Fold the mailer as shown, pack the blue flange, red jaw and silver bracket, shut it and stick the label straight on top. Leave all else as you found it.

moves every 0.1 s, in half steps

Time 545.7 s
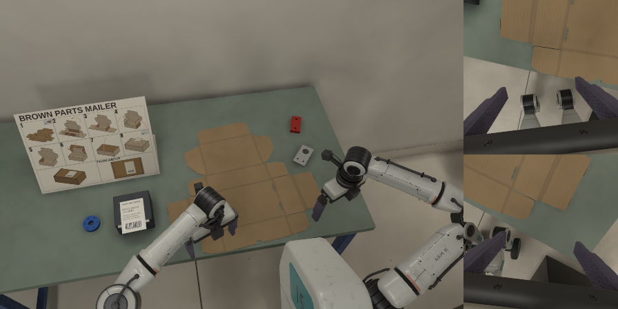C555 R581764384500600500585500553128e646700346 L487769354500600500585500553128e439713297

hold
R500496500 L500496500
R500482500e500482500 L500482500e500482500
R500466500e500464500 L500466500e500466500
R500454500e500456500 L500454500e500456500
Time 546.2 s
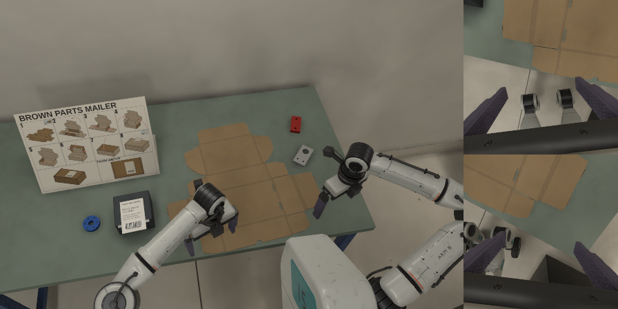C555 R581759384500600500585500553128e646696346 L487763354500600500585500553128e439709297

R500448500e500454498 L500448500e502454500
R500452500e500456498 L500450500e502454500
R500460500e500460500 L500462500e500460500
R500462500e500460500 L500464500e500462500
R500464500e500462500 L500462500e500462500
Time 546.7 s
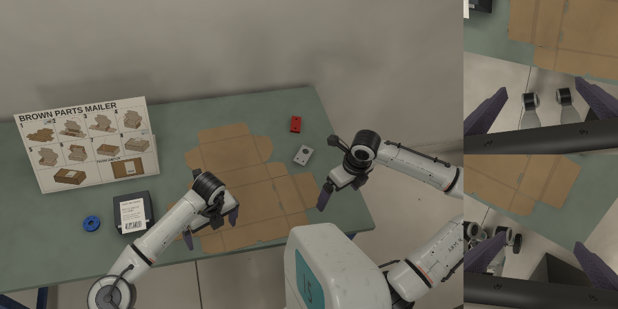C555 R581746384500600500585500553128e646684346 L486751354500600500585500553128e440697297

R500464500e500464500 L500464500e500462500
R500474500e502468502 L500474500e498468500
Re503482504 L500488500e498482500
hold
R500500500
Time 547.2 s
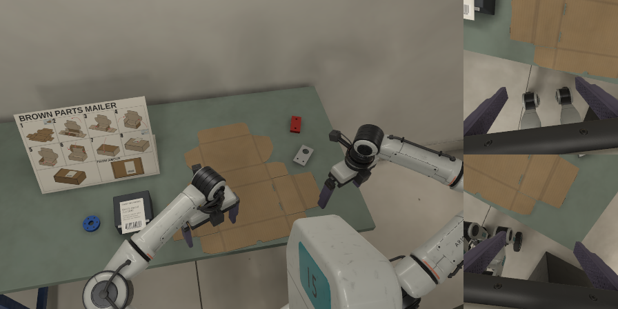C555 R581742384500600500585500553128e647677346 L487747354500600500585500553128e439691297

hold
hold
B500500499
L500500500 B504500490
B511500474
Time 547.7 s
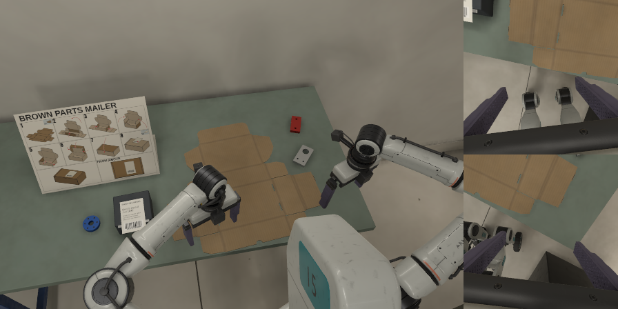C555 R583742384500600500585500552128e647677345 L487746355500600500585500552128e439691299

B518499457
R502502502 L503502504 B523499445
B526499440
B525499441
B521499449
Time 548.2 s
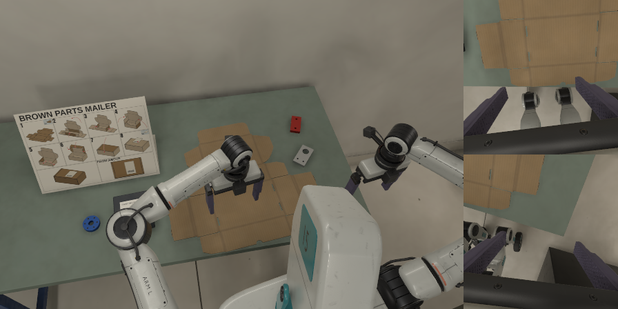C555 R603742385500600500595500532128e657678334 L504747379500600500595500532128e444691331

B516499462
L500498498 B508499479
R498498500 L498498498
hold
hold
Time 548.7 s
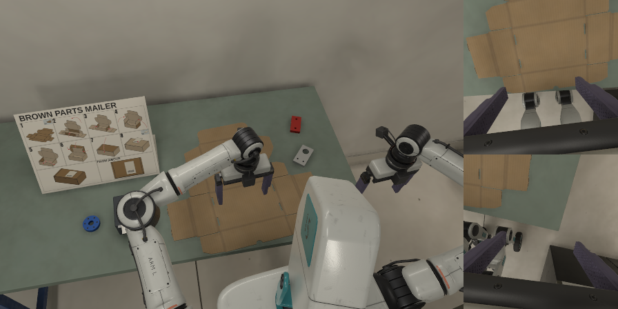C555 R608742384500600500596500527128e660677329 L509746383500600500596500527128e447691342

hold
hold
hold
R530508476496528499460 L490506490488476478460
R559514457491554497460 L480512479476452456460
R525514467491552516460e536568465 L480514477470446448460
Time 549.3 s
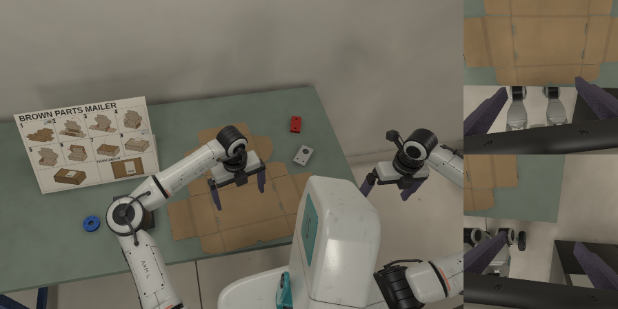C555 R614744380501600497600500508128e664684326 L507748381517598492589488544127e439696339

R500498498500500500500 L502498498502502502460
L510490508515526526465
R508504501500500500460
R500500498500500500460 L498500498
R498498498500500500460
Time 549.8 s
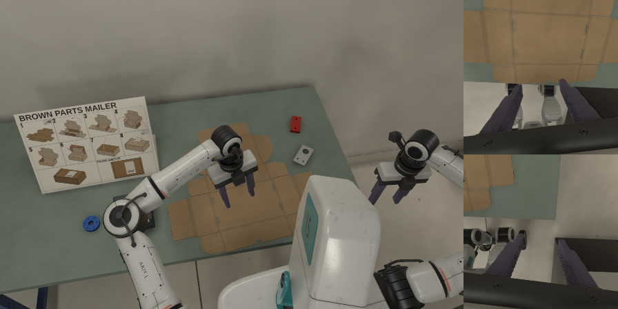C555 R614744380501600497600499508053e664683326 L507748381516598493589489544070e439696339

R500498500500500500460
R500498500500500500466
hold
R500500498 L500500498500500498500
R499502494500508498500 L497504492488478480500
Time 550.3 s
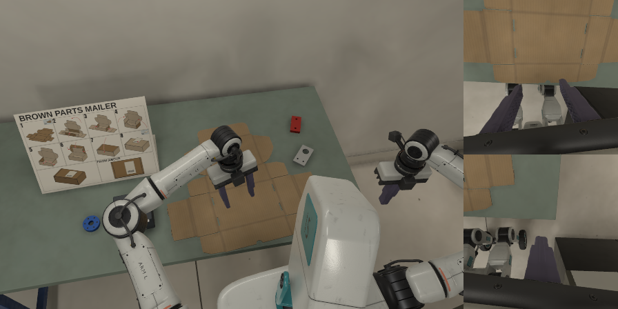C555 R614743379501600496600499508000e663683326 L507748381517598493589488544070e439696339

R498502490497518494500 L489510484473450454500
R498502488493524493500 L487510482465436443500
R498502488493524493500 L488510488461434442500
R500504490495524493500 L493508495459434444500e432570427
R500504490493524493500 L496506499458436447500e441560423
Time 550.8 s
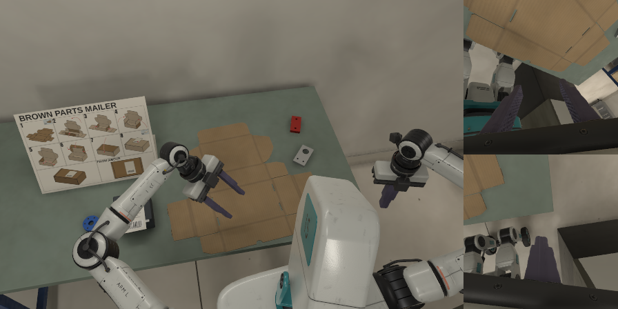C555 R614744377505599491599493487000e660677327 L504750378567574488540479589070e419714324

R498504490493522493500 L496502503456436447500
R498504490493522493500 L496504509454436447500
R500504488493524493500 L497504515450438448500
R502504487495524493500 L500504520448438450500
R500504488495524493500 L500506524448438450500
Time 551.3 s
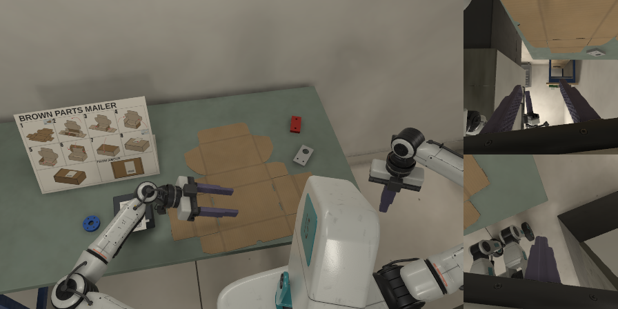C555 R614745374509598482593485466000e656671329 L503751381593533515478521595070e408729303

R500502488493524493500 L497506527446440451500
R500502490493524493500 L495508529445442453500
R500504490495524493500 L496510533443442453500
R498506488493522493500 L496512533443442453500
R498504490493522493500 L491516530441442456500
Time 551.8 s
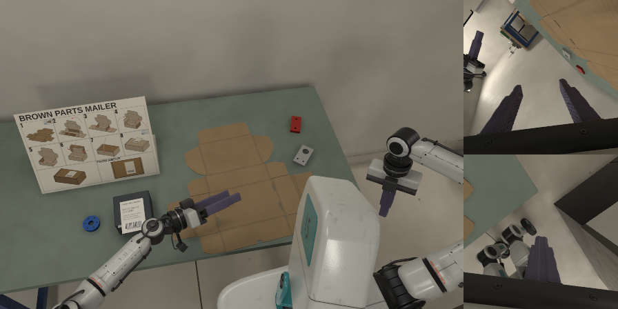C555 R614746371510596474583477448000e653667331 L503753388585512552458574552070e406735290

R498502490495524495500 L490518526440442458500
R500504490495524495500 L492516524440440458500e499486516
R501504492495520495500 L497518515436440463500e505486538
R499502494495514495500 L499524504432442470500
L502524489429444478500
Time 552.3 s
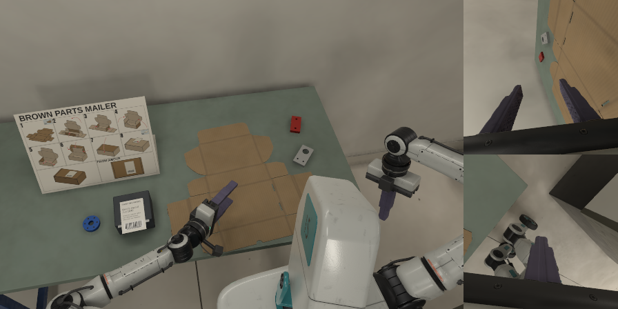C555 R613747368510594466568469433000e650665333 L502759394548532582488595470070e407731297

R500500498500502500500 L506520475428446485500
L513522449430450494500
L523526423432454506500
L525536412442462515500e586476617
L526550410452470517500e586488594
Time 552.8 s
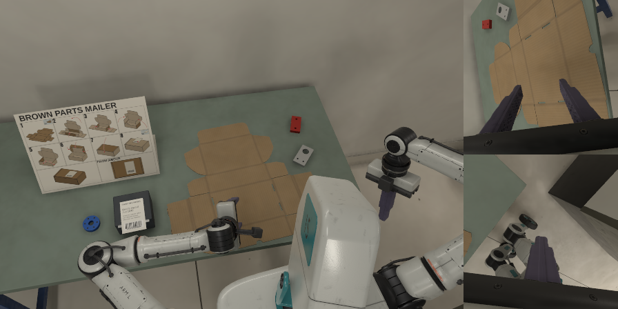C555 R613747368510594466567469433000e650664332 L506766377514578561515559421070e423724326

L532558409460476517500
L543556411464480517500e601498573
L541546425470484516500e588474561
L531534446480488512500e567462543
L517522469489492506500e539472523
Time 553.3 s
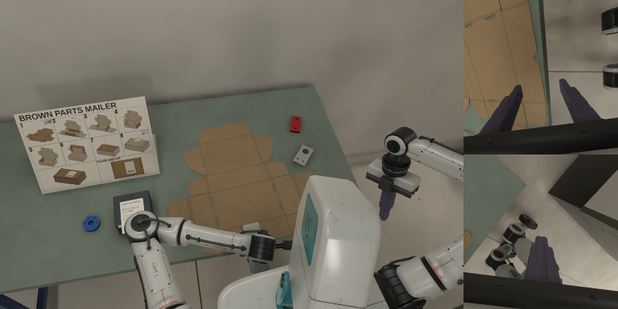C555 R613747368510594466567469433000e650664333 L515780355492593536524537410070e446720344

R500500500 L506508489e514488508
hold
hold
hold
B502500506
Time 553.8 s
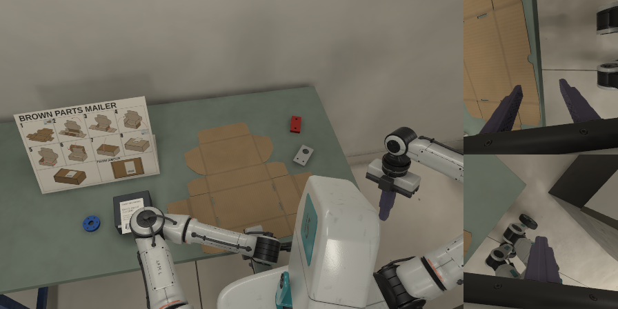C555 R613747368509594466567469433000e650664332 L516781354491594534525535410070e448718345

B506500517
B509500523
B507500517
L502500500
hold
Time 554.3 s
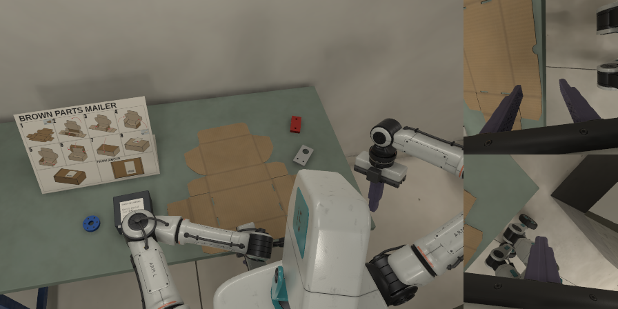C555 R607747375511594467571469437000e646664342 L511781355489594533530535411070e444718342

hold
hold
hold
R485524505499508527500 L504500499e505492503
R470546514497516553500 L506500499500502500500e503484504
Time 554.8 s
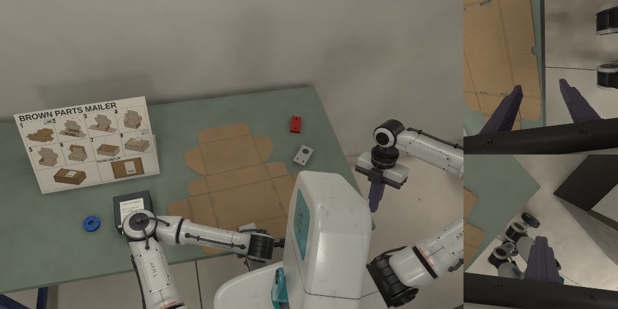C555 R606749375503594466571475435000e650669340 L511781355489594533529535411070e444718343

R465550519497516560500 L510500498e505478505
R457544522498512557500 L508500499500502500500e505478505
R452538525499510553500 L506500499
R446530530501508553500 L508500499498502500500
R431518543513504559500 L508500497
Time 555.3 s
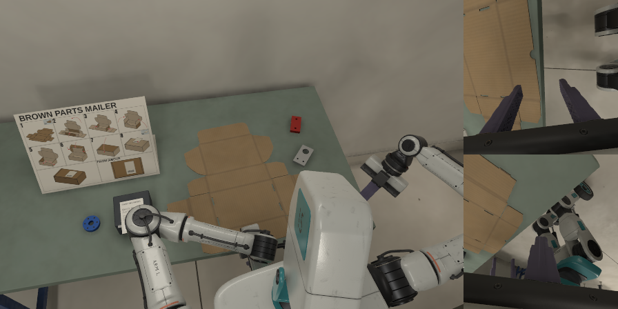C555 R594761381449580468567513427000e663696337 L514781354490594533528535410070e446714344

R416506554524502565500 L506500499500502500500
R409500557527502562500 L506500499500502500500
R403500558529500558500 L508500499500502500500
R400502555527498550500 L508500499500502500500
R397502551528498542500 L506500499500502500500
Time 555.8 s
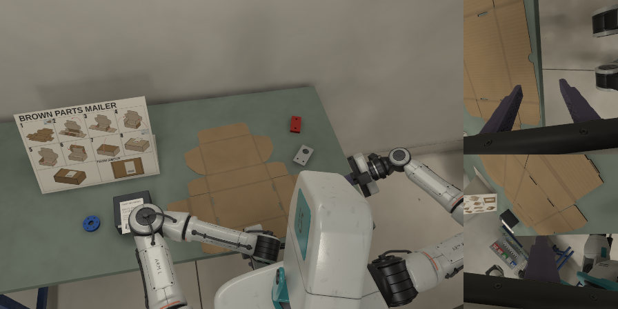C555 R568762397413546484545564437000e662719343 L516781354490594533526535410070e448714345

R393500550530494529500
R391498550531490515500
R393500548536484496500
R396502543542476476500
R399506526546470463500 L500500500
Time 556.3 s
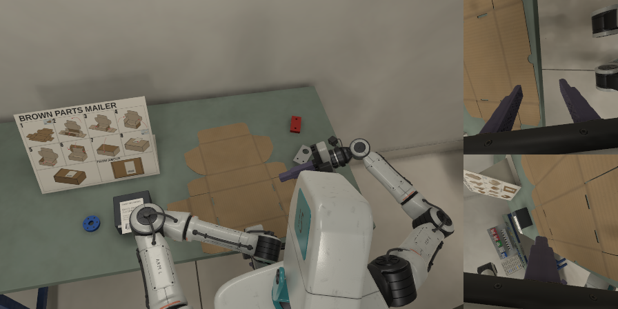C555 R538762411413545483548582469000e641741362 L516781354490594533525535410070e449714345

R402514508549466457500
R408534488545466457500
R419552478536470463500
R439554476528476473500
R460542483519484482500e455492518
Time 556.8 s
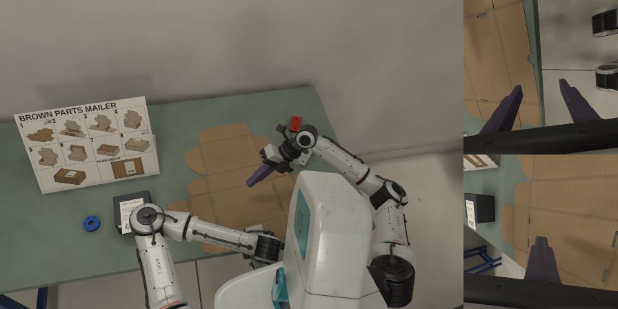C555 R514772408441579483577561516000e615738380 L516781354490594533525535410070e449714345

R480522491511492492500
R495506497504498497500
hold
R500500500
R500506500
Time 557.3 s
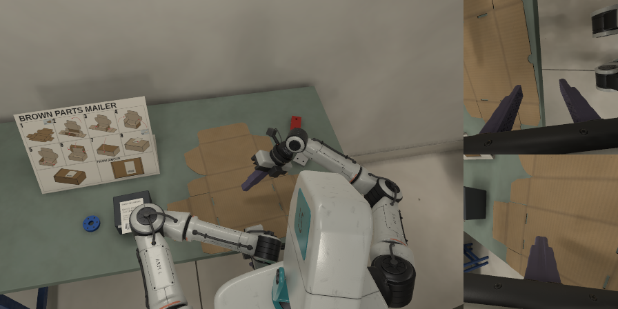C555 R512775407445582485579557522000e612738381 L516781354491594533525535410070e448714345

R500532500
R500558502
R500570500
R500568500
R500552500
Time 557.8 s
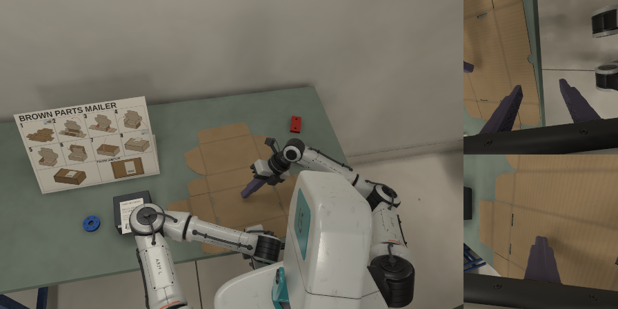C555 R512790407445582484579557522000e612744378 L516781354491594533525534410070e448714345

R502536498
R511518484
R522514466
R528514454
R530514454
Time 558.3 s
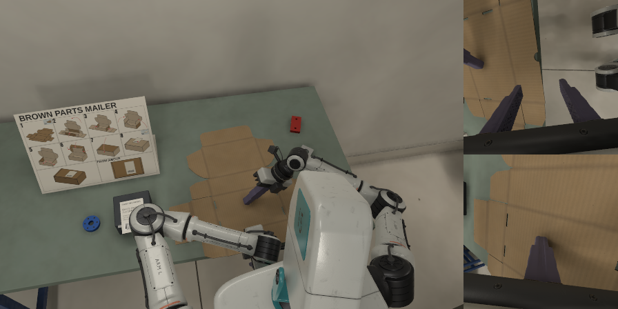C555 R515793402444581486578558522000e618746375 L516781354491594533525535410070e448714345

R521514468
hold
hold
hold
L497530509504502501500
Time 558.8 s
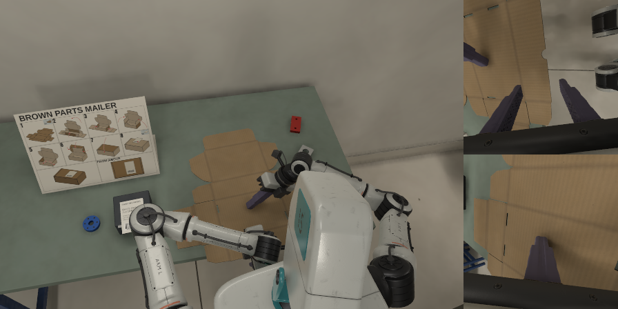C555 R517793399443581486578558522000e621746373 L516782354491594534525535410070e448714345

L495560515509502503500
L493570518511502502500
L491562520511502502500
L488538535
L487510549
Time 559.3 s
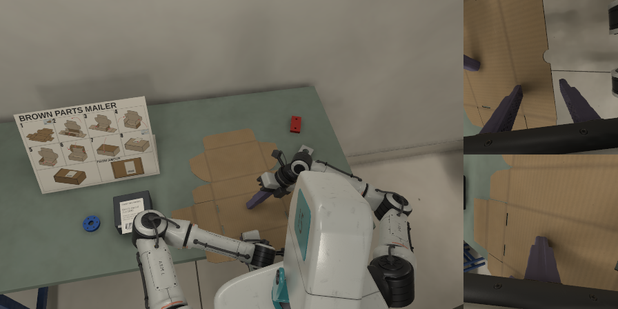C555 R517793399444581486578558522000e621746373 L514796360489591541523542412070e448721344

L490484536
L497466515
L494452521
L491446530
L489446543
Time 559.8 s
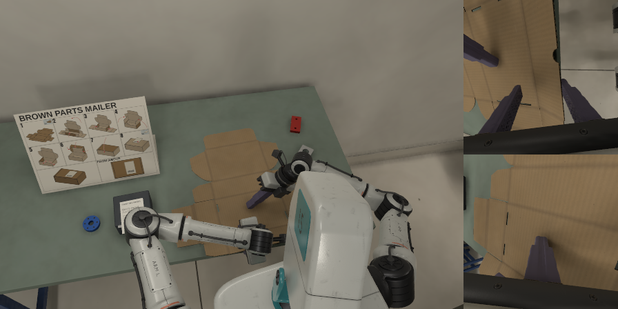C555 R517793399443581486578558522000e621746373 L512786367490591539523541412071e445716343

L487450553
L483458564
L480468571e489472494
L479488573
L479506573
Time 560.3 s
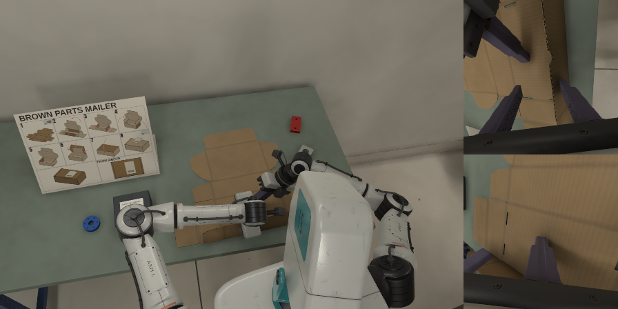C555 R517793399444581486578558522000e621746373 L508779384490591539523541412071e442709342

L481516562
L483524552
L490530532
L493532519
L494532513
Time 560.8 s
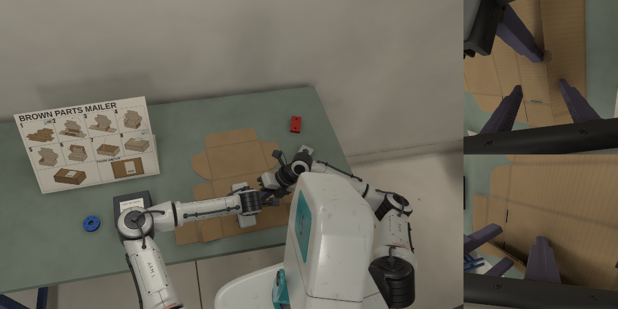C555 R517793399444582486578558522000e621746373 L506783392490591539523541412070e442712342

hold
hold
hold
hold
hold
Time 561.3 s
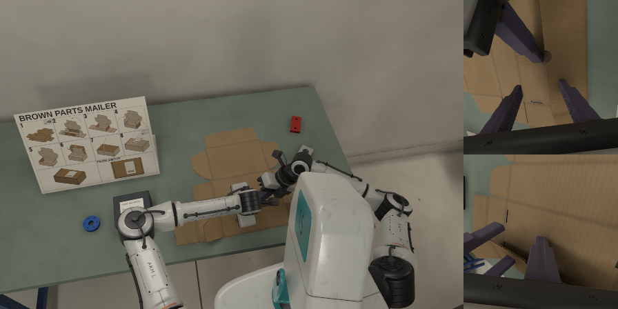C555 R517793399444582486578558522000e621746373 L506784392490591539523541412070e442713342

hold
hold
hold
hold
hold
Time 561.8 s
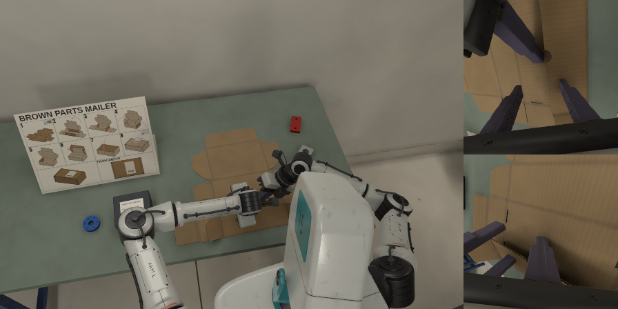C555 R517793399444581486578558522000e621746373 L506784393490591540523541412069e442713342

hold
hold
hold
hold
hold
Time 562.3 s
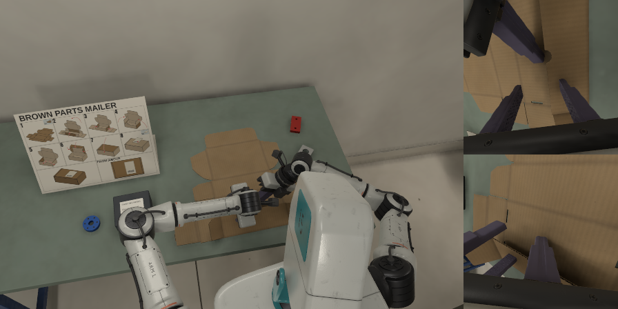C555 R517793399444581486578558522000e621746373 L506785393490591540523541412069e442713342

hold
hold
hold
hold
hold
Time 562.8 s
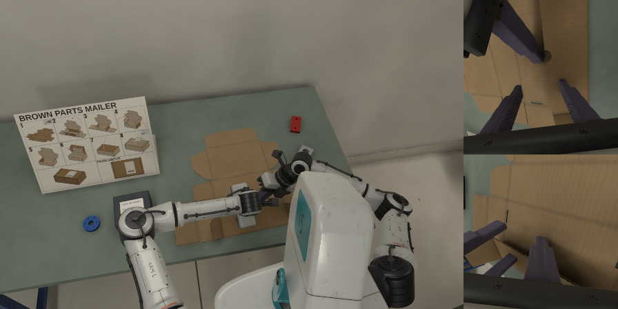C555 R517793399444581486578558522000e621746373 L506785393490591540523541412070e442713342

L499508494500500500480
L510492455489500498500
L522480417479500496460
L526486410472500493460
L523502425470500493460
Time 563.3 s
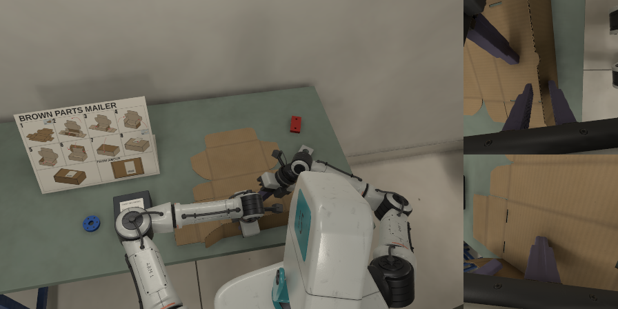C555 R517793399444581486578558522000e621746374 L509782377494597525524526407029e441712341

L515518447472500493479e504510501
L510524468477500494500
L505516485487500496500
hold
hold
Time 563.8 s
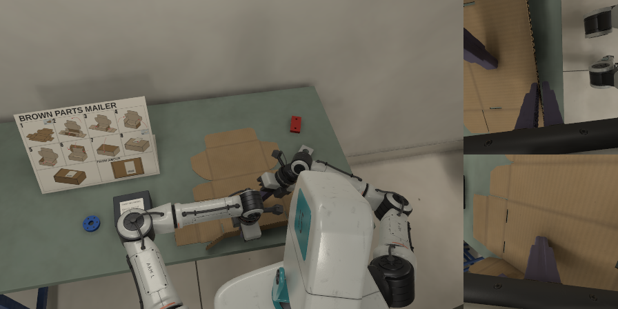C555 R517793399444582485578558522000e621746373 L511786371497599512525512404008e441715341

L500500498500500500492
hold
hold
L500502498
R506508501498500498540
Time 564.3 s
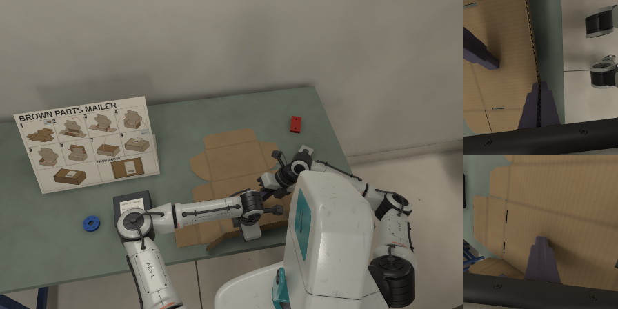C555 R517793398444581485578558522000e621746373 L511786371497599513525513404002e441715341

R524478508495500507540
R548444516492502514540 L498500498497500496500
R562426519493502519540 L495492497500504490500
R570434518491502520539 L493484497503508483500
R577442519491502520500 L494482499505514483500
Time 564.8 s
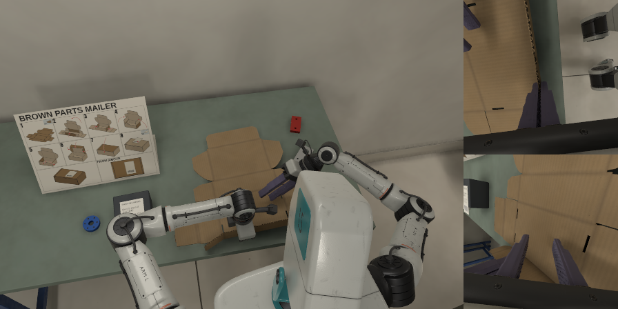C555 R532778402432571481569571516045e634742368 L510783370506599513521512403002e436715339

R583450520491500520500e557472469 L494484501503518485500
R585452521489500520500 L494486501502520487500
R583454522489502520500 L494490501500522490500
R584458517491502520500 L494490501500522490500
R588462515491500518500 L494492503500522490500
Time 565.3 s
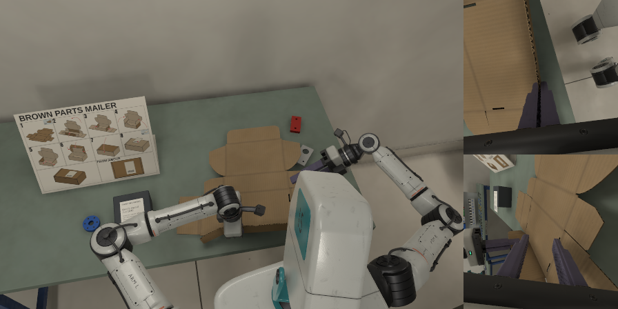C555 R557765407419554477554584509045e648735358 L508780371519598511501511401002e428716332

R592468512491500518500 L494494503501522492500
R593474510491500520500 L496494503501520492500
R595478509491502520500 L498494502501516494500
R591484508489502520500 L498496502499512496500
R570514506488500523500 L498498500499508496500
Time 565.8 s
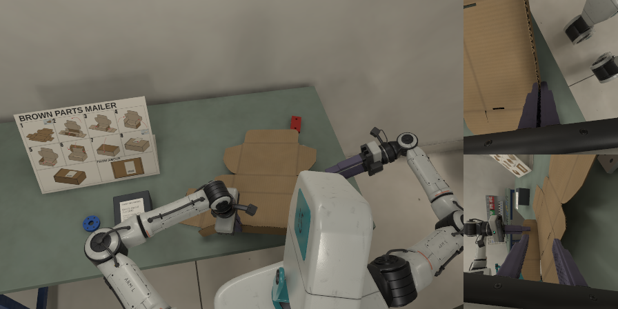C555 R582759409410535475536593501045e654731352 L508778371526596508486512402002e425717330

R544546506488500523500
R515556503491500518500e476536512
R490552502494500511500
R456540506
R429530511
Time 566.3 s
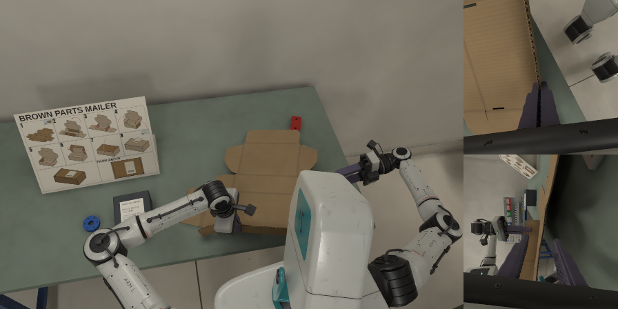C555 R580771411406522474524597496045e648740355 L507778371526596508485512402002e424718329

R417522513
R417520513
R417522513
R421520514
R435516512
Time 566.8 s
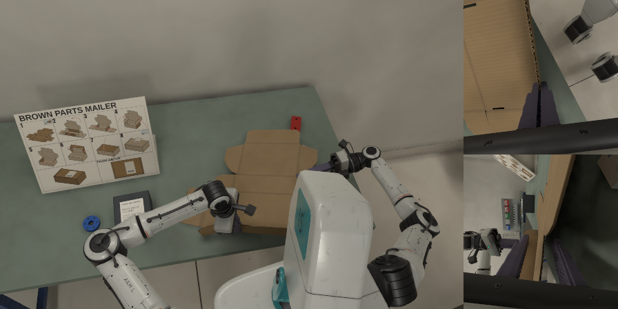C555 R557777415406522473524597496045e638748360 L507778371526596508485512402002e424718329

R455512508
R478508504
R494502501
hold
R500500500500500502460
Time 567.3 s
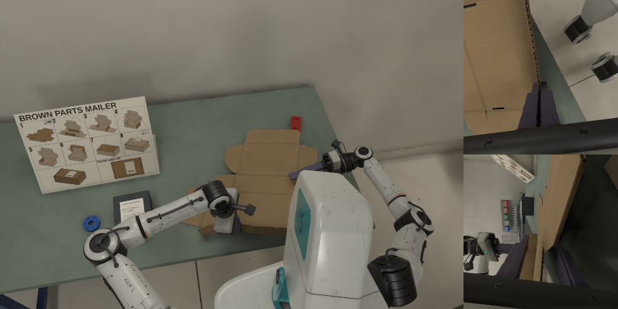C555 R553778416406522474524597496045e635750362 L507778371526596508485512402002e424718329

R500500500500500502460
R500500500500500500460
hold
hold
R500500500500500500472
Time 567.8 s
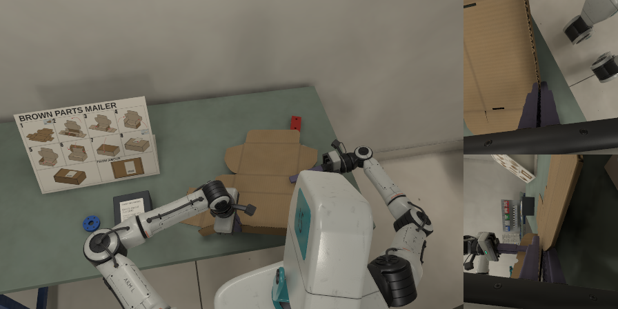C555 R553778416406522474524597496003e635750362 L507778371526596508485512402002e424718329

hold
R500500500
hold
hold
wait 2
L502500500500500500531
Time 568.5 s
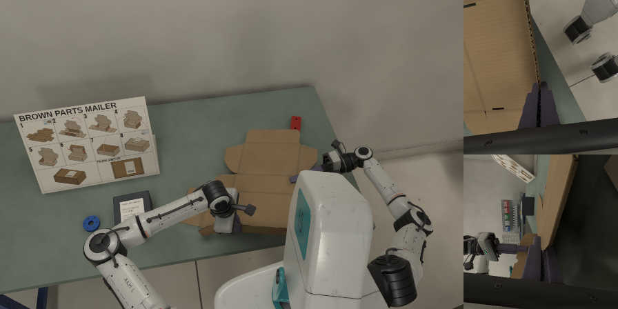C555 R553778416406522474524597496003e635750362 L507778371526596508485512402002e424718329

hold
L500500500
hold
hold
hold
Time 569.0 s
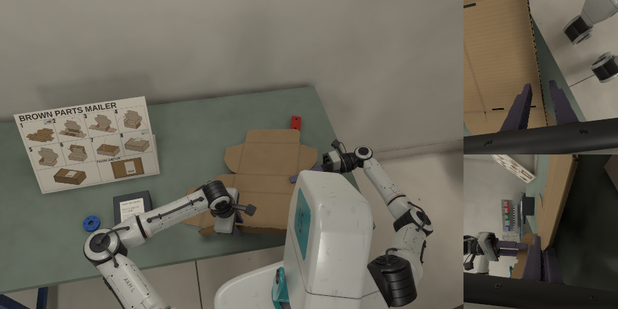C555 R553778416406522474524597496003e635750362 L507778371526596508485512402033e424718329

L498492500496488499500
L493476497489468496500
L489464496484454493500e490482492
L489462498482450491500e488482490
R494496503510496498500e500492510 L491466496482450491500e490484490
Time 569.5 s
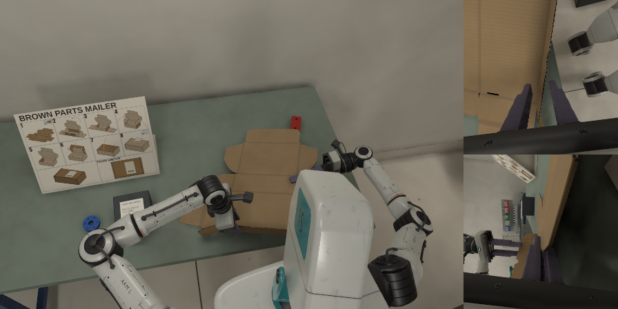C555 R553778416406522474524597496003e635750362 L506771371529596506517501401033e422715328

R484488511530486497500 L489472494482450493500
R476484514544478496500 L488476490482450493466
R474488513546476496500 L487484486482450491500
R475490511546476496500 L487492482482450491500
R477492508548478497500 L486500478482450491500
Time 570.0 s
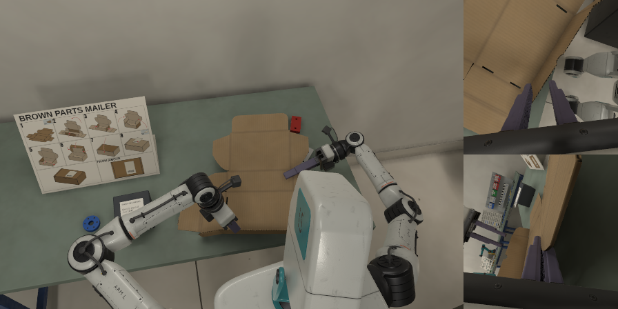C555 R548775419412532466522593531003e627746370 L503766368533594505557484419032e418713323

R479498508549480499500 L486508476482450491500
R479500506549480501500 L485514472482450491500e475504464
R480502502549478503500 L483516471482450493500e475500462
R482504499550478505500 L483518471482450493500
R484508499548478508500 L484518470482450491500
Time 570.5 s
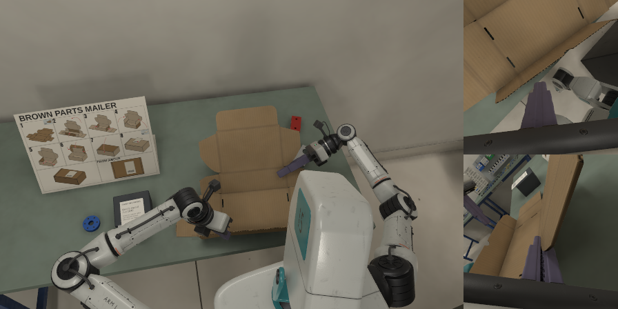C555 R541774420417545467506566575003e624745372 L497769360538592507587467464000e411714313

R485510497548480510500 L484518470482450491500
R485514495549480512500e509508492 L483518471482452491500
R487520494547482514500e512510488 L483518471482452491500
R489522494546482518500e511516484 L485516472482456493500
R491526496546484520500 L490512479487466496500
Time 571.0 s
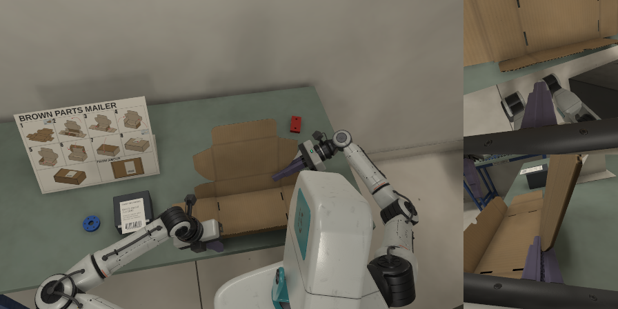C555 R537778419415546473484527595003e626749369 L493774352541591510590458513000e405717301

R493526495542486517500 L494508487491478497500
R493526495531490513500
R495516497520494509500
R498506500509498506500
R500506502
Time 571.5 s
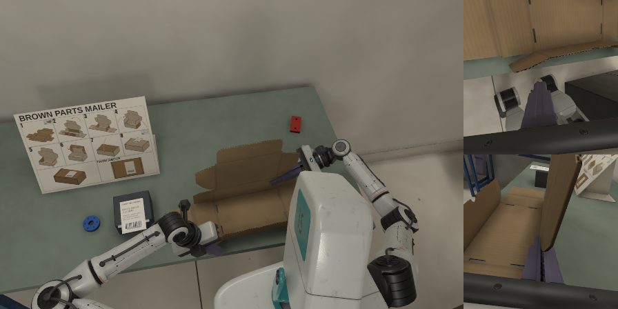C555 R536782418413543477475501597003e627753365 L492775350541591510588458523000e404717298

hold
hold
R509506504 L497544509
R516506507 L491582520
R513506506 L475566543e505522507
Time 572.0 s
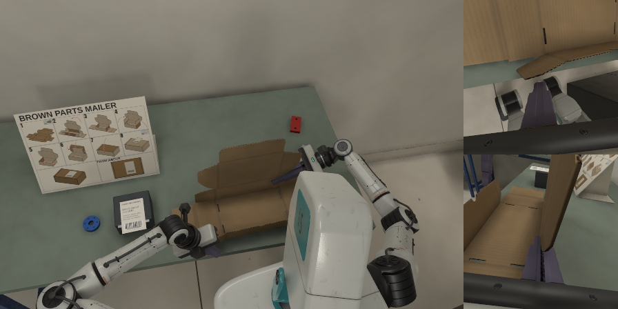C555 R537782418412542477475500597003e627753365 L490786353541591510588458523000e405721299

L461532568e507504519
L469512587
L486504594
L522500589
L554500576502500502500
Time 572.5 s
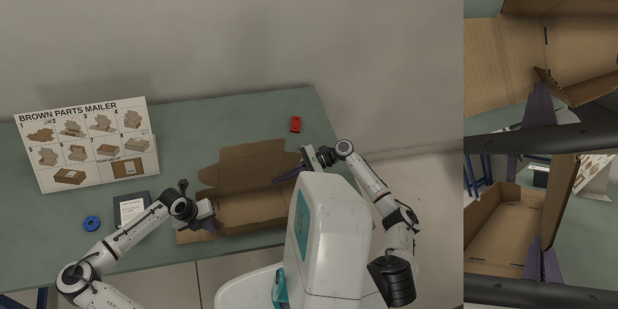C555 R538782419412542478476500597003e628753365 L490789376541591509588458523000e411724311

L579498545
L590498512e538500552
L575500488e524496532
L549500477
L523500482
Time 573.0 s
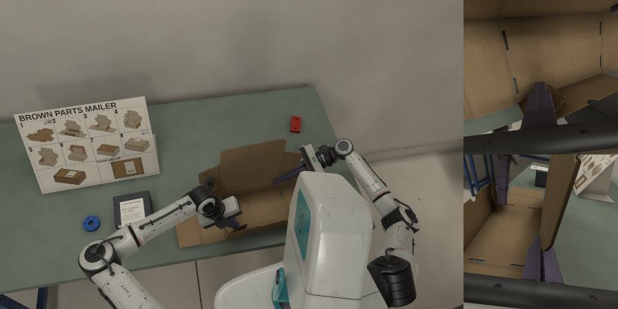C555 R538782419412542477474500597003e627753366 L508789377540591510588458523000e420724324

hold
hold
L495500505
L464500525508496499500
L429502543516492497500
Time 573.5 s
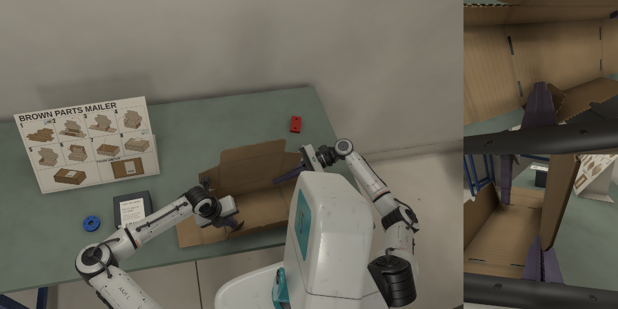C555 R538782419412542477474500597003e627753365 L503789380541590515587456523000e419724322

L407502539518492497500
L401500526518492497500
L400492518518492497500
L402490520518492497500e465490431
L413490536514492499500
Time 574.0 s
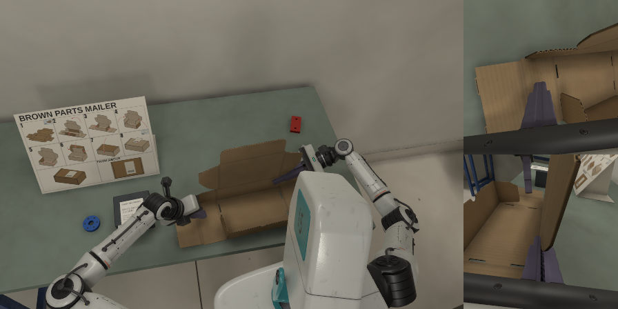C555 R538782419412542477474500597003e627753365 L475787388542584533584449521000e407724304

L426494554510494500500
L449504578506496499500
L478510589
L520512567
L554510527
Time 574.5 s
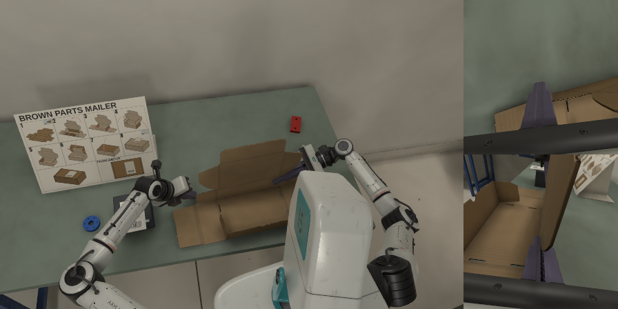C555 R538782419412542477474500597003e627753365 L471789406543583537583448521000e412726312

L555506470e498494498
L548502428
L564500429
R500506502 L588500456
R501506504500504500500 L595500499
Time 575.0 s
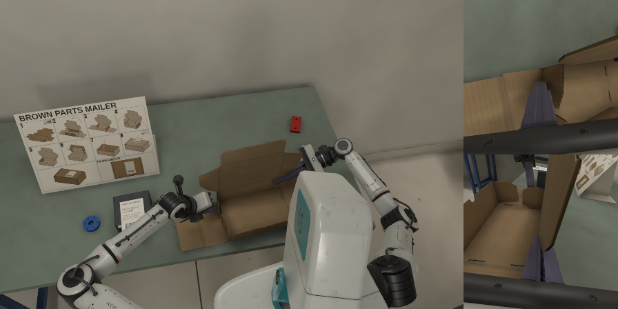C555 R538782418413542475473500596003e627753366 L489789393542583538583448522000e411726310

L587502533
L561500548e544504561
L535498549e535496547
L514498530
hold
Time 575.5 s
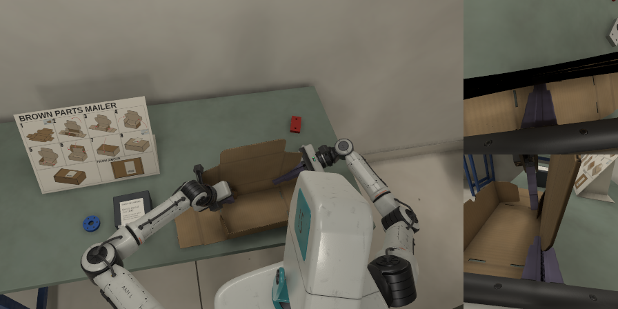C555 R538782419413542477474500597003e627753365 L501789402542583537583449522000e421727324

L498500502
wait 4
L498502502
hold
hold
hold
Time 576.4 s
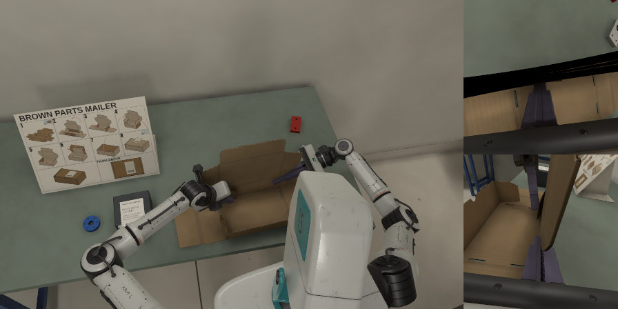C555 R538782419413543477474500597003e627753365 L501789403542583537583448521000e421727324

L477492472501500494500
L453484443504500489500
L437474446506500487500
L434468459503500485500
L430462464501500486500
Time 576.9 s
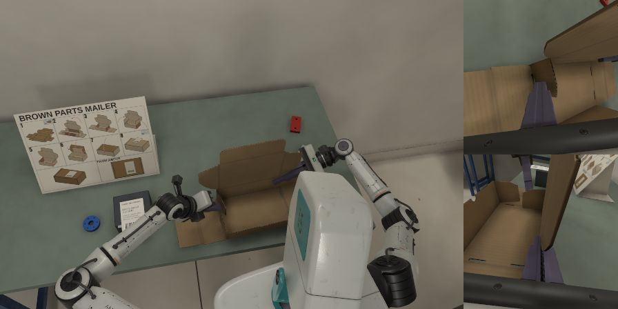C555 R538782419413543477474500597003e627753365 L488783392550577540577440520000e409727306

R500506500496500501500 L429462466501502486500
R497506507481500495500 L427466468504502487500
R499506514466500492500 L424468471504500487500
R511494514472500503500 L422474475503500485500
R524482512487500517500 L420480482503500485500e490488447
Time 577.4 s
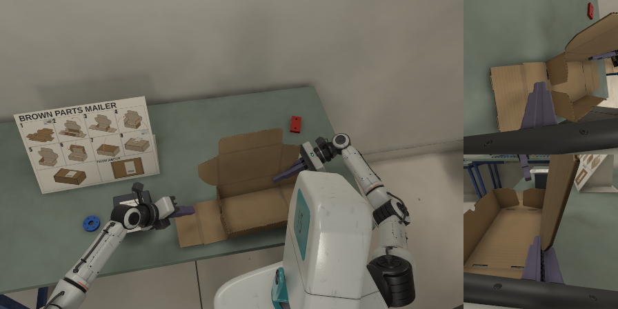C555 R539782421413539469474517595003e621751370 L467774384560568542568429518000e402724285

R532472508492500524500 L418482484502500487500
R530472507494500523500 L423492488502502487500
R517482505497500515500 L465528500503502491500
L515560516
L553552521
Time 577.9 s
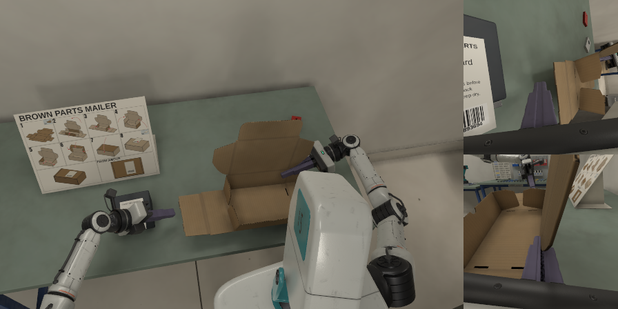C555 R545777422408524468471517594003e620752370 L455778383566562543562423516000e401726280

R498502500 L565522521500498502520
R487512496503500491500 L548484518
R474524492507500482500 L524458518500498500540
R468528492508500478500 L507470529508488501540
R470528491506500479500 L503494538518478501540e499496492
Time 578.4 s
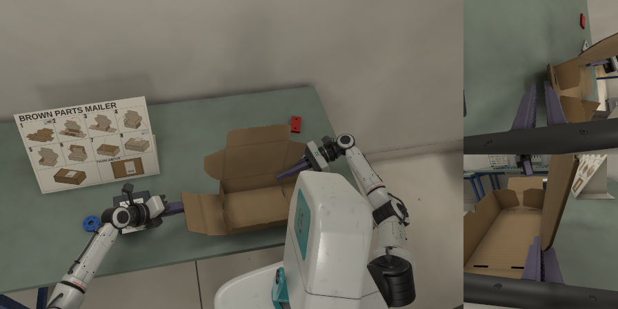C555 R540781422412536470475517595003e621752370 L465775389563561548562423517025e402727285

R481518493504498487500 L514496532526470499540
R493508497 L526486522526468497537
R498506498504498499500 L531488513521474494500
R498506498509500503500 L526496511515482493500
R500506498511500504500 L524502508511486494500
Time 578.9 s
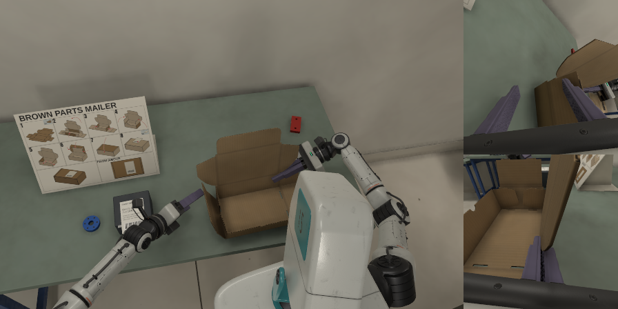C555 R538782421414542471475515596003e621751370 L471773395550546573555418515080e402726282

R500506498511500504500 L525504506511488494500
R500506500511500504500 L528502509511486494493
R500506500513500506500 L533502514513482494500
R500506500518500507500 L538502518515478493500
R500506500515500505500 L540500519517476491500
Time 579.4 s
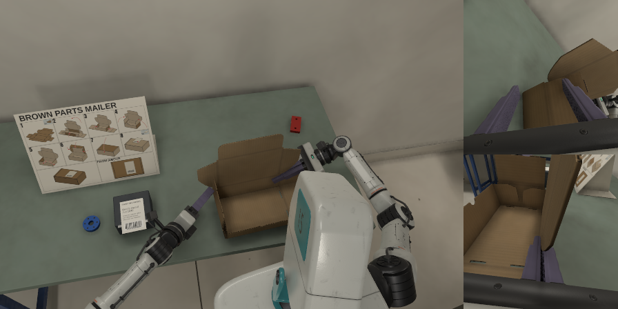C555 R538782420413543475474504596003e625753367 L480774398541534585547413512079e409748279

R501506504 L542492521516474489491
R499506506 L538494520509480504493
R499506506 L531498515497490531500
R497506507 L524508512487498551494
R497506509 L523514512482500560500e508488592
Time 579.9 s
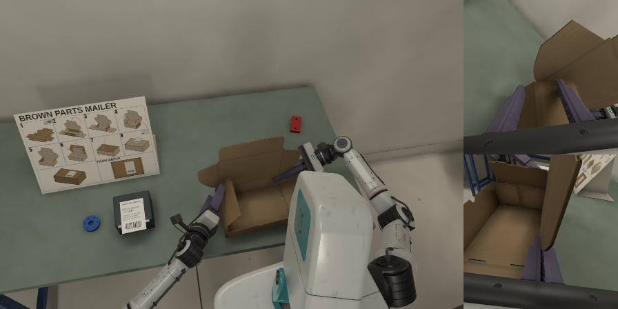C555 R538782421413543476474501596003e624753367 L489772402523534591559420515060e424765286

Re502498502 L518518509481502562494e517486596
L515520505479502563500e527486595
L511522504479500565500e537484593
L505522503481500564500e544482588
L500528502482500556491e541486570
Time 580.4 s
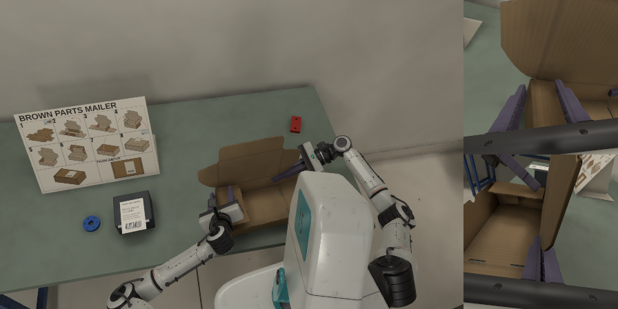C555 R538782421413543476474501596003e625752368 L493776403499552585590464523054e433761311

L501538504483500544500e535492549
L497544507488500533500e526496530
L493546507490502524500
L491544506493500516500
L491542504496500509500
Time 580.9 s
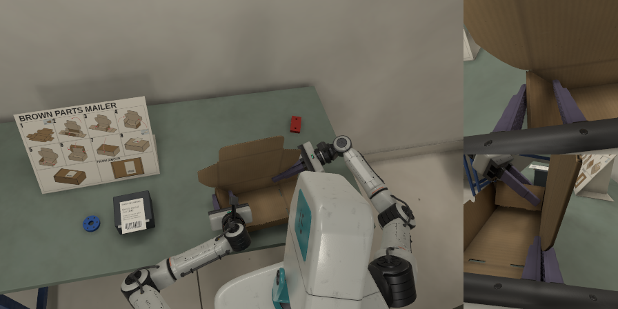C555 R538782421413543476474501596003e625752368 L493784404481556580597497525046e440761318

L490536502495500505496
L488524502
R499506504 L482516501494498503475
L475512498
L473508495496498503490
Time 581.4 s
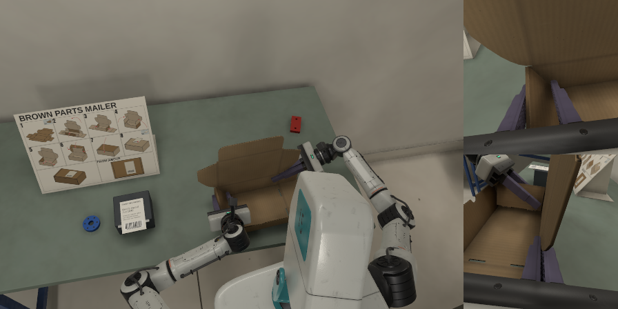C555 R537782421413543476474501596003e624752368 L492787405481556580597498524036e438761317

L475506494496498503490
L475504496496498503490
L479504498497498505490
L483506497497498505490
L486506499497498505490
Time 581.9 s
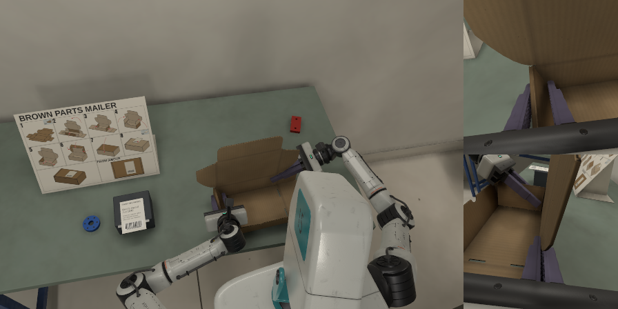C555 R536782421413542476473501596003e624752368 L490787404482557580597498524027e436761315

L486506499497496505490
L487506498496496503490
L487504498496498503490
L489504498498498502490
L490506500498498502490
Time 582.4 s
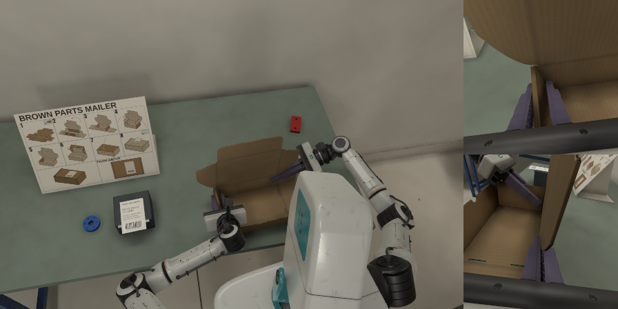C555 R536782421413542476473501596003e624752368 L489787404481557580597498524021e436761315

L492506499496500503490
L492504499496500503490
L494504499498498502491
L494504499498498502491
L494504499498500502491
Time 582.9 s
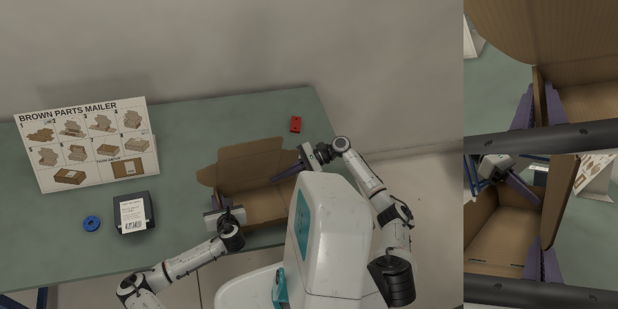C555 R536782421413542476474501596003e624752368 L489787404480557580597499525017e437761315

L494504499498500502492
hold
L496498499
L498488500498500500493
L498488500498500500493
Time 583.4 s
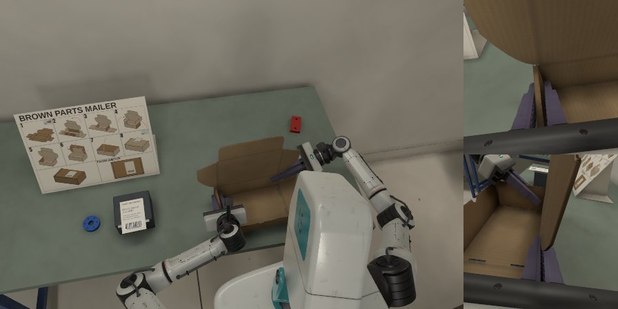C555 R537782421412541476473501596003e624752368 L488786404480557580597499525014e437761316

L498492500498500502493
L498496500500500502494e495492507
L500496502500502500495e494492503
L500496502500502498495e494496499
L502496500502502498495
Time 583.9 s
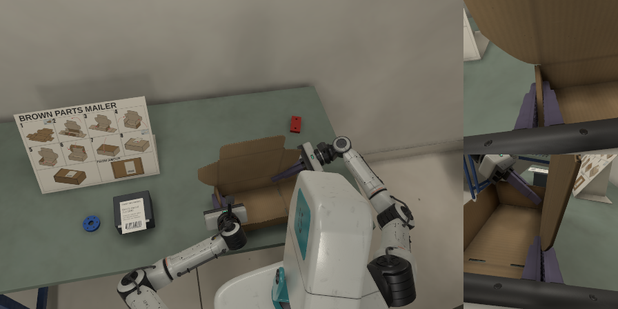C555 R537782421412541476474501596003e624752368 L488785404478558579597501526009e437760317

hold
hold
L500512500501504496508
L498526500
L500532498
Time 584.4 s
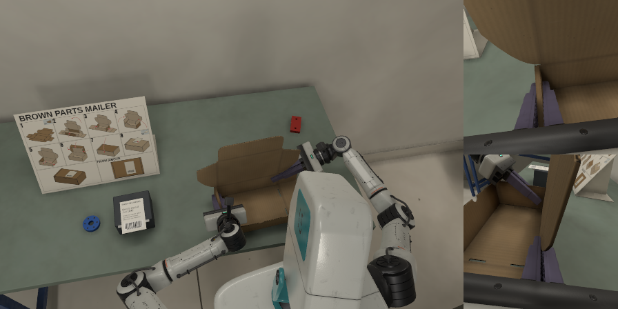C555 R537782421413543476474501597003e625752368 L488787404479557579597500526009e437761316

L500534498
L500540498
L498546498
L498546500
L498546500
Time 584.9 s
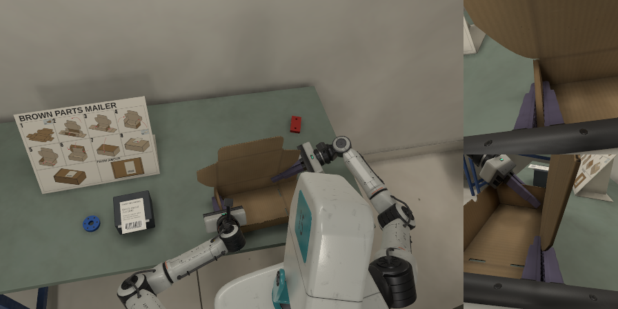C555 R537782421413543476474500597003e624752368 L488790404479559578597500526009e437761315

L496542503
L496540503
hold
hold
hold
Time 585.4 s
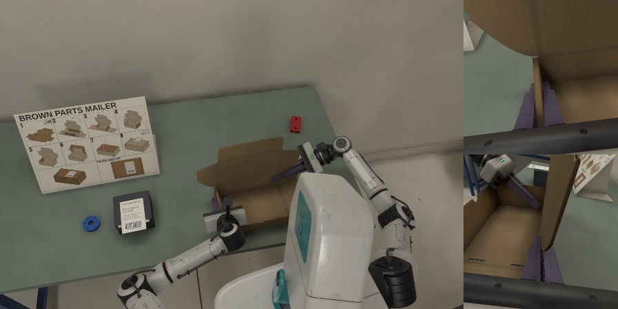C555 R537782421413543477474500597003e625752368 L488791403480561577597500525009e437762315

L497538505
L497542505
hold
hold
hold
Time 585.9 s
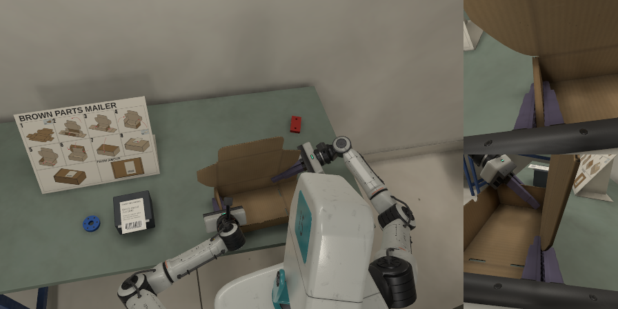C555 R537782421413543477474500597003e625752368 L488791403480562576597500525009e437762315

hold
L495542505
hold
L495542505
hold
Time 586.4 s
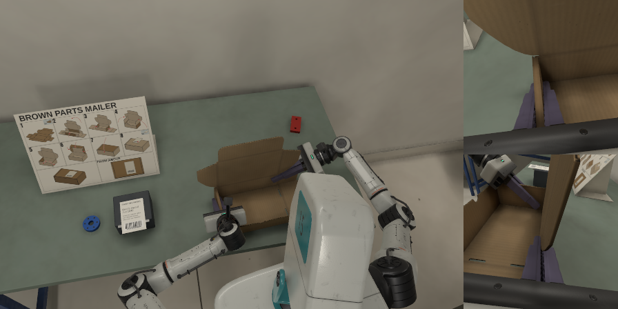C555 R537782421413543477474500597003e625752368 L488792403480562576597500525009e437762315

hold
hold
hold
hold
hold
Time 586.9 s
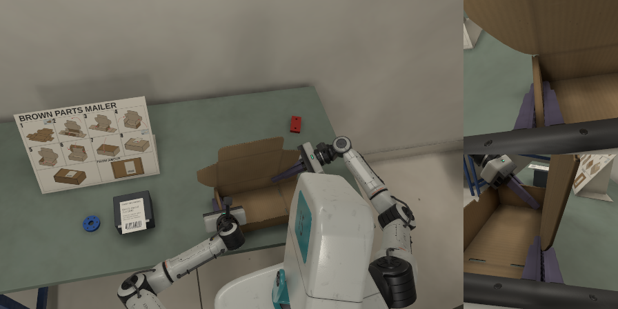C555 R537782421413543477474500597003e625752368 L488792403481563575597499525010e437762315

hold
L495522507e493506485
L495506507e492500489
L495496507
R497506505 L491492504
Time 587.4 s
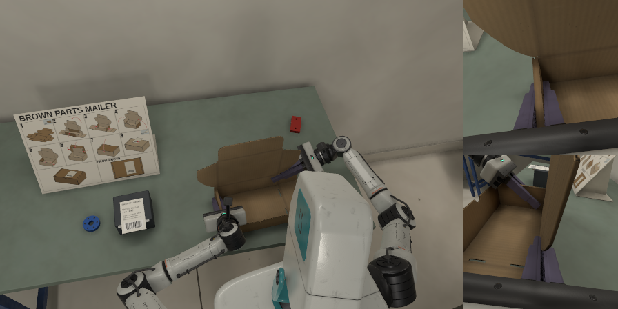C555 R537782421413543476474501597003e625752368 L488791404480561577597500525010e437761316

R465506500500498502500 L462496493511498504500
R432506494500494502500 L432498482507494503500
R413506491500492502500 L414502475504492501500
R419506492500492502522 L420502476504492501490e446482451
R453506496 L451502487
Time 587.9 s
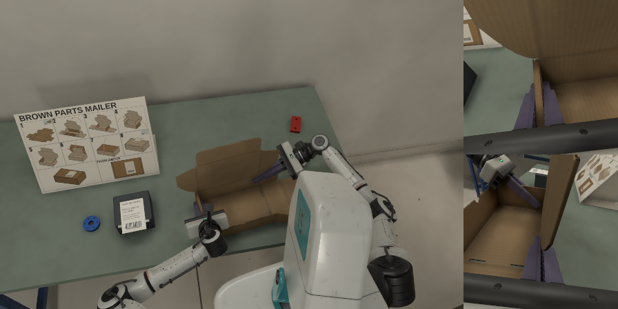C555 R520782419414543471468501595003e612753372 L472790399475559577595500531009e426758307

R486506501
R498502500500500502500
L498504500
hold
hold
hold
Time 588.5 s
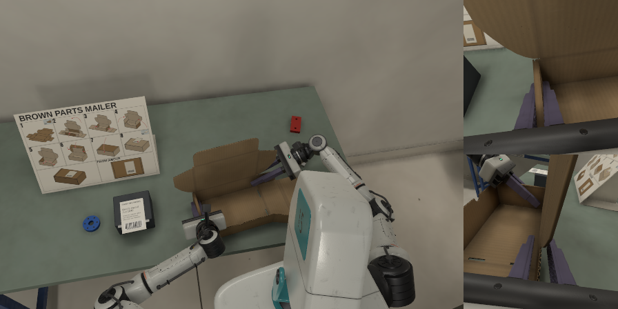C555 R518783419414542471468500595025e611753373 L470790398474558577595500532009e425758305

R507502503502500498500
R537502514509500480500
R569500524513500461500
R583500530516500452500
R583502532518500452475
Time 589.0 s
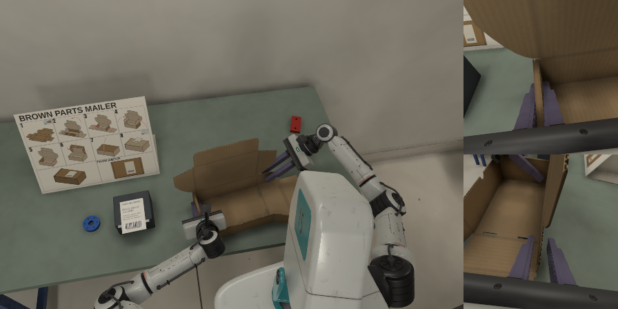C555 R533783424430568476468500595025e617746375 L470790398474558577595500532009e425758305

R579504532518500452500e520446519
R573504532512504453500
R543504523495526470500
R513506514480550489500
R499506508473560497500
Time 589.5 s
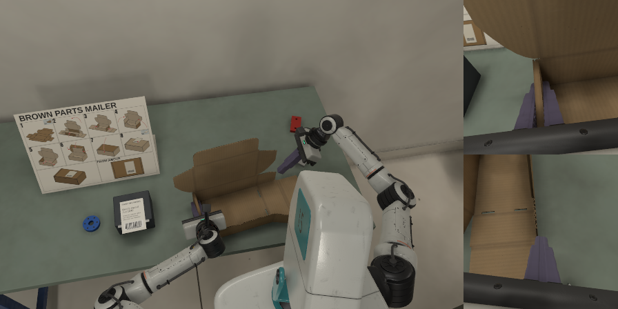C555 R546784430447584487494512599000e621737377 L470790398474559577595500532009e425758305

R496504509471562499500
R494506509471562499500
R494506509471562499500
R492508510471562499500
R492508510472562501500e517502491
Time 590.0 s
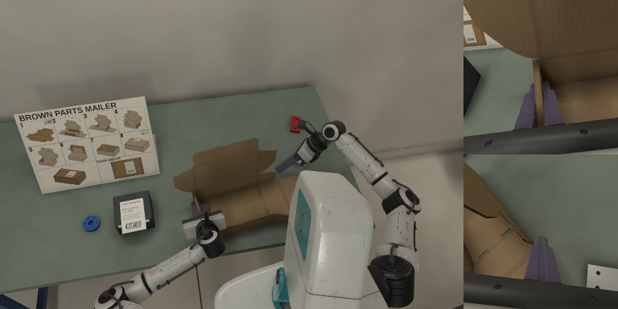C555 R544786433443582497550537578000e625740374 L470790398474558577595500532009e425758305

R491506508472562501500
R492506510471562499500
R492506510471560499500
R489508504473556499500
R474510478484536499500
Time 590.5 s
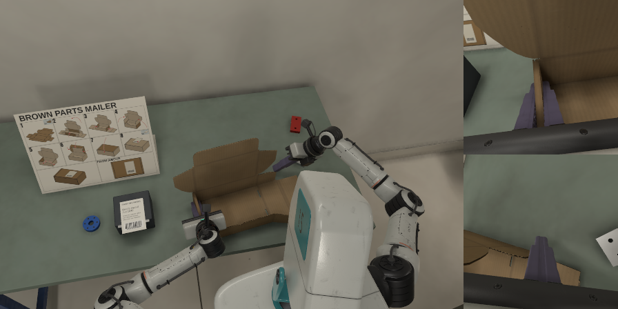C555 R541787434445583508581551529000e628741373 L470790398474559577595500532009e425758305

R461512450
R480508424
R500504409
R484500409
R451502421
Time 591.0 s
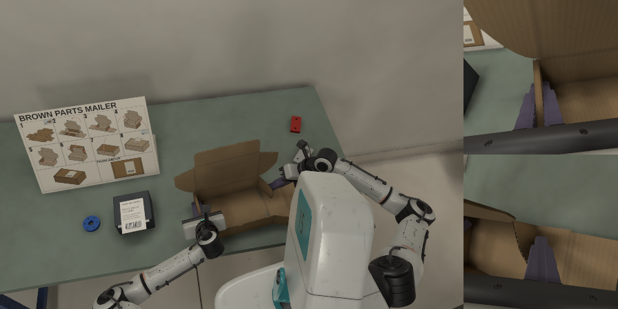C555 R534789413445583510581551527000e634743367 L470790398476558577595500530009e424757305

R424502451e459514520
R411500481
R424498506
R449500519
R475500517
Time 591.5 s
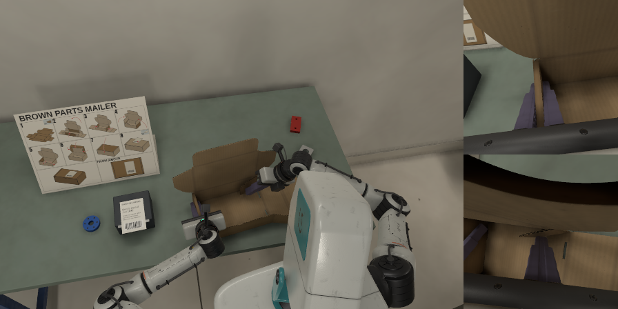C555 R515789411445583508581551527000e620746374 L470790398474559577595500532009e425758305

hold
hold
R500500500
hold
R506500497
R539500479497498496500
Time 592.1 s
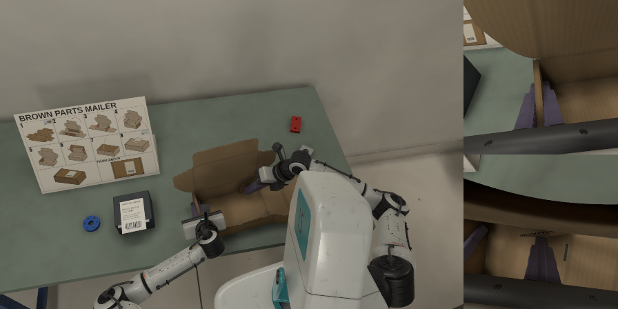C555 R515789411445583509581552527000e620747374 L470790398474559577595500532009e425757305

R577500464495496493500
R596500468493496493500
R602502480491496494500
R605500485491494494500
R604496481491494494500
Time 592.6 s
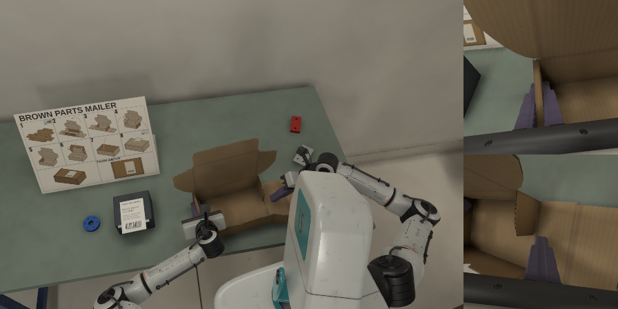C555 R541788404449586502583549527000e639740365 L470790398475559577595500531009e425757305

R593498463490494492500
R579500443492494491500
R559502422492494491500
R537504410492494491500
R503504414490494492500
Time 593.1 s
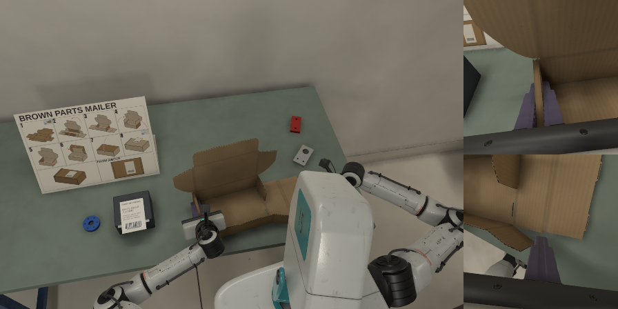C555 R559788388455589494585545528000e654729353 L470790398475559577595500531009e425757305

R471504432491496494500
R457502485493496495500e458534538
R453500541495496497500e441540553
R455500577e433536555
R452502586e430528551
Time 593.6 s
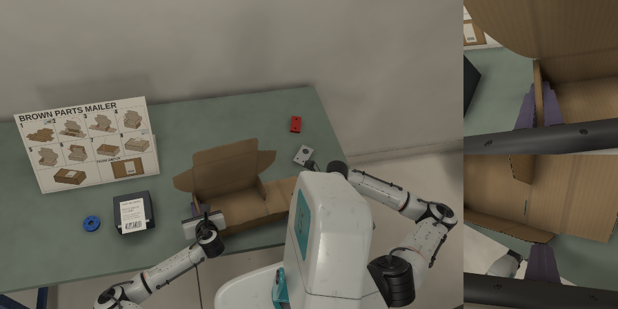C555 R549789387460591486586543529000e643737363 L470790398474559577595500532009e425758305

R433500567
R413500538
R410500496
R418500460
R442500448
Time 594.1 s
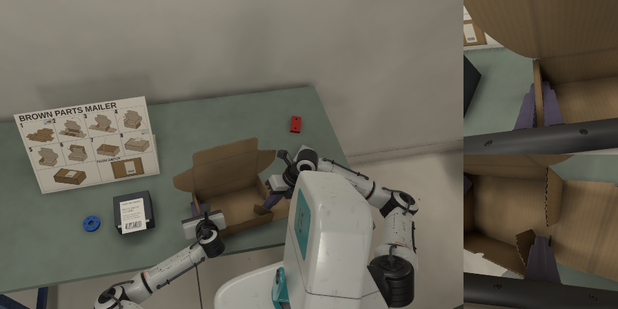C555 R530789394460591486586542529000e623743374 L470790399474559577595500532009e425758305

R471500452
R491500471
R496500491
hold
R500500498
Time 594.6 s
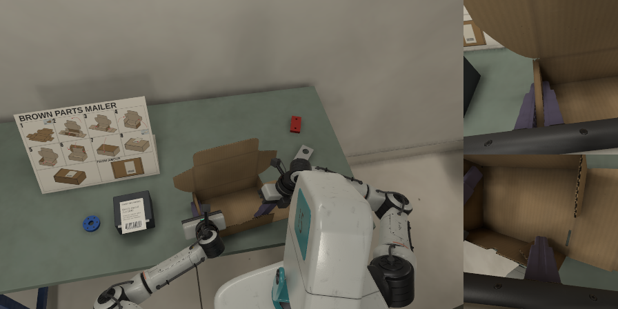C555 R524789386460591487586542529000e621745374 L470790399475559577595500531009e425757305

hold
hold
R522490535499504508500
R546480565501506516500
R563472568502506520500
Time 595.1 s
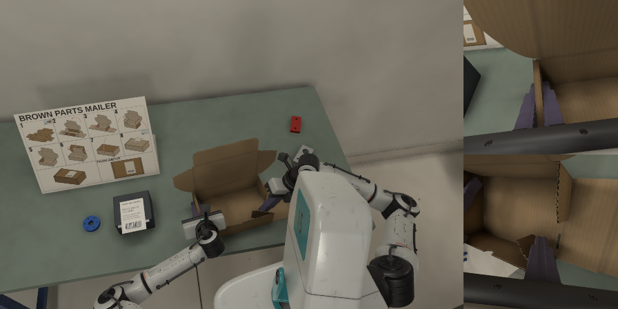C555 R529786393454588488584548527000e627743372 L470790398475559577595500532009e425758305

R568464559502506522500
R566460559504508520500
R562462562504508520500
R564468564502506520500
R570472559502506520500 L500504500504500499500
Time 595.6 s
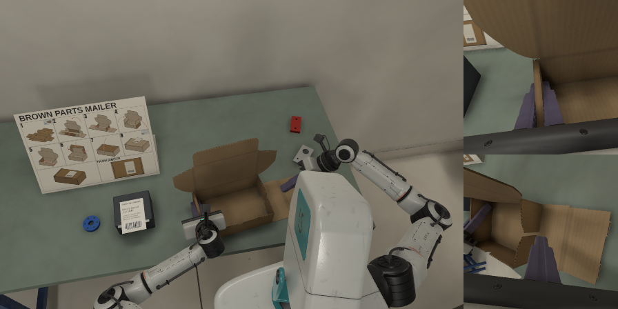C555 R547776409436577494574563523000e644737362 L470790398475559577595500532009e425758305

R576482551502508520500 L498498500506500491500
R583492544502508520500 L498494500509500482500
R587498541504506520500 L496490499510500478500
R578504537503506518500e526484473 L496488499508500478500
R532534521502504512500e506502491 L498492500506500487500
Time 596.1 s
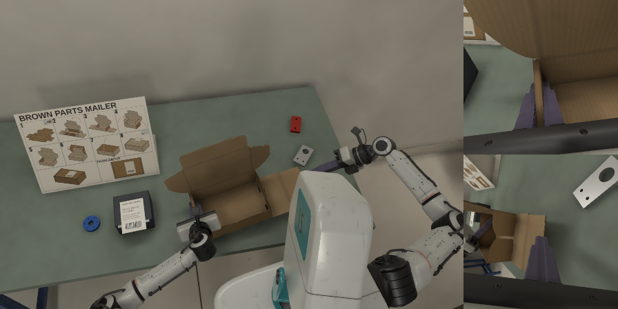C555 R570774421423563500562576521000e653733352 L469788398483557581593483531009e421757299

R480562504501502504500
R430554482
R405522468500500498520
R427470479 L502504500496500509500
R460436495500502500540 L509508503493502518500
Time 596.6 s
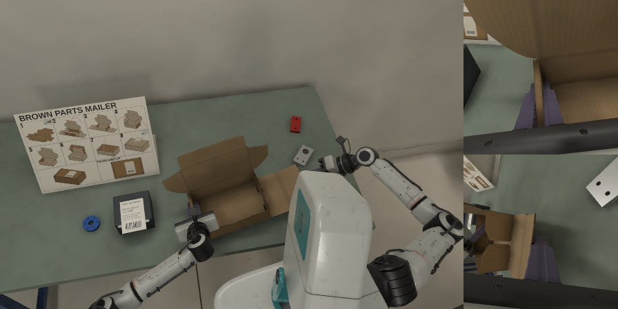C555 R555780418422562501561577521000e649738355 L468789398481557580594486532009e421757299

R475456517509512504540 L515508503493502518500
R475488529516522511540 L510510500493502518500
R471494517519530517539 L506508499495504515500
R465488498520534519522
R461490489516530520500
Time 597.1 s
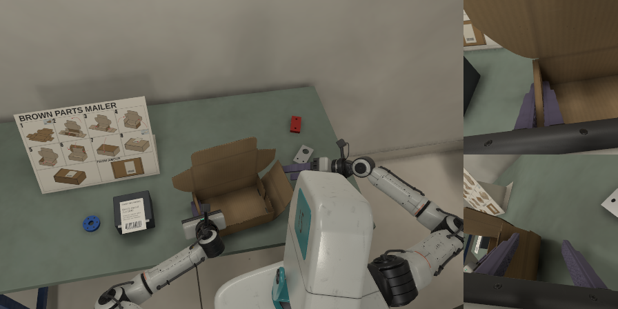C555 R547774422419552527557580518080e654736349 L470790399475558577595499532009e425758305

R463498488514528520500
R465502488511524518493
R463498484507518515500
R463498484506514513500e481568475
R467500488506514513500e471592461
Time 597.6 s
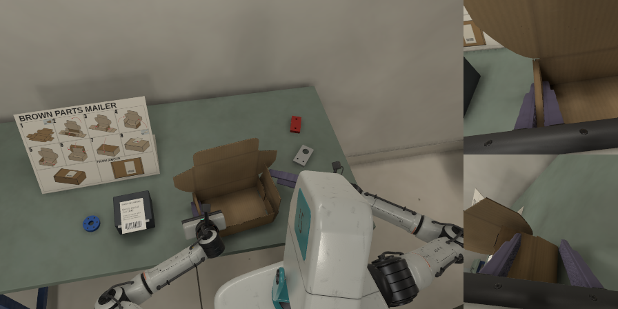C555 R537773418419535548547587516073e654743344 L470790399475559577595500531009e425758305

R466500490504518513497e454610447
R457492487505522517500
R459492487511518502496
R468502490515510471500
R474510492519502450494
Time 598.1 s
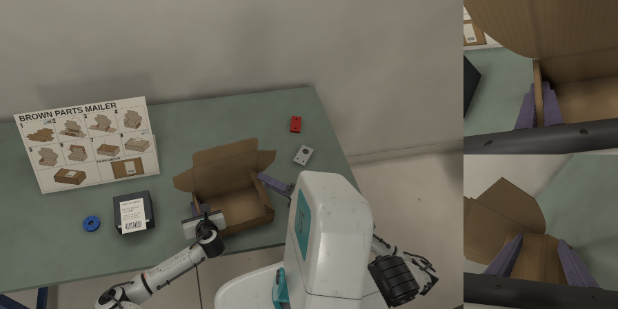C555 R527772415428530562549586516066e637770332 L470790398474559577595500532009e425758305

R479514494520498442500
R483516495520498440494
R487518496521500437500
R491520497521500437500
R496518499521500437500
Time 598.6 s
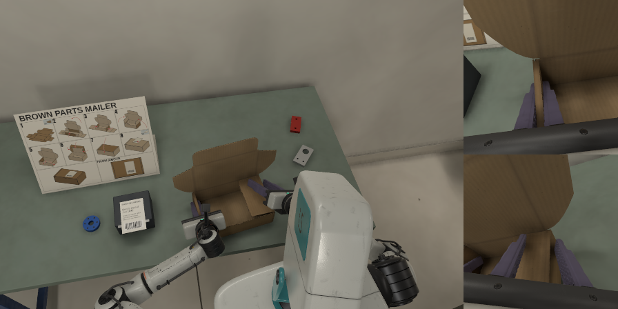C555 R523776413452552571587541529054e620773347 L470790398474559577595500532009e425758305

R498522500519500446492e443496545
R497530505513500459500
R497538507509500470500
R499544508506500477500
R501544508503500485500
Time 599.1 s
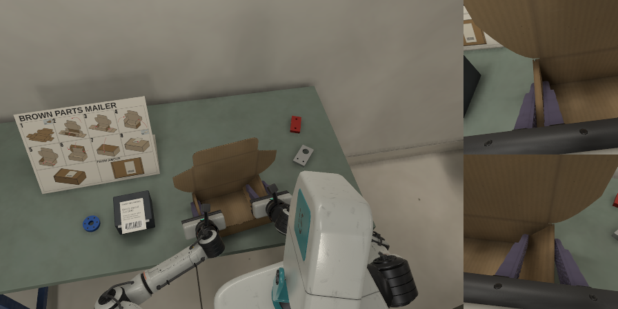C555 R522784414473557578595502531046e610773353 L470790398474559577595500532009e425758305

R501534506
R503524506498500498496
R503510506
R507500505500500500476
R514494508
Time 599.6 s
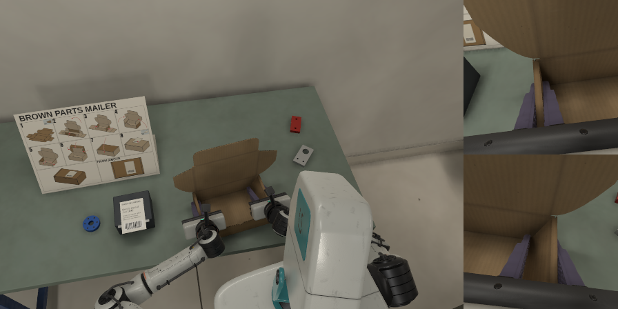C555 R523788416475557578595500531030e611773352 L470790398475559577595500531009e425758305

R513494506500500500490
R515494505500500498490
R515494505502500498490
R509492506502500498490
R505490505502502498490
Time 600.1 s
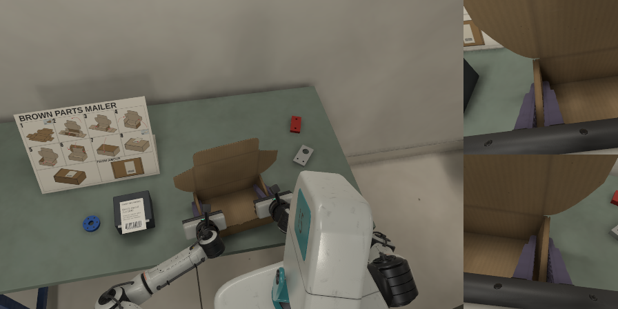C555 R526787416473558577595501532016e614772352 L471790399475558577595499531009e425758305

R503492504502502498492
R500496502500500500494
R500498500500500500495
R500498500500500500495
R500498500500498502495
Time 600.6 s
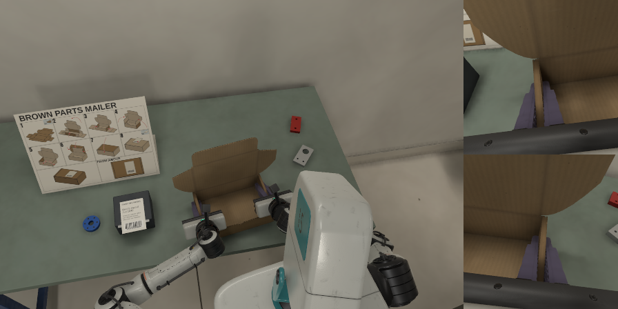C555 R526786417475557578595499531010e613772353 L471790399475558577595499531009e425758305

hold
hold
R500508500498498500507
R500518500
R500526500500500500500e511500494
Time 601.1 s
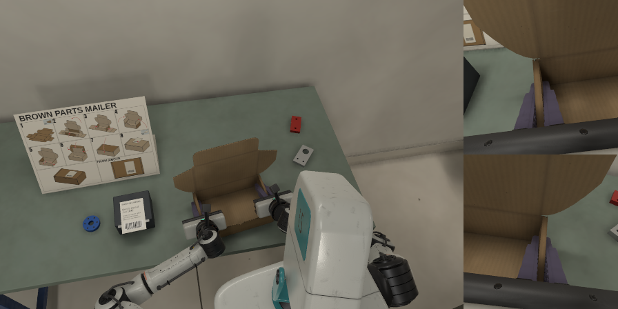C555 R526788417474558578595500532009e614773352 L470790399474559577595500532009e425758305

R500528500
R500536500
R502538500
R502540500
R500540502
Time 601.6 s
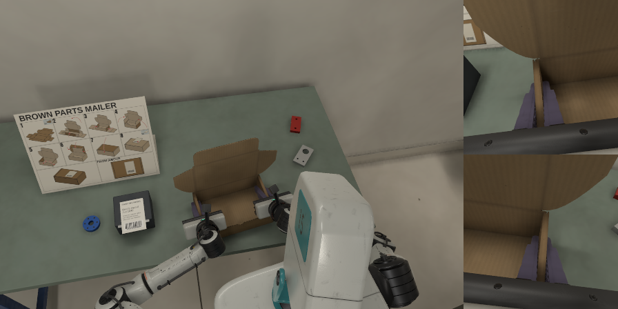C555 R526791416474560576595500532010e614772352 L470790398474559577595500532009e425758305

hold
R501536504
hold
hold
R501530504511500504524 L498504502504502501525
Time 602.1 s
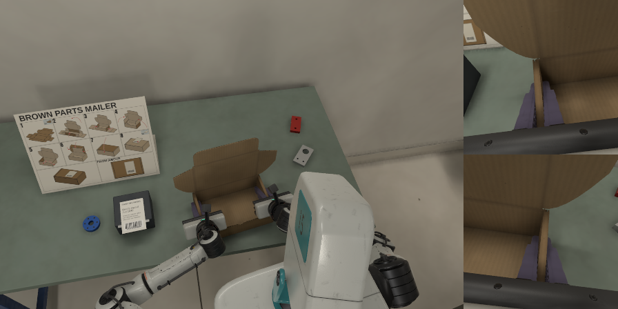C555 R526791416475561575595500532010e614772352 L470790398474559577595500532009e425758305

R499516504 L498506502
R499502504 L499510504
R499492504 L499504504
R499480504507502503500 L496488501500500500500e495490505
R503444493487502496500 L500448490483498495500e494468534
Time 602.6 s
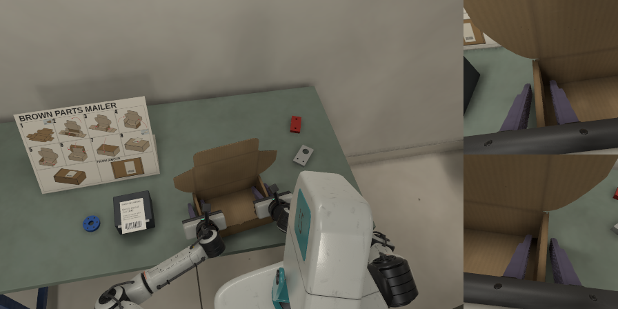C555 R526789417475560576595500532034e613772353 L470789398475560576595500532034e425758306

R509410480468500490500 L506412477465498488500
R511418472463498486500 L509418470461500487500
R513440471465498486500e444456559 L507440470463502486500
R513450473465498486536e477420577 L503450471465502486540e502452542
R545460490478504490500e544400573 L465462476470502489540e465430510
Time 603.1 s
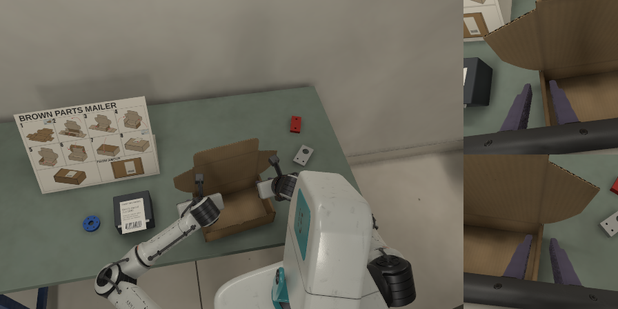C555 R529770410482583552595500532034e601759371 L471770391483584552595499532034e425745319

R591476510493512495500e606408538 L413478481479500494540e430420464
R612490523502514500500e639418503 L385492484483500495540e429442436
R614498532506516501500e636430477 L378498487485500495540e447468432
R584502562506516501500e585458475 L376502490485500495540e461478442
R544500596508516501500 L374504490485500495540
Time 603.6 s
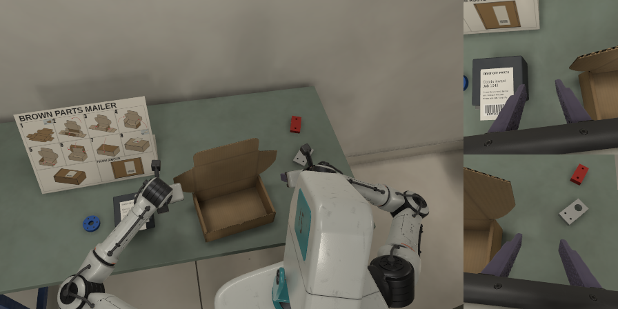C555 R555767418490583555598499519070e631740371 L442767387488593536595500531066e410731305

R515500615508516501500 L375504492487498494520
R501500620508514501500 L377502492487498496500
R498498622510514500500 L376502490487500496500
R496498623510516500500 L374502490485500497500
R493500621510514500500 L376508488485500497500
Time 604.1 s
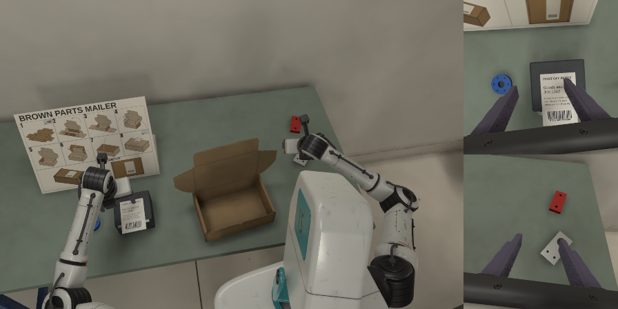C555 R558767448497579562600499506070e622739377 L410768386493597524595499532086e406726299

R496500623510514500500 L381516483487500496500
R496502623510514500500 L403522481489500498500
R495506621510514500500 L429524480492500501500
R508518614513516502500 L461518487494500503500
R525530603513516502500 L485506497
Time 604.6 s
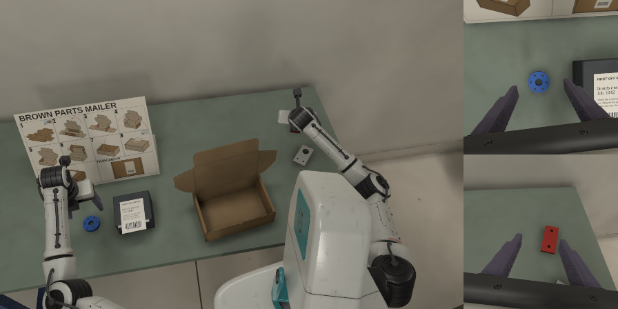C555 R559769485508573568599499490070e602735384 L383773381497599513595499531086e407724302

R538538574510512500500
R544542541508508499500
R533530516506504499500
R513514504
hold
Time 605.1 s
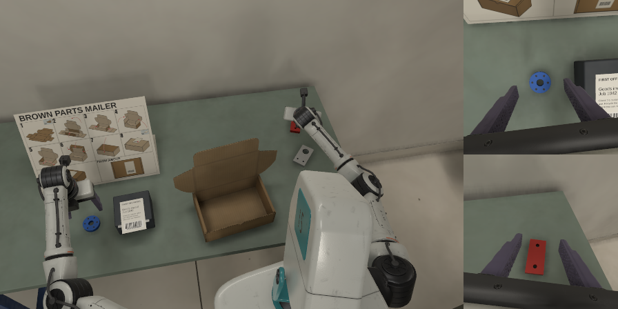C555 R569777496513570571598500483070e599736384 L383773381496599513595500532086e407724303

L500502500
hold
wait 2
L502500500
hold
hold
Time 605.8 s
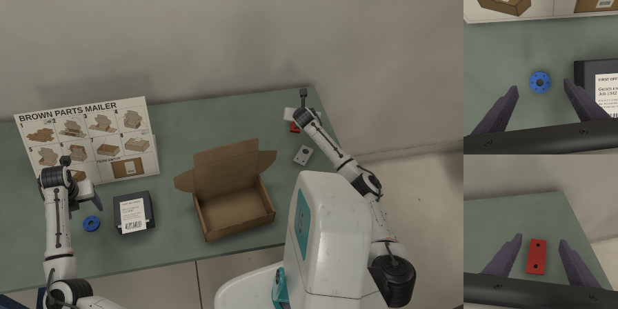C555 R568777496513569571598500483070e599736384 L383773381496599513595500532086e407724302

R500518500 L497530496
R498538502 L495560495e498516486
R498548502 L495572495500498500500
R500544500 L496566499
R500538500 L498550498
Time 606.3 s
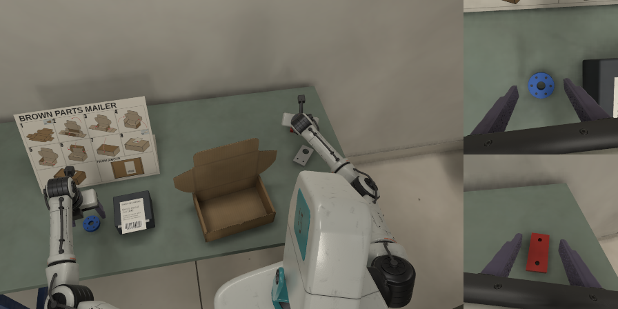C555 R568786496513569571598500483070e597740383 L382787380495599513595500532086e407729300

R500530500500500502460 L500534500500500500460
R500524500500500502460 L500524500500500500460
R500520500500500500460 L502520500500500500460
L500510500
R500502500500500500465 L500504500500500500460
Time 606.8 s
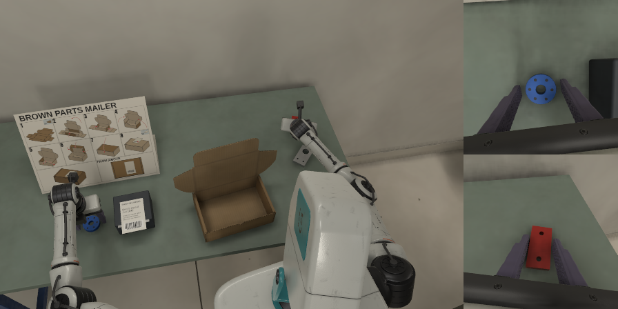C555 R568793496512569571599500483040e596742382 L382794380496599513595500533063e407731300

L500500500500500500476
hold
hold
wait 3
R501462496e517484505 L500446500
R502428489 L504392501
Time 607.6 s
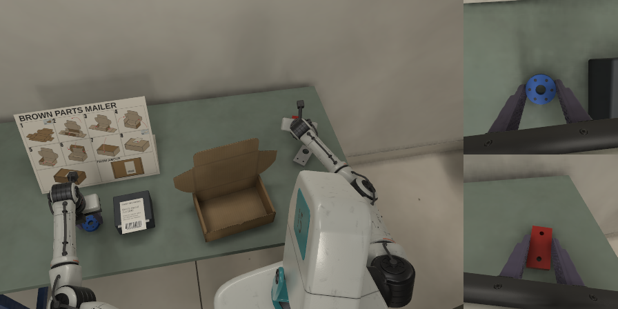C555 R568790496513569571598500483039e597740383 L382790381495599513595500532054e407729300

R503420473500496500500 L518374499
R504438455500492500500 L538394497
R505458438500488500500 L575436499
R505472426498484500500 L609478497
R504480422498484500500 L625498496
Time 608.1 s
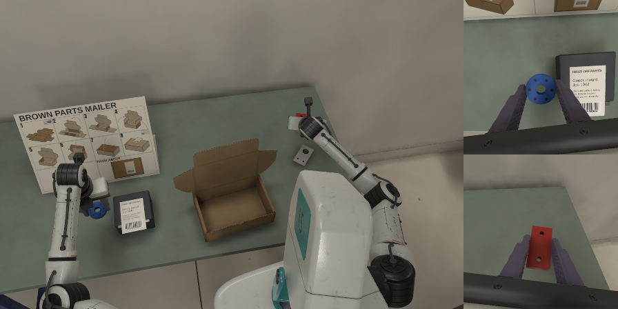C555 R569774482506569572600500492039e615741379 L398767380494599513595501533054e406724300

R504480420500484500500 L628502497e502510502
R504482420500484498500e568494471 L630504497e507510515
R502482420498484498500 L630502497e511506525
R498486421498484500500 L628500497e512492532
R496492419498484500500 L628502497e513482538
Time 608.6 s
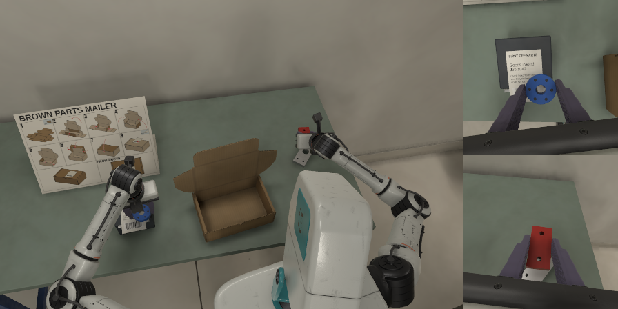C555 R569769462496569572600500506039e633740370 L430767378495599513595501533054e408725305

R491496418498484500500 L630502497e519478547
R487498419498484500500 L628502497e526478556
R485498419500484500500 L628502497e531476559
R485498419500484500500 L626502502e545486569
R488498421498484500500 L624504514e554480574
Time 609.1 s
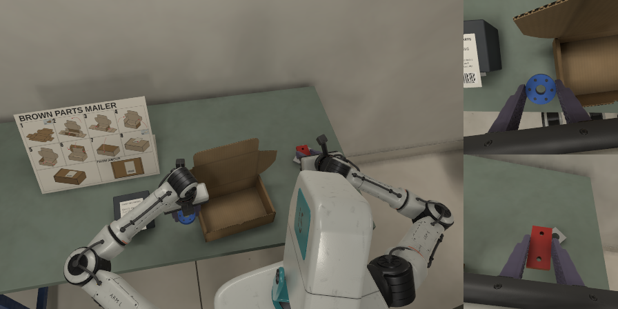C555 R566768437484569571598499522039e644736362 L469768377495599513595501533054e417720321

R488498423498484500500 L618510525e564476576
R489498437498488502500 L594510526
R492500455500492500500 L565508521
R494498477500494500500 L533504512
hold
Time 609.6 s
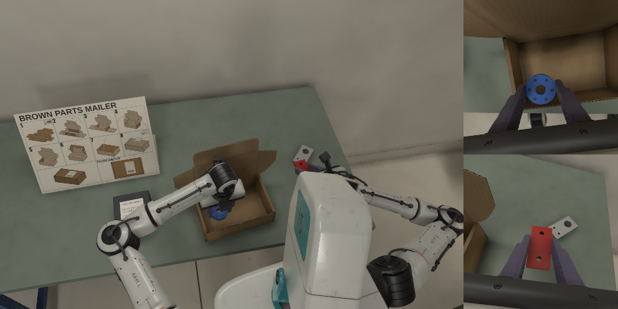C555 R563767423477569568595500532039e650734357 L491770382495599513595501533054e431717335

hold
R500500500
L500506500
L500540500
L500576500
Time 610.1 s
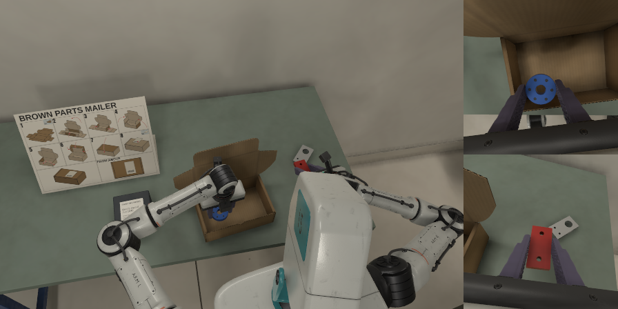C555 R563767423477569568595500532039e650734357 L492774382495599513595500533054e431719335

L500592500
L502588500
L502560500
L500530500502502500510
L500510500
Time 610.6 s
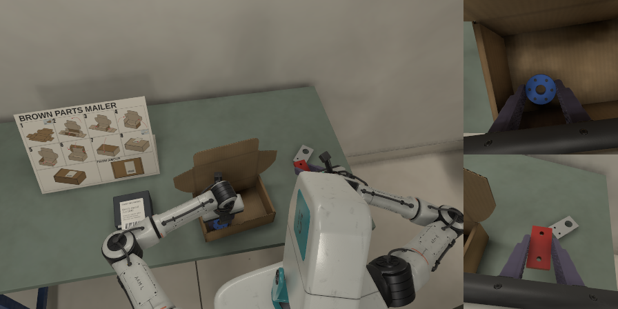C555 R563767423477569568595500532039e650734357 L492793382495599513595500532054e431729333

L500502500
hold
hold
hold
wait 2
L500450500e499468506
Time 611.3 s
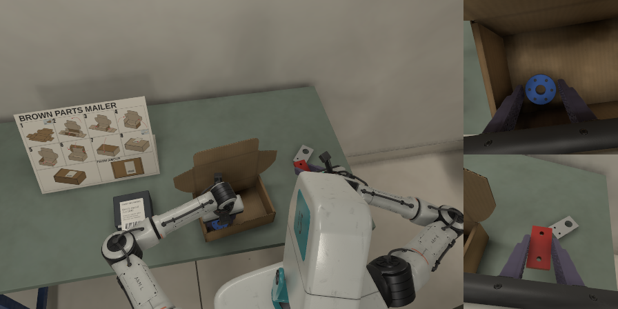C555 R563767423477569568595500532039e650734357 L492793382496599513595500532064e431729333

R493500495 L500400500500500500476
R461500475 L495384497
R423502455 L482396493501498496500
R404502450 L449426485505498485500
R398502453 L414462475510500476500
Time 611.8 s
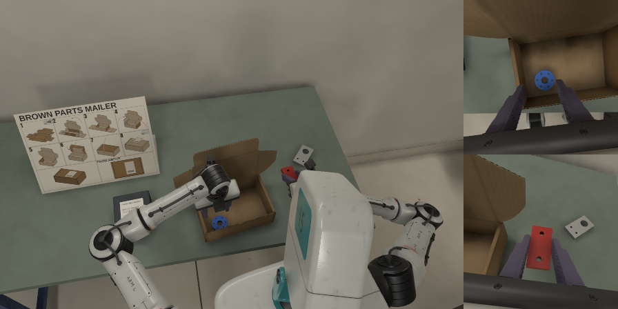C555 R549768415477569568595500532039e635744366 L486767380501599516594494532048e425717329

R395502458e378544546 L399480469511500472500
R395502460e377530538 L399480467511500472500
R398502464e377524526 L401480469513500471500
R398504464e381518515 L403482471511500474500
R396504466e383510507 L420486476508498478500
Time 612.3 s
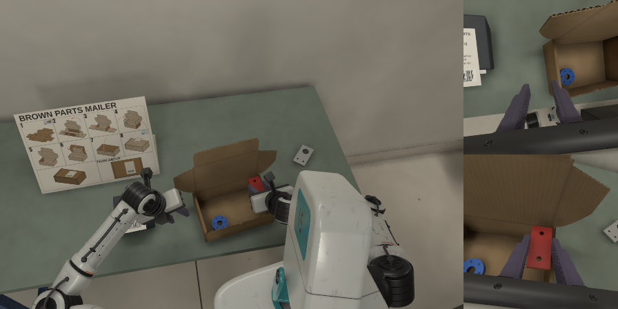C555 R519769405477570568595500532039e601753375 L458761372527592527589465530040e403720292

R399504469e392504501 L444488484507498484500
R418504476 L472494491
R442500482 L491498497
R470500491
L500500502500500500500
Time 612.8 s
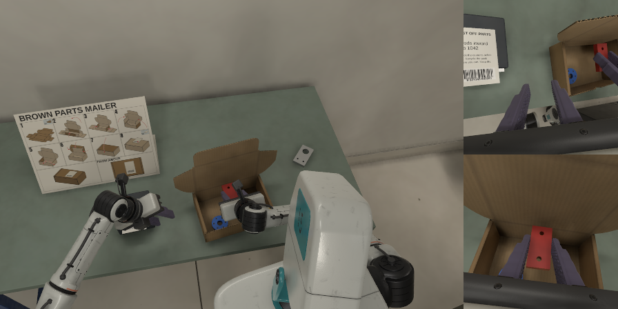C555 R500770400477569568595500532039e580753375 L451759370534589530586458529040e401719283

hold
hold
R498538502
R497578505
R497592505e527530481
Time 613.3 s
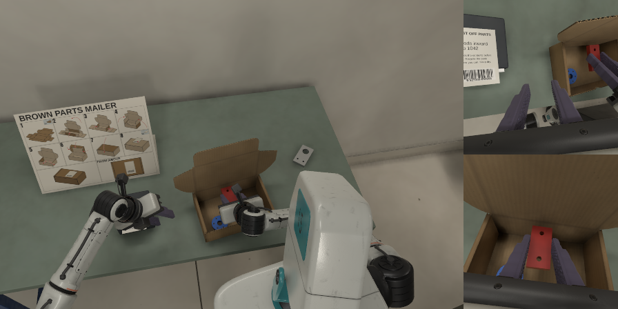C555 R499778400477569568595500532039e583757373 L451760370534589530586458529040e401720283

R499584504e523522484
R498558502
R500530500500500500510
R502512500
hold
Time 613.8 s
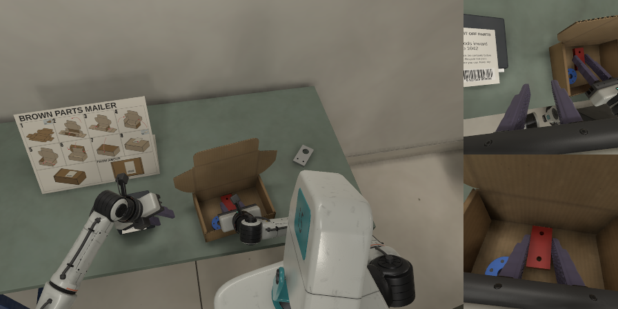C555 R499792401477569569595500532049e586761370 L451760370534589530586458529040e401719283

R500500500
hold
hold
R500444500
R502390502498500500529e474462527
R523386506494504501500e483458529 L500500498
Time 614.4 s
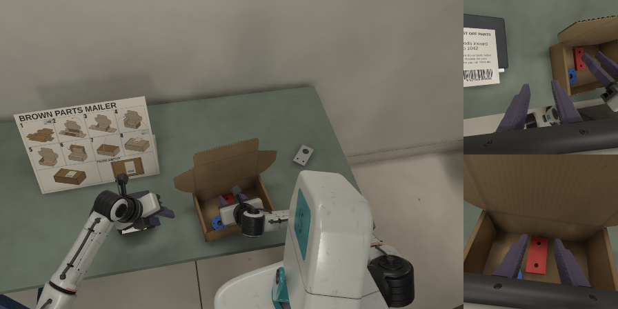C555 R499780401477569568595501532049e584757373 L451760370534589530586458529040e401719283

R549412513492512499500e500468524
R581450522486520501500e529484515
R607484528480524502500e560492507
R617498532478526500500e584478515
R617500532478528500500e590462516
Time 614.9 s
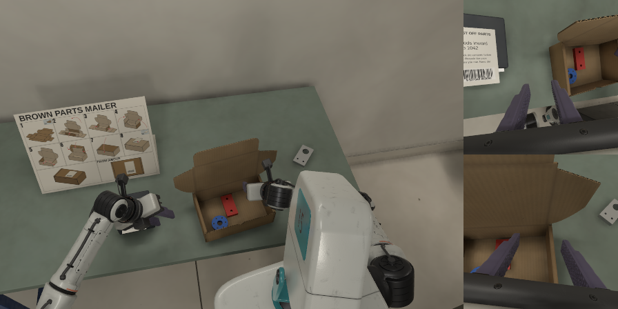C555 R523767407487579560599506514078e596751377 L451760370534589530586458529040e401719283

R616498532480528500500e598450513
R616498532480528502500e607434509
R614500534478528502500e610420501
R605500544476528500500e594418493
R570500573476528502500e545438500
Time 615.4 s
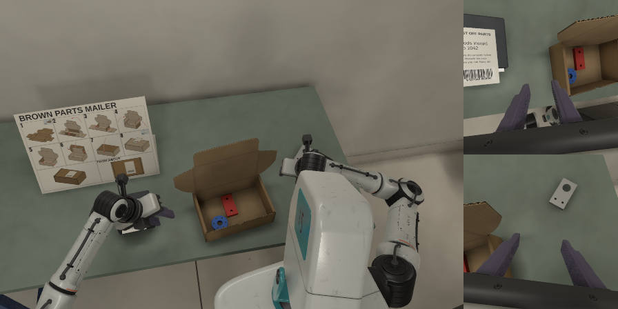C555 R556767418500591542598507483078e625732378 L451759370534589530586458529040e401719283

R535502601476528502500e489464516 L500502500
R517502615478528502500
R512504612480526502500
R522510600482524501500
R532516588484522501500
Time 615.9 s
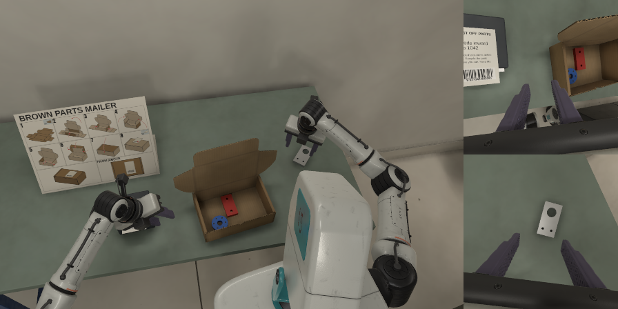C555 R564769447506598520590503457078e614725384 L451760370534589530586458529040e401719283

R540520566486520501500
R546524539490516500500
R538518520494510499500
R518510507
hold
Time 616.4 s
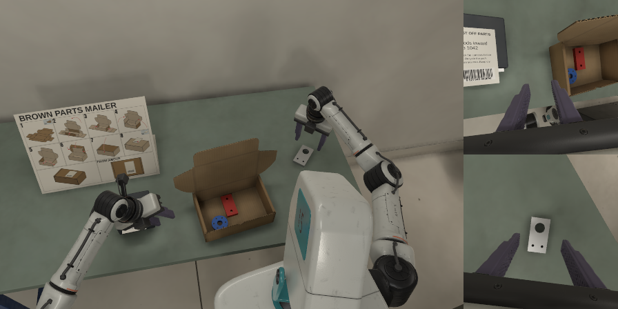C555 R572773455507599511585500448078e608722386 L451760370534589530586458529040e401719283

hold
hold
R498532502
R498562502
R498572502
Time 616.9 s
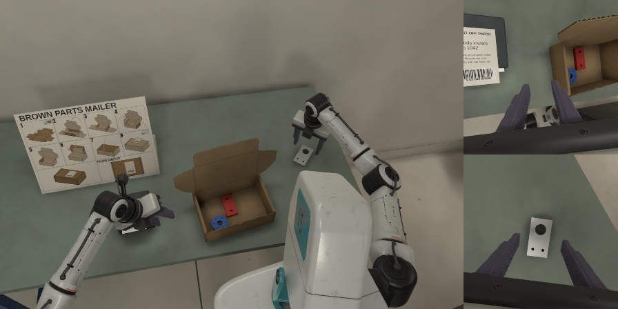C555 R572782455507599512585500448078e608726385 L451760370534589530586458529040e401719283

R498568502
R500552500
R502534500500500500460
R500522500500500500460e502504498
R500520500502500500460e504502499
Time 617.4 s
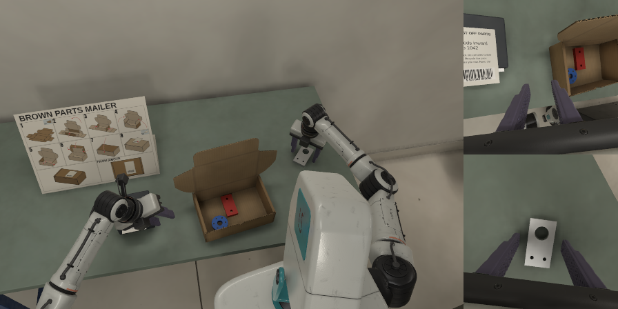C555 R572793455508599512585500448078e607731384 L451760370534589530586458529040e401719283

hold
R500504500500500500460
R500500500500500500475
hold
hold
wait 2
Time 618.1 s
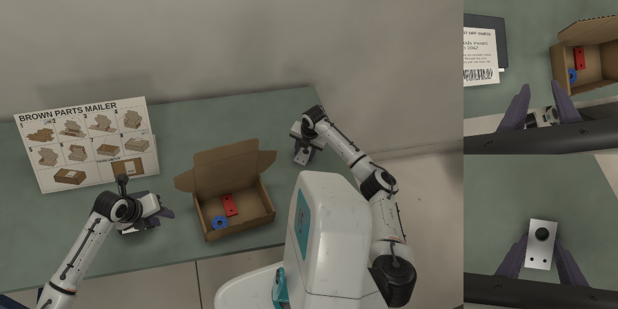C555 R572794455508599512585500448048e608731384 L451760370534589530586458529040e401719283

R500446500
R500394498
R494376487498496502500
R488394470498490500500
R479434441500476500500
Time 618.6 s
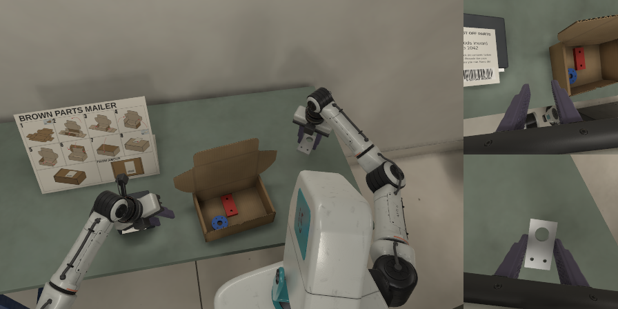C555 R570768451506599513589500454048e610723386 L451760370534589530586458529040e401719283

R471472410500464500500e550502487
R467492396500460500500e556494484
R464500393496460499500e548482485
R462502393496458499500e534490488
R455502398496458501500e517500493
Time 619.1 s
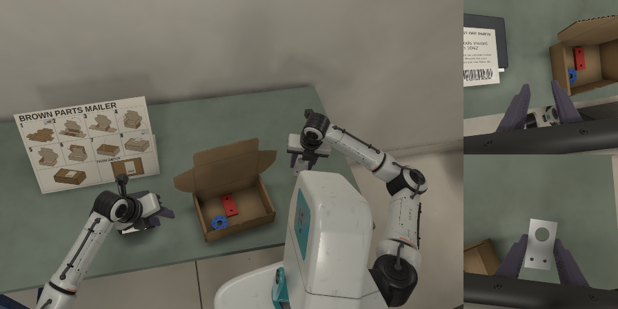C555 R560767422502599515600500491048e623721381 L451760370534589530586458529040e401719283

R436502414496458501500e487494506
R415502432498458500500e462488517
R403504446498458500500e437490524
R396506454498462500500e427496523
R393508456498474502500e414504520
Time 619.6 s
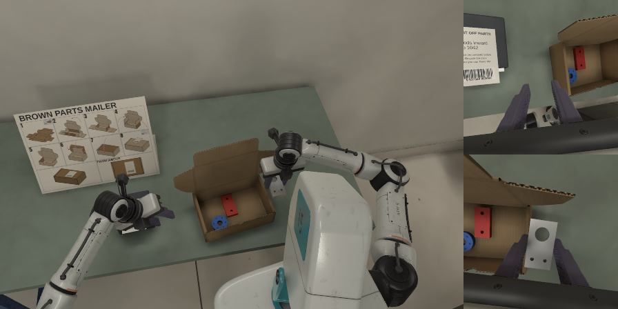C555 R534768406497599513596499528048e611719386 L451760370534589530586458529040e401720283

R393510458500486502500
R413512467
R437508477
R468504490
hold
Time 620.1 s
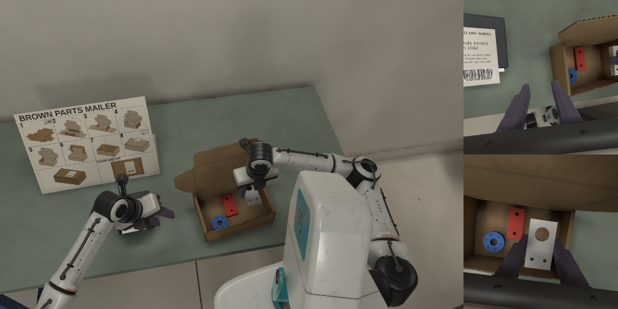C555 R517770400496599513595500532048e593721388 L451760370534589530586458529040e401719283

hold
R500498500500498500500
hold
R500498500500500500500
R500506500
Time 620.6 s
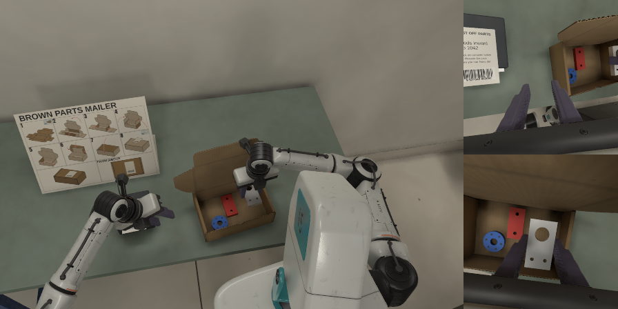C555 R517770400495599513595500532048e593721388 L451760370534589530586458529040e401719283

R500540500
R502578500
R502594500
R500588500
R500558500
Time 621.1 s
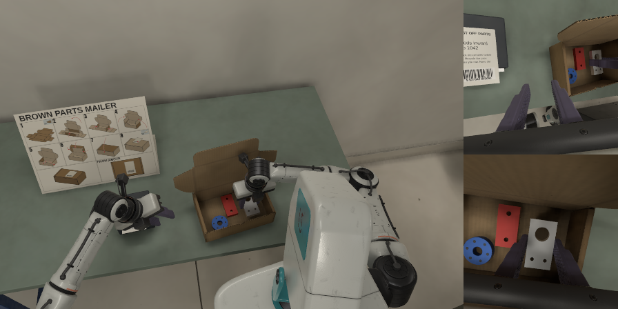C555 R517791400496599513595500532048e594731386 L451760370534589530586458529040e401719283

R500528500500500500510e504508497
R500512500e502500500
Re500500500
hold
hold
hold
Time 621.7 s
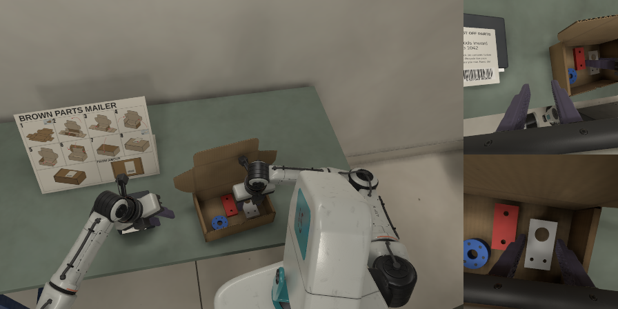C555 R517793400496599513595500532058e595732386 L451760370534589530586458529040e401719283

R500456498 L507482517482488477500
R500412498 L513464536465474453500
R500398502 L516456542461470444500
R506406499498500502460e504450509 L515456540461472444500
R532432486496500513460e551474501 L515456540460472446500e518504556
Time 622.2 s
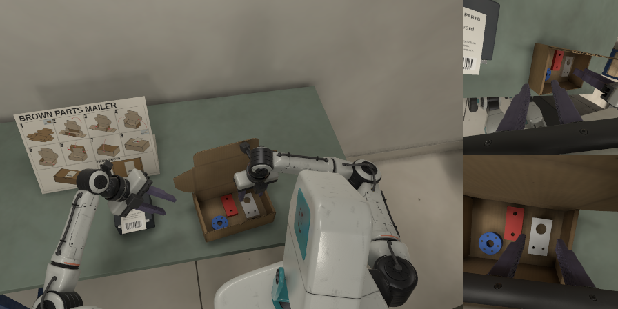C555 R517773400494599513595501532058e594722388 L454751378562577515556443559040e404722297

R562462475492500524460 L518458542460470446500e519506547
R578488470487500531460 L518458542462470446500e517512540
R574508470487500529476 L515458540462470446500
R547528479491500518500 L513458540460470446500
R521542490 L513458540462470446500
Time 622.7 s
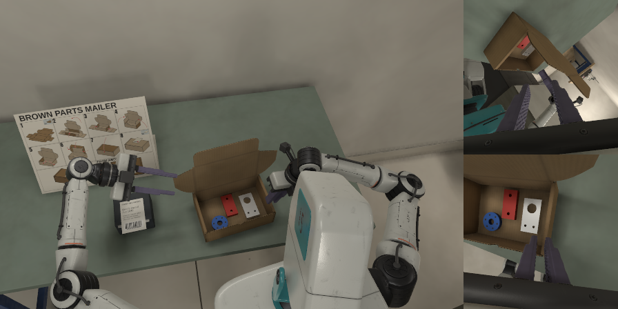C555 R533769393472596506592524531014e625727379 L458740388588545512512454588040e410725308

R506538497 L513458540462470446500
R500526500 L516458542462470446500e509542496
R500512500 L524460540464472448500e515560491
R502512502 L531466539468476455500e518564489
L556480539481486473500e521546502
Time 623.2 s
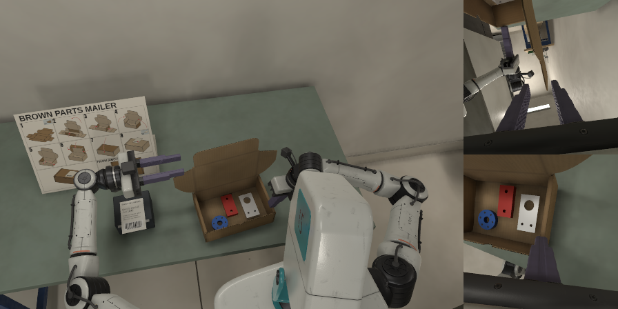C555 R534775392471596505591526531000e626729378 L465727401595503530470499595040e413738308

L577492535494494491460
L560500526
L526502511
hold
L502502502
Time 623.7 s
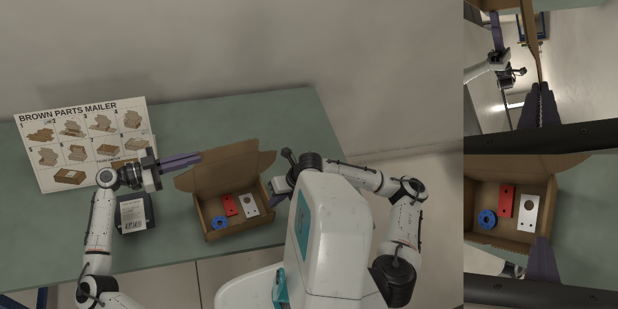C555 R534775392471596505591526531000e626729378 L477726406595500532468502595002e417741310

hold
hold
L506504489533500512500
L510506474567500524500
L511512470578500529500
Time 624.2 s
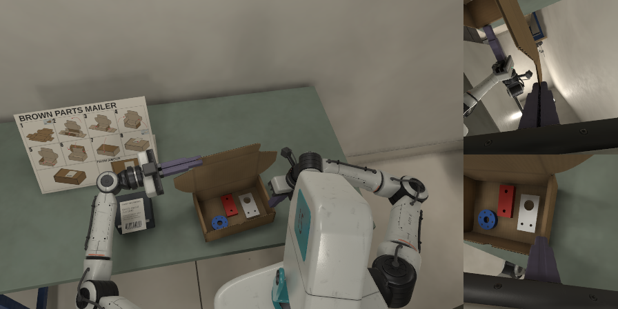C555 R534775392471596505591526531000e626729378 L478727401595500532470469590002e417744308

L511518474581500530500
L510524478583500530500
L509528480583500530500e510532478
L507532484583500530500e511530482
L506534489581500530500
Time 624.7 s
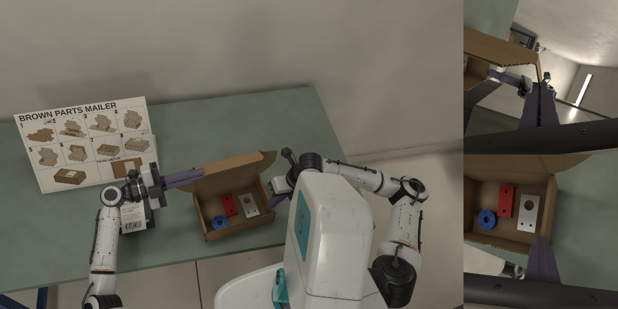C555 R534775392471596505591526531000e626729378 L480732395595500532484413546002e419753301

L503536493581500530500
L502536498581500530500
L499536504581500530500
L497534509581500530500
L496532513580500528500
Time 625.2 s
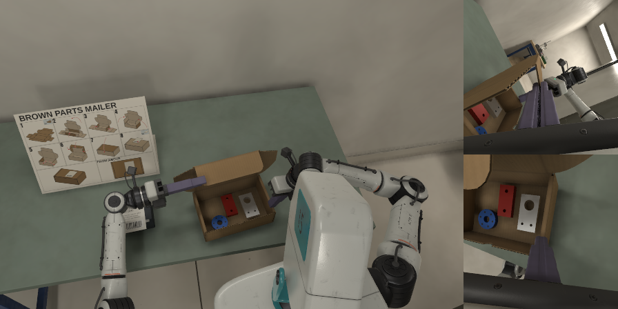C555 R534775392471595505591526531000e626729378 L481743395595500531512407465002e426761301

L495528517578498527500e521512513
L495522515565498523500
L494514513546498516500
L497506509526498508500
L498498502504498501500
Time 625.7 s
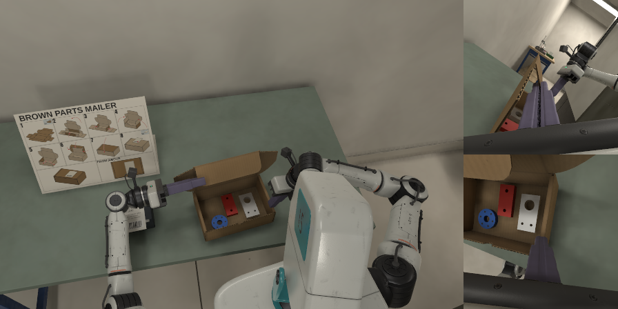C555 R534775392471596505591526531000e626729378 L480748398595500531524433430002e430763304

L503486491465498488500
L505474483432498474500
L505468485419500468500
L504464489417500468500
L501462494417500468500e470474493
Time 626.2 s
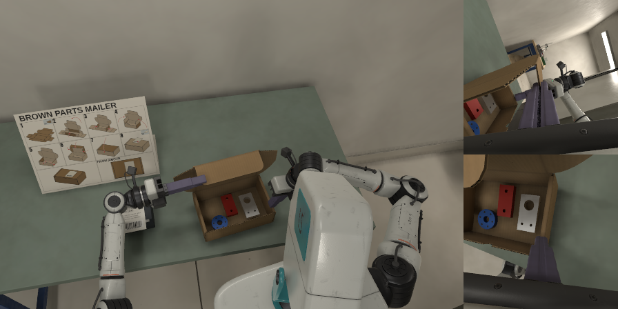C555 R534775392471596505591526531000e626729378 L481740394595501533505401490002e424760301

L500464500421500469540e473472497
L499474504438500475540e482478501
L499482504460500483540
L498490502478500490540
L500496502489500496532
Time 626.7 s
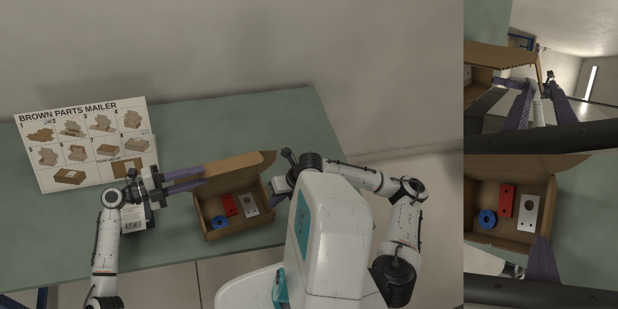C555 R534775392471595505591526531000e626729378 L481734395595500532489406534042e420755301

L500500502493500497500
R502504502500500500540 L494500499496500499540
R507468507496500503540 L461496487498500502540
R513424514493500507540 L432490474501502508531
R520404521488498512540 L446484473506506533500
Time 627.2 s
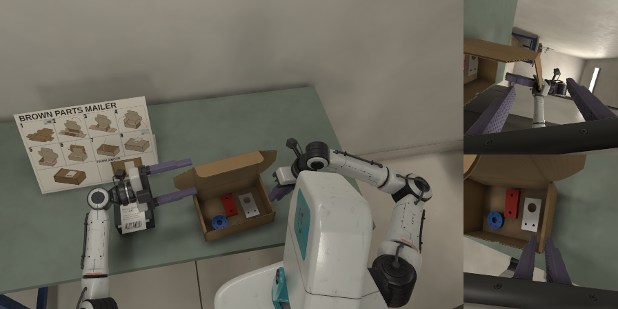C555 R536764394467594501590531531027e628726378 L471733391595506532494407535096e417752299

R525408528485496517540 L475482484511512559500
R520410533487492517540 L490478492513514571500
R510408533492488512539 L495478495513512573500
R495404529497486509500e475458519 L495482507510516569500
R487408531501484508500e462458523 L499490527510520567500
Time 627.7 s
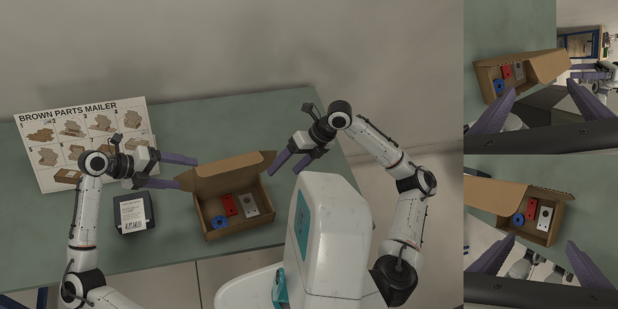C555 R540740402456589490582545535096e628717379 L468727390579556524552417521096e412729310

R470430546501482506500e438468529 L506504554509524561500
R448456558501482506500 L511516573505524552500
R433482567501484506500 L510518567503520540500
R429500568501486506500 L509512547503514528500
R439508556503490506500 L504506524503506516500
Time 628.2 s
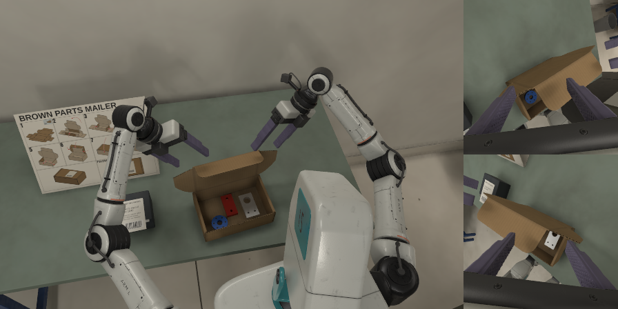C555 R524729419453586481572550549096e606710387 L471730406550585514586449502096e427711332

R456508540503492504500 L501504508
R478504522 L500502502500500500500
hold
R500502502
hold
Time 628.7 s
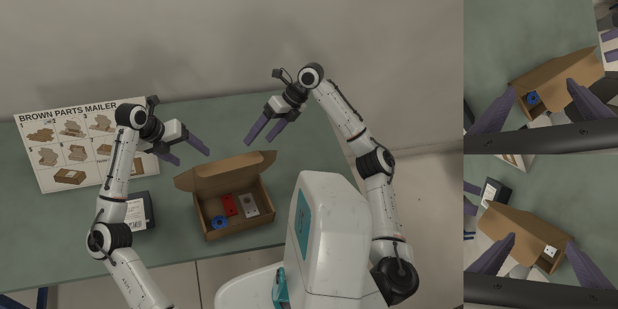C555 R520730423452586481570550551096e598708388 L471730407549586514587450502096e428710333

hold
hold
R502524498502500502500 L502524498502500502500
R503550495504502501500 L504548497504500501500
R503558495 L504558497502500502500
R501552496501500496500 L503554495499500504500
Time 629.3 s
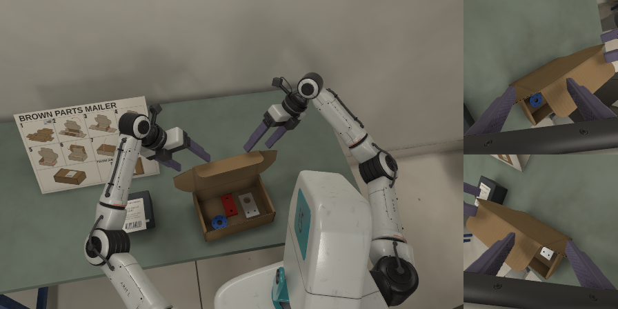C555 R521739422452586483570549552096e603714388 L472739406548586516587451501096e425716330

R499538496507500482500 L504538497493498518500
R495522497509502472500e472476503 L504520501489498528500
R497512496506506477500 L504510499489496520500
R500512498500508488500 L504512497494492509500
R501514496497512492500 L501512496494488503500
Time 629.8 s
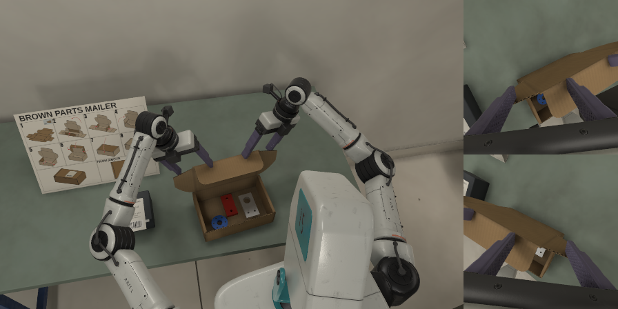C555 R521743421465593488578536551096e599712388 L472743405535593512593464507096e428714333

R503514493495516495500 L503514493492484499500
R502514489493520497500 L504514491493480497500
R504516487490524500500 L506514489493476493500
R502516487486526502500 L508516488492476489500e483516483
R500518488485524505500 L508516490494476487500e480518479
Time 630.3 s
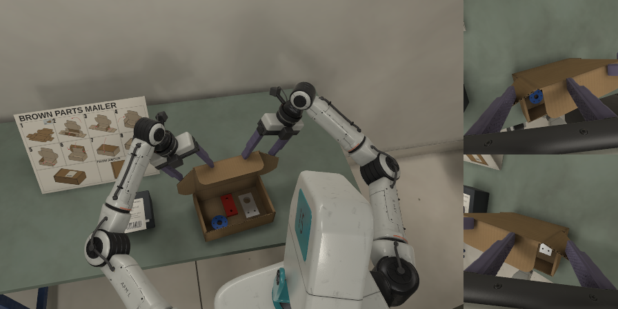C555 R521743418460591489585541532096e604715388 L474743402539591515587459525096e425717330

R498518486485524509500 L511518492493476483500
R494520487484522511500 L513518494493478481500
R490520488482518511500e525524491 L517518495494482479500
R485520486482516511500e519522493 L520520498496484478500
R481520487486512511500e513522494 L523520502496488480500
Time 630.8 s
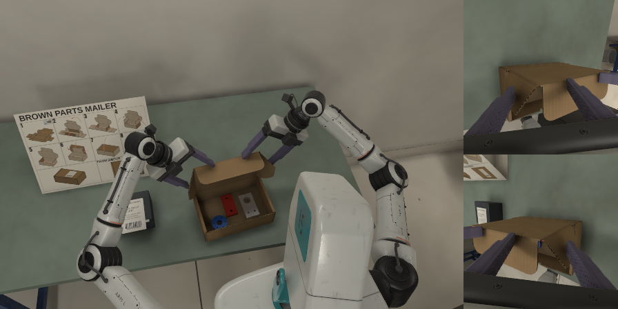C555 R520745415446583485582556510096e612721385 L477745401552583521572444541096e420724323

R479520487488508512500 L525518504497494484500
R477518488492502510500 L527516505500498488500
R476516490495500505500 L526516508501500492500
R480514491 L517514505
hold
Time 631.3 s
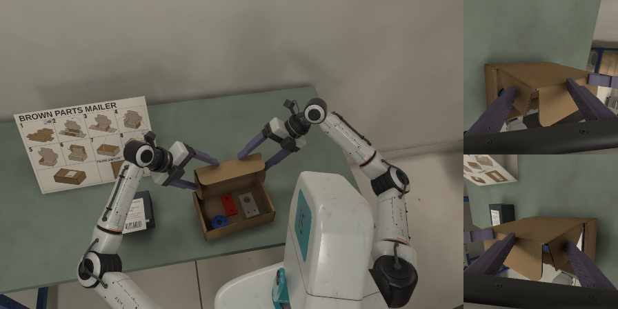C555 R516746413437576483576564504096e614726384 L481746401560576524564436543096e419729321

hold
hold
R502516477502488502500 L513514483502508500500
R509520460505480507500 L520518464508516499500
R512524453509478506500 L521524458512520500500
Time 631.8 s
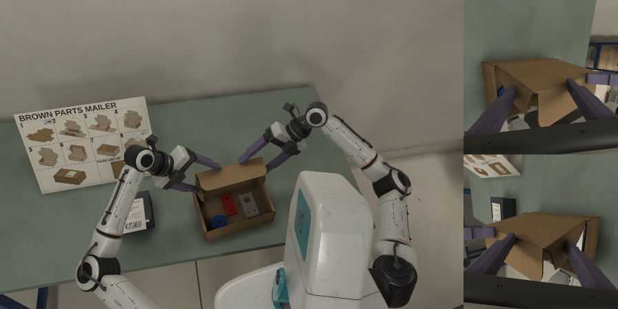C555 R517747409436574480573567512097e616728383 L483747397563574523566434536097e418731319

R510524455513478504500 L519524460515522503500
R512528453509486503500 L521528458509514504500
R512530451502494500500 L522528453502506502500
R513532451 L522532453
R514534453 L520534456
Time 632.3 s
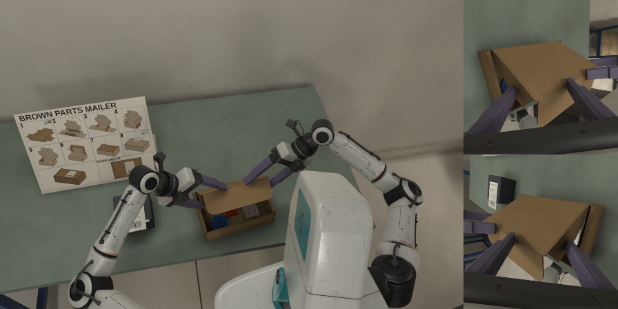C555 R521754396436574479570567524096e625733377 L487754385563574523570433524096e414737309

R513534461503500491500 L515532461495500507500
R515530469505498485500 L512530465492500514500
R512528476502498489500 L510526474496500509500
R509526480498500500500 L504520477498500502490
R510520490489500520500 L483488462498500500490
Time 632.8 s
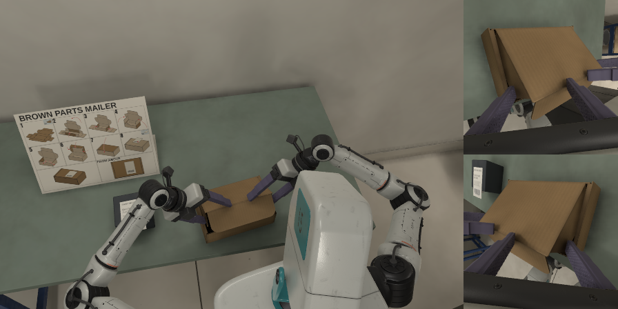C555 R524761389441579480574562526096e630734374 L490761377558579521575439526096e412738305

R513514502484500537500 L467460443500500500460
R511518506489500528500 L495472428500500500460
R505522505 L539500424500500502460
R501516504 L572516450500500502460
R501514504 L592522481500498502460
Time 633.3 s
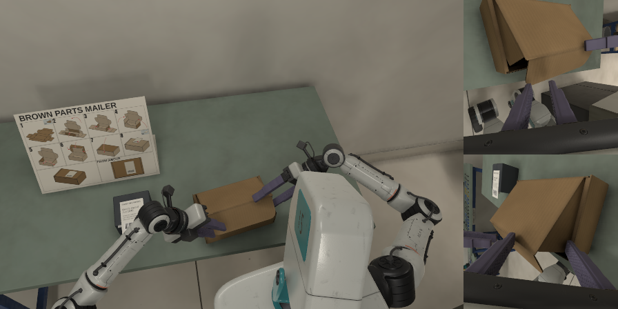C555 R526764388427564475560577521095e637739367 L494758359556580522575439526021e408736297

R501514504500502498500 L600520512502496502500
L597514531507496503500e551514590
Re504496499 L590506547514490508500
L577498557518484511500
L560496550518486509500
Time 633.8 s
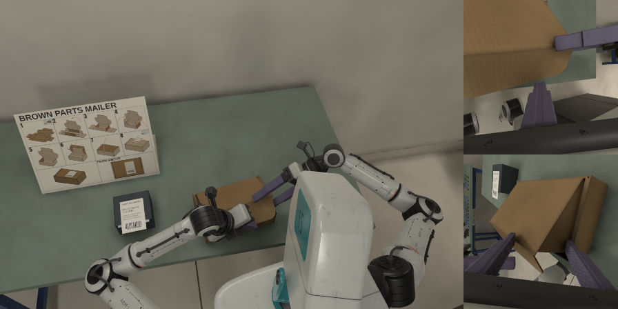C555 R526765388427564475560577521095e638738367 L518761366551580531577441526000e424739321

L541496537514490508500
L520498521507494505500
L506498509
hold
hold
hold
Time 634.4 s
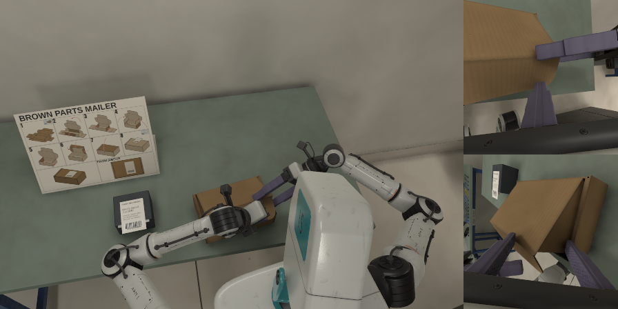C555 R526765388427564475560577521095e638738367 L526760372545579541578443526000e430738328

hold
L498502502
L498504502
hold
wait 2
R500514502501500496500 L496522511500498500500
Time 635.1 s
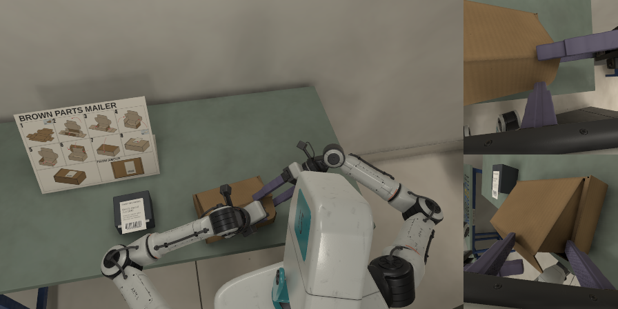C555 R526765388427564475560577521095e638738367 L526761372545579541578443526000e430739327

R500514502501498496500 L492540522
R498514500501498494500 L489538528
R498514500501500494500 L487530531
R496516499504500487500 L489524528
R493518497507500481500 L492522522
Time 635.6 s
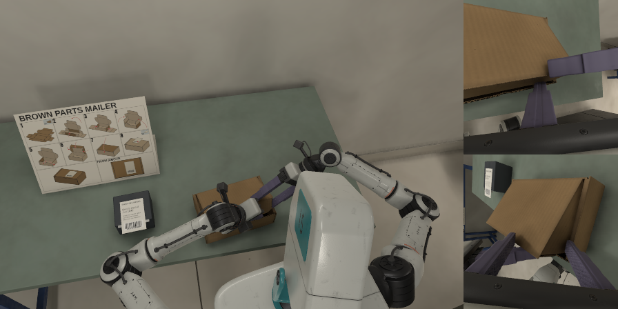C555 R526766388433571477566571524095e636737369 L523770379545580541577443527000e429743324

R491522496506500477500 L496518511
R491522496508500474500 L500514500
R491526496509500472500 L503510493
R489524496509500472500 L503504491
R493520497505500481500 L501502494
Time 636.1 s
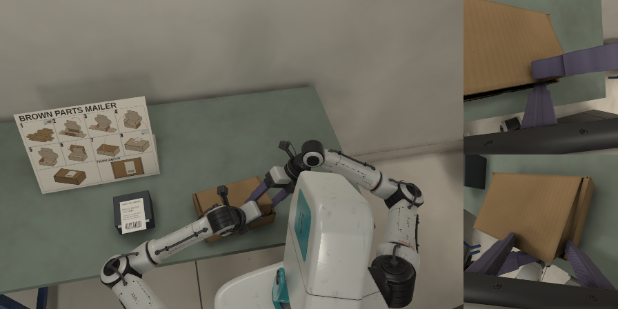C555 R524768387450585483580552529095e625734377 L524772379544579541577443527000e429745323

hold
hold
hold
L477470472
R498512498500500498500 L447442443
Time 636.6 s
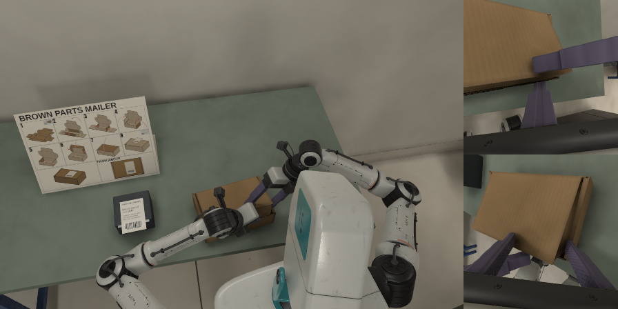C555 R523769387453587484582550529095e623733378 L520767374544579542577443527000e427744322

R495518497504502487500 L418450440
R491524497508502474500 L398472453500500500526
R491528497510502468500 L390484463501506506500
R493528497510502468500 L393488471505512515500
R495528497509500470500 L399496484513520526500
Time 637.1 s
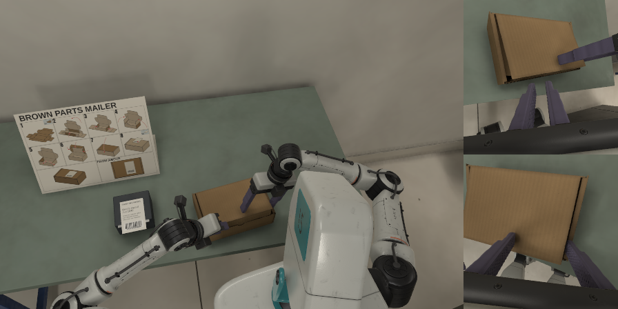C555 R522772387477597492592524532095e611730384 L492760363540581543583448520026e408734298

R495526497509500472500 L404504497519528537500
R498524498508500476500 L405508503520532543500
R498522498507500481500 L406508507522532545500
R498522498505500483500e467486506 L410506508522532545500
R498520498503500485500e472482505 L412506510522530543500e491466441
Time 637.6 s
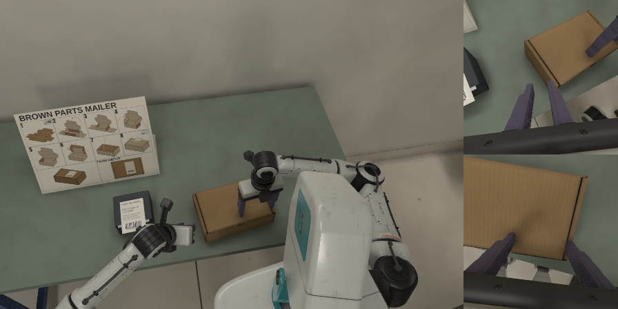C555 R521775387498600500594502533096e596725387 L468762365523583551597481487026e401726279

R500518498503500491500e484486503 L415508511522530543500
R498516500501500496500e492490501 L419506511522532545500
R494514511e496496501 L424508508522532545500
R490514524 L426508509522530543500
R488514533 L432508506522530543500
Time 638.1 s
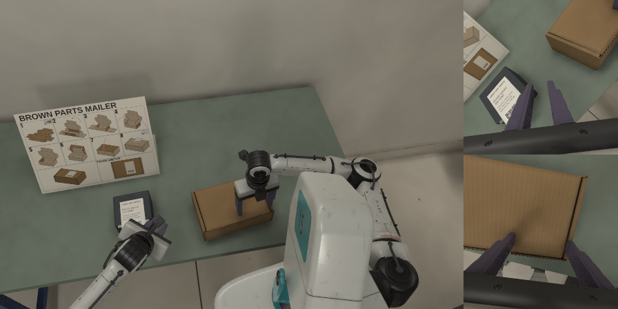C555 R520776390503600501594497533096e593721388 L444764368506575566585531457026e401717261

R488514537500502500500 L440506503522532543500
R490514536 L447506497522532543500
R490514534 L450508495522530543500
R491514530 L459506489524530542500
R494514523 L468506481524530542500
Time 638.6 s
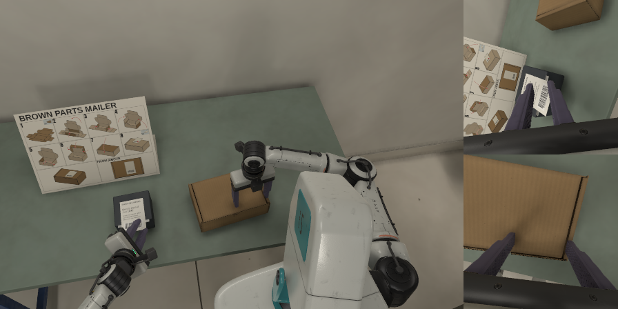C555 R518776396503600501594497533096e589721388 L431765366500561579553567448026e405705246

R499514514 L479506471522530541500
R500512510 L485504464519530539500
R499496508 L492504465516526534500
R501476508500500500460 L495506472512518524500
R500464536502500502460 L499504482507510515500
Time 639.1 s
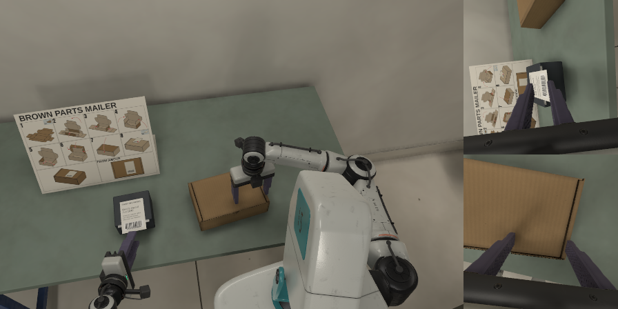C555 R517773399503600501594497533096e589719388 L427767357504546589513588454026e411701232

R501466573505500505460 L501502492503504506500
R502472591505500507500
R503474593507500505460
R502476577507500505478
R500482557e494482499
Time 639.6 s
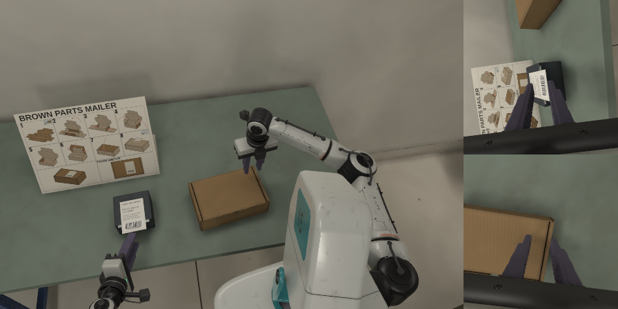C555 R519765422498600505594500533036e587714389 L427767357504545589511588455026e412702231

R500490535504500501500e494482501
Re502494500
L500500500
hold
hold
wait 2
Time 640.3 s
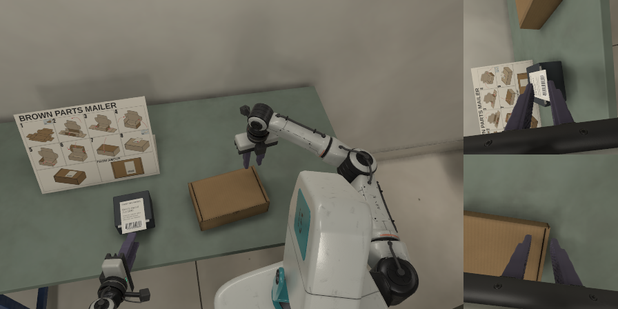C555 R519765425498600506594500533036e587712389 L427767357504545589512588455026e412702231

hold
hold
L493520518506500501500
L486538537513500504500
L485536550513500504500e472552548
L485528553511500504500
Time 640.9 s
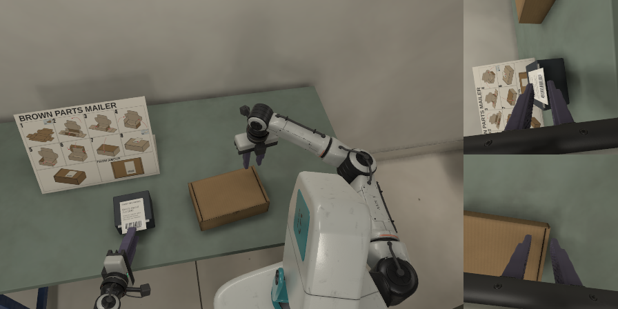C555 R519765425498600507594500533036e587712389 L425774365503538593510592462026e408712237

L489520543
L492506524502500500474
L497500509
L498496500
L500494498
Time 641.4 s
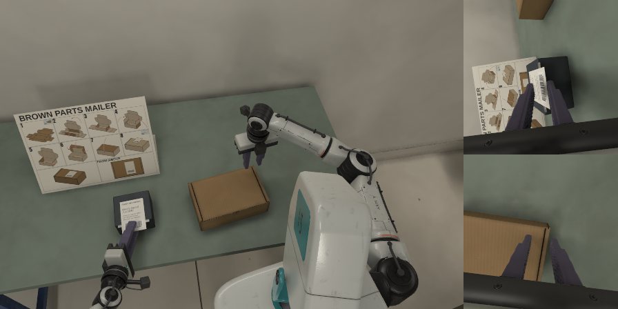C555 R519765425498600506594500533036e587712389 L423775370504536593509593464014e405713244

L500494498
L500496500
hold
L500496498498500500500
L501490494496500499500
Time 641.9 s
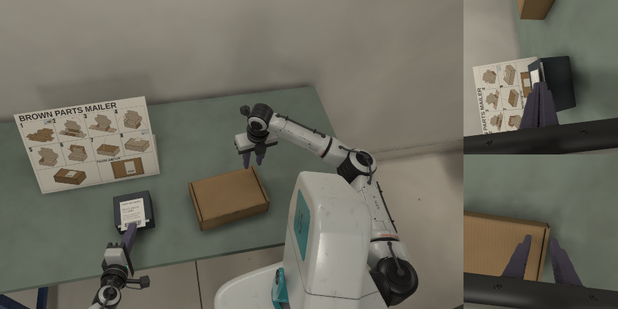C555 R519765425498600506594500533036e587712389 L423773370504537593509592463000e405713243

L502482489494500499500
L504474489494500499500
L503468495491500497500
L506460501489500496500
L511456504489500496500
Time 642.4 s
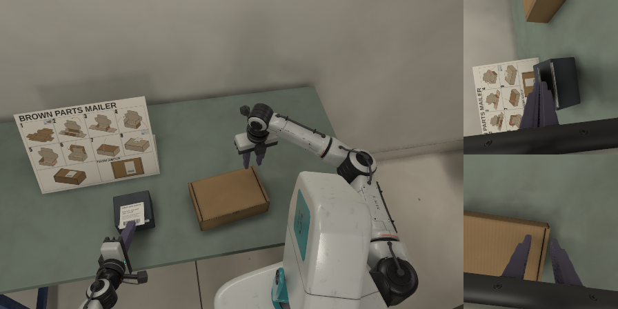C555 R519765425498600506594500533036e587712389 L425765368504545589512589455000e407707240

L511454504489500498500
L511456506489500498500
L519460515485500497500
L533464523481500493500
L539466525478500492500
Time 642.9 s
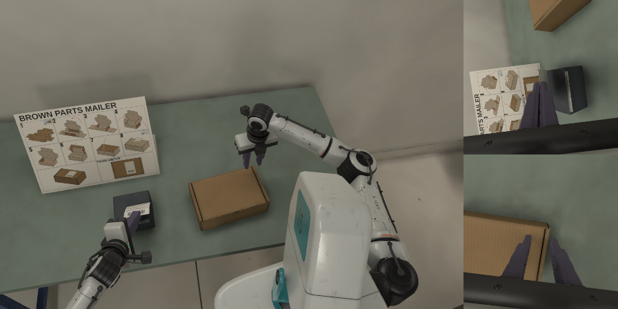C555 R519765425498600507594500533036e587712389 L431754372506558581515580442000e405700245

L554472531481500493500
L579484545e474624606
L594494560498498500500e488630638
L603500565502496502500
L608502560506494501500
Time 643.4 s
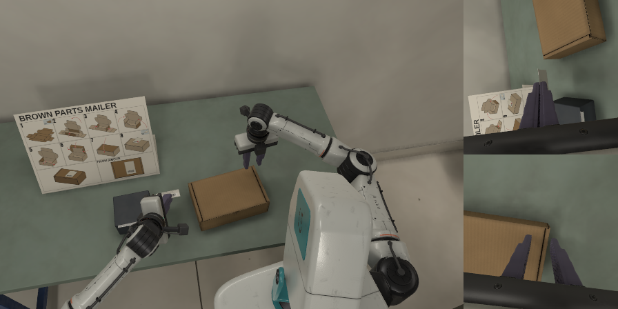C555 R519765425498600506594500533036e587712389 L455751386506562578517576438000e402731276

L613502553507494503500
L618504544507496503500
L619504540506496501500
L618504536506496501500
L620504533506496501500
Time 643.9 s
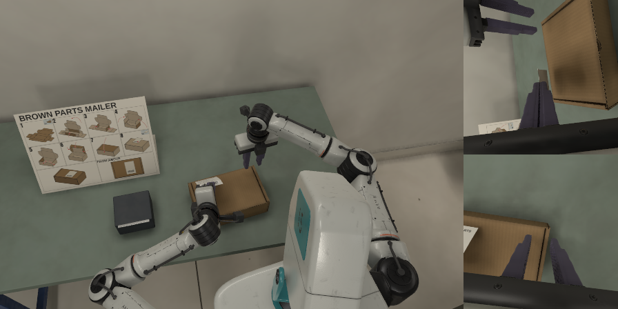C555 R519765425498600506594500533036e587712389 L488752397501558582518580443000e423747314

L609504529504496501500
L585502523504498501500
L553500515
L523500506
L504500501500500500500
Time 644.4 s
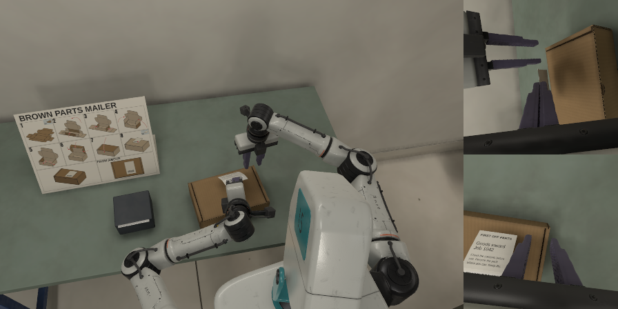C555 R519765425498600506594500533036e587712389 L505752401499556583519582446000e440749329

hold
hold
L500518502502502498500
L501534504
L502532500
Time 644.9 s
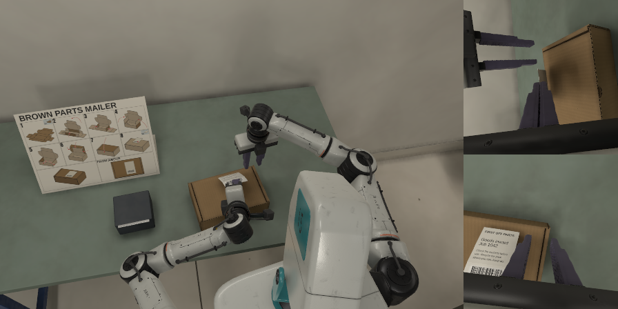C555 R519765425498600506594500533036e587712389 L505757401500555583519582446000e439751327

R496500499 L504526491
R469506487504500501500 L505526483
R440510474507500503500 L506534479
R429512468507500503500 L506540479
R432516470507500503500 L507544482
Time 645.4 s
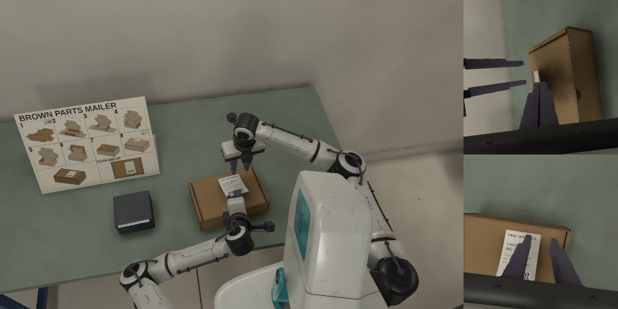C555 R506767419496599511594500533036e580713388 L506766396500555584519582446000e439756323

R447532475507500503500 L504536489
R464548482 L501526496
R482542491 L502514500
R495528497 L500504500500500500510
hold
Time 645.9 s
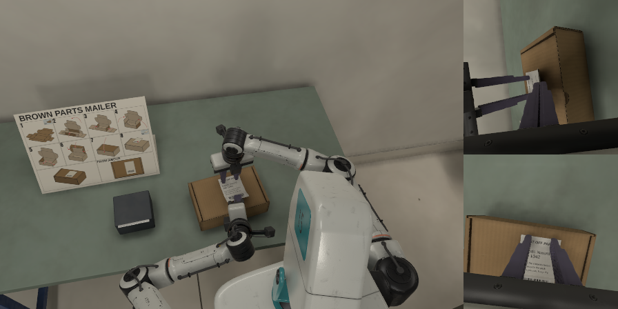C555 R499775416496599513595500533036e574718386 L507771395500555584519582446000e438759320

hold
R500510500
hold
hold
hold
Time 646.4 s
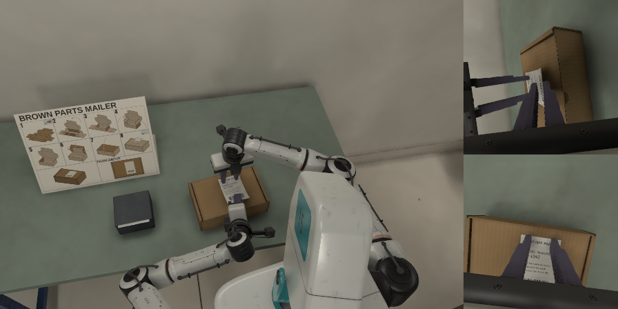C555 R499775416496599513595500533035e574718386 L507771395500555584519582446010e438759320

hold
L500500500
L503494491
R502508498 L503488481
R503498495 L497486474
R506486487 L489486474498502498500
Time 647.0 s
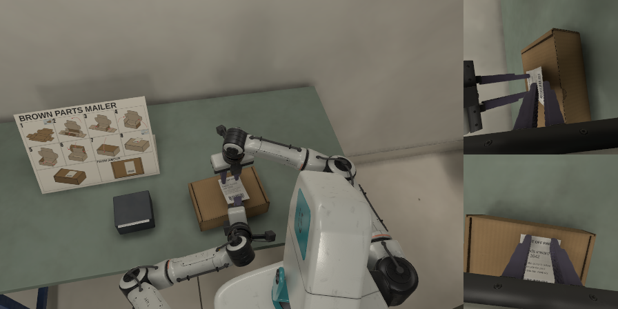C555 R499775416496599513594500533036e574718387 L507769391500555584519582446010e438759319

R512486465 L462484478495506493500
R519496450e530500507 L432482486494512487500e407464434
R516512463 L419482490493516483500e392448410
R505520485 L419480488495516483500e402442396
R501516496 L423480479495514483500e415434389
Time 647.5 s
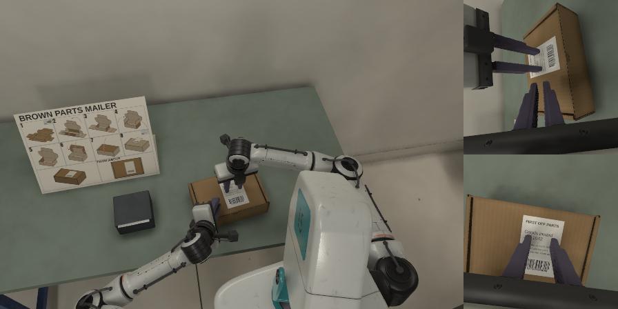C555 R502776407495599514594500533036e579719387 L487763387518559579522576439010e416749301

R502506498 L426480471493514483540
R503496495 L428482462493516483540
R506484487 L433482455493516483540
R512484467 L436482451493514483540
R519498450 L439482452493514483532
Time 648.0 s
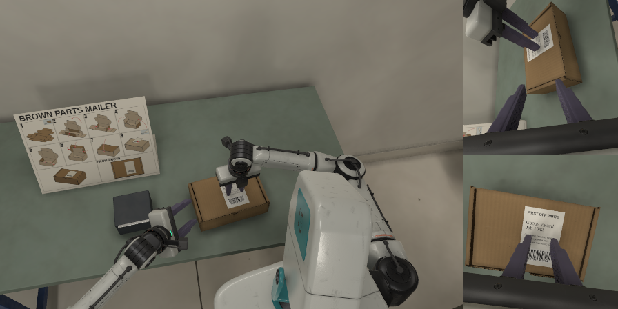C555 R504773402495599513594500533036e581718388 L468758375538560571524567430066e401725268

R516512463 L450484462496510487500
R505520485 L465488474498508490500
R499516496 L483496487
R500498500500500500540 L495500497
R505462503500500500540
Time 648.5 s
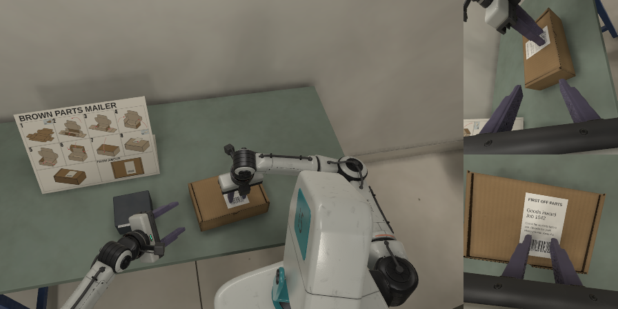C555 R506775398496599513594500533036e583720388 L461756371545558568525565428070e401714256

R516422507498500500540
R542424517491500508540e550466507
R568446530486498513534
R584460538484498513500
R588466537484500513500
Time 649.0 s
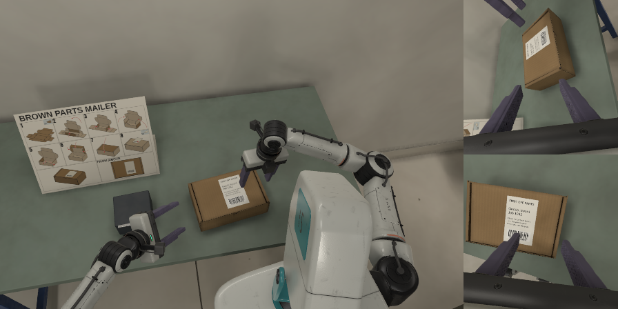C555 R522758405486599504594512533089e599714388 L461756371545558568525565428070e401714256

R588468535482498513500
R584470536484498513500
R566476529488500510500
R546482520491500506500
R524490510494500503500
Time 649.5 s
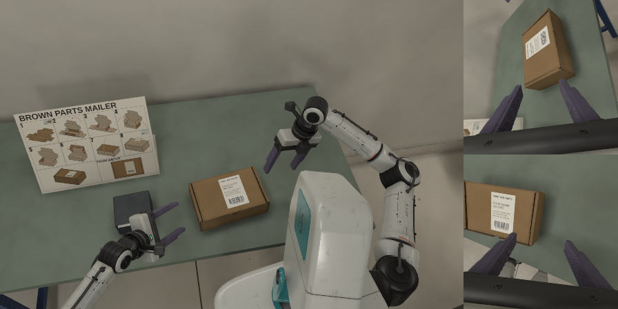C555 R540751412475597492591526532090e617715384 L461756371545559568525565428070e401714256

hold
hold
R500502500
hold
hold
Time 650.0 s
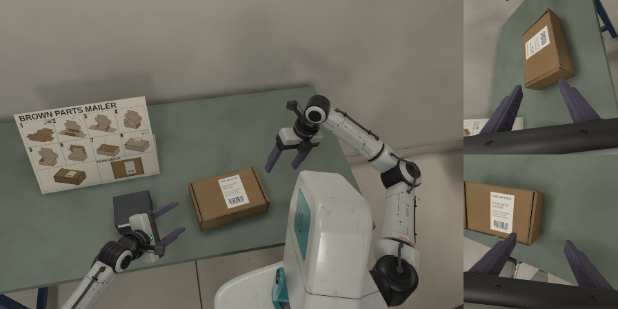C555 R541751412475596491591526531090e618715384 L461756371545559568525565428070e401714256

hold
hold
hold
hold
hold
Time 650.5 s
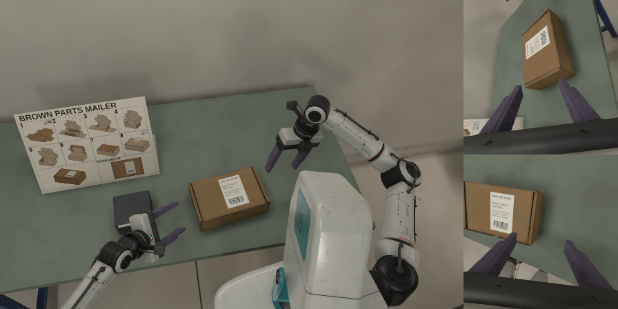C555 R541751412475597491591526531090e618715384 L461756371545559568525565428070e401714256

done
